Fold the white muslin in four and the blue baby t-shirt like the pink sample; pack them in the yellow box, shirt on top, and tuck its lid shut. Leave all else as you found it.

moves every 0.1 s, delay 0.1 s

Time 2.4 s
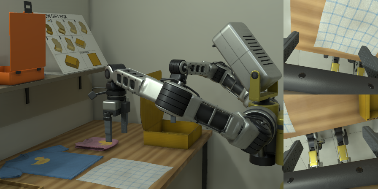C509 R538589651500600500537500593110e588545701 L480586575500600500537500593110e524544519

hold
R500498500 L500498500
R500492500e500492500 L500492500e500492500
R500484500e500483500 L500483500e500483500
R500477500e500478500 L500477500e500478500
R500473500e500477499 L500474500e500477501
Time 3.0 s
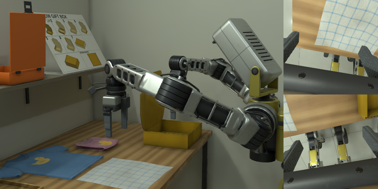C509 R538584651500600500537500593110e588542701 L480581575500600500537500593110e524540519

R500476500e500478499 L500476500e500478501
R500479500e500479500 L500478500e500479500
R500480500e500479500 L500480500e500479500
R500480500e500479500 L500480500e500479500
R500480500e500479500 L500480500e500479500
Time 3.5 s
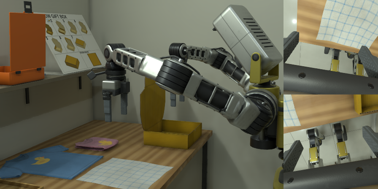C509 R537571651500600500537500593110e588530701 L480569575500600500537500593110e524528520

R500481500e500480500 L500481500e500480499
R500485500e500482501 L500486500e499482498
L500494500e499490499
L500499500
hold
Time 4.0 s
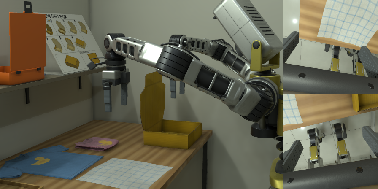C509 R538564651500600500537500593110e588520702 L480562575500600500537500593110e524518519

hold
hold
hold
B500500505
B501500514
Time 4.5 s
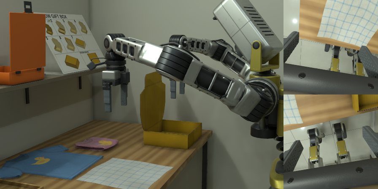C509 R537564651500600500537500593110e588520702 L480562575500600500537500593110e524519519

B501500525
L500500499 B501500535
R500500499 B502500545
L500500499 B503500553
R499500499 L499500499 B503500561
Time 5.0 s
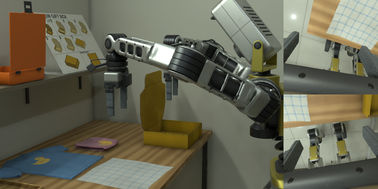C509 R530564640500600500525500597110e576520698 L482561558500600500525500597110e531519510

L500500499 B503500568
B503500573
B503501576
L500500500 B503501578
B504500579
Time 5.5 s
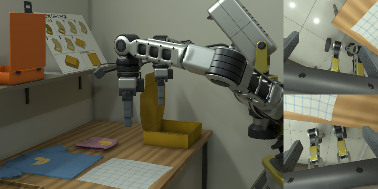C509 R518564615500600500498500600110e547520683 L494561523500600500498500600110e553519490

B504500579
L500500500 B503500577
B503500573
B503500567
B503500560
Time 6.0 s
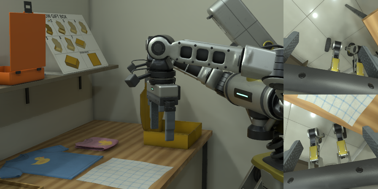C509 R513564583500600500467500595110e518520654 L519562488500600500467500595110e589519474

L499500501 B502500553
B502500545
B501500535
B501500525
R500500501 B501500514
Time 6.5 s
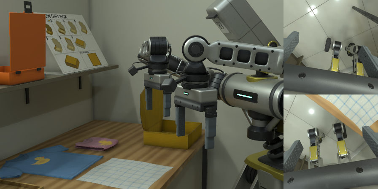C509 R514564568500600500454500589110e509520640 L534562475500600500454500589110e604519472

L499500501 B503500505
R499500501 B514500500
B529500500
B541500500
B544500500
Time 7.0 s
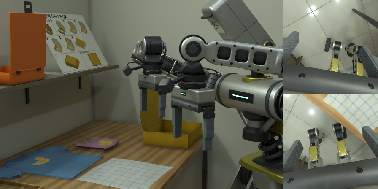C509 R508564563500600500452500588110e503520635 L529561470500600500452500588110e602519469

B537500500
B522500501
B506500498
B499500490
B498500480
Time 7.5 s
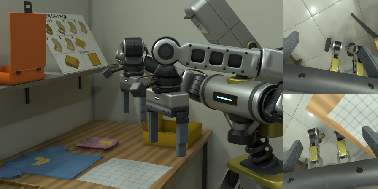C509 R495564557500600500453500588110e489520628 L516562464500600500453500588110e587519461

L498500501 B500500469
R499500501 B502500459
B503500450
B503500442
B503500435
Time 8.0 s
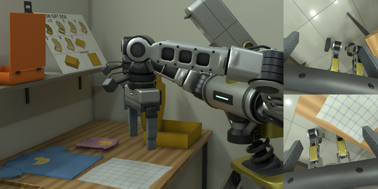C509 R493564572500600500466500594110e496520641 L500562477500600500466500594110e572519463

B503500429
L499500501 B504500425
B504500422
B504500421
B503500421
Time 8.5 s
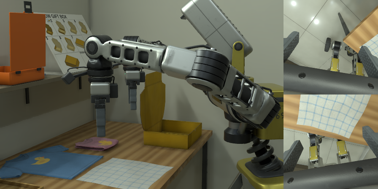C509 R493564599500600500494500600110e514520664 L473562506500600500493500600110e540519473

R501500501 B503500423
B503500426
R500500500 B503499431
B503499436
B503500443
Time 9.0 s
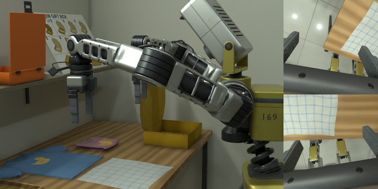C509 R501564626500600500521500598110e540521683 L456562543500600500521500598110e510519492

L500500499 B502500452
B502500462
R500500499 B501500471
L500500499 B501500481
B500500492
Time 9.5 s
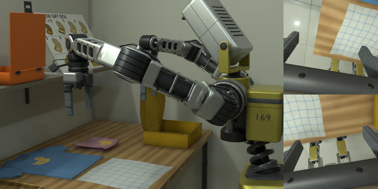C509 R508564640500600500536500593110e557520691 L451562564500600500536500593110e496519507

R499500499 L500500498
L500500499
hold
hold
hold
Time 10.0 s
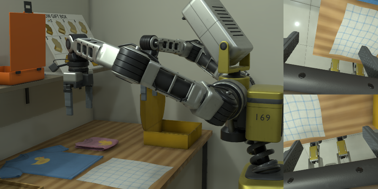C509 R508564640500600500537500593110e558520691 L451562564500600500537500593110e495519508

hold
R492506499500500500494 L499506505500500500494
R482512499500500500485 L499514510500500500485
R474519498 L498521514
R471522497500500500490 L498525517500500500490
R471525497 L498527518
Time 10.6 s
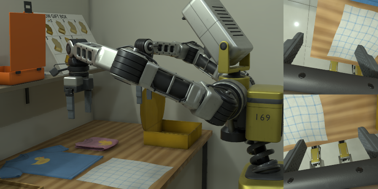C509 R502569639500600500537500593095e554523688 L450567568500600500537500593095e493520510

R472526498500500501491 L498528517500500500491
R474526498 L498528515
R475527498500500500490 L498528514500500500490
R477528498 L498529514e495508511
R479528498500500501491 L498530514501500500491
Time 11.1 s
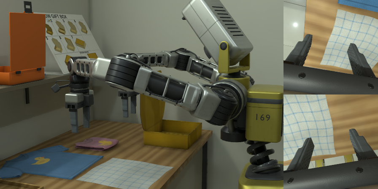C509 R487583638501600500537500593066e543530682 L449582577500600500537500593066e489526517

R481528499 L499530512
R482529499500500501490 L499530511500500500490
R484530499 L499531510
R486530499500500500492e489514489 L499531510500501500492
R488531498e490513489 L499531509
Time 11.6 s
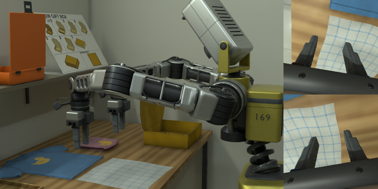C509 R476599637500600500537500593047e537539676 L448599583501600500537500593047e486533523

R490531499 L499532508
R492532500 L499533507
R492533499 L499533506
R494531499 L500531505
R496527499500500500497 L500527503500500501497
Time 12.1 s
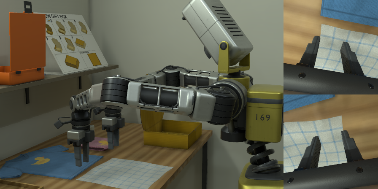C509 R471616636500600500537500593039e532548671 L447616588501600500537500593039e483541529

R497520500 L501521503e499507507
R499514500 L500514502
R500507500 L500507500
L500502500
R500500500
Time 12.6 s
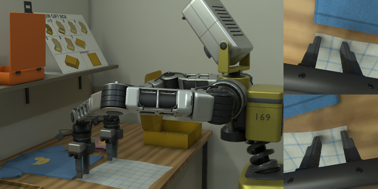C509 R470626636500600500537500593036e531553669 L447626589500600500537500593036e483546531

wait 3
L500500500
R500501500 L500502500
R500502500 L500503500
L500504500
R500501500
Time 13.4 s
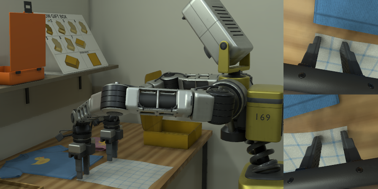C509 R470627636500600500537500593036e531554669 L447627589500600500537500593036e483546531

R500501500 L500502500
R500502499500500500495 L500501500500500500495
R499502498 L501502501
R499502498500500500495 L501502502500500500493
R499502498 L501502503
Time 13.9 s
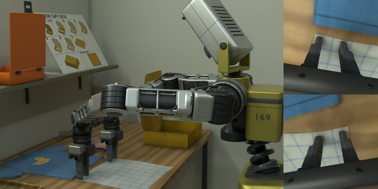C509 R470628635500600500537500593031e531554669 L447628589500600500537500593031e483547532

R499502498500500500495 L501502503500500500495
R499502498 L502503503
R499502497500500500494 L502503502500500500495
R499503497 L502504502
R499503497500500500495 L501504502500500499495
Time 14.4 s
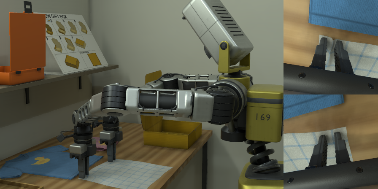C509 R469628634500600500537500593015e530555667 L448628590499600500537500593015e483547533

R499503497 L501503503
R499503497500500500497 L501503503500500500497
R499504497 L502503503
R499503497500500500495 L502504502500500500495
R499503497 L501504502
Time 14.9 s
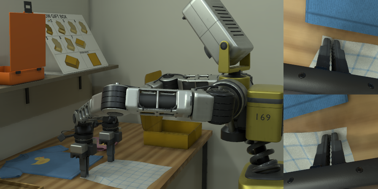C509 R469628633500600500537500593000e530555666 L449628592499600500537500593002e483547534

R499504498 L501504502500500499500
hold
hold
hold
R499499497499500499510
R499495496499500499526
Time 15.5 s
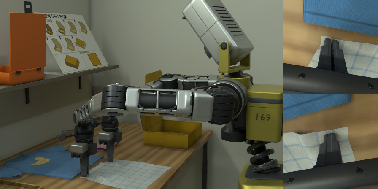C509 R468628632500600500537500593000e530555666 L449628592500600500537500593002e483547534

R498495496
R498498497500500500515
R498500498
R498501499500500500513
R498503499
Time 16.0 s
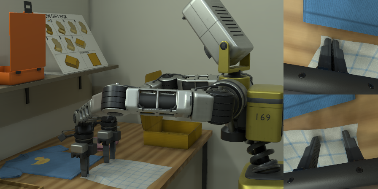C509 R468627630500600500537500593041e529554664 L449628592500600500537500593002e483547534

R499505499
R499505500
hold
hold
hold
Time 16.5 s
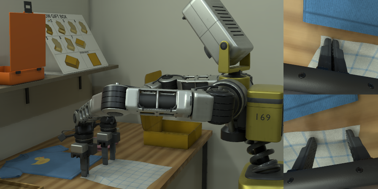C509 R467628630500600500537500593054e529555663 L449628592500600500537500593002e483547534

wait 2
R500502500
R500503500
R500504500
R500505500500500500494
hold
R500505499499499499494
hold
R499505498500500500494
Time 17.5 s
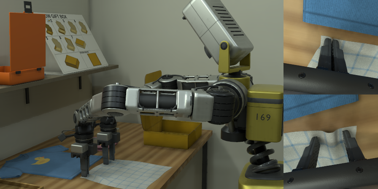C509 R467628630500600500537500593043e528556663 L449628592500600500537500593002e483547534

hold
R500504498500500500495
hold
R500504499499500499494
R499504499
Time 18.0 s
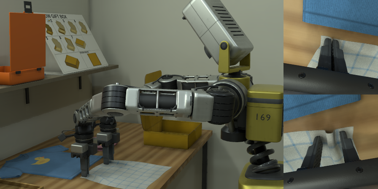C509 R467628629500600500537500593027e528556662 L449628592500600500537500593002e483547534

R499504499500500500494
R499504498500500500500
R500504498500500500495
hold
R500505499499500499494
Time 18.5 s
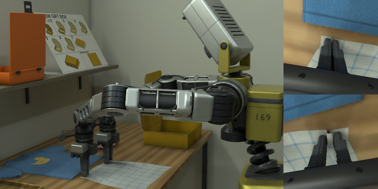C509 R466628628500600500537500593017e528556662 L449628592500600500537500593002e483547534

hold
R499504499500500500497
R499504498500500500500
R499504498500500500495
R499504498499500499495
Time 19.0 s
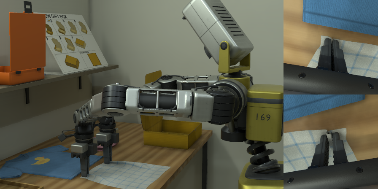C509 R466628628500600500537500593008e528556661 L449628592500600500537500593002e483547534

hold
R500505498500500500500
hold
hold
hold
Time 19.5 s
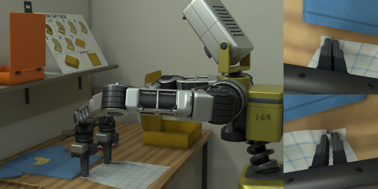C509 R466628628500600500537500593008e528556660 L449628592500600500537500593002e483547534

R501498499 L502498499500500500500
R503492498500500501500 L503491499501500501500
R504483497 L504483498501500502500
R506478497501500502500 L506478497501500502500
R507478496501500502500 L508478496501500502500
R509480495501500502500 L509479495501500502500
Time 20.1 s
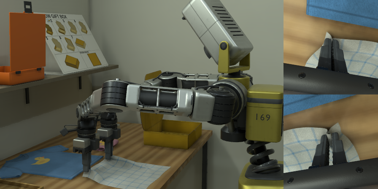C509 R468622626498600501537500593008e529551663 L451622592497600501537500593002e483543530

R510481495501500502500 L510481494501500502500
R511482495501500503500 L511482494501499502500
R512483494501500503500 L513483493501500503500
R514484492501500503500 L515484493501500503500
R516485491501500503500 L516486491501500503500
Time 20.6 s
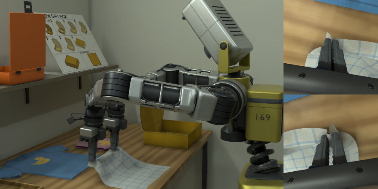C509 R473612624493600502537500593008e531544669 L457611589492600503537500593002e485535522

R517487491501500503500 L517487491502500503500
R517490492502500503500 L518490491502500503500e507488484
R517492491502500503500 L518492491501500503500
R518493490501500503500 L518493490501500503500
R519494490501500503500 L519494490501500503500
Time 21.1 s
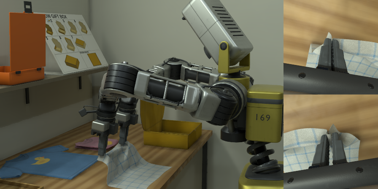C509 R483605619486599505537500593008e534538672 L466605584486599506537500593002e489529513

R519496490502500503500 L520495490501500503500
R519497490502500503500 L520497489501500503500
R519498490501500503500 L520498489502500503500
R520500490501500503500e501491497 L520500490502500503500
R520503490501500503500 L520503490501500503500
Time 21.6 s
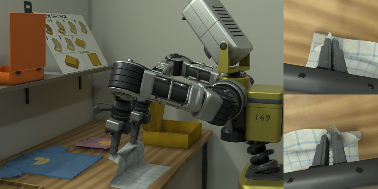C509 R493603614480598508537500593008e536534673 L477602578480598509537500593002e492527505

R519505489501500503500 L520506489501500503500
R519507489502500503500 L520508489501500503500
R519509490502500503500 L519508490501500503500
R517510491501500503500 L517510491501500503500e501503495
R516511492501500502500 L516511492501500502500e500504497
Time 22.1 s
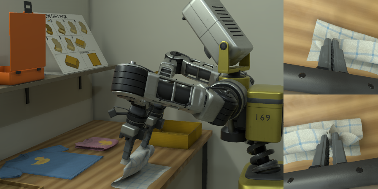C509 R504605608474596510537500593008e535531670 L488605573473596511537500593002e494529500

R515513492501500502500 L515513492501500502500e499505498
R513516492 L513515492501500502500
R511516494500499501500 L509513496
R509515495501499501500 L504507498
R505509497501500501500
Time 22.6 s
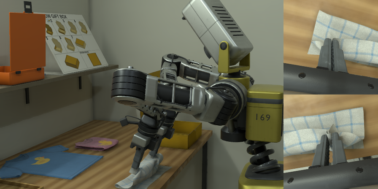C509 R512613604470595511537500593008e532534665 L495612569470595512537500593002e493532499

hold
R500500501
hold
hold
hold
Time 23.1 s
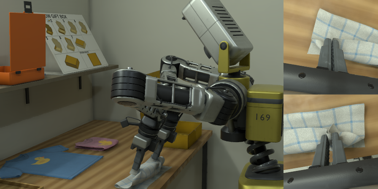C509 R513615604469594512537500593008e531535664 L495613569470595512537500593002e493532499

R499500500 L499500501
R497500501 L497500501 B498500500
R496500502 L496500502 B495500500
R494500503 L494500503 B493500500
R492500503 L492500504 B491500500
R490500504 L490500504 B490500500
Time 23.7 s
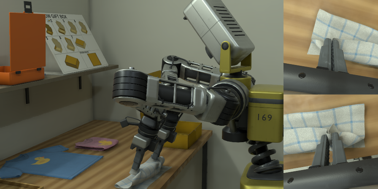C509 R513615604469594512537500593008e533535664 L495613569470595512537500593002e495532499

R489500505 L489500504 B488500500
R487500505 L488500505 B486500500
R487500505 L487500506 B485500500
R486500506 L486500506 B485500500
R486500506 L486500506 B485500500
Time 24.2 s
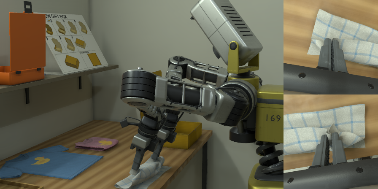C509 R513615604469594512537500593008e540536663 L495613569470595512537500593002e500532497

R486500506 L486500506 B485500500
R486500506 L486499506 B485500500
R487500506 L487500505e499497505 B485500500
R488500505 L488500505 B487500500
R490500504 L489500505 B488500500
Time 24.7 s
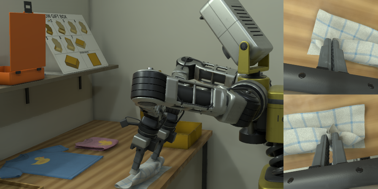C509 R513615604469594512537500593008e548537662 L495613569470595512537500593002e507532497

R490500504 L490500504 B490500500
R492500503 L492500503 B492500500
R494500502 L495500502 B494500500
R496500502 L496500502 B496500500
hold
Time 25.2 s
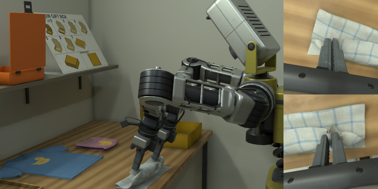C509 R513615604469594512537500593008e553537660 L495613569470595512537500593002e511532496

hold
hold
hold
R496494502501500502500 L496496502501500502500
R491489505502500504500 L492492503502500505500
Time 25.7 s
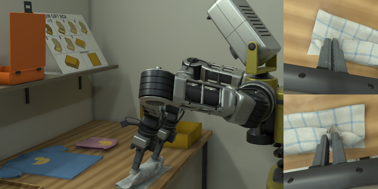C509 R513615604469594512537500593008e553537660 L495613570470595512537500593002e511532497

R487485507503500507500 L488489505503500507500
R484484508503500508500 L485489507503500508500
R483487509504500508500 L483492508503500509500
R481492510504500509500 L482495508504500509500
R478496510504500510500 L480498509505500510500
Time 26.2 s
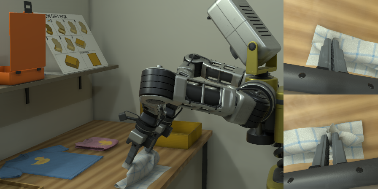C509 R505608607458589517537500593008e554533660 L488608572458589516537500593002e512531497

R477500510505500511500 L477500510505500511500
R481503509505500511500 L480503509505500511500
R486504506504500511500 L486504507505500511500
R496506502503500508500 L496506502503500508500
R505509498502500505500 L505509497502500505500
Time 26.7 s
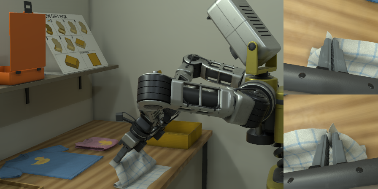C509 R495608612442578523537500593008e553534659 L478608577442578524537500593002e510535498

R512513494502500504500 L511513493502500504500
R516516492502500503500 L516516491501500503500
R518515491501500503500 L518516491501500503500e500521493
R519515491501500503500 L518515491501500503500
R518514492 L517513491501500502500
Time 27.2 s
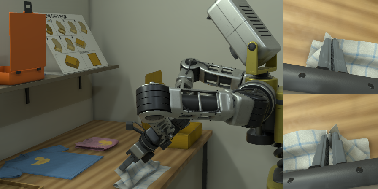C509 R501615609436572525537500593008e551539656 L484615574436572526537500593002e509543496

R517511492 L517511492
R517510493 L517510492
R517510492 L517510492
R516509492 L516509492
R514507493 L515508495
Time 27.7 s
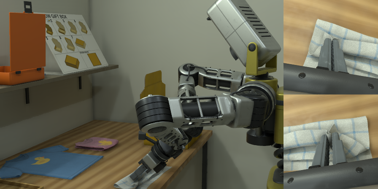C509 R511621605434571526537500593008e549543652 L494621569434571526537500593002e510549494

R511505495 L514506500501500499500e493485519
R508504497 L508503498500500500500e490459536
L501500495e495465528
Le499485509
L500501498
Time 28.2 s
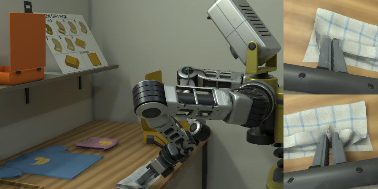C509 R516624603434571526537500593008e547546649 L499624567434570526537500593002e507540504

hold
hold
hold
R497495502 L497495502
R493490504 L494489504e503497494
R489485505 L491485505e504498487
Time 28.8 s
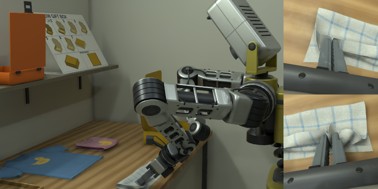C509 R515623603434571526537500593008e548545649 L499623567434571526537500593002e507539504

R486483506 L489483505e505499485
R484482507 L487483506e505499486
R484484508 L486484507e504501488
R484485508 L485485507e503501489
R483486509 L485486508e502503492
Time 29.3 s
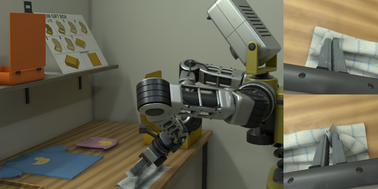C509 R508614606435571526537500593008e550538654 L492614570434571526537500593002e510538497

R481487509 L483487509e501503495
R479487510 L480488509e501499499
R477488511 L477488510
R476489512 L476488512
R476489512500500501500 L476489512
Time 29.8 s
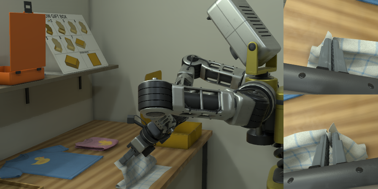C509 R497607611435571526537500593008e553534658 L482607575434571526537500593002e510538495

R478491510 L478491511
R484494507 L483494508
R491497504 L491497504
R501503499 L501503499
R509510495 L509509495
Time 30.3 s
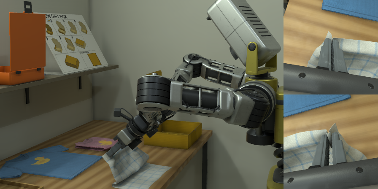C509 R487603616434571526537500593008e554533659 L472603579435571526537500593002e510536499

R516516492 L515515491
R520518490 L519518490
R521517490 L521517490
R519515491 L520516490
R518513491 L519514491
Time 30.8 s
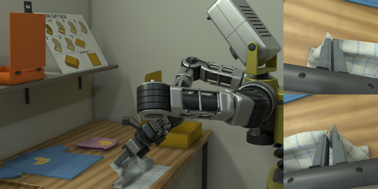C509 R495611612434570526537500593008e552537657 L480611575434571526537500593002e510541496

R518513491 L518513492
R517511492 L517511492
R515509493 L515509493e501514494
R512507494 L511506494e502513495
R508504496 L507504496
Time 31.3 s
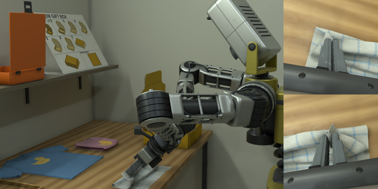C509 R505617607434571526537500593008e550541654 L490617571434571526537500593002e510547494

R504502499 L504502498
hold
R500500500
hold
R501500500500500500510 L501500500500500500512
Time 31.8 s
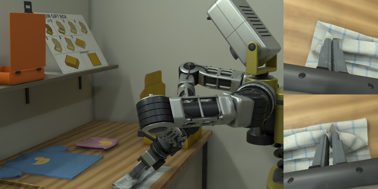C509 R507618606434571526537500593008e549542653 L492618570434571526537500593002e510548493

R505499498500500500506 L505500498
R511499497500500499516 L510499495500500500527
R517497495499500497500 L515497491499500497500
R521495494498500494517 L519495489497500494516
R520489495496500490500 L518489490496500491500
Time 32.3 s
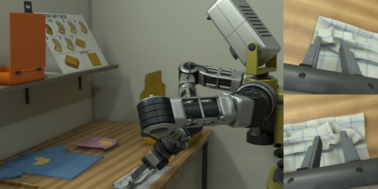C509 R511618605436572525537500593034e549541653 L496618568436572526537500593034e511548491

R518482497494500487504 L515483491494500487504
R513476499494500485500 L510476493493500484500
R507473501493500483500 L505472496493499483500
R500474503493501482500 L499473499493500483500
R495477505493500483500 L494477501492500483500
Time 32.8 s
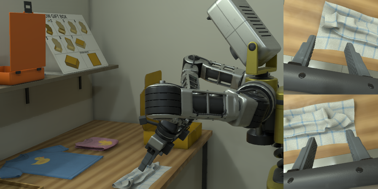C509 R520607604455588518537500593054e555534661 L503607564455588517537500593054e515538486

R492482506493500484500 L491482502493500483500
R492487507494500486500 L490487502494500485500e498488510
R495494505496500491500 L494493501497500491500
L498498501499500497500
R500500500
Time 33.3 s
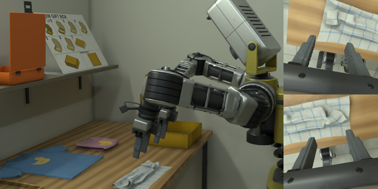C509 R516599607480598508537500593054e558533667 L499598564480598508537500593054e515531489

hold
R499500500
R496503501 L497503503
R493506502500500499500 L493507507499500499500
R490510503 L490510511499500498500
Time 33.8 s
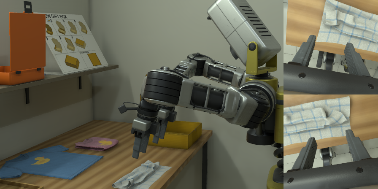C509 R515599607481598508537500593054e558533667 L498599565481598508537500593054e515531490

R488513503499500498500 L490512513
R488514503499500498500 L490513512500500499500
R489514503499500498500 L490515511499500498500
R490515502 L491515510499500498500
R491516502499500499503 L493516509499500498503
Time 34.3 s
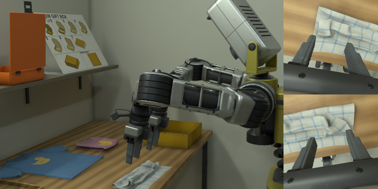C509 R509606609485599506537500593054e556538665 L492607572485599506537500593054e510534498

R493516502499500498500 L494516508
R494517501 L495516507500500499500
R495518500 L497517505500500499500
R496518501500500500500e496507495 L498519504
R497520501 L498520504
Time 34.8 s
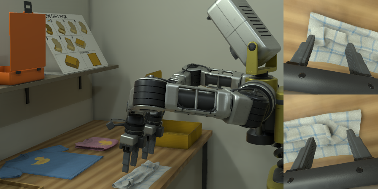C509 R506616609487599505537500593057e554544664 L490616575487599505537500593057e507538504

R498520500 L499520503
R502518499 L502518500
R505515498 L506515498
R511510495 L512510496e500501500
R516505493 L516505493500500500497
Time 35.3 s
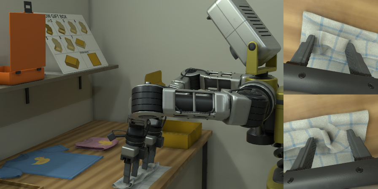C509 R507625609487599505537500593057e553549662 L491625576487599505537500593057e506543507

R518501493 L518501492
R518500493500500500497 L518500491
R518500492500500499509 L518500491
R519500492 L519500491
R520500491 L520500492
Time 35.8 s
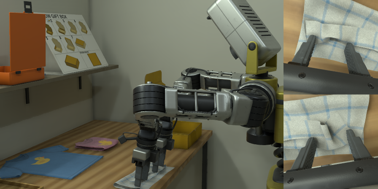C509 R516626605487599505537500593056e553548663 L501626571487599505537500593054e507542503

R520500492 L519500492
R517499493 L517499492500500500503
R514497494 L514497493500500500503
R511490496 L512490494
R509483497 L509483494e505487493
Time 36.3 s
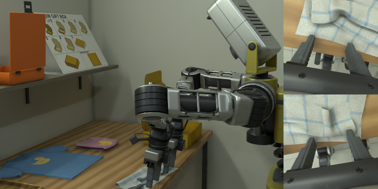C509 R526625601487599505537500593056e553547663 L510625567487599505537500593057e508542499

R505480499 L505480496e505487495
R503481501500500500500 L502481498
R501481502 L499481498
R500481503 L498481497
R499480503 L498480498
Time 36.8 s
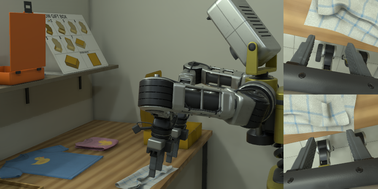C509 R528614601487599505537500593056e555542665 L512614565487599505537500593057e511537495

R498481503 L497481498
R497482504 L496482499
R497485504 L496485499
R497488503e503491502 L497488499
R498492502e502492501 L498492499
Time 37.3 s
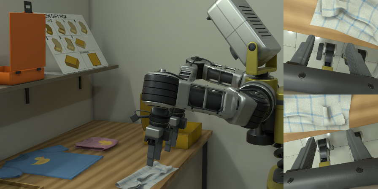C509 R527604603487599505537500593056e557536667 L510604565487599505537500593057e514532492

R498496501 L498496499
R499499501 L499499500
hold
hold
R496503501500500499497 L494503502499500499497
R492507502499500499492 L487507504499500499495
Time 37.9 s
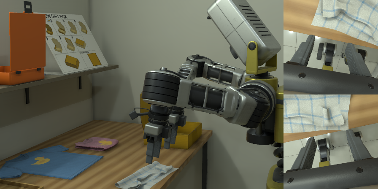C509 R526603604487599505537500593056e558535667 L510603564487599505537500593057e514532491

R489512503499500498500 L482511506499500498500
R488514503499500498496 L480514507499500498497
R488516502499500498500 L480516507500500498500
R489517502499500498495 L483517506500500498500
R491518502499500498500 L486518505499500498500
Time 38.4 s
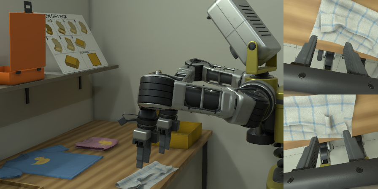C509 R521610605491599504537500593044e556540666 L501609567490599504537500593049e511535496

R493518502499500498500 L489519504499500498497e495506511
R494519501 L491520503
R496521501 L493521502
R497520501 L496520502500500500500
R498518500 L497519502
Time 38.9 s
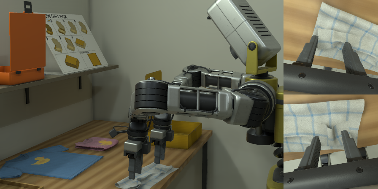C509 R517620606494600503537500593039e554546665 L495620569493600503537500593046e508540501

R499514500 L498515501
R499510500 L499510500
R499505500 L500505500
hold
hold
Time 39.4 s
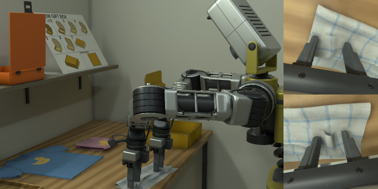C509 R516627606493600503537500593039e554550664 L494627570494600502537500593046e507543503

R500500500500500500491 L500500500500500500490
hold
hold
hold
R500500500500500500493 L500500500500500500490
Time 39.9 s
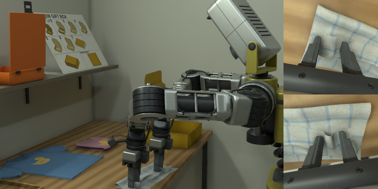C509 R516627606493600503537500593030e554550664 L494627570494600502537500593036e507543503

L500500500500500500490
hold
hold
R500500500500500500492 L500500500500500500492
hold
hold
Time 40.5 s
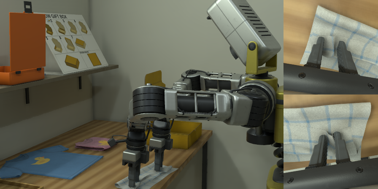C509 R516627606493600503537500593015e554550664 L494627570494600502537500593017e507543503

hold
R500500500500500500494 L500500500500500500491
hold
R500500500500500500497
hold
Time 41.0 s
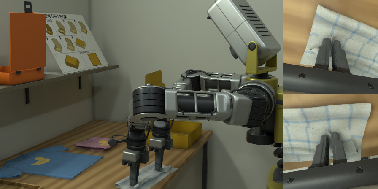C509 R516627606493600503537500593002e554550664 L494627570494600502537500593008e507543503

R500500500500500500507
hold
hold
hold
R500500500500500500491 L500500500500500500495
hold
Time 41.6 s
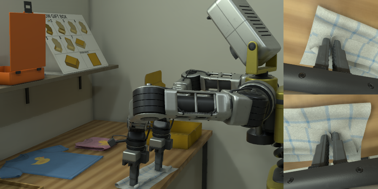C509 R516627606493600503537500593009e554550664 L494627570494600502537500593008e507543503

hold
hold
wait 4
R497492502501500503500 L498492501501500503500
R493483504503500506500 L495483502503500507500
R489475506504500509500 L493475504504500510500
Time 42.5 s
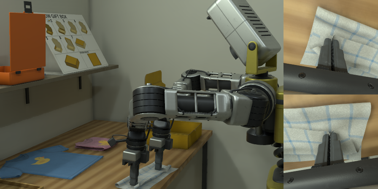C509 R515626606492600503537500593002e554550664 L493626570492600503537500593002e507543502

R487471507505500512500 L491470505505500512500
R486469509506500512500 L490468507505500512500e505485494
R486469509506500512500 L490469507505500512500e505485496
R485470509505500511500 L490470508504500511500e505485495
R485470510504500510500 L489470509504500510500
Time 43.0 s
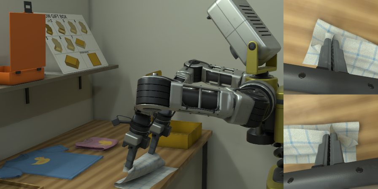C509 R508610610471595512537500593002e556539665 L489610573471595511537500593002e510535498

R486469512504500509500 L489470510504500509500
R486469512504500510500e508480503 L489470511504500509500
R486470512504500510500 L489470511504500510500
R487471512504500509500 L489470510504500510500
R488470511504500509500 L490470510504500509500
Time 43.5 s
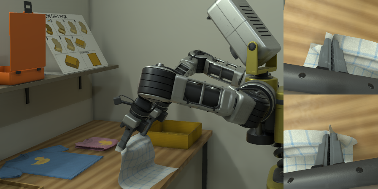C509 R500592616453586519537500593002e560528668 L482592579452586519537500593002e512528498

R489469510504500508500 L491469509504500508500
R490469510503500507500 L492469508503500507500
R490469510503500506500 L493468509502500506500
R491468510503500506500 L494468509502500506500e504487504
R492468509503500506500 L494468508503500506500e505486503
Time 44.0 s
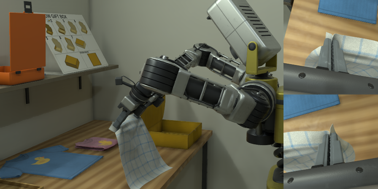C509 R494577621442578523537500593002e564522669 L478577583442578523537500593002e513524499

R493471508502500506500 L495472506503500506500
R494475507502500505500 L496476506502500505500
R496481505501500503500 L497481505501500503500
R498487503501500502500 L499487503501500502500
R499494502 L499493501
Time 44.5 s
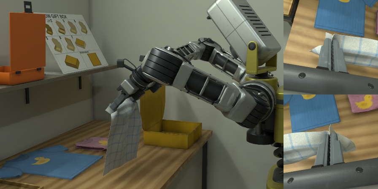C509 R491562625435572526537500593002e568517670 L475563586435572526537500593002e515519500

hold
hold
R500500500
hold
hold
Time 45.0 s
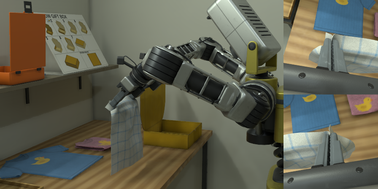C509 R491561626434571526537500593002e568517670 L475561587434571526537500593002e516518500

hold
hold
hold
hold
hold
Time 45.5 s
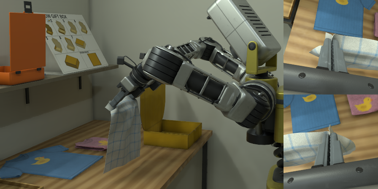C509 R491561626434571526537500593002e568517670 L475561587434571526537500593002e515518500

hold
hold
hold
hold
hold
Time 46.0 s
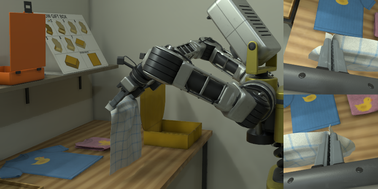C509 R491561626434571526537500593002e568517670 L475561587434571526537500593002e516518500

hold
hold
hold
hold
hold
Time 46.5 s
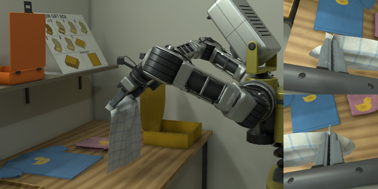C509 R491561626434571526537500593002e568517670 L475561587434571526537500593002e516518500

hold
hold
hold
hold
hold
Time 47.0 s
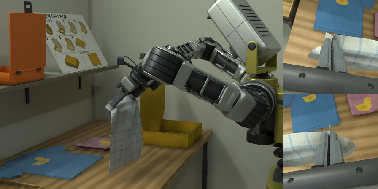C509 R491561626434571526537500593002e568517670 L475561587434571526537500593002e516518500

hold
hold
hold
hold
hold
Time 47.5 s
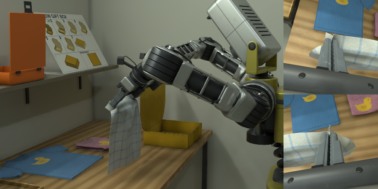C509 R491561626434571526537500593002e568517670 L475561587434571526537500593002e516518500

hold
hold
hold
R500506500 L501506500
R501513499 L502513499
R504518498 L503518498
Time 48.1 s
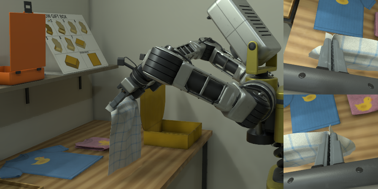C509 R491563626434571526537500593002e568517670 L475562587434571526537500593002e515518500

R506520497 L506520498
R510519496 L510520496
R513518495499500499500 L513519495499500499500
R515518494 L515518493
R516518494500500499500 L516517493499500499500
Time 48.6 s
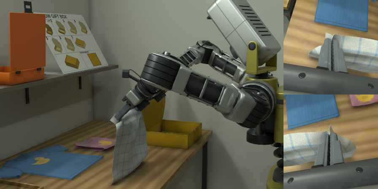C509 R496573623435571525537500593002e567520671 L480573585435571526537500593002e514522500

R516518493500500498500 L516517493499500498500
R515518493499500497500 L515518494499500497500e500502499
R515519494499500496500 L515519494499500497500
R514519494499500496500 L515519494499500497500
R514519494498500497500e496504497 L514519494498500496500
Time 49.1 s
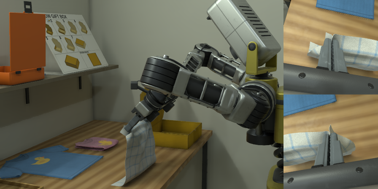C509 R504583620438575525537500593002e565523671 L489583581438574525537500593002e514524498

R513519494498500497500 L513520494498500496500
R513520495498500496500 L512521495498500496500
R512521495498500495500 L511520495498500496500
R510519496498500496500 L510519496498500496500
R508517496499500496500 L509517496499500496500
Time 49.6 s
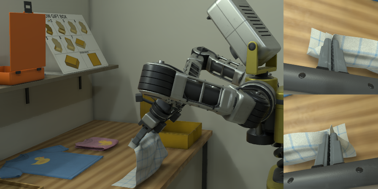C509 R511594617444580522537500593002e563527671 L495593579443579522537500593002e512528499

R506513497499500497500 L507513497499500497500
R504509498499500498500 L504508498499500498500
R502504500 L502504500
R501501500
hold
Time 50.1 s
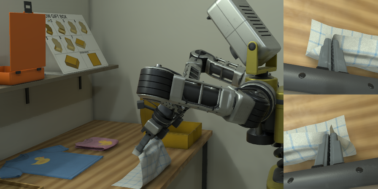C509 R513599616447582521537500593002e562530670 L498599578447582521537500593002e511531500

hold
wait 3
R502504499500500499500 L502505498500500499500
R505510497499500498500 L505510497500500498500
R505515497499500498500 L505514496499500498500
R502517497499500497500 L503517497498500497500
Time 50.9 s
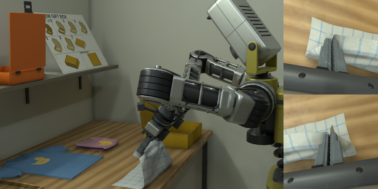C509 R515601616448583521537500593002e561531670 L499601577448583521537500593002e510532500

R498518499498500495500 L499518499498500495500
R495518501498500495500 L494518501498500495500e497504502
R492517502497500495500 L492517501498500494500
R490516502497500494500 L490516502497500494500
R489514503497500493500 L489515503497500494500
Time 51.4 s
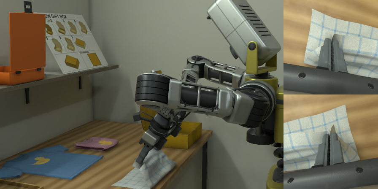C509 R513610615455587518537500593002e559537670 L498610577455588518537500593002e509535501

R489513503497500493500 L489514504497500493500
R488512504497500493500 L488512504497500492500
R487512504497500492500 L487512504497500492500
R487512504496500492500 L488511504497500492500
R489512503496500491500 L489511503497500491500
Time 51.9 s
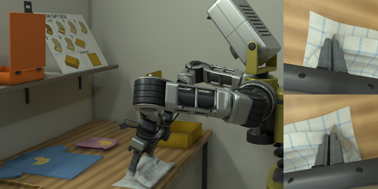C509 R507617617468594513537500593002e558542669 L491618578468594513537500593002e507538505

R490511503496500491500 L490511503496500491500
R491510503496500491500 L490510503496500491500
R492509503496500492500 L491509503496500492500
R493508502497500493500 L493508502497500493500
R495505502498500495500 L496506501498500494500
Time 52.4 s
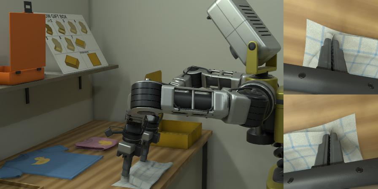C509 R501623619484599506537500593002e556548667 L486623580484598506537500593002e505541511

R497504501499500496500 L497504501499500496500
L498501501499500498500
hold
hold
hold
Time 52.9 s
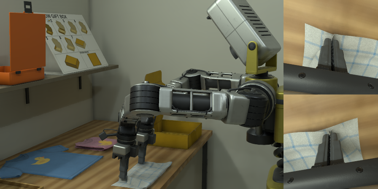C509 R500625619490599504537500593002e554550665 L484625581491599504537500593002e505543513

R497502501499500497500 L498503501499500498500
R495504500497500494500 L496504503498500495500
R495505499497500493500 L496505504497500494500
R496504500498500495500 L498504504497500494500
R498504500499500497500 L499504502
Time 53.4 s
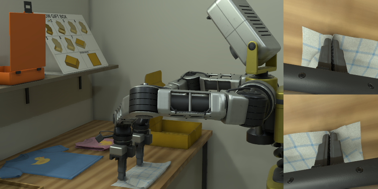C509 R498627619498600501537500593002e553552663 L483627582498600501537500593002e504545516

R500503500499500499510 L499503500500500499510
R501502502500500500509 L499502497500500500509
R502501505500500500510 L498501495500500500520
R503500507 L497500494
R503500507500500500518 L497500493500500500511
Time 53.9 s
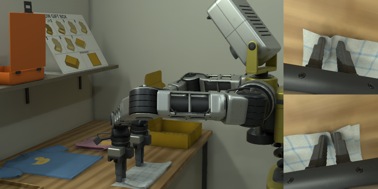C509 R498628620500600500537500593022e553553663 L482628581500600500537500593022e504546517

R502500506 L498500494
R503500506500500500509 L498500494500500500509
R503500506 L497500494
R502500505 L497500494
R501500504
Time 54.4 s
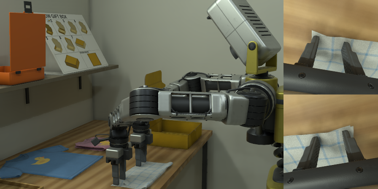C509 R500628624500600500537500593042e555553666 L481628577500600500537500593042e504546514

R501498503 L499498499
R501491501 L499491499e501491499
R501482499500500500504 L500482499500500500504
R504472499 L504472498
R507464499500500500504 L507465495500500500504
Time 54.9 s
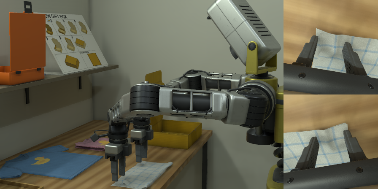C509 R500622624500600500537500593046e555551667 L481622576500600500537500593046e505543513

R511463498 L509462494
R513466497500500500504e507478506 L511465493500500500504
R512473497 L510473494
R509481497 L508481495
R505490498 L505491498
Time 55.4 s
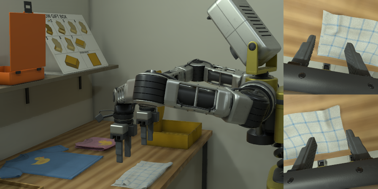C509 R506605623499600500537500593054e559540671 L486605573499600500537500593054e507535506

L502497499
hold
hold
R498502491 L495500500
R496504481500500500503 L490499499500500502500
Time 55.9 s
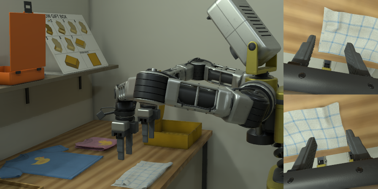C509 R507603623500600500537500593054e560539672 L486603573500600500537500593054e508534505

R494506473 L485498498501500503500
R493508471 L482498499502500504503
R494511471 L480499500502500504500
R494512473500500500503 L479499501502500504500
R495513477 L478499503502500504500
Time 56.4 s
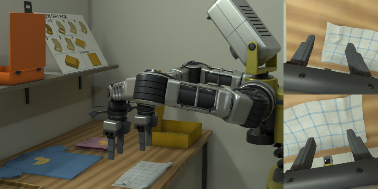C509 R504608608500600500537500593061e553541662 L477602572494600502537500593057e508534505

R496514481 L477499504502500504500e498499508
R498516485 L477500505501500504500
R499516488 L476500506502500505500
R499518491 L475501506502500506500
R499520493 L474501507503500506503
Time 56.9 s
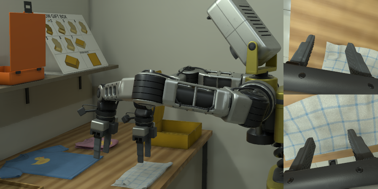C509 R503616599500600500537500593060e549546653 L465602574486599506537500593057e507535509

R500520495 L476502508503500506500
R500519497 L478502508502500505500
R500515498 L483502506501500504500
R500510499 L488502505501500503500
R500505500 L494500502501500502500
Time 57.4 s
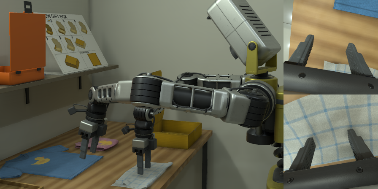C509 R503626597500600500537500593060e548552650 L453603578477597509537500593060e505538513

hold
L500500500
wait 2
R500501500
R500502500
R500502500
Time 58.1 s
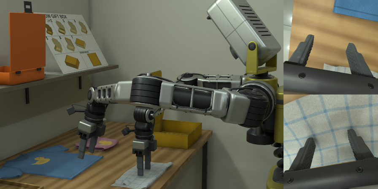C509 R503626597500600500537500593060e548552650 L452603578476597510537500593060e505538514

R500502499500500500496
R500502499
R500502500500500500495
hold
R500502500500500500494
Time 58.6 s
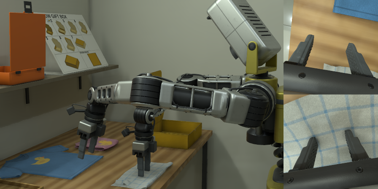C509 R503628597500600500537500593051e548553650 L452603578476597510537500593060e505538514

hold
R500501500
R500502500
R500503500500500500494
hold
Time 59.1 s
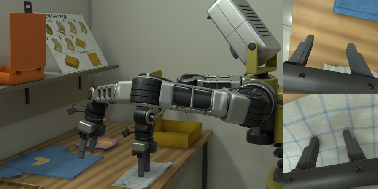C509 R503628597500600500537500593039e548553650 L452603578476597510537500593060e505538514

R501504500
hold
R501503500500500499494
hold
R500504500500500500494
hold
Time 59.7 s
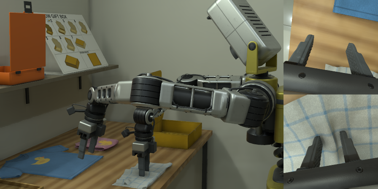C509 R503628597500600500537500593028e547553650 L452603578476597510537500593060e505538514

R500503501500500500495
hold
R501503501500500500494
hold
R500503501500500499494
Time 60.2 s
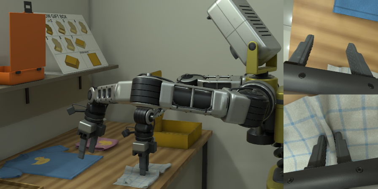C509 R503628597499600500537500593017e548553650 L452603578476597510537500593060e505538514

R500504500
R500504500500500500496
hold
R501503501500500500495
R501503501500500500495
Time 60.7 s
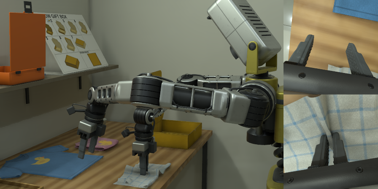C509 R502628597500600500537500593008e547553650 L452603578476597510537500593060e505538514

hold
R501504501
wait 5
R501497501501500499500
R501489501
R500479501
R500474501
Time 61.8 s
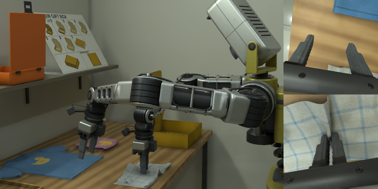C509 R503626597500600500537500593007e548552650 L452603578476597510537500593060e505538514

R500472501
R500473502500500499500
R500473503
R500473504
R501472505
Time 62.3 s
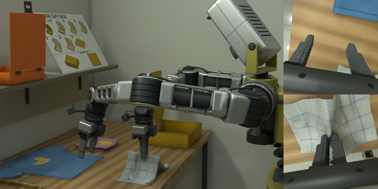C509 R503611598501600500537500593007e549545652 L452603578476597510537500593060e505538514

R501472506
R502473508
R503475510
R503477511
R503480512
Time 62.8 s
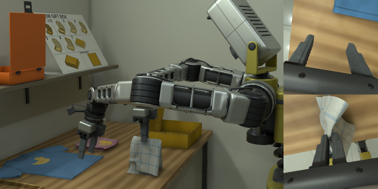C509 R504597602501600500537500593007e551537656 L452603578476597510537500593060e505538514

R504482515
R505483519
R506485522
R507486524
R508487525
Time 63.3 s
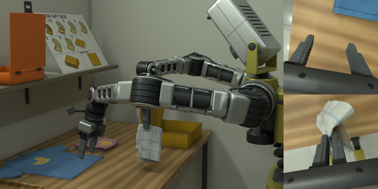C509 R506587611501600500537500593007e556533663 L452603578476597510537500593060e505538514

R508488526
R508490526e516492517
R508492526e515494516
R508493525
R508494525
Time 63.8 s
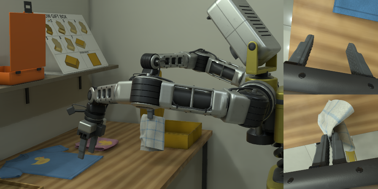C509 R510581625501600500537500593007e564530673 L452603578476597510537500593060e505538514

R508495525
R508495525
R509495525
R509496525
R508497524
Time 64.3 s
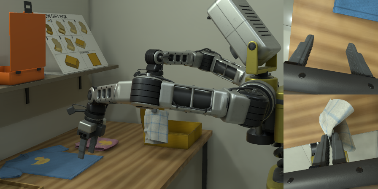C509 R514578639501600500537500593007e572530681 L452603578476597510537500593060e505538514

R507498521
R506499515
R504500510
R502500506
hold
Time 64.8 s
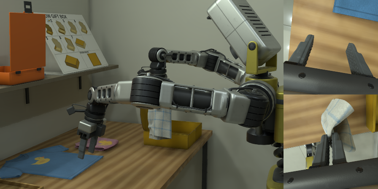C509 R517577649501600500537500593007e578531687 L452603578476597510537500593060e505538514

hold
hold
hold
hold
hold
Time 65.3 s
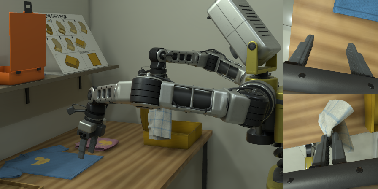C509 R518577649501600500537499593007e578531687 L452603578476597510537500593060e505538514

hold
hold
hold
hold
hold
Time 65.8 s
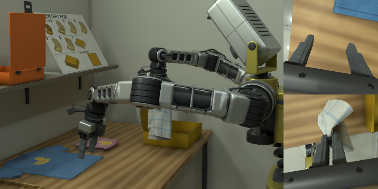C509 R518577649501600500537499593007e578531687 L452603578476597510537500593060e505538514

hold
hold
hold
hold
hold
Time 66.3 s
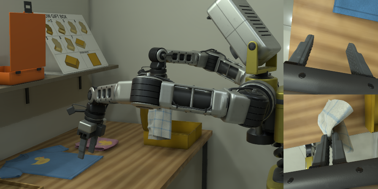C509 R518577649501600500537499593007e578531687 L452603578476597510537500593060e505538514

hold
hold
hold
hold
hold
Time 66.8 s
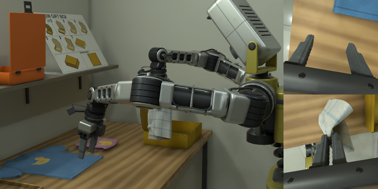C509 R518577649501600500537499593007e578531687 L452603578476597510537500593060e505538514

hold
hold
hold
hold
hold
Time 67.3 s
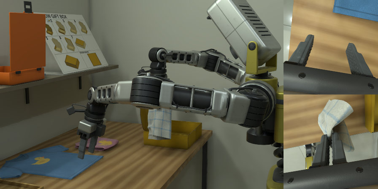C509 R518577649501600500537499593007e578531687 L452603578476597510537500593060e505538514

hold
hold
hold
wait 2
R500500501
R502499507
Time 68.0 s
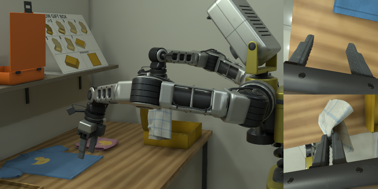C509 R518577649501600500537499593007e578531687 L452603578476597510537500593060e505538514

R505498514
R507496521
R509496526e517499509
R509496528
R509497527
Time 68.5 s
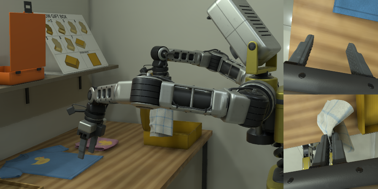C509 R520575658501600500537500593007e583532690 L452603578476597510537500593060e505538514

R510497527
R510498528
R510498528
R510499527
R510499527
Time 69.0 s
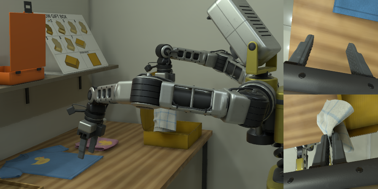C509 R525574673501600500537500593007e592533695 L452603578476597510537500593060e505538514

R510500528
R510501528
R511501528
R511501528e516502504
R511502528e514501503
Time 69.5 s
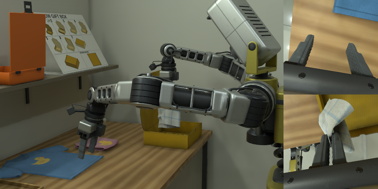C509 R530574689501600500537500593007e600536698 L452603578476597510537500593060e505538514

R510502528e513501502
R510503528e511503502
R511504528
R511504527
R511504525
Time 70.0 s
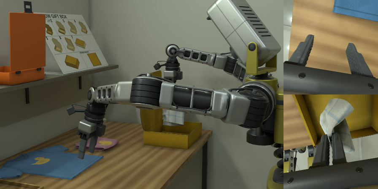C509 R536576704501600500537500593007e606537700 L452603578476597510537500593060e505538514

R510505524
R510509526
R511512527
R509512521
R506511514
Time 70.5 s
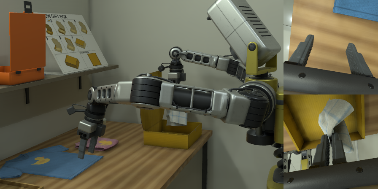C509 R541580718501600500537500593007e609540701 L452603578476597510537500593060e505538514

R504511510501500501500e504509502
R504513510e502519503
R504519508502500499500
R502524504504501498500
R499527499507500498500
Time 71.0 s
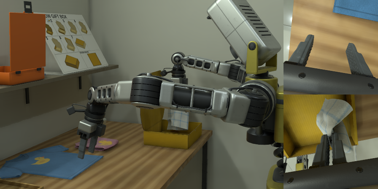C509 R544589725501600502537497593007e611547702 L452603578476597510537500593060e505538514

R498528496508500497500
R497526492508500496500
R495522488509500496500
R493520484509500497500
R492519481508500497500
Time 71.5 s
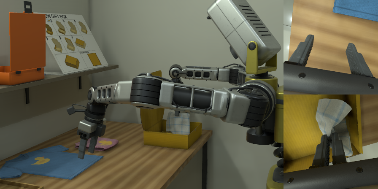C509 R542602721507598518537481591007e610550702 L452603578476597510537500593060e505538514

R492519480508500496500
R492519481508500496500
R492519482508500497500
R492519482508500497500
R492518481508500497500
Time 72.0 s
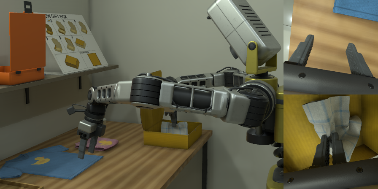C509 R539612711512594531535466587007e603553701 L452603578476597510537500593060e505538514

R492518481507500497500
R493516483505500497500
R494513486504500498500
R495509490503500499500
R497506493502500499500
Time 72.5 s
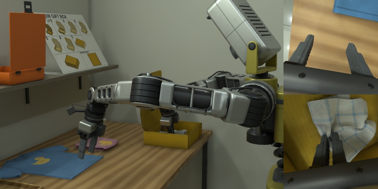C509 R535621702517589542533454583007e594556698 L452603578476597510537500593060e505538514

R499503496
R500501499
hold
hold
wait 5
R499494499498500501500
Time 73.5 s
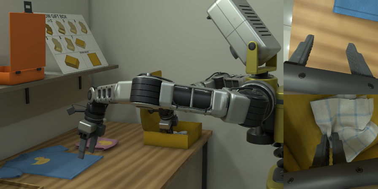C509 R534622700518588544533453582007e591557697 L452603578476597510537500593060e505538514

R499487497495500502500
R499481495492500503500
R498478494491500504500
R497476493491500504500
R498476493491500504500
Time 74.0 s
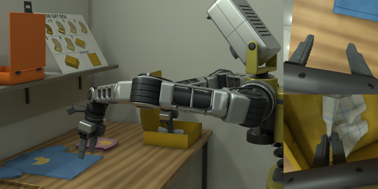C509 R533614698513593533535464587007e595555698 L452603578476597510537500593060e505538514

R498476493491500504500
R498476493491500504500
R497476493491500503500
R497476493492500503500
R497476492492500503500
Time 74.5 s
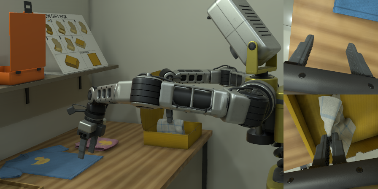C509 R532599693506599515537484592007e599550700 L452603578476597510537500593060e505538514

R497476492492500504500e502489500
R497479493492500503500e502491500
R497482494493500503500
R498487495495500502500
R499490496497500501500
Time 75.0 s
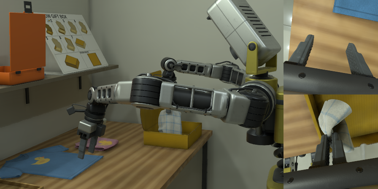C509 R531588689501600502537498593007e600547700 L452603578476597510537500593060e505538514

R499495498498500501500
hold
hold
R500500500
hold
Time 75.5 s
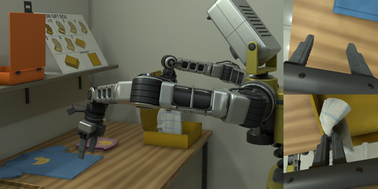C509 R530587689500600500537500593007e601546700 L452603578476597510537500593060e505538514

hold
hold
hold
hold
hold
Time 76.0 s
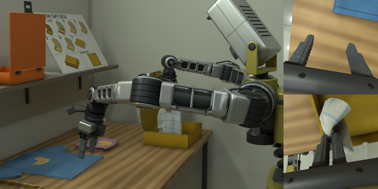C509 R530587689500600500537500593007e601546700 L452603578476597510537500593060e505538514

hold
hold
hold
hold
hold
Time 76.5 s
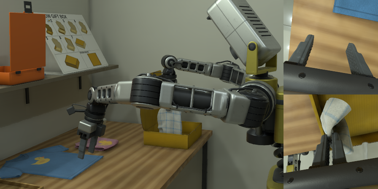C509 R530587689500600500537500593007e600546700 L452603578476597510537500593060e505538514

hold
hold
hold
hold
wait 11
R497505501500503500500
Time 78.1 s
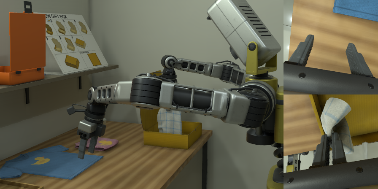C509 R530587689500600500537500593007e600546700 L452603578476597510537500593060e505538514

R495510503500507500500
R495514505500510500500
R498516506499511500500
R502515508498510501500
R505513512497508502500
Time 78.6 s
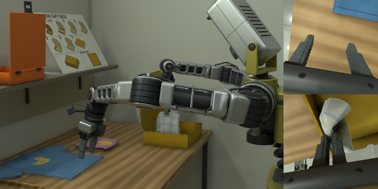C509 R529593691500600500549500587007e600548700 L452603578476597510537500593060e505538514

R508510515496505503500
R509507515496502503500
R511505515497501503500
R511505515497501503500
R511506515497501502500
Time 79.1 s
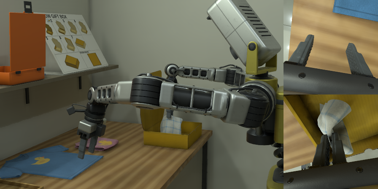C509 R533598699494600493556509582007e609551702 L452603578476597510537500593060e505538514

R510507515497500502500
R509508514497500502500
R509510513497500502500
R509512513497500502500
R509513513498500502500
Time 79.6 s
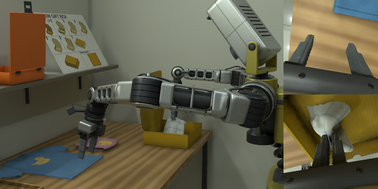C509 R538602706491599487556516581007e614553702 L452603578476597510537500593060e505538514

R508513512498500502500
R508513511497500501500
R508514511498500501500
R508515511498500502500
R507515510498500502500
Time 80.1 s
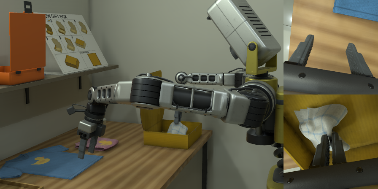C509 R542609713488598483556521580007e618555702 L452603578476597510537500593060e505538514

R506515510498500501500
R506516510498500501500
R506516509
R506515508499501501500
R504513506499500501500
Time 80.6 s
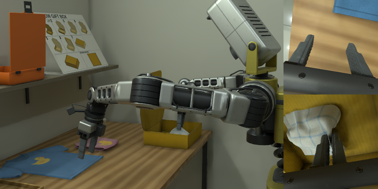C509 R546618718486597479555525580007e620557702 L452603578476597510537500593060e505538514

R503510505
R502507503500500501500
hold
hold
R500500500
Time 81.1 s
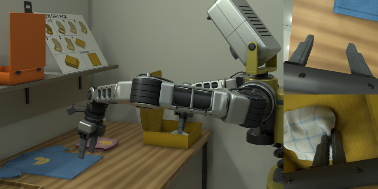C509 R547623720484596478555527579007e620558702 L452603578476597510537500593060e505538514

hold
R500500500500500500509
R501501501
R502502502500500500518
R502501503
R501496503500500499510
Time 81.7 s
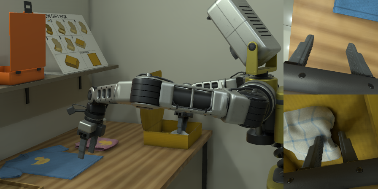C509 R548623721484596478555527579034e620558702 L452603578476597510537500593060e505538514

R501485503502500498500
R500473501505500497508
R498464496507499495500
R493460489508498493508e494487501
R489463482509496493500e488487501
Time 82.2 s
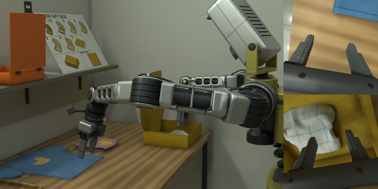C509 R548613721489598484556520581052e620555702 L452603578476597510537500593060e505538514

R487468477510494494504
R487477476508493495500
R488486479506493496500
R492494487503496497500
hold
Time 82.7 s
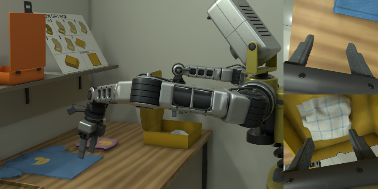C509 R542598710499600500548501588064e613551702 L452603578476597510537500593060e505538514

R500500500500500500500
hold
R501501501500500500493
R502504504
R504508508500502500487
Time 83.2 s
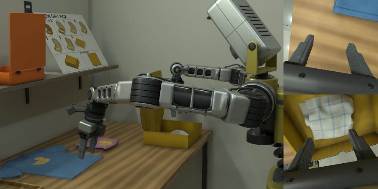C509 R541597709500600501547499588057e613551702 L452603578476597510537500593060e505538514

R506512511500503500500
R506516513500503500488
R506518513500503500500
R505518512500503500489
R504518509500503500500
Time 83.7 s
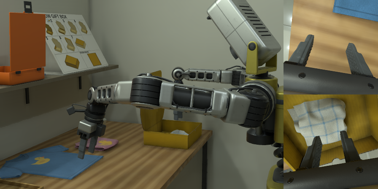C509 R544605716501600500551499586024e615553702 L452603578476597510537500593060e505538514

R503518507500503501497
R502519506500503500500
R501520505500503500497
R501522503500502500500
R501521503500502500500
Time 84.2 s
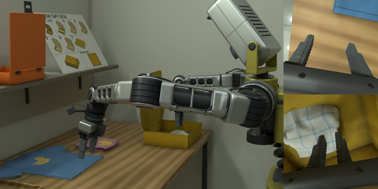C509 R545615719500600500556500583018e615555702 L452603578476597510537500593060e505538514

R501519503
R501516503
R501512503
R501508502
R500504501
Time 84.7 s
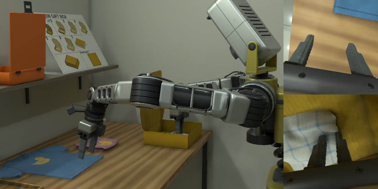C509 R546624721501600500557500582018e614558702 L452603578476597510537500593060e505538514

hold
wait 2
R500501500
hold
hold
R500501500
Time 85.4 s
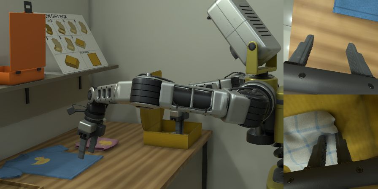C509 R546625721500600500557500582018e614558702 L452603578476597510537500593060e505538514

hold
R500501500
hold
hold
R500490500
R501479499500500501504
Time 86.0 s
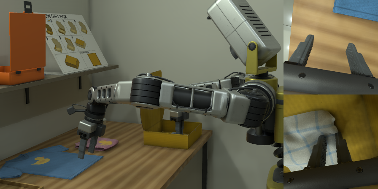C509 R546626721501600500557499582018e614558702 L452603578476597510537500593060e505538514

R500469498500498501500
R499464496500497500510
R496461490500495500500
R493462482500494500509
R491470477500493500500
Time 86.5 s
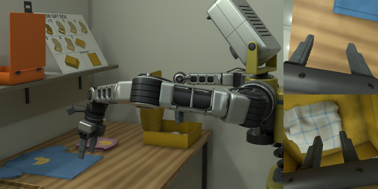C509 R545607717499600500552500585041e616554702 L452603578476597510537500593060e505538514

R490479474500493500505
R488487472500495501500
R487492470500496502505
R485496467501497502500
R484497464501497502505
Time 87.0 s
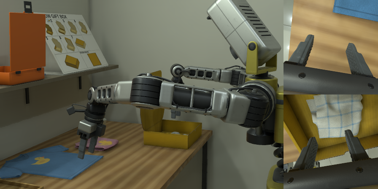C509 R539598702497600501543500590051e613552702 L452603578476597510537500593060e505538514

R483498462501496503500e485497499
R483498461501496503505e484497499
R483499462501497503500e481499496
R483500463501498502500e479500496
R482500465501499502500e477498495
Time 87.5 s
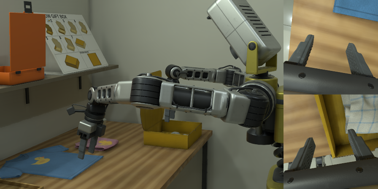C509 R530597681492600503538500593061e604551701 L452603578476597509537500593060e505538514

R481500466500499502505e476498494
R480501467500499502500e475501493
R478502467501500503503
R476503468
R475503469501500502503
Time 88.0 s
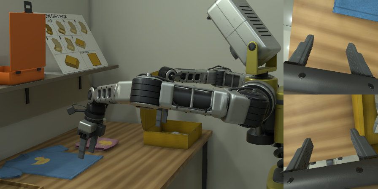C509 R520598663488599505537500593069e590551696 L452603578476597510537500593060e505538514

R475503470501500502500
R474503470500500503503
R474503471500500503500
R474503472501500502500
R472503473501500503500
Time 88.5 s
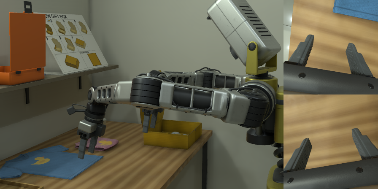C509 R506600646484599506537500593075e574552687 L452603578476597509537500593060e505538514

R471504474501500504503
R470505476502499504500
R470505478502499503500
R471505480501500503500
R474505483501500503500
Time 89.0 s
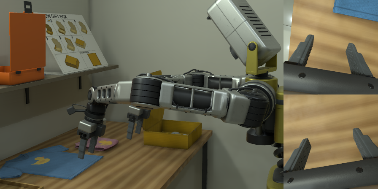C509 R490602633479597509537500593078e560552673 L452603578476597510537500593060e505538514

R480503488501500503500
R487502492500500502503
R494501496
R498501499500500501500
hold
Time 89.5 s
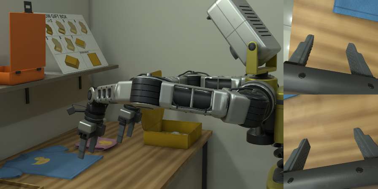C509 R482603627476597509537500593081e554553665 L452603578476597510537500593060e505538514

hold
hold
hold
B505500500
B517500500
B532500500
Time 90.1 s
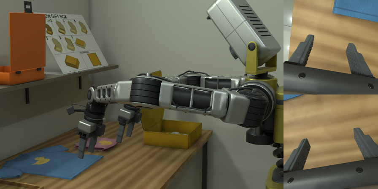C509 R481603628475596509537500593081e553553665 L451603579476597510537500593060e505538514

B542500500
B542500500
B532500500
B515500501
hold
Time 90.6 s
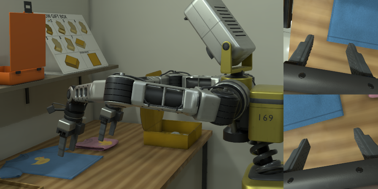C509 R463604635476597509537500593081e536553672 L433604586476597509537500593060e487538521

hold
hold
hold
hold
hold
R494504501499500499500 L502504505499500499504
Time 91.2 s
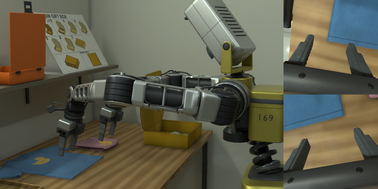C509 R464603635475596509537500593081e535553672 L433603585476597510537500593060e487538521

R487509501499500497500 L504509510499500497510
R482514502499500496500 L505514514499500496500
R480516502498500495500 L505517515498500496507
R482518501498500495500 L505519515498500495500
R485520500498500496500 L505520513498500495503
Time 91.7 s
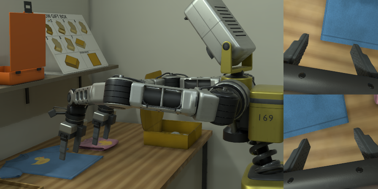C509 R457609635481598507537500593081e531555664 L435609591481598507537500593077e485541528

R490522500499500497500 L504521511498500497500
R493522500499500498500 L503522509499500498500
R495521499500500499500 L502522507
R496519499 L502520505
R497515499 L501515504
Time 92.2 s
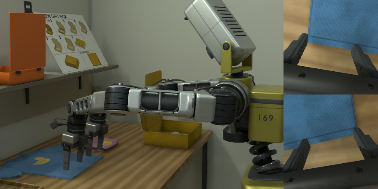C509 R451620635487599505537500593081e528560652 L437620596487599505537500593080e485548537

R498511500 L500511502
L500505501
R500502500
hold
L500500500
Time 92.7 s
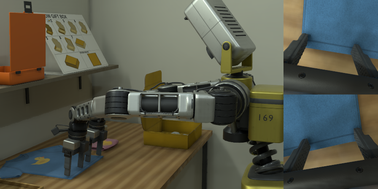C509 R450625635487599505537500593081e527563649 L437625598487599505537500593080e485551538

hold
L500501500
R500501500
L500502500
R500501500
R500501500
R500501500 L500500500
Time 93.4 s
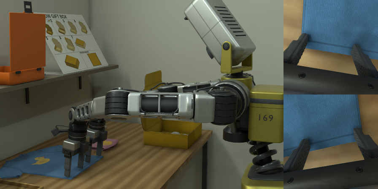C509 R450626635487599505537500593081e527563649 L437626598487599505537500593080e485551538

R500501500 L500501500
hold
R503501498 L503501498
R507501495 L506501495
R511502492 L510501492
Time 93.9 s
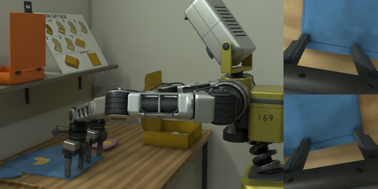C509 R451626634487599505537500593081e527563649 L438626597487599505537500593080e485551538

R513502489 L514502489
R517502488500500500497 L517502488
R519502488 L519502487
R521503488 L521503487
R522503488 L522503487
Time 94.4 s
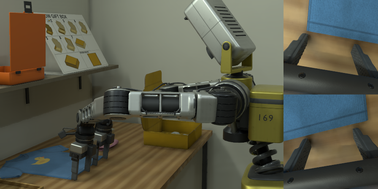C509 R459627629486599506537500593078e530564659 L446627592487599505537500593080e485549528

R521503489 L521503490
R518502492 L518503492
R511503495499500499503 L511503495
R505502498499500499503
R502502499500500499503
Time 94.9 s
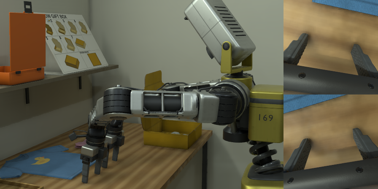C509 R468628625486599505537500593078e533565665 L455628587486599506537500593080e485547521

R501502499500500500503
hold
L502503499
R501503500500500499500
hold
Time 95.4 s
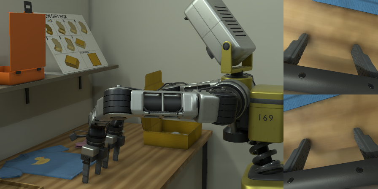C509 R469628624486599505537500593081e533565665 L455628587486599506537500593080e485547521

hold
R500496502499500498494 L500496500499500498495
R498489505499500497486 L499489500498500496486
R494482509499501497500 L494482503499500496500
R492481510498501496495 L491482504499500496495
R490486513498500496500 L487487506498500495500
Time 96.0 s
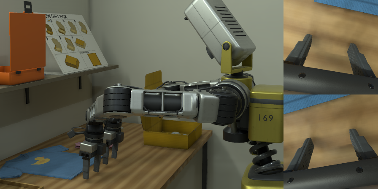C509 R468624626490599504537500593067e532563665 L454624587490599504537500593066e485546522

R488491514499500496496 L485492507498500495496
R487495514499500497500 L484495508498500496500
R487497513499500498500 L483496507498501497500
R489498511 L486498507
R491499509500500499500 L490500505500500499500
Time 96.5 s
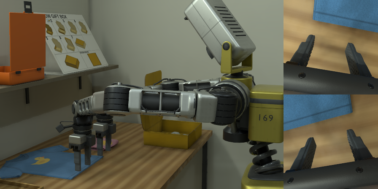C509 R461619633497600501537500593058e530560660 L446619591498600501537500593057e485547531

L494500502
R499500501500500500497
R500500500500500500497
hold
hold
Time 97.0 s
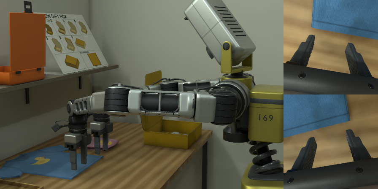C509 R459619636498600501537500593055e529560657 L443619592499600501537500593057e485548535

hold
B503500500
B514500500
B524500500
B524500500
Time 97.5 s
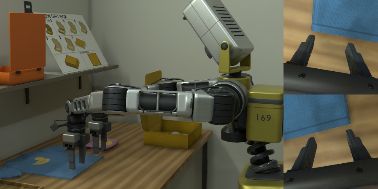C509 R456618637497600501537500593055e527560658 L440618593499600501537500593057e483548535

B514500500
hold
hold
hold
hold
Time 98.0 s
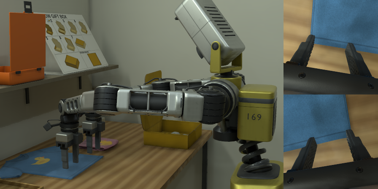C509 R451619639498600501537500593055e521560660 L435619595499600501537500593057e476548538

hold
R499503501 L499503500
R497506501 L497506501
R496510501499500499500 L496510502
R496511502 L496511502
R496511502500499499500 L496510502
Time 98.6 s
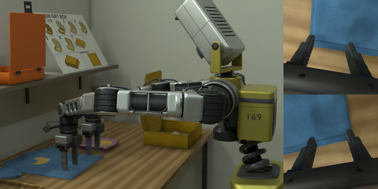C509 R450621639498600501537500593055e520561658 L434621596499600501537500593057e477550539

R496509502500499499500 L496509502499500500500
R497506501 L497507501
R498504501 L498504501
R499503501 L499502501
hold
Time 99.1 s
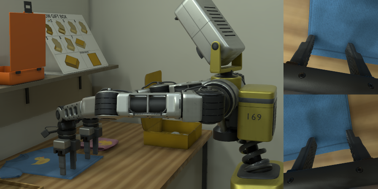C509 R448625640500600500537500593055e519562652 L432626596500600500537500593057e477552542

hold
hold
L500501499
R500502500 L500503499
R500503500 L500504500
L500504500
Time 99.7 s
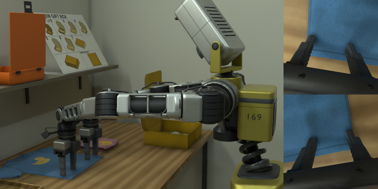C509 R448626640500600500537500593055e519563651 L432627596500600500537500593057e477553542

R500502500 L500504500
R500502500 L500504500500500499497
R500502500 L500504500
R500502500 L500504500500500500500
R499503500
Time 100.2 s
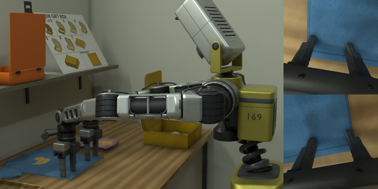C509 R448627640499600500537500593055e519563651 L432628597500600500537500593054e477554543

R499503500
hold
R500503501
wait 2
R501503500 L501504499
R502503499500501499500 L502504498499499500500
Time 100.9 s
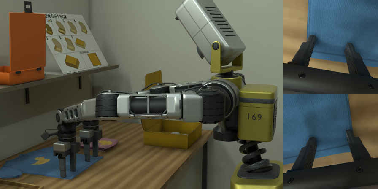C509 R448628640499600500537500593055e519564650 L432628597500600500537500593054e477554543

R503504498 L503504497
R504504498 L504504497
R505504498 L505504496
R506504497 L506504496
R507504497 L506505496
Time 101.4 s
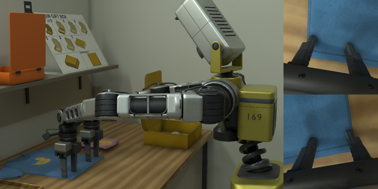C509 R449628639499600500537500593055e519564653 L434628596499600500536500593054e477553541

R507504497 L506505496
R506504497 L506505496
R505505497 L505505496
L504505497
hold
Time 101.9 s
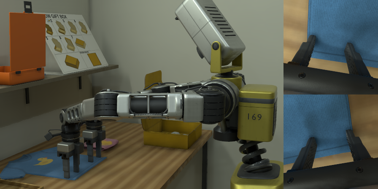C509 R452628638499600500537500593055e521564658 L436628594499600500536500593054e476552538

hold
hold
R504505498 L504505497
R508504495 L507505494
R512504492 L511505491
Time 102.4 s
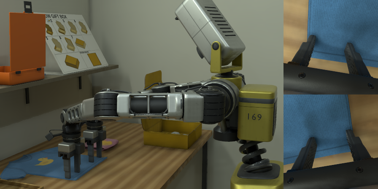C509 R453628637499600500537500593055e521564660 L438628594499600500536500593054e476552536

R515505491500500498500 L515505489499501498500
R517505489 L518505488
R518504489 L519505488
R519505490500499499500 L519505488
R520505491 L519505489
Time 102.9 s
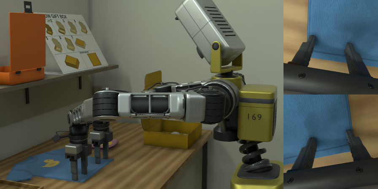C509 R460628632500600500537500593055e523565665 L445628589500600500537500593054e477550529

R520505492 L519505490
R520505492 L519505490
R520505492 L520505490
R520505492 L520505490
R520505492 L520505490
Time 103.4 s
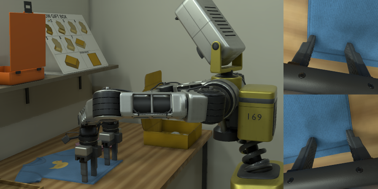C509 R470628628500600500537500593055e526566672 L455628584500600500537500593054e478549521

R520505492 L520504490
R520505492 L520504491
R520505492 L520505491
R521505492 L520504491
R521504492 L520504491
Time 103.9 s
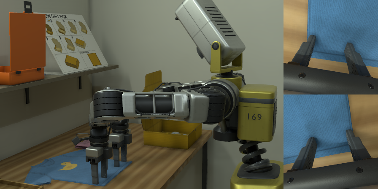C509 R480628624500600500537500593055e529566676 L465628580500600500537500593054e479548515

R521504493 L520505491
R520505493 L520504491
R520504493 L521504491
R520504493 L520504491
R520504493 L520504491
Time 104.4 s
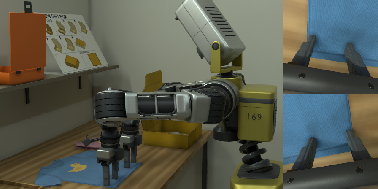C509 R490628620500600500537500593055e531567679 L475628577500600500537500593054e481547510

R521504492 L520504491
R521504492 L520504491
R520504493 L520504491
R520504494 L520504491
R521504494 L520504492
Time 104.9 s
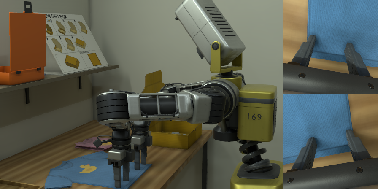C509 R500628616500600500537500593055e532568680 L484628573500600500537500593054e483547506

R521504494 L521504493
R521504495 L521504493
R521504496 L521504494
R521504497 L522504494
R521504497 L521503495
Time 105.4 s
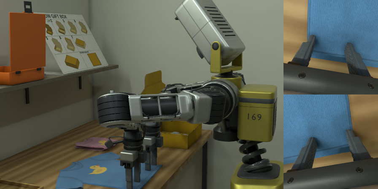C509 R510628613500600500537500593055e533569682 L495628570500600500537500593054e484548503

R519504498 L518503496
R516504499 L515503497
R512504499 L512504498
R508504500 L508504498
R505504500
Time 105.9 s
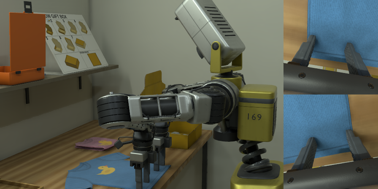C509 R517628612500600500537500593055e534570683 L502628569500600500537500593054e483549503

hold
hold
hold
R502499500 L500493500
R502495500 L496483501
R501493500 L490479505
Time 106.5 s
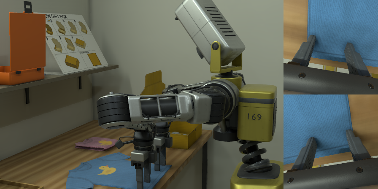C509 R518628612501600500537500593055e534570683 L502627569501600500537500593054e483549503

R501493500 L485481509500499500500
R500496499 L480484514
R499498498 L476487519
R499499498 L472490523
R499499498501499500500 L470492525500499500500e493494523
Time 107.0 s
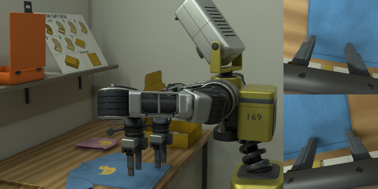C509 R518625612501600500537500593055e534569682 L493617575501600500536500593054e483544506

R499499498 L469493528e493494526
R499499498 L469494530500499501500
R499499497 L471496530
R499499497 L473497530
R499500497500499500500 L476499529500499500500
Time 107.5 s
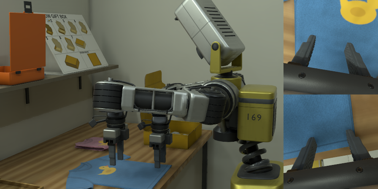C509 R518624611501600501536499593055e532568681 L477613590501600499535501594054e479542520

R499501497 L480501530
R499501497500499500500 L483503533
R500501498 L485505536501499501500
R500501498499499500500 L487507537
R499501497 L488510537
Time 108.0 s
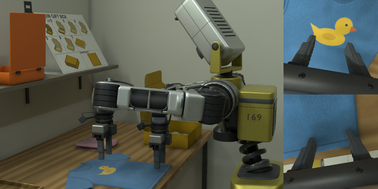C509 R518624609501600501534499594055e532568679 L465614607501600499534501594054e477545538

R499501497500499500500 L489512536500499500500
R499502497 L490514532
R499503498500499500500 L491516524
R500503499 L492517516
R500503500 L494516510
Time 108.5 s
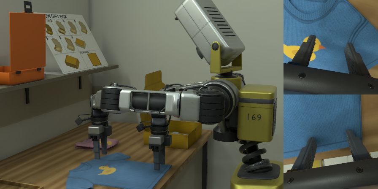C509 R517625608501600500533499594055e531569678 L459621624502600499532500595054e480551558

R500503500 L496513506
L498508503
hold
hold
hold
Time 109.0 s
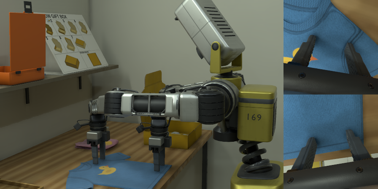C509 R517626608501600500533499595055e531569678 L458626628501600499532500595054e482555562

R500500499 L500500499
R499500499500499500500 L499500498500499500500 B500500497
R499500499 L499500497 B500500494
R499500498 L499500497 B500500491
R499500497500499500500 L498500495500499500500 B500500488
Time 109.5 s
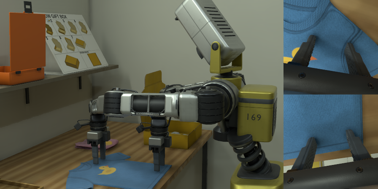C509 R517626608501600500533499594055e532569678 L458626628501600499533500594054e481555562

R499500496500498500500 L497500493500498500500 B500500485
R498500495500498500500 L496500491500497500500 B500500483
R497500494500497500500 L495500489500497500500 B500500482
R497500493500497500500 L494500486500497500500 B500500480
R497500492500497500500 L494500485500497500500 B500500478
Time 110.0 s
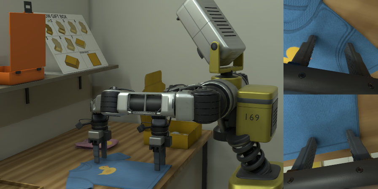C509 R518626609501600500535499594055e535569679 L459626631501600499534500594054e479555564

R497500492500496500500e497500497 L494500484500496500500e494494485 B500500477
R496500491500496500500 L493500483500496500500 B500500478
R496500490500496500500 L493500482500496500500 B500500478
R496501490500496500500 L492500481500496500500 B500500478
R496500491500495500500 L492500482500496500500 B500500479
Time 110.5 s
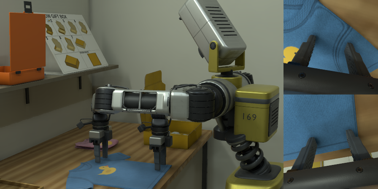C509 R518626610501600500536499593055e541569678 L459626632501600499536500593054e474553564

R496500491500496500500 L493500482500496500500 B500500481
R496500491500496500500 L493500483500496500500 B500500483
R496500492500496500500 L493500484500496500500 B500500485
R496500492500497500500 L494500485500497500500 B500500487
R497500493500497500500 L495500487500497500500 B500500489
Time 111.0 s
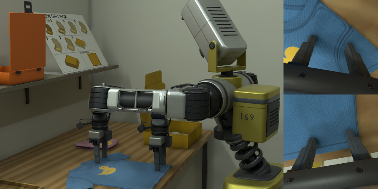C509 R518626609502600500535499594055e544569676 L459626631501600500535500594054e470552563

R498500494 L496500489499497500500 B500500492
R498500496500498501500 L496500491499498500500
R498500497500498501500 L497500493500498500500
R498500497 L498500494
R499500498500499500500 L498500496
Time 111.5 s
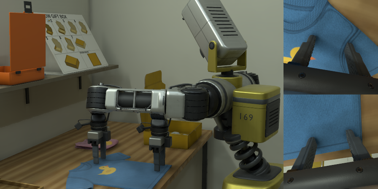C509 R517626608501600501533499594055e545569675 L458626628501600499533500595054e468551561

hold
hold
hold
R500501500500500500507 L500501500500500500508
R499502499500500501500 L499502501
R499502499 L499502501501500501500
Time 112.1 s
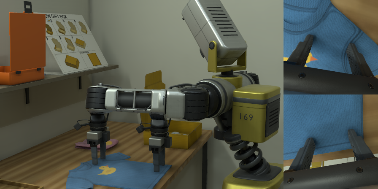C509 R517627608501600501532499595062e544569674 L457626628501600499532500595062e468551560

R500502499 L499502501
R500503500499500500500 L499502500
L500502500
R500502500 L500502500
L500502500
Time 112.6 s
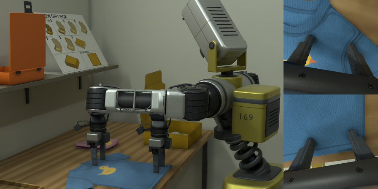C509 R517628607500600500532500595062e544570674 L457627628500600500532500595062e468551559

R500502500 L500502500
R500503500 L500503500
R500503500500500500494 L500503500500500500494
hold
hold
R500503500 L500503500
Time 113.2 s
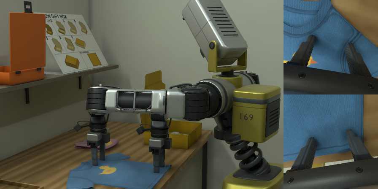C509 R517628607500600500532500595056e544570674 L457628628500600500532500595056e468552560

R500503500500500500495 L500503500500500500494
hold
R500503500500500500497
L500504500
hold
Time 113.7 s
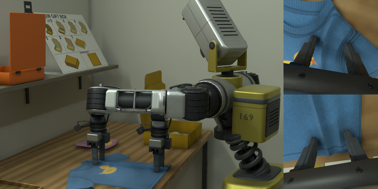C509 R517628607499600500532500595049e544570674 L457628628499600500532500595051e468552560

L500503500
R500503500500500499497 L500503500500500499494
hold
R500503500500500500497
hold
hold
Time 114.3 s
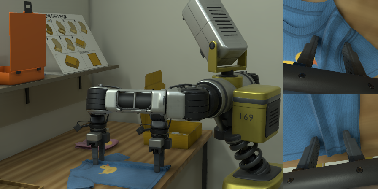C509 R517628607500600500532500595043e544570674 L457628628500600500532500595045e468552560

L500504500
R500503501500500500496 L500504500500500500494
hold
hold
hold
R500504501500500499494 L500503499500500500494
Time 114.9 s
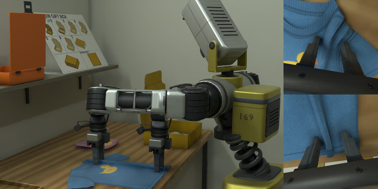C509 R517628607499600500532500595039e544570674 L457628628500600500532500595039e468552560

hold
L500504499
R500503500
R500503500500500500494 L500504499499500499495
hold
hold
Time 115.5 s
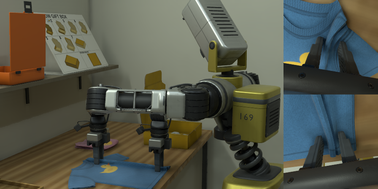C509 R517628607500600500532500595028e544570674 L457628628500600500532500595029e468552560

L500504500500500500500
R500503501500500500495 L500505500500500500494
hold
R500503501500500500497 L500504499
hold
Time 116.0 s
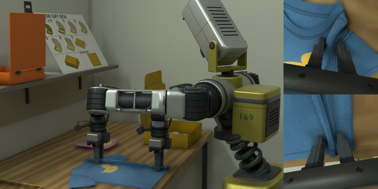C509 R517628607499600500532500595021e544570674 L457628628500600500532500595023e468552560

hold
hold
R500503501500500499497 L500504499500500500494
R500503501500500499497
R500503500500500500497
hold
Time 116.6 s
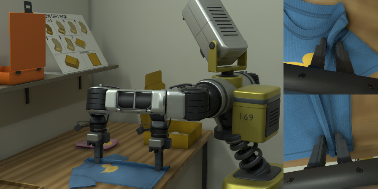C509 R517628607500600500532500595015e544570674 L457628628499600500532500595017e468552560

R500503500500500500496 L500503499499500500494
hold
L500504500
L500504500500500499500
R500504500500500499495 L500504499500500499496
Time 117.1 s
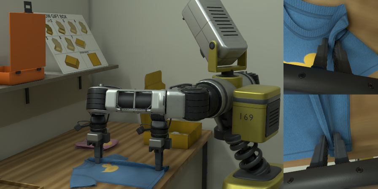C509 R517628607499600500532501595012e544570674 L457628628499600500533500595012e468552560

hold
hold
R501503501
hold
R500504500
hold
hold
hold
R500503501
hold
hold
hold
R500504500
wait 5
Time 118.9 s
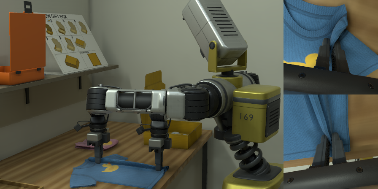C509 R517628607500600500532500595007e544570674 L457628628500600500533500595007e468552560

hold
hold
hold
hold
R500503500
hold
hold
R500504500
hold
hold
hold
hold
hold
hold
hold
hold
hold
R500503501
hold
R500504500
hold
hold
hold
hold
L500505499
hold
L500504499
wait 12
R500498499499501501500 L499499498498500500500
R500492498498501501500 L498493495497499501500
R499485495496500501500 L497486493495499502495
R497481491494500502500 L496481491494500502500
R496480489494500503500 L496480490494500502500
R496481488494500502500 L495480488494500502500
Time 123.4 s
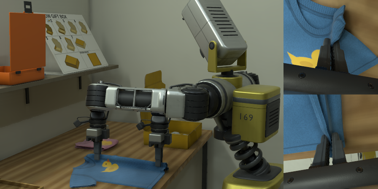C509 R516622605498600494533506594007e545568675 L456623625498600493532507595004e468549560

R496481487493500502500 L495481487493500502500
R495481487493500502500 L496481487493500502500
R495481487494500502500 L496481488494500503500
R495481487495500502500 L495481488495500502500
R495481487495500502500 L495481487495500502500
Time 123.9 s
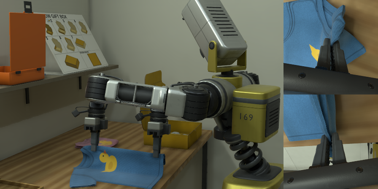C509 R514611598494598482532519593007e544566675 L454612619494598482531519593004e468542559

R496482488495500502500 L495482487494500502500
R496482488495500502500 L495482487494500502500
R495482487495500502500 L495482488495500502500
R495484487495500502500 L496484488495500502500
R496486489495500501500 L496486489495500501500
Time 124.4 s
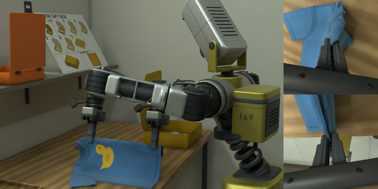C509 R511601591490596473531528591007e542563672 L451602612491596473531529591004e469537556

R497489493496500501500 L497489492496500501500
R498493495 L498493495
R500497497 L499497498499500501500
R500499499 L500499499
R500500500
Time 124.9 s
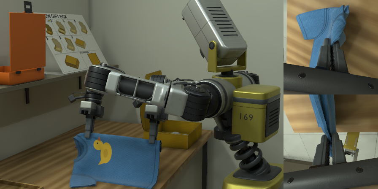C509 R510596587489594468531534589007e540562671 L450597608489594468530534589004e469534555

hold
hold
hold
hold
hold
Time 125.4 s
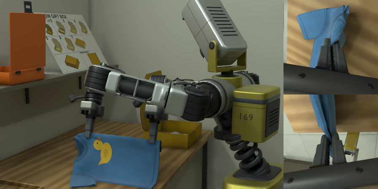C509 R510596587489594468531534589007e540562670 L450596608489594467530534589004e469534555

hold
hold
hold
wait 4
R501503503498500501500 L501503503498501502500
R502507507496500502500 L502506507497501504500
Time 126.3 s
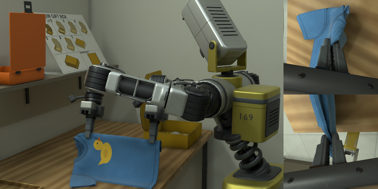C509 R510596587489594468531534589007e540562671 L450597608489594467530534589004e469534555

R504510510494500502500 L504510510495502506500
R505511511493500502500 L504511511495502507500
R505512512493500502500 L504512512495502506500
R504513512494500502500 L504513512495501505500
R504514512495500502500 L504514512495501503500
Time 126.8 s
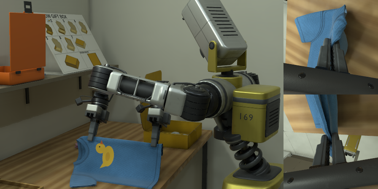C509 R512601593486590458530544585007e548569679 L452602613479589460529544585004e471536565

R504514511495500502500 L504514512496501503500
R504515511495500502500 L504515511496500503500
R504515512496500502500 L504515511496500503500
R505514512496500501500 L504514512496501502500
R505514512495500501500 L504513512496501502500
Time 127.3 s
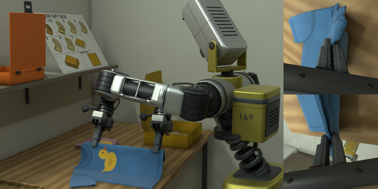C509 R514609599482585450528553580007e559577687 L454610619474584453527553580004e474542576

R505513512495500502500 L505513512496500502500
R505513513496500502500 L505513513496500502500
R505512513496500501500 L505512514496501502500
R505511514497500501500 L505511514496501502500
R505510515497500501500 L505510515497500502500
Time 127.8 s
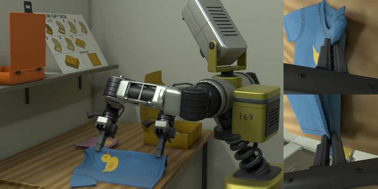C509 R517616606480580443527560575007e571583693 L456617626471579447526560576004e481549588

R506510515497500501500 L505510515497500501500
R505511516498500501500 L506511515498500501500
R505511515 L506511515499500501500
R505510513499500500500 L505510514
R505509511 L504509512
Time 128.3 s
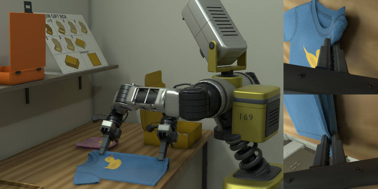C509 R519623615479577440525564573007e584585698 L460623635470576443524564573004e493559601

R503507509 L503507509
R502505506 L502505506
R501503503 L501503503
R501501501
hold
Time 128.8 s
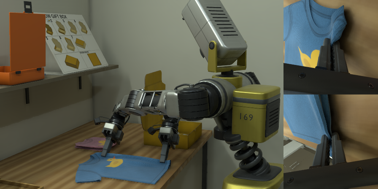C509 R521626618479577439526564572007e587585699 L461626639469576443524564573004e498562604

hold
hold
R500499500500500500507 L500499500499500500510
R500499501500500500519 L500499501499500500522
R501497503 L501498503500500500500
R502498506501500499507 L503499508502501499508
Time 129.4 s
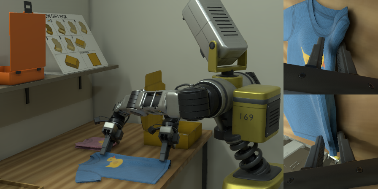C509 R521625618479577439525564572025e587585699 L460624638469576442524565572025e499563605

R503494509503500499500 L504496510503500499500
R503491511506500498506 L505493512506500498507
R503485509509500497500 L503485510510500496500
R502480506511500496503 L501480506512499494503
R500480500510500496500 L499480499510499494500
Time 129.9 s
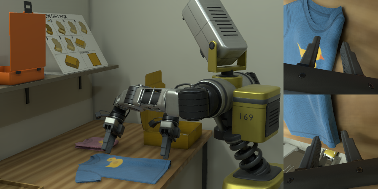C509 R522619623482583448528555579041e586580701 L462620643473583451527556579041e497558604

R497482493509499497505 L498482493508499495505
R495481486509499496500 L496481487509499494500
R493480483511500496505 L494480483510498493505
R493484481512500496500 L493484480510498493500e473480461
R493491480512500495504 L493490479511499493503
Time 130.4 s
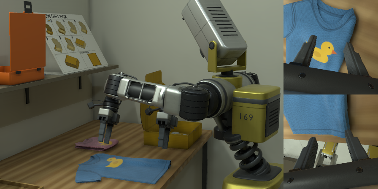C509 R520609617488593465530537588051e569572697 L460609637483593467530537588051e481545588

R492496478512500495500 L493496477511499493500
R490499477512500496503 L492499476511499494504
R490500476511500496500 L492500475511500494500
R490500475511500496503 L492500475511500494500
R491500476510500497500 L492500476510500495500
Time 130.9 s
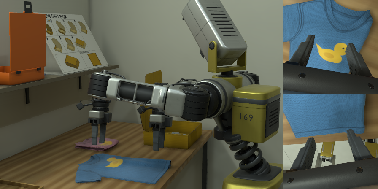C509 R516607605496599487532514594061e547563680 L457607624494599487532514594058e469541564

R492500479509500497500 L493500478508500496504
R494500484507500498500 L495500483506500497500
R495500488504500499500 L496500488504500497500
R497500494502500499500 L498500494
hold
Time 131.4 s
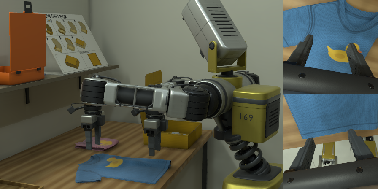C509 R512607595500600501533499595061e536558663 L454607615500600500532500595062e467542545

hold
hold
R500500501 L500501501 B500500501
B500500503
R500500501500501500500 L501500502 B500500505
R501500501 L501500503500501500500 B500500507
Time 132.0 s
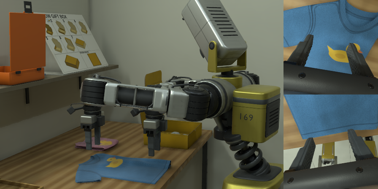C509 R512607595500600501532499595061e536558663 L454608615500600499532501595062e467543545

R501500502500501500500 L501500505 B500500509
R501500503500501500500 L501500506500501500500 B500500512
R500500504500502500500 L502500507501502500500 B500500513
R501500506500502500500 L503500509501502500500 B500500515
R501500507500503500500 L503500512500502500500 B500500516
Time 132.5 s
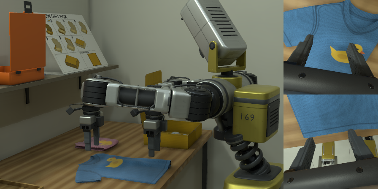C509 R512607594500600501531499595061e533558662 L453607613500600500531500595062e468543543

R501500507500503500500 L503500513500503500500 B500500518
R502500507500503500500 L504500514500504500500 B500500519
R502500508500503500500 L504500515500503500500 B500500521
R502500509500504500500 L505500517500503500500 B500500522
R502500510500504500500 L505500517500504500500 B500500522
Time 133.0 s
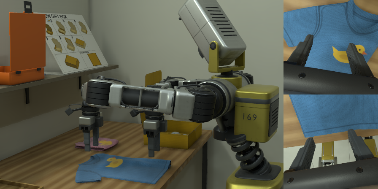C509 R512607593500600501530500596061e529559663 L453608611500600500529500596062e471543542

R502500510500504500500 L505500518500505500500 B500500523
R502500511500504500500 L505500520500505500500 B500500524
R502500511500504500500 L505500520500504500500 B500500524
R502500511500505500500 L505500520500504500500e503497518 B500500524
R502500511500505500500 L506500521500505500500 B500500524
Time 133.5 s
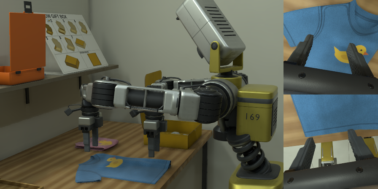C509 R512607593500600500529500596061e524559663 L452608610500600500528500596062e475544542

R502500511500505500500 L505500521500505500500 B500500523
R502500511500505500500 L505500521500504500500 B500500523
R502500512500504500500 L505500521500504501500 B500500522
R502500511500504500500 L505500520500505501500 B500500521
R502500511500504500500 L505500519500505500500 B500500520
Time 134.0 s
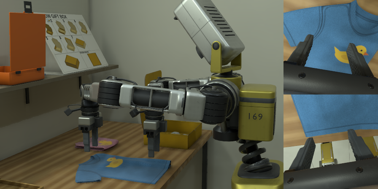C509 R512607593500600500529500596061e518559664 L452608610500600499528501596062e481544544

R502500510500504500500 L505500518500504500500 B500500520
R502500510500504500500 L505500518501503500500 B500500518
R502500509500504500500 L504500517501504500500 B500500517
R502500509500504500500 L504500517500504500500 B500500515
R501500508500503499500e503503506 L504500515500503500500 B500500513
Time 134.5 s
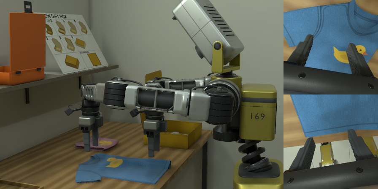C509 R512607593500600500529500596061e515559665 L453608610500600500529500596062e484545546

R501500507500503499500e503504506 L504500514500503500500 B500500511
R501500506500503500500 L503500512500503500500 B500500509
R501500506 L503500510 B500500507
R501500505500502500500 L502500508500501500500 B500500505
R501500504 L501500506500502500500 B500500503
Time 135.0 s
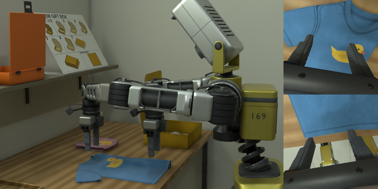C509 R512607594500600500531500595061e514560666 L453608612500600500530500595062e487546549

R501500503 L501500505
R501500502501501500500 L501500504
L501500503
R500500501 L501500502500501500500
hold
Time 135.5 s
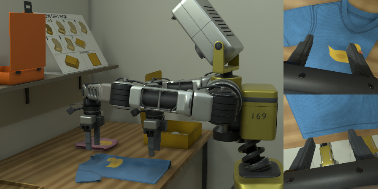C509 R512607595500600501532499595061e514560666 L454608614500600500531500595062e488546551

hold
hold
R499504497 L497504498
R498509495 L494508496
R497513493 L492513495
R496516492 L492516495500501500500
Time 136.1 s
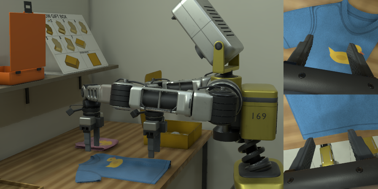C509 R512609594500600501532499595061e513561665 L453609614500600500532500595062e488547551

R496517492499501500500 L492517495
R497518493 L493517496
R498518494 L494518497
R498518495 L495517498
R498516497 L497516498
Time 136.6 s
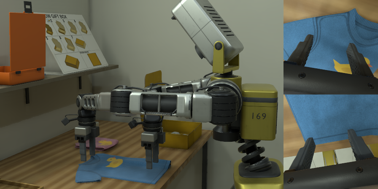C509 R510618590500600500533500594061e513566662 L449618611501600500533500594062e488553552

R499514498 L498515499
R500511499 L499512499
R500508499 L499507500
L500503500
hold
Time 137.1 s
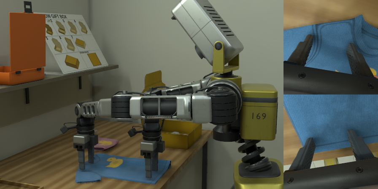C509 R510625589500600500533500594061e513569661 L447625611500600500533500594062e488556553

R500500500
hold
L500500500
R500501500 L500502500
R500502500 L500504500
R500503500 L500504500
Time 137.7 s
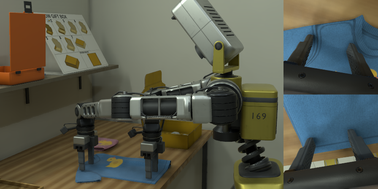C509 R510626589500600500533500594061e513570661 L447626611500600500533500594062e488557553

R500503500 L500504500
L500503500
R500501500 L500502500
R500501500 L500501500
R500502500500500500496 L500502500500500500494
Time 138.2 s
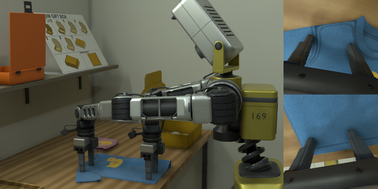C509 R510627589500600500533500594061e514570661 L448628611500600500533500594062e488558553

R500502501 L500502501
R500502503500500500494 L501502502500500500494
R501501503 L501503503
R501502503500500500494 L501503503500500500495
R501502503 L502503503
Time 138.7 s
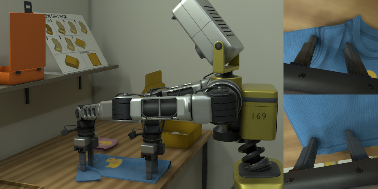C509 R510628590500600500533500594044e514570662 L448628611500600500533500594045e489558554

R501502503500500500495 L502503503500500500494
R501503503 L502503504
R501503503500500500494 L501504503500501500494
R501503504 L502504503
R501503504500500499495 L502504503500500500495
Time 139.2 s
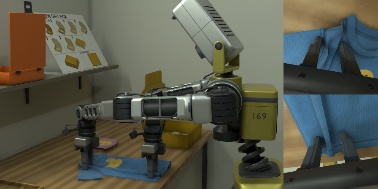C509 R510628591499600500533501594033e514570663 L448628613500600500533500594033e489558555

R501503504 L502504504
R501503503500500500494 L501504503500500499494
R502503504 L501504503
R502503504501500500494 L502504503500500500494
R501503504 L502504504
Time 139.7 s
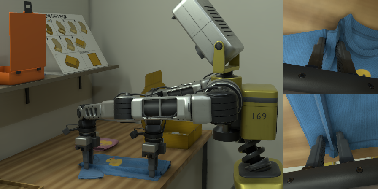C509 R511628593499600500533501594017e515570665 L449628614500600500533500594016e490558557

R501503503500500499495 L502504503500500500495
R501503504 L502504504
R501503503500500499496 L502504503500500499496
R502503504 L502504504
R502504504501500500495
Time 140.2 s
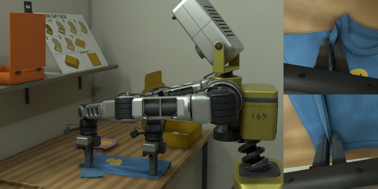C509 R511628594500600500533501594006e516570666 L449628616500600500533500595007e490559558

R502503504 L502504504
L502505504
R501503503
hold
hold
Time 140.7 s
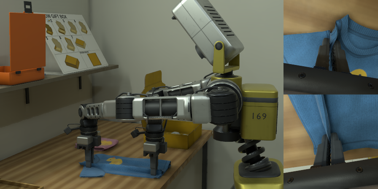C509 R512628595499600500533500594004e516570667 L449628617500600500533500595007e491559560

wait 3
R501499503501501498500 L502501503501501499500
R502495505502501498500 L503496506503501499500
R502489506503500498500 L504490508504500499500
R503484507504500498500 L503485508504500499500
R504483509505500498500 L503483509505500498500
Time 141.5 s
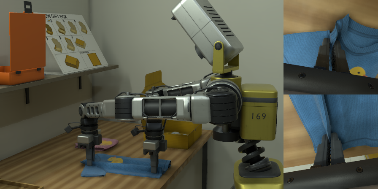C509 R512625597502600503533497594004e516569668 L451626619501600503533497594007e490558559

R504484509505500498500 L503483509505500498500
R504484509505500498500 L504484509505500498500
R504484510505500498500 L504484510505500498500
R503484510505500498500e498483502 L503484510505500498500
R503485510505500498500e497476500 L504484510505500498500
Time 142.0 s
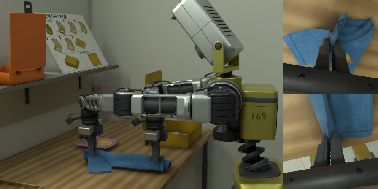C509 R514616602505599512533487594004e515563668 L452617624504599512533487594007e490554557

R504486510505500498500e498477500 L504485510504500498500
R504486510504500498500e500479502 L503485510504500498500
R504486511504500498500e501477502 L504484511504500499500e501495502
R504487511505500498500e501480502 L504485510504500499500e501495501
R504486511505500498500e502480501 L504485511505500498500e500494501
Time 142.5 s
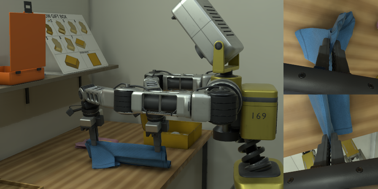C509 R516608608508598520532479592004e514550669 L454608630507598520532478592007e490551558

R504487511505500498500e502478500 L504485511505500498500
R504489510504500499500e503482502 L504486510504500499500
R503490508503500499500 L503488508503500499500
R503493506503500499500 L503492507502500499500
R501495504502500499500 L502494505502500499500
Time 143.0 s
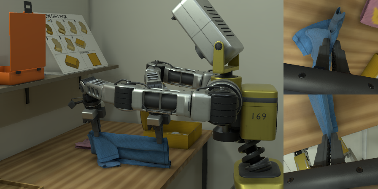C509 R518602613510596527532471590004e515541670 L456600635510596528532471590007e490549559

R501498502501500499500
hold
hold
hold
hold
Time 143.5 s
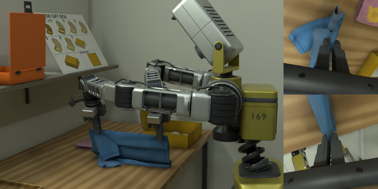C509 R519600614511595529532469590004e516540670 L457599636510595529531469590007e491548560

hold
hold
hold
hold
hold
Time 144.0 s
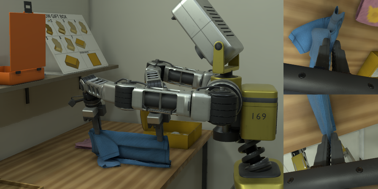C509 R519600614511595529532469590004e516540670 L457599636510595529531469590007e491548560

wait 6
R499501497502500500500 L499502497502500499500
R498503494504500499500e495491487 L498505494504500499500
R496505491506500498500e493487480 L496508491505500498500
R496506490506500497500e492493476 L496510490506500498500
R496507489507500497500 L496511489507500497500
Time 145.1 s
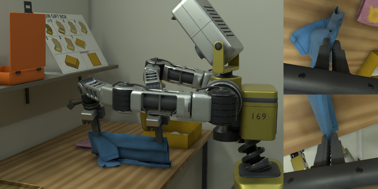C509 R518602612512593534531464588004e514537664 L456601634512593534531464588007e489550555

R496508489507500498500e492499474 L496511489507500497500
R497509490506500498500e495493475 L496511490507500498500
R497510491505500498500e496496477 L497512491506500498500
R496512491505500498500 L496513491505500498500
R496513491506500498500 L496513491505500498500
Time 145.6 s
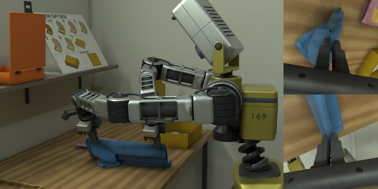C509 R516606606516588545529452583004e510536651 L454607628516588545529452583007e486557544

R497514491506500498500 L497514491506500498500
R497514491505500498500 L497513492506500498500
R497514492505500498500 L497513491505500498500
R497513492505500498500 L496513491505500498500
R497513491505500499500 L496513491505500498500
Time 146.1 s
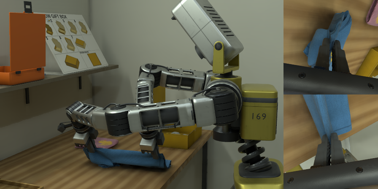C509 R514614602520582554528443577004e508542639 L452614624519582554527443577007e486564537

R496513490504500499500 L497514491504500498500
R497513490504500499500 L497513490504500498500
R497513491504500499500 L497513491504500499500
R497513492502499499500 L497513492
R497512494 L497511493
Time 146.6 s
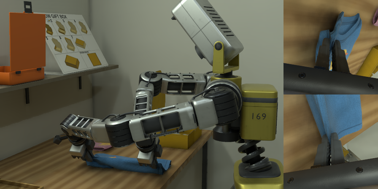C509 R512621596522577560526436572004e509549629 L450621618521577561526436572007e487570532

R498509495 L498509495
R499506496 L499506497
L499503499
hold
hold
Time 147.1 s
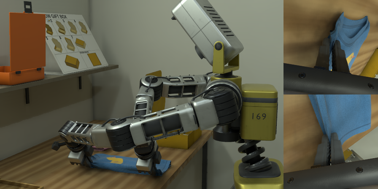C509 R512625594522577561525436572004e509552625 L449626616521577561526436572007e487572531

hold
R499498499500500500510 L500497499500500499507
R499496498500500500522 L499494497500500499519
R499495497 L498494496499500500500
R499495496498500501506 L498495495497500501506
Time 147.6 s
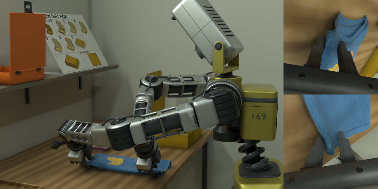C509 R511624594522577560525436572026e509552625 L449624615522577561525436572026e487572531

R498493494494500502500 L498493494494500502500
R497490492490500504506 L497490492491500504506
R496485491488500505500 L496484491488500505500
R497480492486501505504 L496480490486500505503
R497480497488503504500 L497480490488500504500
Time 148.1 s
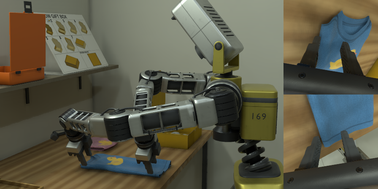C509 R510618589517586547529450581042e509547630 L448618611517586548528450582041e486565530

R497483502491505504505 L498482489491500503506
R497482505492508504500 L498480484491500503500
R496480507490510505505 L498477481490500504504
R496483509490511505500 L498480481489500504500
R495487509492512504505 L499485480490501503500
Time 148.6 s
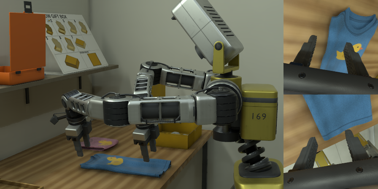C509 R508608591514595528544469585052e509540644 L446607603510595530531468590051e484554529

R494490509494514504500 L500488479493501502500
R494491510496515504504 L501490477495500502504
R494493511497516503500 L503492477495500502500
R494494512497516503505 L503493477496500501503
R493494512497516503500e507493517 L504493477496500501500
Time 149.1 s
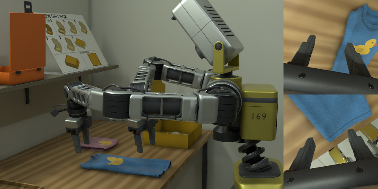C509 R505603597513598515567481571066e512536657 L447601591506598518533481593058e485548523

R492495512498515504504 L505494477495500501500
R493496512498515504500 L505495478495501502500
R493496512497515503505 L505495479496501502504
R493497510496516503500 L505496481496500501500e504491486
R493498509497516504503 L504497484496500501500
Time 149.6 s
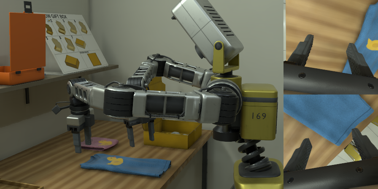C509 R501600603509599506586489550075e516534667 L450598579504599510534489594062e487544513

R493498509499516503500 L504496487496500501500
R493498509499516502500 L504497487
R493498508500516502500 L503497488498500500500
R493499508500516502505 L502497489
R493499508500516501500 L502497490499500501500
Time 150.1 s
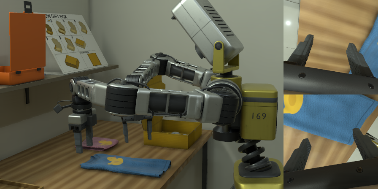C509 R496599608505600501598495518083e519533674 L453596572502600505534495594062e489541507

R494499508500516501500 L503498490498500501500
R494499507500516502500 L503498491
R494499506500516502505 L502498491499500500500
R494499506500516501500 L502498492499500500500
R493499506500516501500e503495502 L503499494498500501500
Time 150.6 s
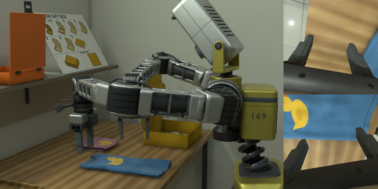C509 R493599612502600500600498491088e521532677 L454595567501600503534497594062e490541504

R494500506500514502500 L502499496
R495500504500512502500 L502499497499500500500
R497500503500509501500 L501500498
R498500502500506500503 L501501499499500500500
R499500501500503500500
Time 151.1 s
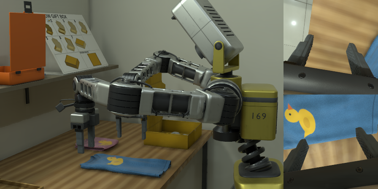C509 R491598614500600499595500468091e522531678 L455595565501600500534500594062e491540502

hold
hold
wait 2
R500500503499500501497 L502500502501496499500
R501500505498500501496 L504500505502492498500
R501501508497500501500 L506500508502488498500
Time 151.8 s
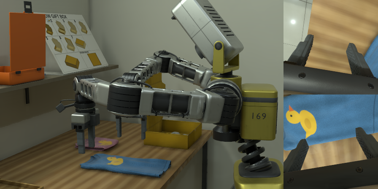C509 R490598615499600498594500467087e523531679 L455595566502600501530499595062e491540503

R501502509496500502500 L506501510502486497500
R501503510496500502500 L507502511503485497500
R501503510496500502496 L507502511503485497500
R501503509496500502500 L507503511503485497500
R501503509496501502500 L508504511503484496500
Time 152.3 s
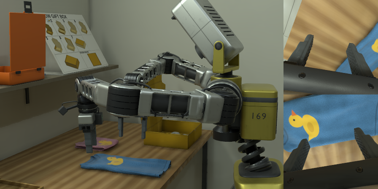C509 R491600620496600491594501467083e528533686 L459595571506600507503493600062e490541504

R501504508496500501500 L508504511503484496500
R500504508496500501495 L508504512503485497500
R500504508496500502500 L508505512503485497500
R501504508496500502500 L508505512503485497500
R500505507495500502500 L508505512502485497500e499500503
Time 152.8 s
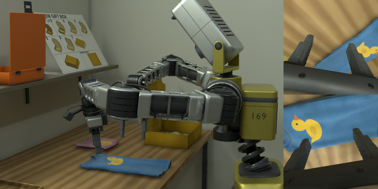C509 R491602624493598483594501467078e533537693 L463598578509599514473488596062e489543505

R500505507495500502496 L508506512502485496503e499500503
R500505507496500502500 L508506512503485496500e499502502
R500505506496500502500 L509506512503485497500
R500505505496500501500 L509506512503485497500
R499506506497500501497 L509506513503485496500
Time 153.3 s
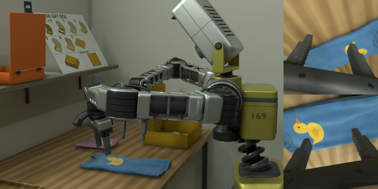C509 R491604628490596475594501466074e539540698 L468601584510597522447487584065e489544506

R498505505497500501500 L509507514502485495500
R499506505497501501500 L510507514502485495500
R499506505497500501500 L511508514502485495500
R499506505497500501500 L511509515502485494500
R499507505497500501500 L510511515501486494500
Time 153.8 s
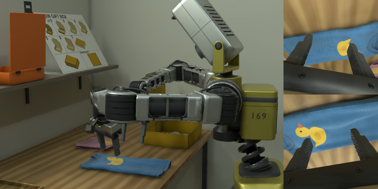C509 R490608631488595470594501466071e543544701 L473605592511595529424490564065e488546507

R499509505498500501496 L510512515501486494500
R499509504498500501500 L510513515502485494500
R499510503497500500500 L509513514502485495500
R499512501497500500500 L508515513502487495500
R499515500 L507518513501490496500e498506508
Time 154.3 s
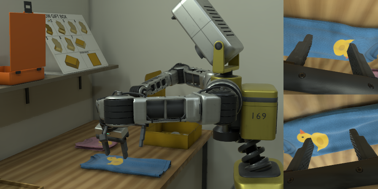C509 R490613633487593465594500466067e545547703 L478612600513593535409497541065e487550511

R499519496499500501500e496506498 L505520510501494498500
R498520493e491506495 L503520508
R497518493e491506495 L502518506
R498513495 L501513504500500500500
R499507497 L501508502
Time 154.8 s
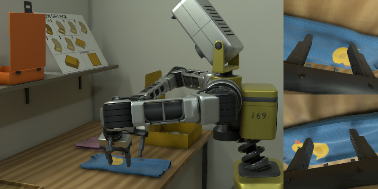C509 R489623630487592463594500466067e542551702 L480623605513592537406500534065e486555516

hold
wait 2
R500501500
L500501500
R500502499 L500502501
R500502499500500500497
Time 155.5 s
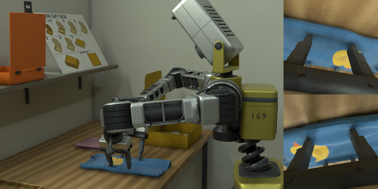C509 R489624630486592464594500466067e542552701 L480623605513592537406499534065e486555516

R500502499500500500496 L500501501
L500502500
R499501499500500500503 L500502500
R499502499 L500502500
hold
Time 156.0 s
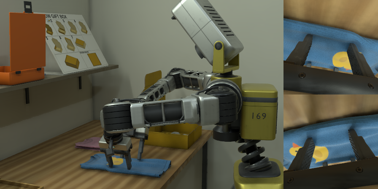C509 R489624629486592464594500466066e541552701 L480624606513592537406500534065e486556517

R500502500 L501501501
L501502501
R500502499 L500502501
hold
hold
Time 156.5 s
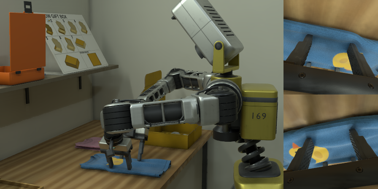C509 R488625629486592464594500466066e541553701 L480625606513592537406500534065e486556517

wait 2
R500501500 L500501500
R500502500
R500502499 L500502501
R500502499
R500502499
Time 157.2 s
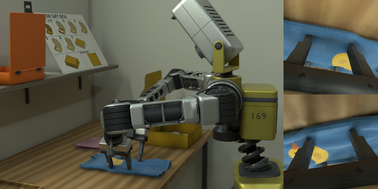C509 R488626628486592464594501466066e541553701 L480626606513592537406500534065e486557517

R499502499 L501502500
R499502499 L501502501
R500502499
R500503500 L500502501
hold
R500503499
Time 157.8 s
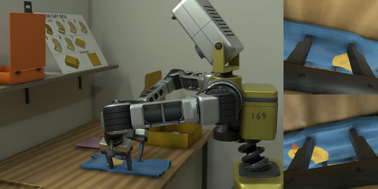C509 R488626628486592464594501466066e540553700 L481626607513592537406499534065e486557518

L500502501
hold
hold
L500503500
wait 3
R500503500500500499495 L500502500500500500496
hold
R500504500 L500503500500500500497
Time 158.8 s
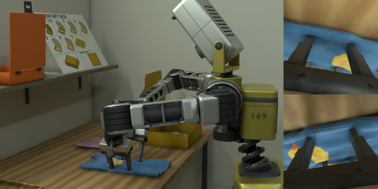C509 R488626628487592463594500466064e540553700 L481626607513592537406499534061e486557518

hold
R500504500500500500494 L500503500499500500497
hold
L500503500500500500497
hold
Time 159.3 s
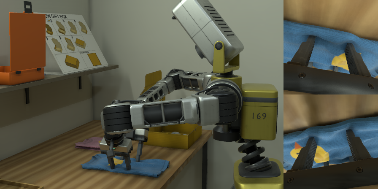C509 R488626628486592463594500466055e540553700 L481626607513592537406499534053e486557518

R500504500500500500494 L500503500500500500497
hold
L500503500500500500497
hold
R500504500501500499494 L500503500499500499496
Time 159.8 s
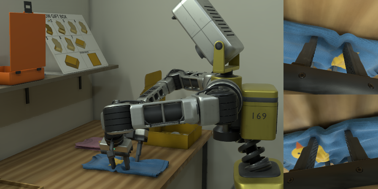C509 R488626628486592463594500466050e540554700 L481626607513592537406499534047e486557518

hold
L500503500500500500500
R500504500500500500500
R500504500500500500494 L500503500500500500495
hold
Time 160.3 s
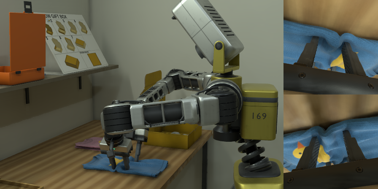C509 R488626628486592463594500466038e540553700 L481626607513592537406500534039e486557518

R501503501
R501504501
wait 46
R500504501500500499495 L500502499499500500494
L500503499
L500503500
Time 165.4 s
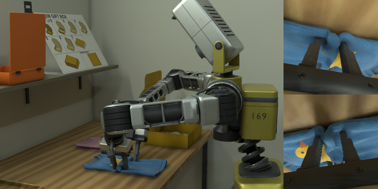C509 R488626628487592463594500466034e540554700 L481626607513592537406500534033e486557518

R501504500501500500500
R500504500501500500494 L500503500500500500494
hold
R500504501
L500504500
R500504501500500499494 L500504500500500500494
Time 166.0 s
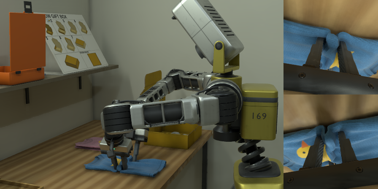C509 R488626628486592463594501466028e540553700 L481626607512592537406499533027e486557518

L500503500
hold
hold
R500504501501500500494 L500503500499500499494
hold
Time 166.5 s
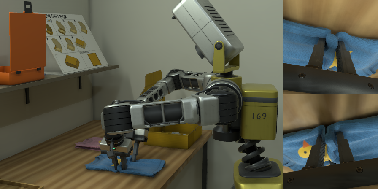C509 R488626628487592463594500466017e540554700 L481626607512592537406499533016e486557518

hold
hold
R501505500500500499493 L500504500500500500494
hold
R501504501
L500503499
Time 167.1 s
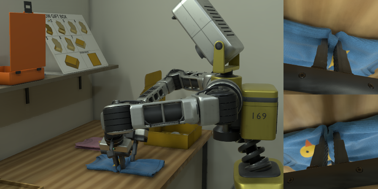C509 R488626628486592463594500466012e540554700 L481626607513592537406500533012e486557518

R500505500500500500496 L500503499500501500496
hold
R501504501
R501504501501500499500
L500504500
hold
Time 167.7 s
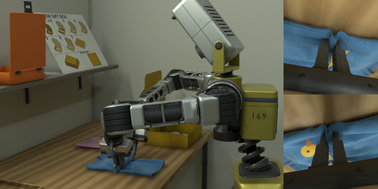C509 R488626628486592463594501466009e540554700 L481626607513592537406499534009e486557518

L500503500
hold
hold
hold
hold
hold
hold
hold
L500504500
hold
hold
L500503500
hold
hold
hold
hold
hold
hold
hold
hold
L500504500
hold
L500503500
hold
hold
hold
hold
hold
hold
hold
hold
hold
L500504500
hold
L500503500
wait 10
L500504500
hold
L500503500
hold
hold
hold
hold
R501499501 L500498500
R501492501 L501491500
R500484501 L501483501
R500479500 L500478500
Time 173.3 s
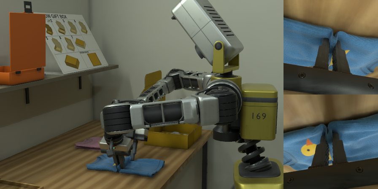C509 R488625628487592464594500466008e540553700 L481625607513592537406500534008e486557518

R500477500 L500477500
R500477501 L500477500
R500477500 L500478501
R500477500 L500477501
R500477500 L500477500
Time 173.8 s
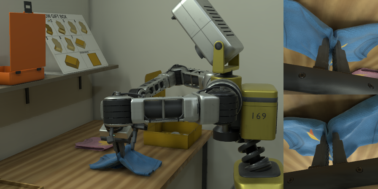C509 R488613628487592464594500466008e542548702 L481613607513592537406499534008e486551517

R500477500 L500477500
R501478501 L500477501
R501478501 L501478501
R501477501e503488500 L501477501
R501477501 L502477501
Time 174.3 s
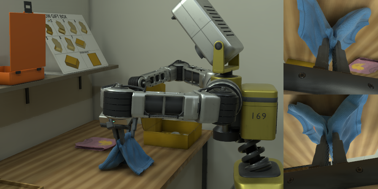C509 R489600629487592464594500466008e544543702 L481600608513592537406499534008e486545516

R501477501 L502477502
R501478502 L502478502
R502478502 L502478502
R503478502 L502478503e502486504
R504478503500501500500 L503478504
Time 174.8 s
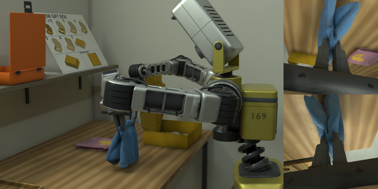C509 R490587629487592464594500466008e546537702 L482586609513592537406500534008e487538517

R504479504 L504479504500501500500
R504480505 L504481504
R504483504 L503483504
R504488503500501500500 L503487504
R503492502 L502492503
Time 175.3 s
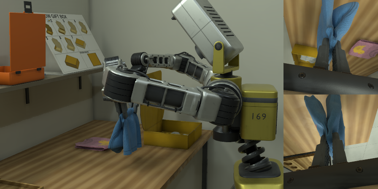C509 R491577632486592464594500465008e548535703 L484576611513592537406500535008e488533519

L501496502500501500500
hold
R500500500
hold
hold
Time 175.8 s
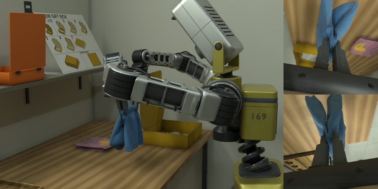C509 R492575632486592464593500465008e549534703 L484574611514592537407500536008e488532520

hold
hold
hold
hold
hold
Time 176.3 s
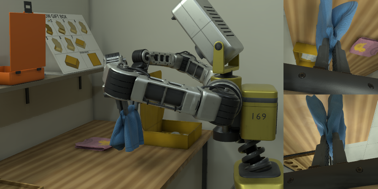C509 R492575632486592464594500465008e549534703 L484574611514592537407500536008e488532520

hold
hold
hold
hold
hold
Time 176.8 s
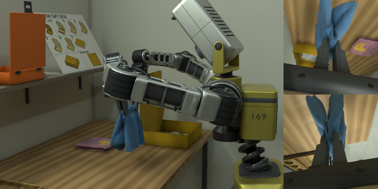C509 R492575632486592464594500465008e549534703 L484574611514592537407500536008e488532520

hold
hold
hold
hold
hold
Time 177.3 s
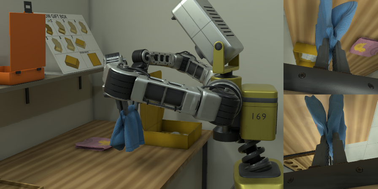C509 R492575632486592464594500465008e549534703 L484574611514592537407500536008e488532520

hold
R500497501 L501497500
R501495502 L502495501
R503493502e504493500 L503493502
R503492502e504493500 L503492503
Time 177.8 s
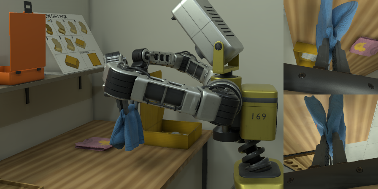C509 R492573633486592464594500465008e550534704 L485573612514592537407500536008e488532521

R503491502e503498501 L503491503
R502493503e502498500 L502493502
R502495502e502499501 L501494502
R501496501e501501501 L501496501
Re501501501 L501498501
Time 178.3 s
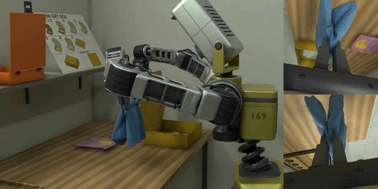C509 R494569634486592464593500465008e551532704 L486569613514592537407500536008e488530522

hold
hold
hold
hold
hold
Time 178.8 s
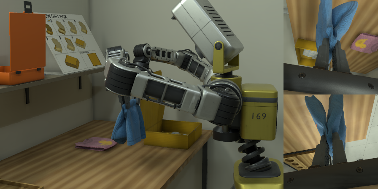C509 R494569634486592464593500465008e551532704 L486569613514592537407500536008e488529522

B500500497
B500500489
B500500478
R501500501 B500500466
B500500456
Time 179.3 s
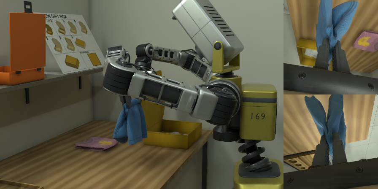C509 R496569638484592465592500460008e555532705 L488569617515592536408500540008e486529525

L501500501 B500500447
B500500440
B500500433
R501500501 B500500427
B500500424
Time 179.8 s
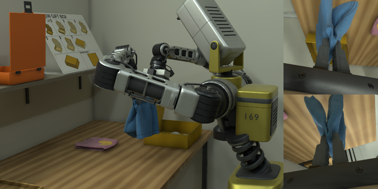C509 R511569656477592469581500441008e582532708 L498569638523592532419500559008e477529547

B500500422
B500500422
B500500423
B500500426
B500500430
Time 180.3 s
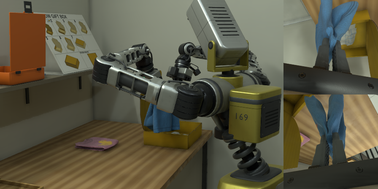C509 R536569674469592477560500420008e619532703 L518569660531592524440500580008e471529579

B500500436
B500500444
B500500453
R499500500 B500500463
B500500473
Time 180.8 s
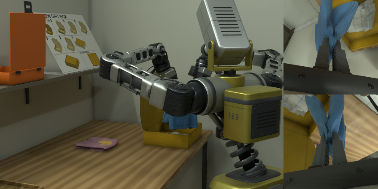C509 R557569682465592484542500409008e645532692 L536569672535592516459500591008e473529605

R499500499 L499500500 B500500484
R498500499
hold
hold
hold
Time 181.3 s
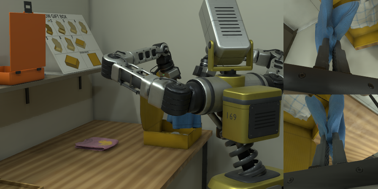C509 R560569682464592486538500407008e651532688 L540569674536592515462500593008e475529611

hold
hold
hold
hold
hold
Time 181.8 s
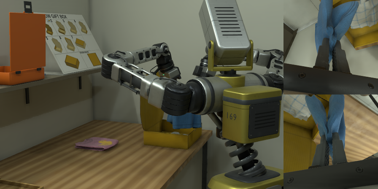C509 R560569682464592486538500407008e651532688 L540569674536592515462500593008e475529610

hold
hold
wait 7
R498499506501498501500 L499500505501498500500
R496499513502495501500 L497499510502495501500
R495499519503493501500 L496499514503493502500
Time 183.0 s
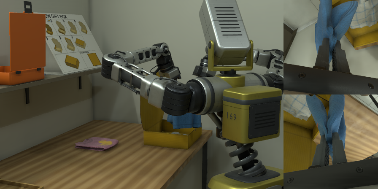C509 R560569683464592486539501408008e650532688 L539569675536592516461499592008e475529611

R494499522503492502500 L496499516503492502500
R493499523503491502500 L496500517503491502500
R492499523503491502500 L496500517504491501500
R492499521504491502500 L496499515504491501500
R492500520504491502500 L496499514504491502500
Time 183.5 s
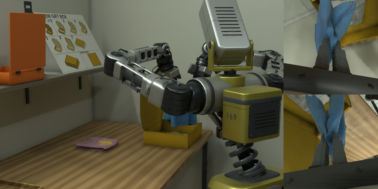C509 R556568695463592485553507415008e645534690 L537568683530592526448493585008e477528612

R492500520504491503500 L496500514504491503500
R492500519504491504500 L496501513504491503500
R493501518504491504500 L497501512504491504500
R492501517504491504500 L498501511504490504500
R492501517504491504500 L498501511504490503500
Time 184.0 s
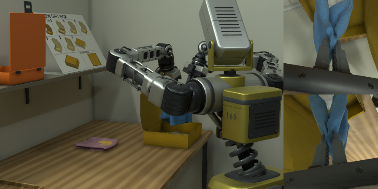C509 R551569705461591484566516427008e640536692 L535569690519591537435484574008e480525614

R492502516504491503500 L497502511503491503500
R491502515504491503500e489500502 L496501510504490504500
R491502514504491504500 L496502509504490504500
R490502513504491505500 L496502509504491504500
R489503513503491505500 L495503509504491505500
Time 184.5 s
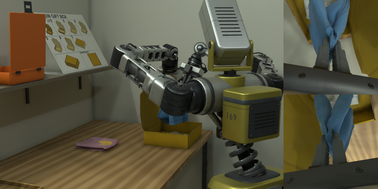C509 R547569714457589484576526441008e634537694 L533570696506589545424475560008e484522616

R489504513504492505500 L495504509504492506500
R489505512504493506500 L494505508504492506500
R488507511504492507500 L494507508504492507500
R488509511504492507500 L493508508504493507500
R487509510504493507500 L492509508504493507500
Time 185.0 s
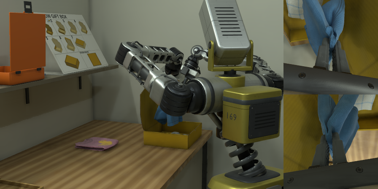C509 R540572720451585482581538455008e629541695 L530572701488585551419462545008e489519618

R486510509504493507500 L491510507503492507500e511496505
R485511509504494507500 L490511506503494507500
R485512508504496507500 L488512506504496507500
R485514507503498507500 L486515505504498507500
R485515506503500507500 L486515506503499507500
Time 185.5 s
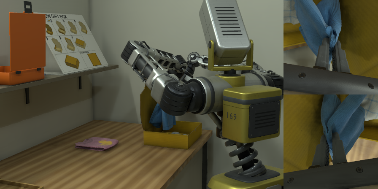C509 R533578725442579481580551468008e624546696 L525578704471579554420449533008e494519622

R486515506503500507500 L486515506502500506500
R488513505503500506500 L487513506502500505500
R490510504502500504500 L489511504502500504500
R493507503501500503500 L493508503502500503500
R497504502 L496504501501500502500
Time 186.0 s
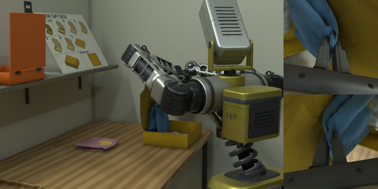C509 R526585728434573484574561471008e621552696 L518585707463573557426439530008e494522623

R499502501
hold
hold
hold
hold
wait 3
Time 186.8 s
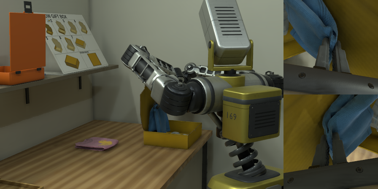C509 R525586728433572484573562471008e621553696 L517586708462572558427438529008e494522624

hold
R500505499 L500505500
R501510499 L501510500
R503511499 L503511499
R505507498 L505508498
R509503496 L509504496
R514501494 L514501494
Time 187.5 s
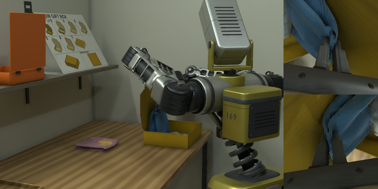C509 R526590728433572484573562471008e622555696 L518590707462572558427438529008e495524625

R518501493 L518499493
R518501492 L518500492
R517501492 L517501492
R516501493 L516501493
R515502494 L515502494
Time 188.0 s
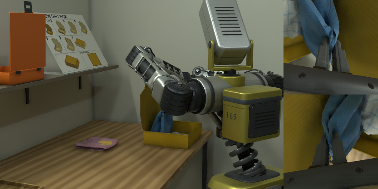C509 R535591724433572485573562471008e633556695 L526591704462572558427438529008e499523626

R515503494 L515503494e511498503
R515503494e517498496 L515504494e511498503
R515503494 L515504493
R514504494 L514504493
R514506493 L515505494
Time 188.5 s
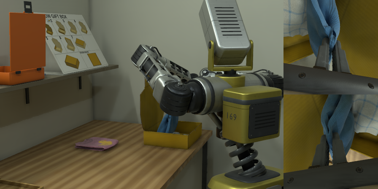C509 R544592721433572485573562471008e644556693 L535592700462572558427438529008e505523629

R514506494 L514507495
R514507494500500499500 L514508494499500499500
R514509494 L514509494
R514510494 L514509494500500499500
R513510495499500499500 L513509495
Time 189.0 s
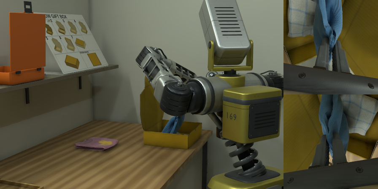C509 R551596718433573485573561471008e650557691 L543596697462573557427439530008e509525631

R512509495 L511510495500500499500
R511511495 L511511495
R511512495 L511511495
R510511496500500499500 L510511496499500499500
R508509497 L508510497
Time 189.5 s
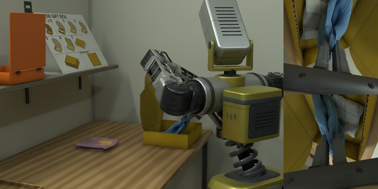C509 R557602715434573484574560470008e656559688 L549602695463573557426440530008e513528633

R506507497 L506508498
R504505498 L504505498
R502503499
L500501500
hold
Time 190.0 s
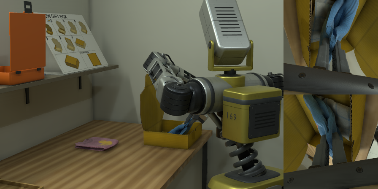C509 R560605714434574484574560470008e659559687 L552605693464574557425441530008e515530634

hold
R499502501 L499502500
R498505501 L499505500e496506501
R498508501 L498507501e495511502
R497508501 L497508502501500501500e496511502
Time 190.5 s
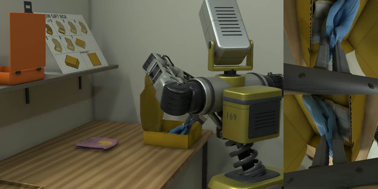C509 R560607714435574484575560470008e658560687 L552607694464574557425441530008e514533635

R496508501500500501500 L496508502e498509502
R496508502 L496509501
R497509502 L496509501
R496508502 L496508502
R495508502 L496508502500500501500
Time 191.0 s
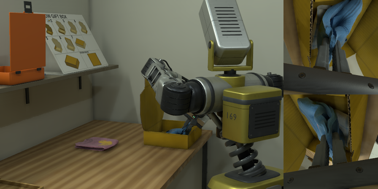C509 R558611715434573484574560470008e656562688 L550611694463573557426440530008e513536635

R495508502 L496508502e496510501
R496508502 L496508502e493514501
R495508502 L494507502e492512500
R495507501 L495507502
R496505502 L496506502
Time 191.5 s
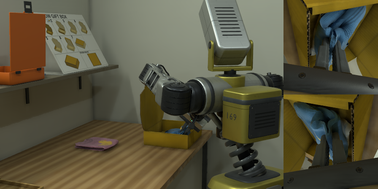C509 R555616716434573484574560470008e653564689 L547616695463573557426439530008e511541636

R497504502501500501500 L497504501
R498503501 L497503501
R499501500500500500500
R499500500
hold
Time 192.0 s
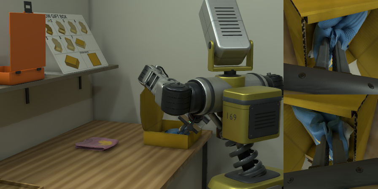C509 R554617716434573484574561470008e652565689 L546617696463573557426439530008e510543636

hold
R500501500500500499500 L500501500500500499500
R500503500499500498500 L501503500499500497500
R500504500498500496500 L501504500498500496500
R501505500498500496500 L500505500498500496500
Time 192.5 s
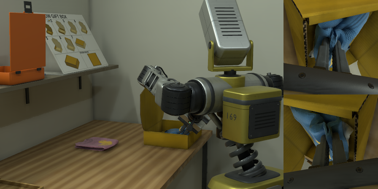C509 R554618716435574484575559470008e651565689 L546618696465575556425442530008e509543636

R501505500498500495500 L500505500498500496500
R501505500498500495500 L500505500498500495500
R500504500499500496500 L500504500499500495500
R501504500499500497500 L500504499499500496500
R501503500499500497500 L501503499
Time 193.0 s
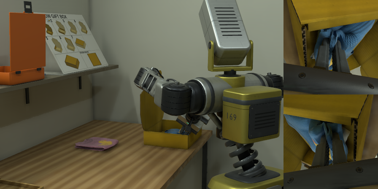C509 R554620716441579481580552468008e648564691 L546620696471579554420449532008e506545635

R500502500499500498500 L501502500499500498500
L501501500499500499500
R500501500
hold
hold
R501498499 L501498500
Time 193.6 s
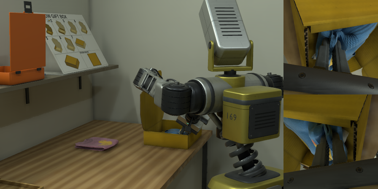C509 R554621716443580480581549468008e647564691 L546621696473580553419451533008e505545635

R503496499e503494500 L502496499
R504493499 L504493498500500501500
R504491498500500501500 L504492498
R505491497 L505491498501500501500
R505491498501500501500 L505491498
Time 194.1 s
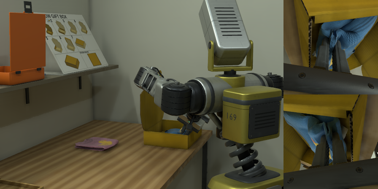C509 R556619716443580481580550468008e649562691 L548619695472580553420450533008e506544635

R505491498 L505491498
R505491498 L505491498
R505491497 L505491498
R505491498 L505492498
R504492498 L505492498
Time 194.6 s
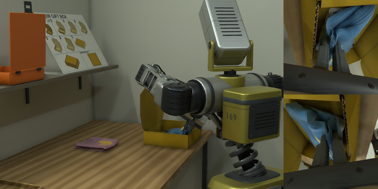C509 R559614714442579481580551468008e653560690 L550614694472579554420450532008e507541635

R503493498 L504493499
R503495499 L503495499
R502497500499500500510 L502497499500500500510
R500498500 L500498500
R498498501500500500510 L498498501500500500510
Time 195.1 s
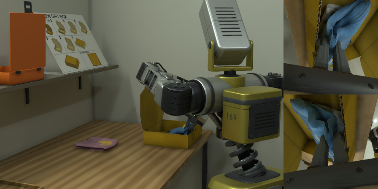C509 R560610714442579481580551468018e655559689 L552611693472579554420450532018e508539635

R497497501 L497497502
R498495501500500500504 L498494501500500500504
R502487501 L500486498
R505478502 L501478495
R500474505500500498500 L495475497499500498500
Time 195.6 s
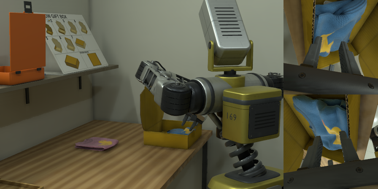C509 R560607714442579481580551468032e654558689 L552607693472579554420450532032e507537634

R490476509499500496496 L487477501498500496496
R478484513497499494500 L476484506497500494500
R473493514496500492496 L471493509497500493492
R474502512497500493500 L473501510497500494500
R480506509499500495500 L480506508498500495500
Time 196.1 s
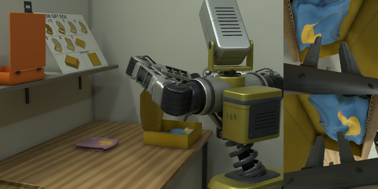C509 R553597719449583478584542466024e642554694 L543597694478583551416457534032e496533629

R489505505 L490505505
L496502502
hold
hold
hold
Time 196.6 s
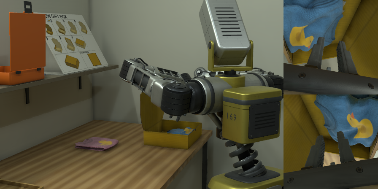C509 R547599722453585477586538466024e634554695 L537599697482585550414462535024e491535627

hold
R498504501499500500497 L498504501500500500497
R495508502 L495508502500500500493
R492512503500500500496 L492513504
R491515504501500501492 L491515504500500501496
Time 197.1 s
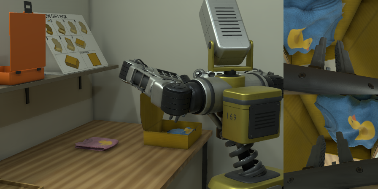C509 R546601722453585476586538466017e632555695 L536601697482585550414462535017e491536627

R491517503 L491516504
R491517502500500501496 L492517504500500501496
R493517502e492504500 L494517504
R494517502 L495517504501500500500
R495517501501500500500 L496518503
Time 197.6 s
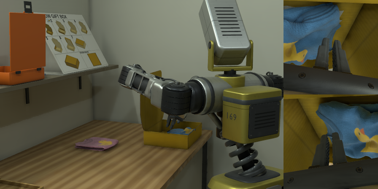C509 R541610724452584477585539466008e627558695 L532610700481585550415461535009e490541627

R495518500501500500492 L496517503500500500491
R496516500 L498516503e504506503
R497514499 L498514503
R498511499 L500510502
R498508499 L500508501
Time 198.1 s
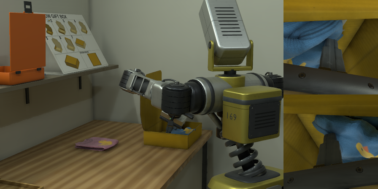C509 R539619723452585477585540466000e624562695 L530619701481585550415460534000e491546628

L500504501
hold
R500500500
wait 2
R500501500
L499501501
R499501500
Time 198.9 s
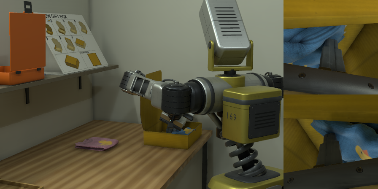C509 R539620723452585477585540466000e624563695 L530620701481585550415460535000e491547629

R499501499 L500501500
R499501499
R500501500 L500501500
R500501500
R499501500 L500501501
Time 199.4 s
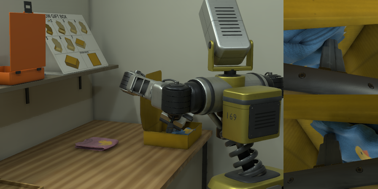C509 R538621723452585477585540466000e624563695 L530621702481585550415460534000e491547629

R499501500
L500501500
R500501500 L500501500
L500501501
R500501500 L500501501
R499501500
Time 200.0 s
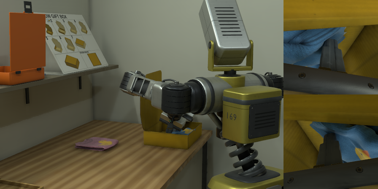C509 R538621723452585477585540466000e623564695 L530621702481585550415460534000e492548629

hold
hold
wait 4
R501502500 L499503500
R501504500 L499505500
hold
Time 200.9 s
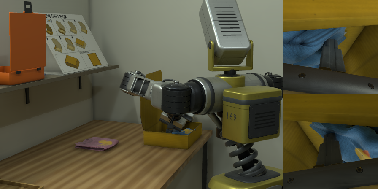C509 R538622723452585477585540466000e623564695 L530622702481585550415460535000e492548629

hold
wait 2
R500502500 L499502500
hold
R500502500
L500501500
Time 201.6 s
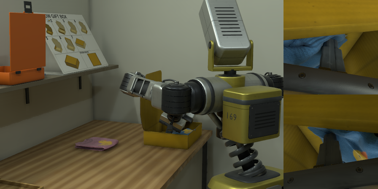C509 R538623723452585477585540466000e623565695 L530623702481585550415460535000e492549629

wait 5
R500501500 L500501501
L500502501
L500502500
hold
hold
hold
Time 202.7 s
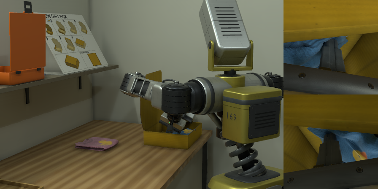C509 R538623723452585477585540466000e623565695 L530623702481585550415460534000e492549629

R500502500
L500502500
hold
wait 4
R499502500 L498501501
R497502501 L497501502
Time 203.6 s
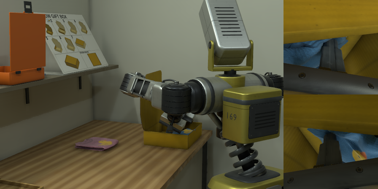C509 R538623723452585477585540466000e623565695 L530624702481584550415460534000e492549629

R495501502 L495501502
R494501502 L494502503
R494501502 L494501503
R494501503 L495501503
R494501503 L495500502501500500500
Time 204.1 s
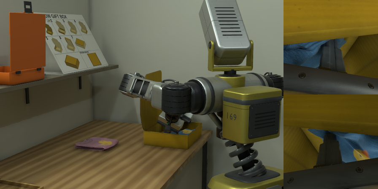C509 R536623724452585477585539466000e620565694 L527624703481585550415461534000e491550628

R494501502 L496501502
R495501502 L496501502
R496501502 L497501502
R497501501
hold
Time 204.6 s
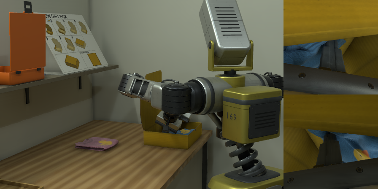C509 R534623725452585477585539466000e617565694 L525624704481584551415460534000e490550628

hold
R497501501500500501500 L497501501500500501500
R495501502500500502500 L495501502500500502500
R494501502 L494501503
R493501502 L494501503
R492501503 L493501503
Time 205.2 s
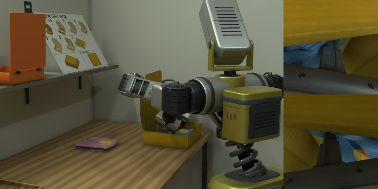C509 R532623725450584477585541466000e616566694 L523624705479584551416459534000e490550628

R492501503 L493501503
R493501503 L494501503
R494501502 L495501503
R495501502 L496501502
R496500502 L497500501
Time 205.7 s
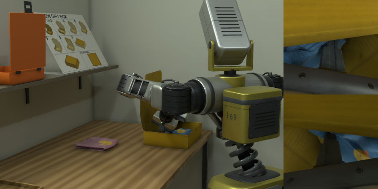C509 R529623727450584477585541466000e611566693 L520624706480584551416459534000e489550627

R498495501 L499494500
R501488500501500501510 L501485499500500500510
R508476500 L506474495
R514465499500501500515 L511465491500500500514
R520458498499500499500 L516458488500500499500
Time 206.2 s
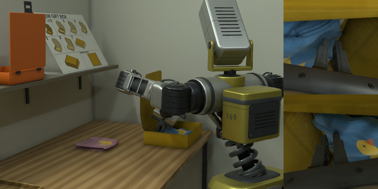C509 R531616727450584478584542466023e613563694 L521616704480584551416459534023e488546626

R523456497499500498510 L519457485499500498511e500472495
R525459497499500498500 L520460484499500498500e503473496
R523465497499500498505 L518465485499500498505
R518476497498500498500 L514476489499500498500
R511485498498499498500 L509486493499500498500
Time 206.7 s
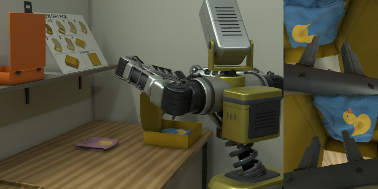C509 R543595726452585477585539465040e626553696 L531595697482585550414462535040e488533623

R505493499 L505494497
R501498500500500499500
hold
hold
L500500500
R500496500e500493500 L500496500e501495500
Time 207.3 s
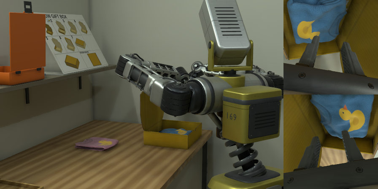C509 R545592725454586476586536465040e628551696 L533592696484585549414463535040e488531623

R500488500e500486500 L500488500e501487500
R500479500e500481500 L500480500e500481500
R500475500e500478500 L500474500e500478500
R500475500e500477500 L499475500e500477500
R500477500e500478500 L499477500e500478500
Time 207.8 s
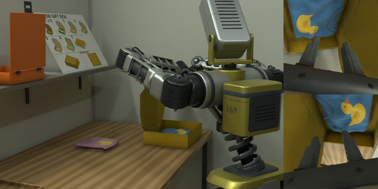C509 R545584725454586476586536465040e628543696 L533584696484585549414463535040e488523623

R500479500e500479500 L500479500e501479500
R500483500e500481500 L500482500e501482501
R500483500e500482500 L500483500e501482501
R500486500e501483500 L500486500e500483501
R500492500e501489500 L500492500e501489502
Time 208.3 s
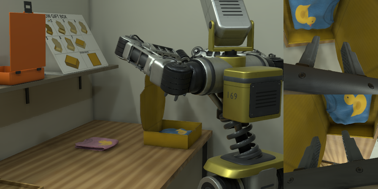C509 R545572725454586476586536465040e628530696 L533572696484585549414463535040e488510623

hold
L500501500
hold
hold
hold
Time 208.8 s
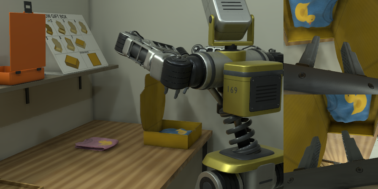C509 R545571725454586476586536465040e628529696 L533571696484585549414463535040e488510623

R500500499 L501500499
R501500498 L501500498 B502500500
R502500497 L502499497 B504500500
R502500496 L502500497 B505500500
R503500495 L503500495 B506500500
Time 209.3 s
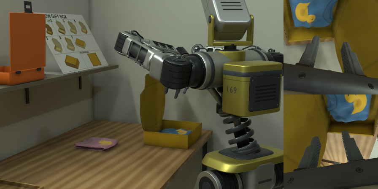C509 R545571725454586476586536465040e629529696 L533571695484585549414463535040e487509624

R504500494 L504500493 B508500500
R504500493 L504500493 B509500500
R505500492 L504500493 B509500500
R506500491 L505499491 B509500500
R505500490 L505499491 B510500500
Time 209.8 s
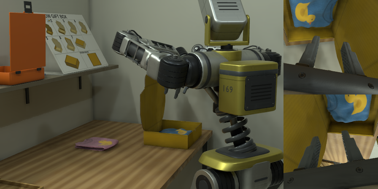C509 R545571725454586476586536465040e631529699 L533571695484585549414463535040e485509627

R505500491 L505500491 B511500500
R504500492 L504501492 B510500500
R505500492 L505500492 B509500500
R505500492 L505500492 B509500500
R504500493 L504500492 B508500500
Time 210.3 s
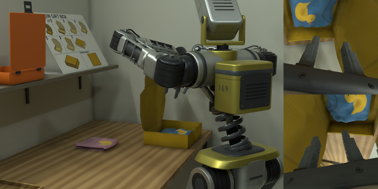C509 R545571725454586476586537465040e633529703 L533571695484585550414463535040e482508631

R503500494 L503501494 B507500500
R503500495 L503500495 B506500500
R502499496 L503500496 B505500500
R501500498 L501500498
hold
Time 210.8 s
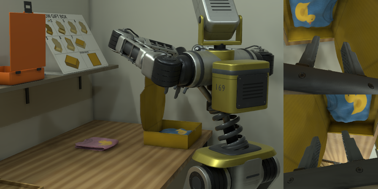C509 R545571725454586476586536465040e634529706 L533571696484585549414463535040e481507634

hold
hold
hold
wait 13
R501495506501501498500 L497495496498499499500
R502490512502502496500 L493490491495498498497
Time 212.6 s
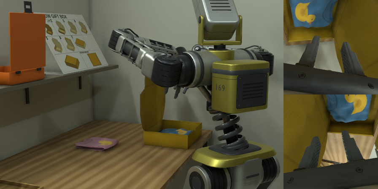C509 R545571725455586476586536465040e634529706 L533571695484586549414464535040e481507634

R501486516504503495500 L489486487493498497500
R500485519505503494497 L487485486491497497500
R499485520505503493500 L485485487490497497500
R498487520504504493500 L484486488490497497500
R496489520505504493500 L484488489491497497500
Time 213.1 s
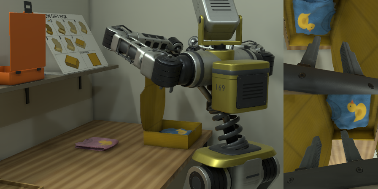C509 R545563735463592485588530463037e628524707 L526563688487593535410474535037e475505629

R495490519505503493500 L483491490491497497497
R494493518505502493500 L482493492491497497500
R492495517505502494496 L482496494491498497500
R490497517505501495500 L482497495491500496500
R488497517505500495500 L480497496491500496497
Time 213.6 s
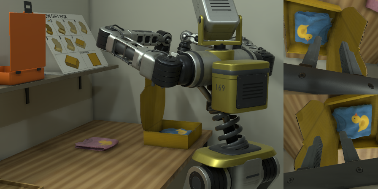C509 R541559745474596495589522461033e616519707 L517559684492598518407486535034e470505624

R486497517505500494500 L478497498492500497500
R485498517505500495500 L477498499492501497500
R485499515504500496500 L479499500493501497500
R486499513504500496497 L481500501494500498500
R488499510503500496500 L485500502495500499500
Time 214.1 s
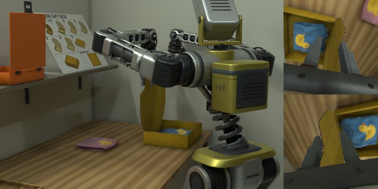C509 R534558753483598503591517463033e597516704 L506558683499600504407497537031e466508621

R492500507502500498500 L489500501497500499500
R496501503
R499500501501500500500 L499500500499500500500
hold
hold
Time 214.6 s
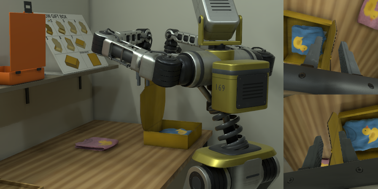C509 R531558756485599506592516463030e587516700 L502558683500600500407500537031e465509621

hold
hold
R499504500 L499503501500500500497
R497508501 L497507502500500500496
R496512501 L495512503
R495514501500500500497 L495514503501500500497
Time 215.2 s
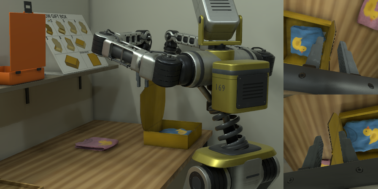C509 R530560756485599506592516463030e586517700 L501560683500600500407500537027e465509621

R497515500 L497515502
R498516499 L499516501
R499518499 L500518501
R500518500500500500493 L500518501500500500493
R500514500 L500514501
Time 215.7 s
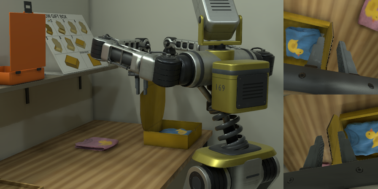C509 R528570756485599506592516463020e587522701 L500570684500600500407500537017e464515621

R500509499500501499493 L500509501500499500492
R500504499500503499500 L501505500500497500500
R500502498499504500500 L502502500500495500500
R501501498498507500500 L502500500501493500500e500497499
R503500499498510499500 L503500500502490500500
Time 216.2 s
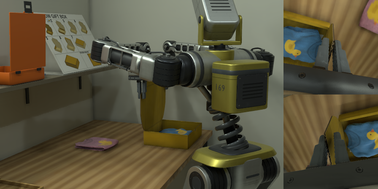C509 R529573755486599506590515459013e587523702 L500573685500600500405500532009e464516622

R503500498497512499497 L503500499502488499500
R503500498497513499500 L504500499501487499500
R503500498497513499500 L504499499502486500500
R503500498497513499500 L504500499502486500500
R503500497497513500500 L504500500502487500497
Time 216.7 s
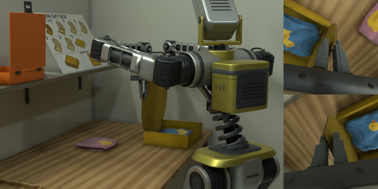C509 R530573754489599503578511438010e587523701 L502573684500600504400500509009e464515621

R503500497497513500497 L504500500502487500500
R503500497496513500508 L504500500503487500503
R501500498496514501500 L503500500503486500500
R500500497497514502500 L504500501503486499500
R501500497497513502500 L505500501503487500500e502494500
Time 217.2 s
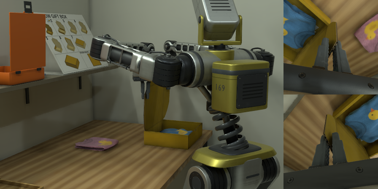C509 R532573753490600500560506420008e587523701 L504573684498600508401499483010e464513621

R501499496496513502500 L505500502503487500500
R501499496496513502500 L505499502503487500500
R500500496497513502500 L504499502503487500500
R500500495497513502500 L504499503503486500500
R500500495498513503500 L504499504503486501500
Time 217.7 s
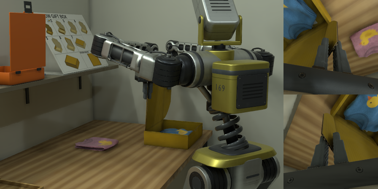C509 R533573752488599497539502408011e591523703 L506573684494599511408499460010e465511621

R499500495498513503500 L504499504504487501500
R499500495498512503500 L504499503503488501500
R499500495498510503500 L503499503503490501500
R499500495499508502500 L503499503502492501500
R499500496499505501500 L503499503502495500500
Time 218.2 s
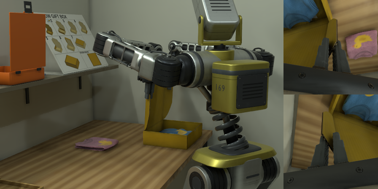C509 R534572750483598497518500402010e598523705 L508573685489598514419500441009e467510623

R499500497499502501500 L501499502501498500500
hold
hold
R498500498500503501497 L501500502501497501497
R498500497500507502497 L502500503502493501500
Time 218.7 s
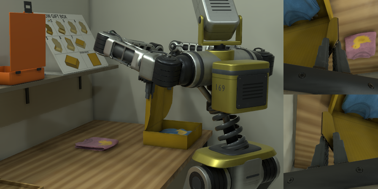C509 R534572749482598497514500401010e599523705 L508573686488598514422500438009e468509623

R500500497500510503500 L502500503502490502500
R500500497500512503500e515495501 L502500503502488502500
R500500497500513504497 L502499503503487502500
R500500497500513504500 L502499503503487503500
R501500498500513504500 L502500502502487503508
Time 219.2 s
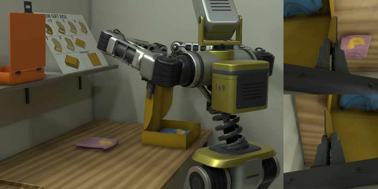C509 R533573747477597502494500400004e605522707 L509572687482597515436500423006e471508626

R500500498500513504500 L502500502503487503500
R500500497500513504500 L502500502503487503500
R499500497501513504504 L501500502502487504500
R499500497501513504500 L501500503502488504500
R499499498500508503500 L501500502501492503500
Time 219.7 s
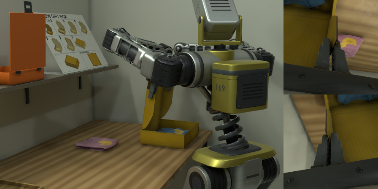C509 R533573746471595510471501404006e612521707 L510573689473595513456500410006e475507630

R500500499500502502497
hold
R500500499500500500500
R500500500500501500504
hold
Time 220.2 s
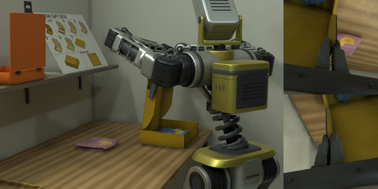C509 R533573745470595511467500406003e614521707 L510573689471595513459500409006e477506631

hold
R500500500 L500500500500500500500
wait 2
R499500498500502500508 L501500502500497500510
R499500495500504500513 L503500504500496500512
R498500493 L504499506500497500500
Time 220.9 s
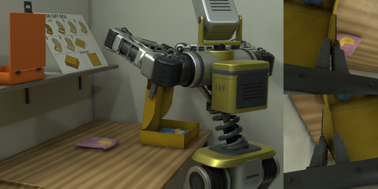C509 R533573745470595511465500406013e614521707 L510573689471595513461500408009e477506631

R498500492500501500503 L505499507500499500503
R497500491 L504500508
R497500491 L505500508
R497500491 L505500507
R496500490499499501504 L505500508501500500504
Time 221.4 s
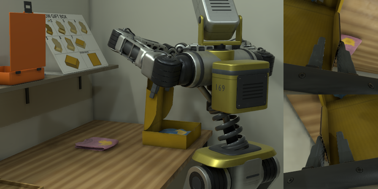C509 R532573742471595513462501407022e615520707 L512573692470595511463499407022e481507634

R496500489 L505500509
R496500489 L505500509
R495500489 L505499509
R495500490 L504499508
R495500491 L503500507
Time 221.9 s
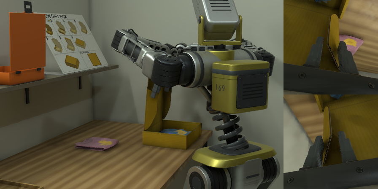C509 R531573738470595513462501408028e616520707 L514573696470595511464499407027e484508637

R497500494 L502500505
R497501495 L502500504
R498501495
L501500502
L500500501500501500503
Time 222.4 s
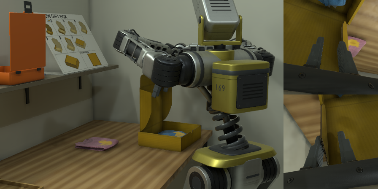C509 R530573735470595512463500407026e615520707 L515573698470595512464500407026e485508638

L500500500500501500503
L500500500500500500500
hold
hold
hold
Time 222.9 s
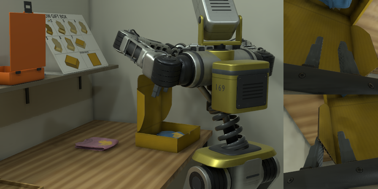C509 R530573735470595512463500407026e615520707 L515573698470595512463500407029e485508638

R500499501501499500500 L501493498500501501500
R501499501501497501500 L503486497499503501500
R501499501501496502500 L503481495499505501500
R501500501501496502500 L502480493499505502500
R501499501501496502503 L498483490500506503500
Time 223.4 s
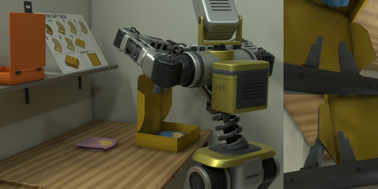C509 R530572736468594512466500406026e616520707 L516567697469594512459499409029e485505637

R501499501501495503500 L495487489501507503500
R501499501501495504500 L491490486502507503500
R501500501501496504500 L488491483503507503500
R500500501501496504500 L486493481503508503500
R500500500501495503500 L485495481503508503500
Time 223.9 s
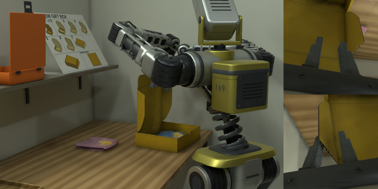C509 R531572736462592510474500403029e620522707 L513560690466592519448499414029e480500630

R501500500501495503500 L486498482503509503500
R501500501501495504497 L487501483503510503497
R501500501501495504500 L488505484503510503500
R500500500501495504500 L488508485502511503500
R500500500500495503500 L489511489502511502500
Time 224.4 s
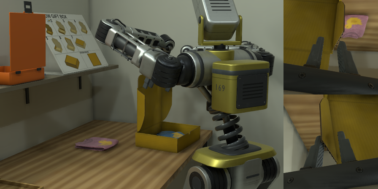C509 R531572737455589508483501401026e624524707 L506560680465589531434500425026e469498619

R501500500500496503500 L491513494502510502500
L493514500
L495514505
L496512506500500500500e500503503
L497509505
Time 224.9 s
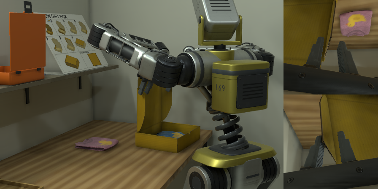C509 R531572737450587506489500401026e626526707 L501567678467587538424500434026e464503614

R500500500 L498504503
hold
L500500500
hold
R500500500500500500497 L500500500500500500497
R500500500500499500500 L498505502
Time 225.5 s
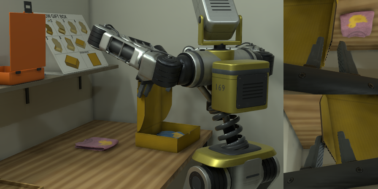C509 R531572737451587506489500401026e626526707 L500569679467587538424500435026e464503615

R500500500500498500491 L496510505500500500491
L497509504
hold
R500500500
R500500500500500500492 L500499500500500500493
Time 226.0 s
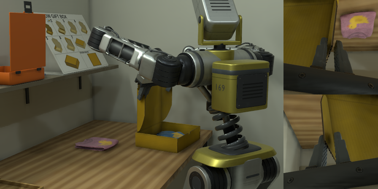C509 R531572737450587505491500400015e626526707 L499572681467587538424500435014e463505616

hold
R500500501
hold
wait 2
R500500500500503500500 L501500500500498500500
R500500499500506500500 L501500500500495500500
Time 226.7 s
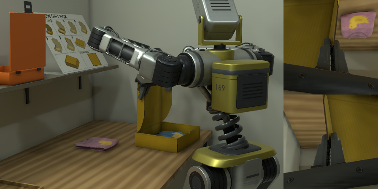C509 R531572737450587505491500400004e625526707 L499572681467587538424500435004e463505616

R500500498500508500500 L501500501500492500500
R500500498500510500500 L501500501500491500500
R500500498500511500500 L502500501500491500500
R499500498500511500500 L502500501500491500500
R499500498500511500500 L502500502500490500500
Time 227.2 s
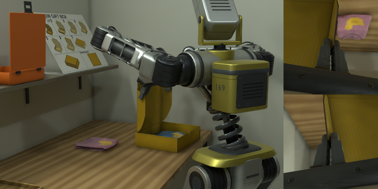C509 R531572736452587512475500403004e626524707 L500572681463587533434500425005e466505619

R499500498500511500500 L501500502500490500500
R499500498500511500500 L501500502500490500500
R499500498500511500500 L501500501500490500500
R499500498500511500500 L501500501500490500500
R499500498500511500500 L501500502500490500500
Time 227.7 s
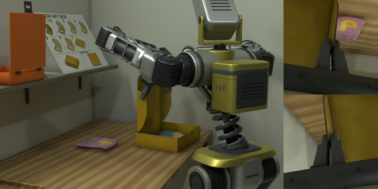C509 R530572735455587522456500410005e626522707 L501572682457587526449500414005e470505624

R499500498500511500500 L501500502500490500500
R499500498500511499500e493493500 L501500502500490500500
R499500498500511499500 L501500502500490500500
R499500498500511500500 L500500501500490501500
R499500499500511500500 L500500501500490501500
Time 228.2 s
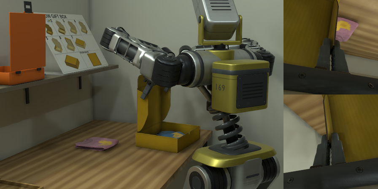C509 R530572733461587530439500421005e623520707 L501572683453587517466500406005e474506628

R499500499501511500500 L500500502500490500500
R498500498501511500500 L501500502500490500500
R499500498500512500500 L501500501500491500500e509498506
R499500499500512500500 L501500501500490500500
R499500499500511499500 L500500502500490500500
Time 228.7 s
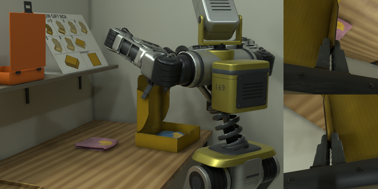C509 R529572732467587538424500435005e619519707 L501572684451587509483500401005e478506632

R498500500500511499500 L500500502500490500500
R498500499500511500500 L500500502500490500500
R499500499500510500500 L500500501499490500500
R499500500500509500500 L500500501499491500500
R499500500500507500500 L500500501500494500500
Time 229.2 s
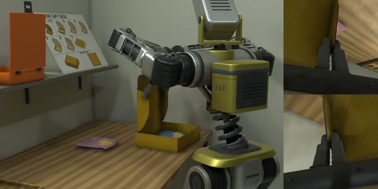C509 R528572731476587543413500451006e613518707 L502572685450587499501500400006e481507635

R500500500501505500500 L500500501500496500500
hold
R500500501
R500500501500501500500 L499500499500499501500
hold
hold
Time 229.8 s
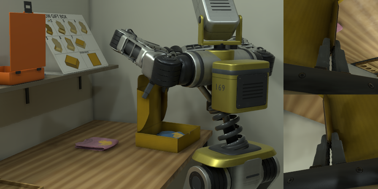C509 R528572731479587545409500458006e611517707 L502572686450587496508500400006e482507636

R501500502500497499503 L499500499500503500503
R502500502500494499508e506498500 L499500498500507500508
R501500501500490500500 L500500498500510500500
R501500501500488500506 L500500498500512500506
R502500501500487500500 L500500498500513500500
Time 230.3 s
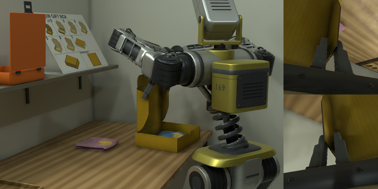C509 R528572732474587543415501448020e615518707 L501572685450587502496500400020e480506633

R502500499500486500504 L500499497500513500504
R503496498500486500500 L502496497500513500500
R505492497500487500500 L504492496500513500500
R506488497500489501500 L506488496500511500500
R508485496500491500500 L507485496500509500500
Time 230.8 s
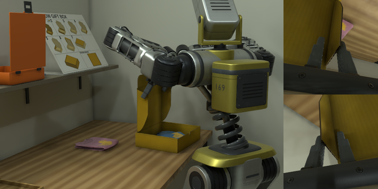C509 R530570732466587536429501430024e621518707 L502571683452587513474500403024e477504630

R508483495500494500500 L508484495500506500500
R507484495500497500500 L508484495500503500500
R506488495500498500500 L507487497499502500500
R504491496 L505491498
R502495498 L503495499
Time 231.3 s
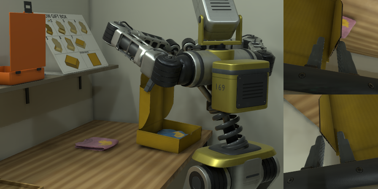C509 R534563730462587532436501423024e627516706 L506563681453587518464500407024e476500628

R500498499499500500500
R500500500499500500503 L500500500
hold
hold
hold
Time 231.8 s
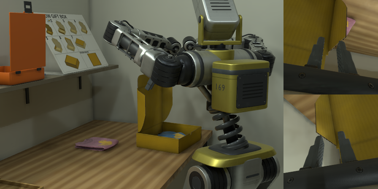C509 R534561729461587532437500423027e627516706 L507561681453587518464500407024e477499628

hold
hold
R500497500498503499500 L498499498501501498500
R499494498495506499500 L497498496501501497500
R497491496492508499500e490491499 L495497494501502495500
R498490496490510498500 L494497493501502494496
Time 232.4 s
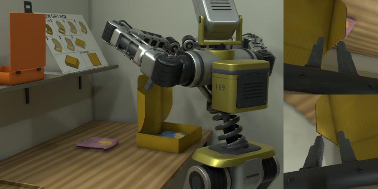C509 R534560729464588530433498425027e626515706 L506561680456588519463501407024e475499626

R498489496490512498500 L493497493500502494500
R497490496490512499500 L494497494500503494496
R496491497490511499500 L495498494501503494500
R496491497489511498500 L494499493501502494500
R496491496489511498500 L494499494501502494500
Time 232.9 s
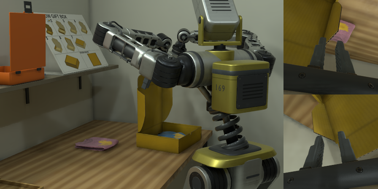C509 R533555727471594519419488442027e619511705 L503559676467592522459507409019e467501618

R496491496490511498500 L495499495500502494495
R496491496490511498500 L496499495500502494500
R496492496490511498500 L496499495501502494500
R496493496490511498500 L496500496501502494500
R496493496490511498500 L496500497501502494496
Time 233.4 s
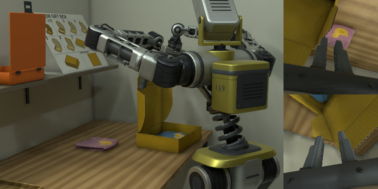C509 R531550724478597506409482463027e612509705 L501559673478594525457513411014e460504610

R495493496490511499500 L496501497500503494500
R494492496490512499500 L497501496500503494500
R494493496490511498500 L497501496501502494500
R493493496490511498500 L497502497501502494500
R493493497490511498500 L497503497500502495500
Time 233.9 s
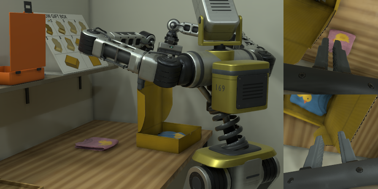C509 R528546722481598491403480487027e605508703 L499559671490596527455520413010e456508603

R493493497489511498500 L497504497500502495497
R492494496489511499500 L497504498501502494500
R491494496490511499500 L497505498501502494492
R491495497490511498500 L498505498501502495500
R490496497490511498500 L498505499500502495500
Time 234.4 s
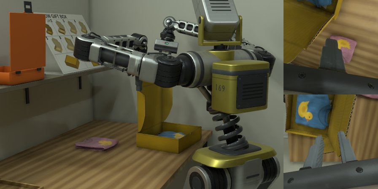C509 R524542720481595476402484512027e596508701 L497561670501596528454526415000e452512597

R490498497490511498500 L499506499500502494500e496504491
R490499497490511498500 L499507500501502494500
R489501497490512499500 L499507501501502496500
R488503497490512499500 L499509501500501496500
R489505497491510498500 L500510501500501497500
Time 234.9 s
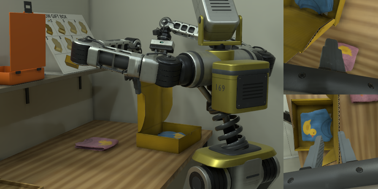C509 R518541718478590462407492535027e587510699 L496565670512595529453531417000e450515593

R490505498492508498500 L500510501501501497500
R492504498494506499500 L500508501
R494504499496505500500 L500506501500500499500
hold
hold
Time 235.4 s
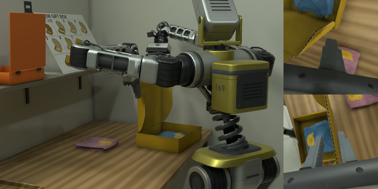C509 R513543717474585454413500549027e581513696 L496569670516594530454534418000e450518593

hold
R498505497
R496511494500500500497
R495516492
R495518491
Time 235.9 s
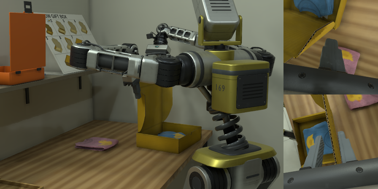C509 R512546716474585454413500549024e582514697 L496569670516594530454534418000e450519593

R494517491
R495515492500500500490
R496512494
R497510495
R498506497
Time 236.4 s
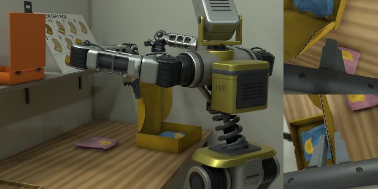C509 R510554711474585454413500549014e585518700 L496569670516594530454534418000e450519593

hold
hold
R500500500500500500494
hold
hold
hold
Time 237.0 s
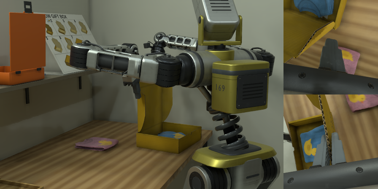C509 R509556710474585454413500549006e586519700 L496569670516594530454534418000e450519593

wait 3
R500500500500500500504
R500500500500500500504
R500500500500500500504
R500500500500500500497
hold
hold
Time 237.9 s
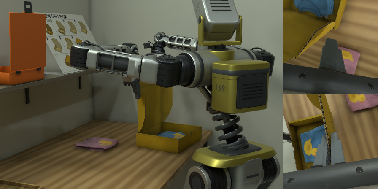C509 R509556710474585454413500549005e586519700 L496569670516594530454534418000e450519593

hold
R501500500502500503500
R501500500504500507500
R502500499505500510500
R502500499507500512497
R503501499508500512500
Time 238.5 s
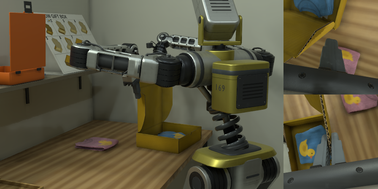C509 R510556710466584458413490549005e593519703 L496569670516594530454534418000e450519593

R503501499507500512500
R502501499507500513504
R502501499508500513500
R502501499508500513500
R502501499508500513500e525506502
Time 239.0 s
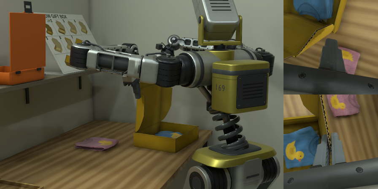C509 R511556709447579469419464546006e609522707 L496569670516594530454534418000e450519593

R501502499508500514500
R501502499507500514500
R502501499507500514500
R502501499507500514500
R502501499508499514500
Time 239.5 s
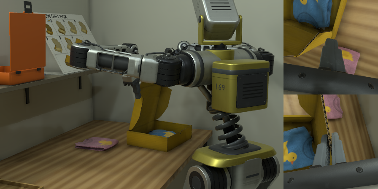C509 R512557709429568480431440539006e622526708 L496569670516594530454534418000e450518593

R501502499508499513500
R501502499507500514500
R501502499507500514500
R502501499508500514500
R501502499508499513500
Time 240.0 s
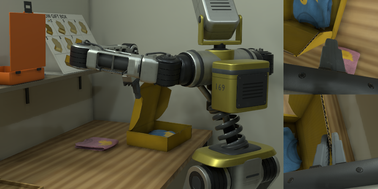C509 R513558708415551488448420530006e631533706 L496569670516594530454534418000e450518593

R501503499507499513500
R501503499507500514500
R501502499508500514500
R500502499508500514500
R500502499508499513500
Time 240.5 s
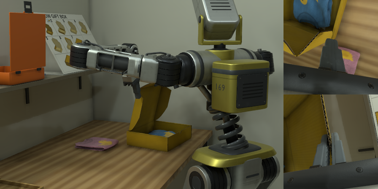C509 R514559708405531493469407517006e638541704 L496569670516594530454534418000e450518593

R500503499507499513500
R500502499507500514500
R499502499508500514500
R499502499508500513500
R500503500508500513500
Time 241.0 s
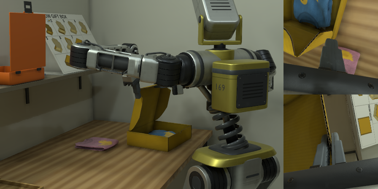C509 R514561708400508495492400504006e640560698 L496569670516594530454534418000e450518593

R500502500507500513500
R500502500506500511500
R500501500505500508500
R500501500504500506500
R500500500502500504500
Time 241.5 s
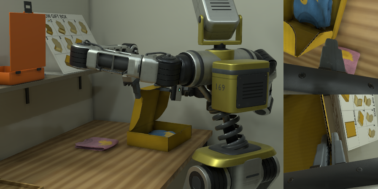C509 R514562708401489495511401493005e635581685 L496569670516594530454534418000e450518593

hold
hold
hold
R499499499499500498500
R500498499497500495500
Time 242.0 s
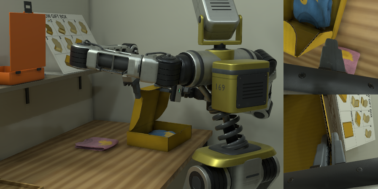C509 R514562708401487495514401492005e634583683 L496569670516594530454534418000e450518593

R500497500495500492496
R500497500494500490500
R500497500493499489503
R500497500493499488506
R500497500493500488500
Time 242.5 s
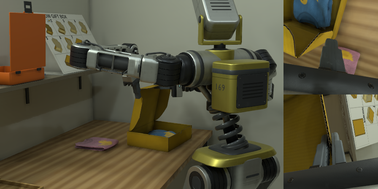C509 R514561708400504495496400502008e639566695 L496569670516594530454534418000e450518593

R501498500493500489512
R503499500494500491500
R505500500495500491507
R508499500495500491500
R511498501495500492500
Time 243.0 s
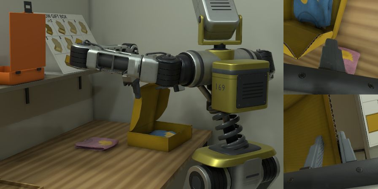C509 R515560708403523494477404513027e640545703 L496569670516594530454534418000e450518593

R515498501495500492500
R518497502495500492500
R520496503496500492500
R520496504497499493503
R517496503497499495500
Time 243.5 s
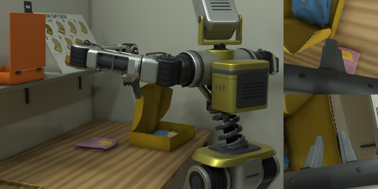C509 R524558709407536492463410521027e646538702 L496569670516594530454534418000e450518593

R512498501498500497500
R506499500
R502500500
hold
hold
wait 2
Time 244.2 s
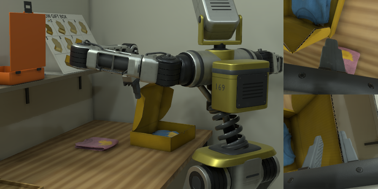C509 R529557710409540491459411523030e650536700 L496569670516594530454534418000e450518593

R502500500501497497497 L500501501500501499500
R505500500503494495500
R507500500506491493500 L501501501
R508500500507489492494 L502502501
R508498501507489492500 L501503501
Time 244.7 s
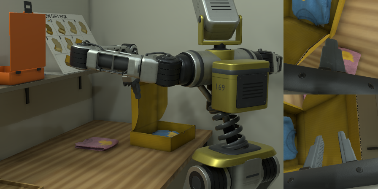C509 R531558710413548485451414512021e649536700 L497570671517594530453534418000e450519593

R508499502507489491497 L501502501
R508500502508489491500 L501502502
R508500503508489491497 L501502502
R507500504507488491500 L501502501
R506500504507488491497 L501502501
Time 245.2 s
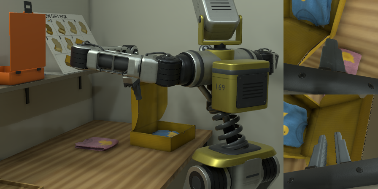C509 R535557711427563476437423489016e645533703 L497571672517594530453534418000e450519594

R506500504508489491500 L501502501
R506500505508489491500 L501502502500501500500
R505500507507489492500 L501502502
R505501507507489492497 L501502501
R506502507508489491500 L501502501
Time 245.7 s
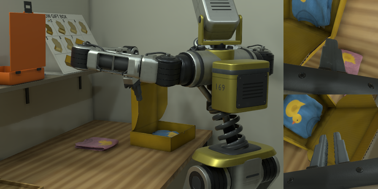C509 R539557714443577472431437464009e637529705 L498572672518594529453534419000e450519595

R506502508508489491500 L501502501
R506502510507489491500 L500502501
R506502511507489491500 L501502501
R506502512508489491500 L501502501
R507503513508489491497 L501502501
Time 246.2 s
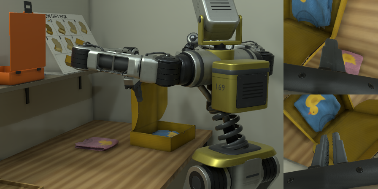C509 R542558719463589474432455442009e628525707 L498573673518594529453534419000e450520596

R507504516507489491500 L501502502500501500500
R506506520507489491495 L501502502
R505510527508489492500 L501502501
R503513531508489492500 L501502501
R499516527507490492500 L501502501
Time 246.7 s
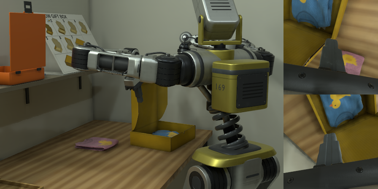C509 R545562731483597482441475423000e618521707 L499574674518594529452534419000e450520597

R495518520506492493500 L501502502
R491521514504495496500 L501502501
R488521510502497498500 L501502501
R489518506
R491514503
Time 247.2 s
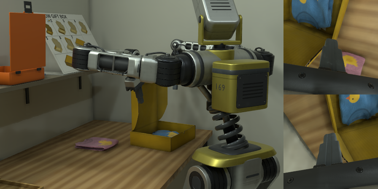C509 R541572740493599487449486415000e605523707 L499575674518594529452534419000e451521597

R496507502501500500500 L500500500
hold
hold
R498499503 L497499501
R496498505 L494498503
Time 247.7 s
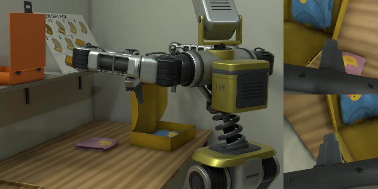C509 R539575741493599488449486415000e602525706 L499575674518594529452534419000e451521598

R494497507 L492498504
R493497508 L491497504
R492497507 L491497505
R492498506 L491497506
R491498505 L492498506
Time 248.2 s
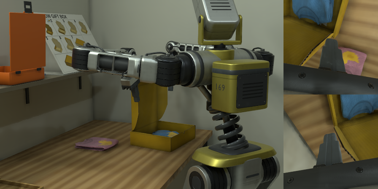C509 R535573744493599488449486415000e595524704 L495574677518594529452534419000e450521597

R490498503499500501500 L493498507
R490498499497500502500 L497498508
R492500495496500503500 L501499509
R493501492495500504500 L505500509
R493501489494500504500 L506500510
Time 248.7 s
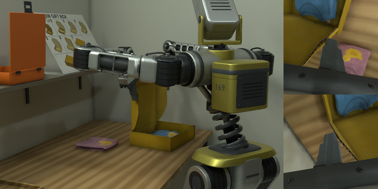C509 R531573744490598483449481416000e586524701 L493573681518594529452534419000e451521599

R493501487493500504500 L507500510
R494501487493500504500 L507501509
R497502491494500504500 L507501504
R501502494 L507502500
R505502495498500501500 L507502497
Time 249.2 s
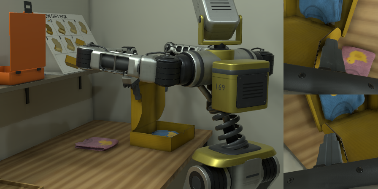C509 R528573738483595472451468419000e587526702 L496573685518594529452534419000e453521604

R507503495 L508503495500501500500
R507502496 L506503496
R506502497 L504502497
R503501498 L502501498
hold
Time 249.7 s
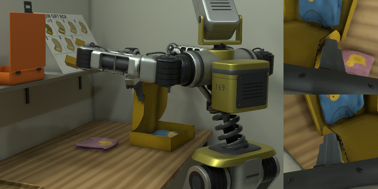C509 R532574736483594471451467419000e595528705 L499574683518594529451534420000e453521605

hold
hold
R501501497500499501500 L503501499500499500500
R503502495 L505502498500498500500
R506504494500499500500 L508503496
R507505494 L509504496
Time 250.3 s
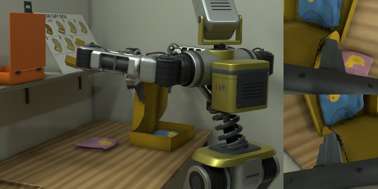C509 R532575735483594471452466419000e598528705 L500575682517594529453534419000e453521605

R508505494499499500500 L510505495
R509506494 L510505494500500500500
R509506494 L509505495
R509506494 L509505495
R508506494 L509506495
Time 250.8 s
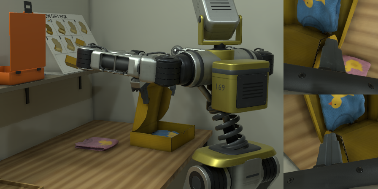C509 R537578732483594471453466419000e607531707 L506577679517594529453534419000e453521605

R508506495 L509507495e502498503
R509507495 L509507495
R509507495 L508506495
R507507496 L507507496
R506506496 L506506497
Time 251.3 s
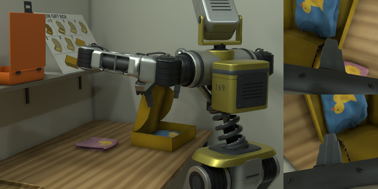C509 R542581729483594471453466419000e612532708 L510580677517594530453534419000e454521606

R504505497 L505505497
R503504498 L503503498
hold
hold
hold
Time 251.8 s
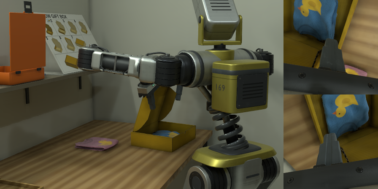C509 R544583728483594470453466419000e615533708 L512582675517594529453534419000e454522607

R501500502502500499500 L499500498498500501500
R502499504504500497500 L498499496496500502500
R502498506506500496500 L497499494495500504500
R502498506507500496500 L497499493494500504500
R503498506507500496500 L496499493493500504500
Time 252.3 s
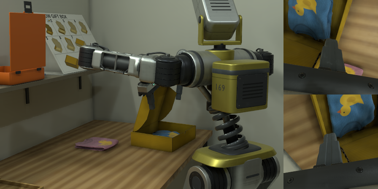C509 R544582730487596477452473417000e615532708 L511582673513596524452527417000e455521608

R502499506507500496500 L496499494492500504500
R502500505507500496500 L497500495492500505500
R501500504507500496500 L498501497493500505500
R501500502507500496500 L498501498494500504500
R500500502506500496500 L497501500494500503500
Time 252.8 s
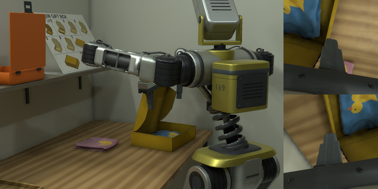C509 R546582733494599489450488414000e614530708 L510582671506599511450512414000e457518612

R497503502 L496504501496500502500
R494506503 L494507504499500501500
R494508503 L494509504501500500500
R494508503499500501500 L495508504501500499500
R495507502496500503500 L497507504503500498500
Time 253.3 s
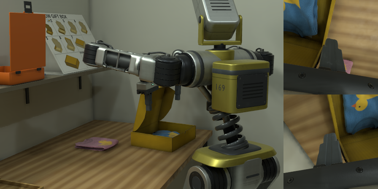C509 R544584734496600493450492414000e612529708 L508584672504600508450509414000e458519614

R496506500494500504500 L499506504506500496500
R497506499493500504500 L501506504507500495500
R496506498493500504500 L501506504507499495500
R496505496492501504500 L501506505506499495500
R496505495492501503500 L501505505506500495500
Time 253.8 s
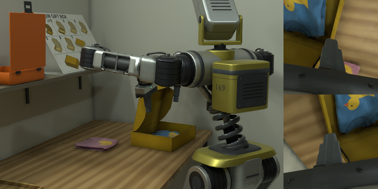C509 R541586733488598482452479415000e610532708 L508586674511598519451522416000e455522610

R496504494493500503500 L502505505506500496500
R497504494494500503500 L501504505505500496500
R497503495495500502500 L501503505504500497500
R498502496 L501503504502499498500
R499502497499500500500
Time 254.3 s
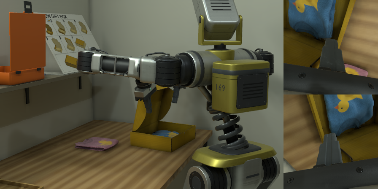C509 R540587731483594472453467418000e610535707 L509587676516594529452533419000e453525606

L500502501500500499500
hold
hold
hold
R501501501502499498500 L499501498497500501500
R503500503504500497500 L498501496495500502500
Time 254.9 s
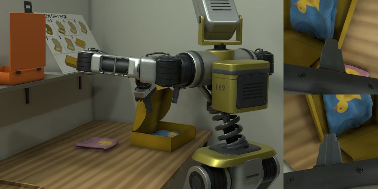C509 R540587730482594471453466419000e610535707 L509587677517594530452535419000e453525606

R504500505505500496500 L497500494494500504500
R505499507507500496500 L496499492493500505500
R504499507508500496500e502489501 L496499493493500505500
R503499506508501496500e501491499 L496500494493500505500e505490507
R502500504507501497500 L497501496494500505500
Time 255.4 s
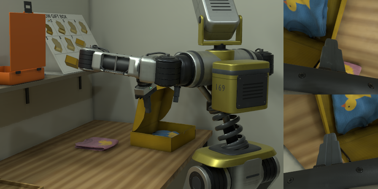C509 R542586733487597481451478416000e611532708 L507586673510597520450523416000e455523608

R501501503506500499500 L497501499495500505500
R499502503506500501500 L497502501499500506500
R498503503506500504500 L497503502502500507500
R497503503505500506500 L497504502503501508500
R496503503505500506500 L496504503503500508500
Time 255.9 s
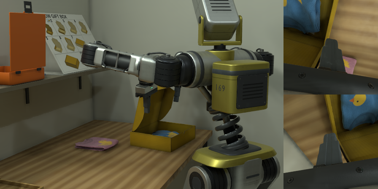C509 R542586735486599493450487414000e615531708 L506586672500599517449514415000e457519612

R495503503505500506500 L495504503503500508500
R495504503505500507500 L495503503503500508500
R495503503505500507500 L496503503504500507500
R496503502504500507500 L496502503504500507500
R496503502504500507500 L496501503504500507500
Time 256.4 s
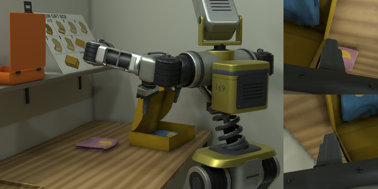C509 R540587736473596502452488413000e621533708 L503588674486596523447512416000e459517614

R496503502504500507500 L497501504505501507500
R497502502503500507500 L497501503505501506500
R497502502503500506500 L498500503504500505500
R498502502503500504500 L498500502503500504500
R498503501502500503500 L499501502502500503500
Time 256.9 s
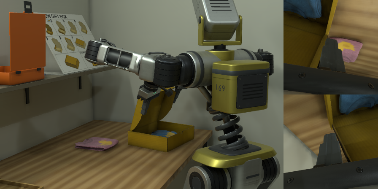C509 R538587737461592507454487412000e626535707 L502588675475592531445513417000e460517617

hold
hold
hold
hold
L498499497499501500500
L497499494498501501500
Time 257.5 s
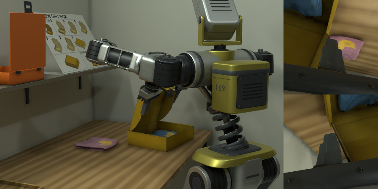C509 R537587737458590509454487412000e628536707 L501588675472591532445512418000e461517617

L496499492497501502500
L497499492496501502500
L497498495497501501500
L497498499499501501500
L496498502
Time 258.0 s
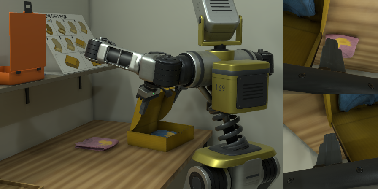C509 R537587737458590509454487412000e628536707 L500587672471591528443507418000e460515616

L494498503
L493498505
L493498506
L494498505
L495499504
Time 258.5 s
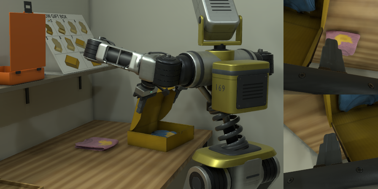C509 R537587737458590509454487412000e628536707 L496586674470591528442507419000e459515615

hold
hold
hold
R500502500 L501501502501501499500
R500502500499501500500 L502502505502502498500
R499502499498501501500 L503503507504502497500e498502498
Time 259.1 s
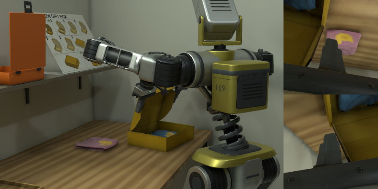C509 R537587737458590509454487412000e628536707 L496586675471591529442507419000e459515614

R499502498497501501500 L504503507505502497500e497502497
R499502497497501502500 L504503507506503497500e497503496
R498502496497501502500 L504503507506503496500
R497501495496500503500 L504503508506503496500
R496501495496498503500 L505503508506503497500
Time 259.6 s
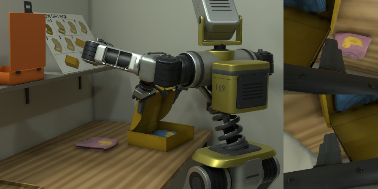C509 R537588736455589505453481414000e628537707 L498587678478589539439518423000e457517612

R496502494496497504500 L505503507505503497500
R496502494496497505500 L504503507505503497500
R497503496497498505500 L503504505505502499500
R499504497498498505500 L504505502505502501500
R502506497501499505500 L504507499504501503500
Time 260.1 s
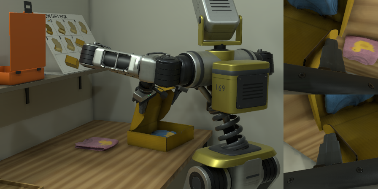C509 R535588733448586497459472414000e630540706 L500588682484585550436529429000e456520610

R503506496503499505500 L504507497504500505500
R504506496503500505500 L504507497503500506500
R503505497503500504500 L504506497502500505500
R502504498502500503500 L503505498502500503500
R501503498501500502500 L502503499501500502500
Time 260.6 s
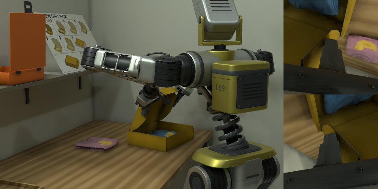C509 R537591731440580499462471412000e636542704 L502591681478580556433529432000e457523613

R501502499501500501500 L501502500500500502500
L500502500500500501500
hold
hold
R501502498500499501500 L501503499500500501500
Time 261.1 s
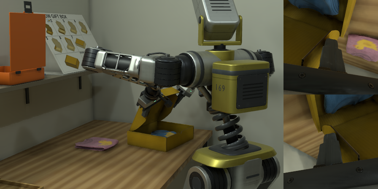C509 R537591731439579501463472412000e638543704 L503591680477579557432529432000e457524614

R502504497501499502500 L503505498501500503500
R504507496503500503500 L505507497502500504500e506503510
R506508496503500504500 L506509496503500504500e507504511
R506509495502500503500 L507509496502500503500
R506509495502500502500 L507509496501500503500
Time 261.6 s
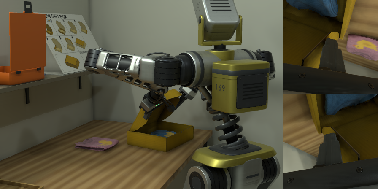C509 R540594730434575503465473411000e642544702 L505594679472575560431528433000e459525617

R506509495501500502500 L507509496501500502500
R506510495501500502500 L507509496501500502500
R506510495501500502500 L506510496501500502500
R506510496501499501500 L506510497501500502500
R505510496501499501500 L505509497
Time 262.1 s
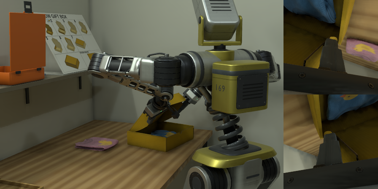C509 R543599727431572505466474410000e647546700 L508599676469572562430526434000e462530621

R504509497501500501500 L504508498501500501500
R503507498 L503506498
R502505499 L502505499500500501500
R501503499500500500500
hold
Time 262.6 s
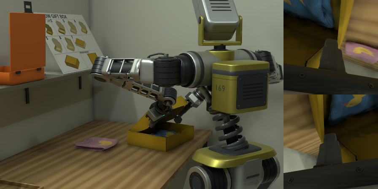C509 R545602726430571506466474409000e649547698 L510602675468571563429526434000e464533624

hold
R501500501501501499500 L499500499498499500500
R503500503502503497500 L499501497496497501500
R505501504503504495500 L499501495495496501500
R506502504503505495500e499493502 L499502493494496501500
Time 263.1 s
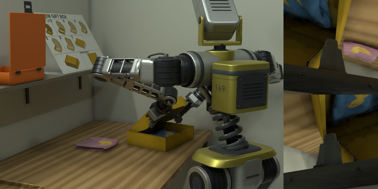C509 R546602727432573509463477410000e650547698 L510602674466573559431523432000e465533625

R507503503503505494500 L500503492493495502500
R507504503504505494500 L501504492493495501500
R508505502504505494500 L501504492493495501500
R508504501503506494500 L501504492493496501500
R510505500502505493500 L503506491493496500500e506500506
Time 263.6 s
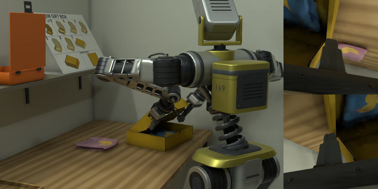C509 R550604728442579520453487413000e650545699 L510604670460579547437513424000e467534627

R511507500502504493500 L504508490493496500500
R510509499502503493500 L505509490493497499500
R510510497500503493500 L506510491494497498500
R508510496499502495500 L506509494495498498500
R506509497499501496500 L505509496497500498500
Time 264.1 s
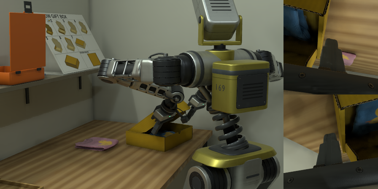C509 R556608727453585526446495416000e650545699 L513608665459584535442505419000e470536630

R504508497498500497500 L504508497498500497500
R502506498 L503506498
R501503499
hold
hold
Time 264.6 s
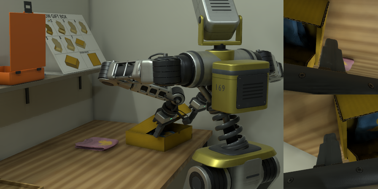C509 R557611726456586524446496416000e650545698 L515611664461586532442505419000e470538630

hold
R501503499500500499500 L500503499
R502506498 L501506498499500499500
R503508497499500499500 L502509496
R504509497499500498500 L503510496499500498500
R504510497499500498500 L504510496498500498500
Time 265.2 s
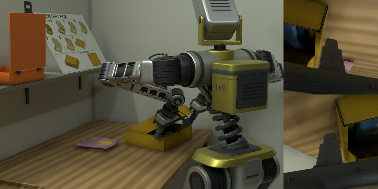C509 R558613725457587523446496416000e650546698 L515613663462587532442505419000e470540630

R504510497498500498500 L504510496498500498500
R504510497498500498500 L504510497498500498500
R503509498499500497500 L503508498499500498500
R502506498499500498500 L503506498499500498500
R502504499 L502505499
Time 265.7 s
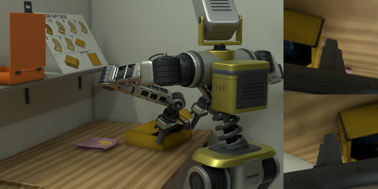C509 R560618724460589521446496416000e650547698 L518618661465589530442504419000e471543630

hold
R500501500 L500501500
hold
hold
L500491496499502499510
L500481493500505498509e493484496
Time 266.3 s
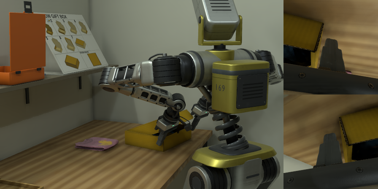C509 R561619723461590521446496416000e650548698 L518619661466590529442505419000e471544629

L499475493500508498500
L498474495500510497507
L497475499500512496500
L494477503500514496508
L492478507499515496500
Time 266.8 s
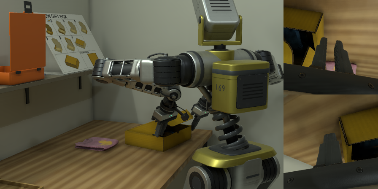C509 R561619723461590521446495416000e650548698 L518607658476591534430508429015e464534624

L490479508499515496508
L488482510500515495500
L487485511500515495507e485485471
L487488511500515496500e488487474
L488491511500515496508
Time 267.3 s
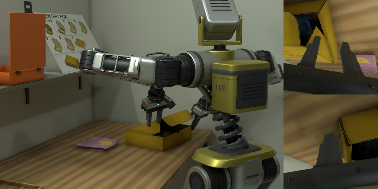C509 R561619723461590521446495416000e650548698 L512596662494592538414514451037e455524609

L489495511500515495500
L491498511500515495508
L492500512500515495500
L493500514500516496508
L493500515501516496500
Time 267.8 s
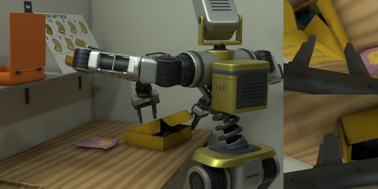C509 R561619723461590521446495416000e650548698 L506593668513592537405522477053e451523599

L494500516501515496507
L494500516500515495500
L495500517500516495508
L495501518500516496500
L496501519500515496508
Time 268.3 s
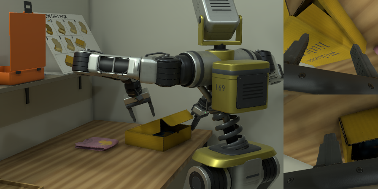C509 R561619723461590521446496416000e650548698 L503593677531590531405531505076e451526599

L496500519501515496500
L496500519501515496506
L496500519500515496500
L496501519500516496503
L496504519500516495500
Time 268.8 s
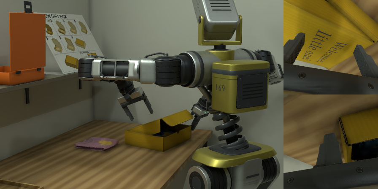C509 R561619723461590521446496416000e650548698 L500593687545587520413538531090e454532608

L496508519500515495503
L496511520501515496500
L496514520501515496500
L497515519500513497500
L497514517500511497504
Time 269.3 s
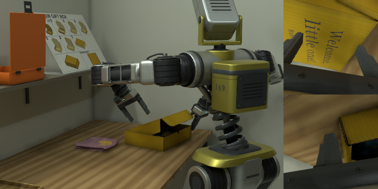C509 R561619723461590521446496416000e650548698 L498598698557582506430545555096e465540624

L498511513501509498500
L498508508501506499500
L499504504
L499502502500500500500
hold
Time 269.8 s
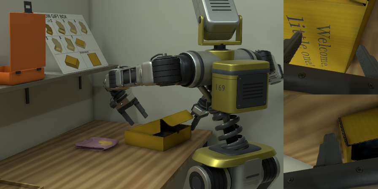C509 R561619723461590521446496416000e650548698 L497603703561580497440548564100e479544636

hold
L500502500
L500506500
L501509499
L502509499
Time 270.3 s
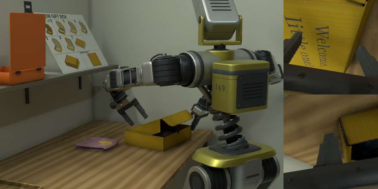C509 R561619723461590521446496416000e650548698 L497604704561580498440548564100e480545636

L503508498
L503506498
L503503498
L502502498
hold
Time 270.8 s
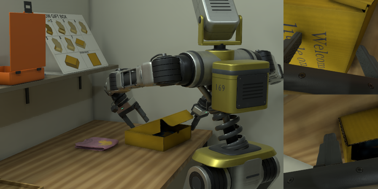C509 R561619723461590521446496416000e650548698 L499608703560580498440547564100e479547635

hold
L501500500
hold
hold
R503493500499500499500
R506484499498500499500
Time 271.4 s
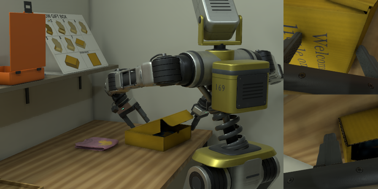C509 R561619723461590521446496416000e650548698 L499608702561580498440548564100e478547635

R508475498497499500500
R510471496496499500500
R509467494496498500500
R507465491496498500500 L500500500
R505467489496499500500
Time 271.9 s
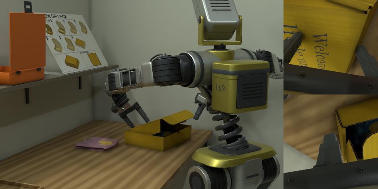C509 R566603721461591514447491416000e655542696 L499608702561580498440548564100e478547635

R503472488496499500500e505488498
R497481486496499500500e500492501
R492489483497499500500e496497503
R486493477497498500500e491499506
R482495472497498500500
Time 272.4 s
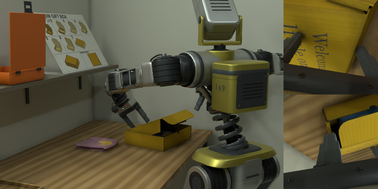C509 R564592713461592508449485415000e657537696 L499608702561580498440548564100e478547635

R478496470496499500500
R478497470
R479499470498499500500
R480501471
R480501473
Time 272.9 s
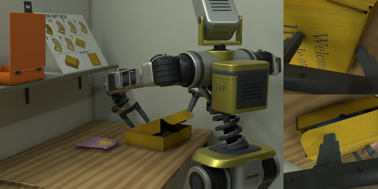C509 R553590696461592502451481415000e648538701 L499608702561580498440548564100e478547635

R479501473
R480502474
R481503475e473502508
R483504479
R485505483
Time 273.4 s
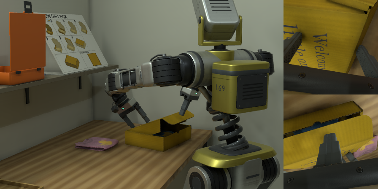C509 R543592682461592502451481415000e634541705 L499608702561580498440548564100e478547635

R490508488
R493508493
R497505497
R499502499
hold
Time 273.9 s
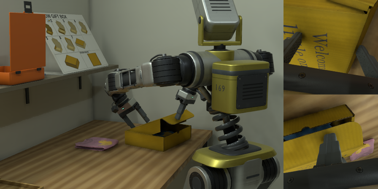C509 R539595677461592502451481415000e626543706 L499608702561580498440548564100e478547635

hold
R500502500
R500504500
R499505501
R499506501
R498506501
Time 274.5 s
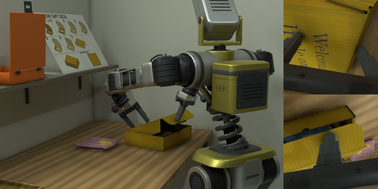C509 R539596677461592502451481415000e626544706 L499608702561580498440548564100e478547635

R498507502
R497506502
R497506503
R496506503
R496506503
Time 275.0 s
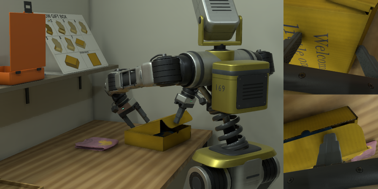C509 R538600678461592502451481415000e625546706 L499608702560580498440547564101e478547635

R496505503
R496504503
R496503503
R497502503
hold
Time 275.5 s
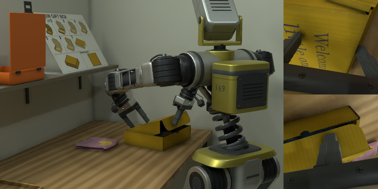C509 R536602679461592502451481415000e624547706 L499608702560580498440547564101e478547635

hold
hold
R497500502
R496501503
R495501504
R495502504
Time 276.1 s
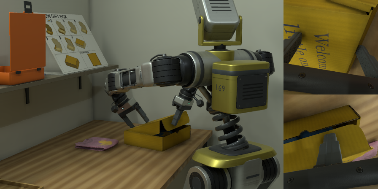C509 R535602680461592502451481415000e624547706 L498608703560580498439547564101e478547635

R495502504
R495502504
R495502504
R495502504
R496502503
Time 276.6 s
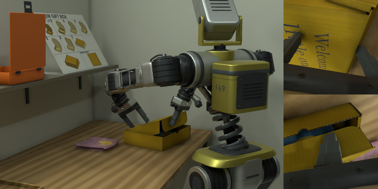C509 R533603681461592502451481415000e622548706 L498608703560580498439547564101e478547634

R497501503
hold
hold
hold
R498501501 L502501499
R498503501 L502502499
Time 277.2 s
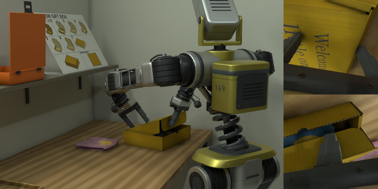C509 R533603682461592502451481415000e622548706 L498608703560580498439547564101e478547634

R499505501 L502503499
R499505501 L502504499
R499505501 L502506499
R499505501 L502507499
R500506501 L503507499
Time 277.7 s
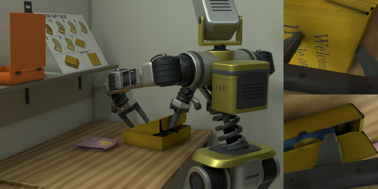C509 R533606681461592502451481415000e622549705 L498608703560580498439547564101e479547635

R500506501 L503507498
R500505501 L503507498
R499505501 L502508498
R499505501 L503508498
R499504501 L503507498
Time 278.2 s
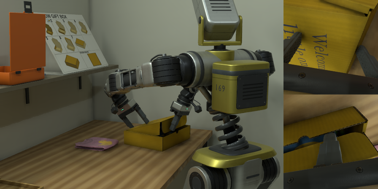C509 R533609681461592502451481415000e622551705 L498610703560580499439547564101e479548635

R500502501 L503506498
R500502501
hold
hold
hold
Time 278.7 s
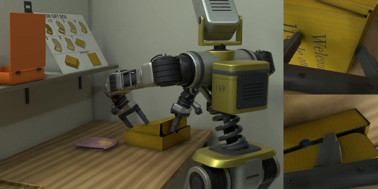C509 R534610681461592502451481415000e622552705 L498610703560580499439547564101e479548635

L503506498
L502507498
L502507498
L503507498
L503508499
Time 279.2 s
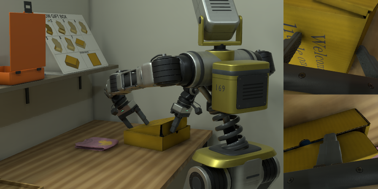C509 R534610681461592502451481415000e622552705 L498611703560580499439547564102e480549635

L502508499
L503507498
L503507498
hold
hold
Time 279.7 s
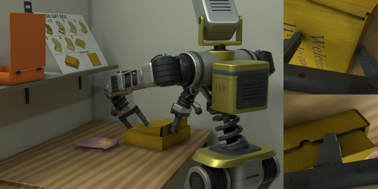C509 R534610681461592502451481415000e622552705 L498612703560580499439547564102e481549636

hold
R503495499
R507492497
R507488498500501498500e502491502
R506485500500501496500e498486504 L502505498
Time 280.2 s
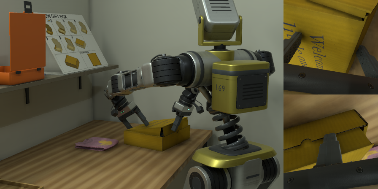C509 R536608680461592502450481415000e624551705 L498612703560580499439547564101e481549636

R505481504500501494500
R505481508500501493500
R503486511500501492500
R501492514500501492500
R497496517500501492500
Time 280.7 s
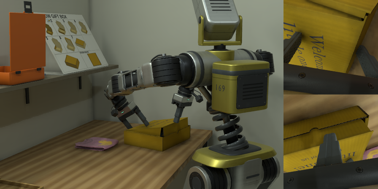C509 R538599685474597503446489416000e620543707 L498612703561580498440547564101e482550636

R494498519500501492500
R493502516500501495500
R495506513501501498500
R497508509
R498507505
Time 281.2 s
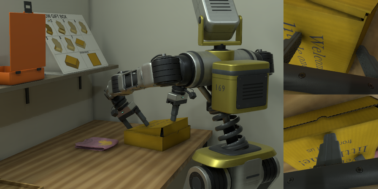C509 R535600692482598504444494417000e615542707 L498612703561580498440547564101e482550636

R499504502
hold
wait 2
R500503500
R501505500
R501506500 L501505499
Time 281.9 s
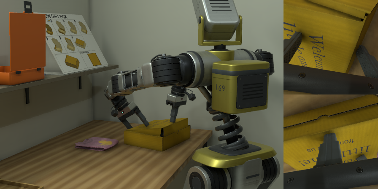C509 R535602693482598505444494417000e615543707 L498613703560580498440547564101e482550636

R500506500 L501504499
R500506500 L501503499
R500506500 L501503499
R500506500
R500507500 L501502499
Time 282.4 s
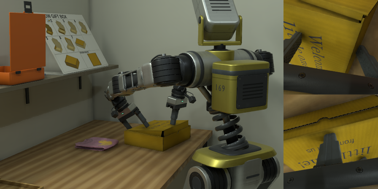C509 R535605693482598505444494417000e615544707 L498614703560580498440547564101e482550636

R500507500 L501503499
R500507500
R500506500 L501503499
R500506500
R500506500 L501502500
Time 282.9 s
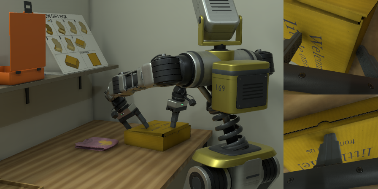C509 R535608693482598505444494417000e615546706 L498615703560580498440547564100e482551636

R500506500 L501503500
R500506500
R500506500
R500505500 L501501499
R500503500
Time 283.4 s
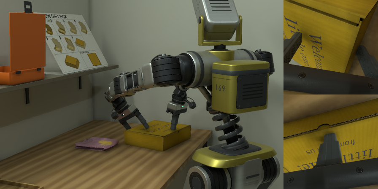C509 R536611693482598505444494417000e615547706 L499616703560580498440547564101e484551637

R500502500
L500501500
hold
hold
R501498498
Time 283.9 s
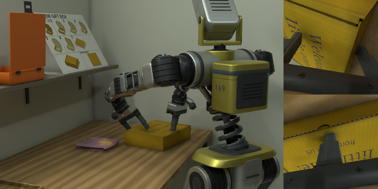C509 R536612693482598505444494417000e615547706 L499616703560580498440547564100e484551637

R502494496
R503493493
R504495491
R505498489500500501500
R506499487
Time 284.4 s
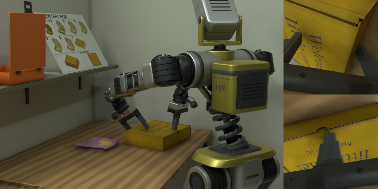C509 R537609689482598505445494417000e617547706 L499616703560580498440548564100e484551637

R507501485501500501500
R506502486
R504502488501500501500
R502502490
R499505491e496501500
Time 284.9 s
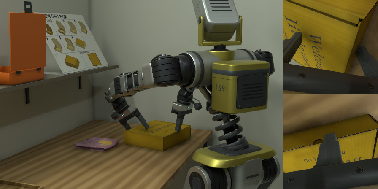C509 R540610683480598506445494417000e618548706 L499616703561580498440548564100e484551637

R497509493e494501500
R496512495e495506499
R497515496e496509498
R496515498
R495513500
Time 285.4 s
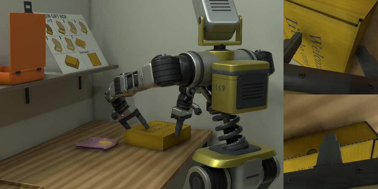C509 R539615679480598506445494417000e615550705 L499616703560580498440548564100e484551637

R494510501
R493506503
R494503504
R495501503
hold
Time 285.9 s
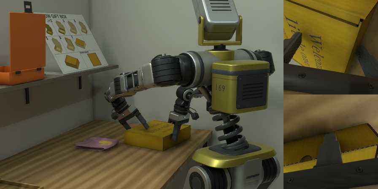C509 R536620680480598506445494417000e612553704 L498616703560580498440547564101e484551637

hold
hold
R501499503501499501500 L505500498
R504499504 L507500498499499499500
R507498505500498501500 L510500499
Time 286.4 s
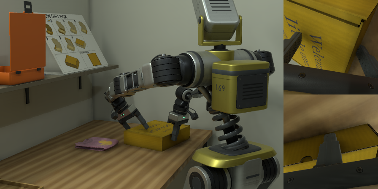C509 R536620680480598506445494417000e612553704 L498616703560580499439547564101e483551637

R508498505500497501500 L511500499499498499500
R509499505501497501500 L512501498499498499500
R509499505501498501500 L512500498500498499500
R509499505500498501500 L512500498500498499500
R509499505500497501500 L512500498499498499500
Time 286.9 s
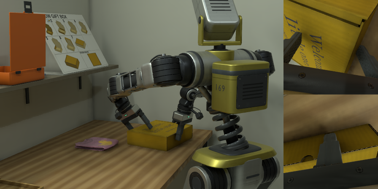C509 R541620682480598505449494414000e618552705 L502616703560580501436546561101e479551634

R509499505501497501500 L512500498499498498500
R509499506501497501500 L513500499499498498500
R510499506501497500500 L513500499499498499500
R509498505500497501500 L513500498500498499500e495497497
R509498505500498501500 L512500498500498499500
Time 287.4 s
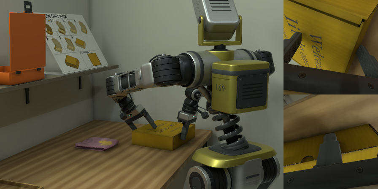C509 R547620684480598504454494412000e625551705 L507616703560580504433547558101e476551632

R509499505501498501500 L512500499499498498500
R509499505501497501500 L513500499499498498500
R509499506500497501500 L513500499499497499500
R509499506500497500500 L512500498500498499500
R509499505501497500500 L513500498500498499500
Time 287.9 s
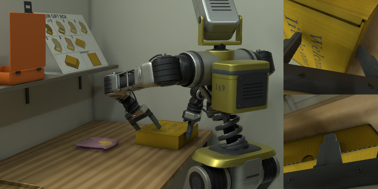C509 R552620686479598502458493409000e631549704 L512616703559580507430547554101e474550631

R509499505501497501500 L513500499499498499500
R509499505500497501500 L513500499499498498500
R508499505500498501500 L512500499500498498500
R506499505501498501500 L510500498500498499500
R505499503 L509500498
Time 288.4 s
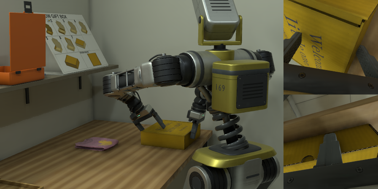C509 R558620688479598501463493407000e637547703 L516616703559580511428547551101e473550630

R503499503500499501500 L508500499499500499500
R501499502500499501500
hold
hold
hold
R503497499e503495500 L500499501
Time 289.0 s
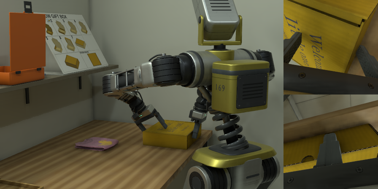C509 R560620689479598501465493407000e640547702 L518616703559580511427547549101e473550630

R508494497501500501510 L495496502
R509490497500500500509 L492489502500500499500
R505485499500500500509 L491483501
R503480500 L492478498
R503478501500500500507 L493475496
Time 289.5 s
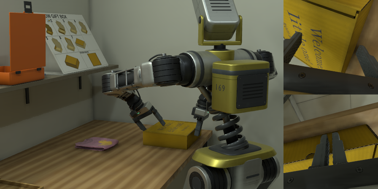C509 R563616688478598501465493407014e643544702 L515612704559580511427547550100e472548629

R502477502 L494474495
R501477503500500499508 L494476494499500502500
R500477503500500498500 L495479493499499504500
R500479504499500497508 L496480493499499505500
R499479505499500497500 L496481493499499506500
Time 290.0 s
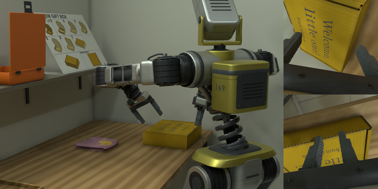C509 R564603689479598502465494407029e645539702 L512599701557581511426546549100e466540626

R498479506499500497508 L496481492498499507500
R497479507500500497500 L496482491498499507500
R496479508500500497508e491488504 L495482491498499507500
R495478509499501497500e490487504 L495483490498499506500
R495478510499500497508e490488504 L495483489499499506500
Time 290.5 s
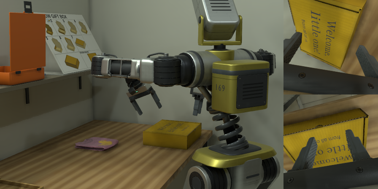C509 R562592693485599501464495407053e642533704 L510588696546588509419537546100e463530623

R494478510500500497500 L495484489499500507500
R494479511500500497506 L495484489498500507500
R494481511499500497500 L495486489498499506500
R494483510499500497503 L496489490499499505500
R495487507500500498500 L497492492499499504500
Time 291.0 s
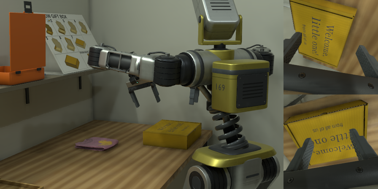C509 R559580699490600499464496407067e636527705 L507580690535593507415529543100e461521619

R496491506 L498494495
R498496503 L499497497499500501500
hold
hold
hold
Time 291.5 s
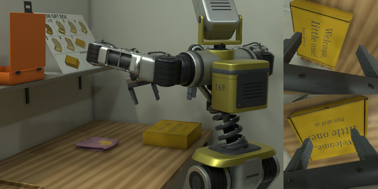C509 R557576701492600499464497407070e634526706 L506577688531595506413526542100e461518618

hold
hold
hold
hold
hold
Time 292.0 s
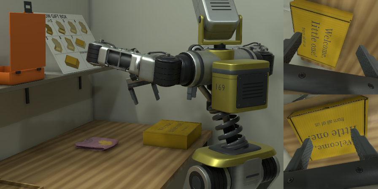C509 R557576701492600500464497407070e634526706 L506577688531595506413526542100e461518618

hold
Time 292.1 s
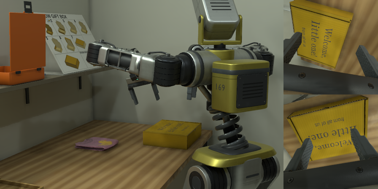C509 R557576701492600500464497407070e634526706 L506577688531595506413526542100e461518618

hold
hold
hold
hold
hold
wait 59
done
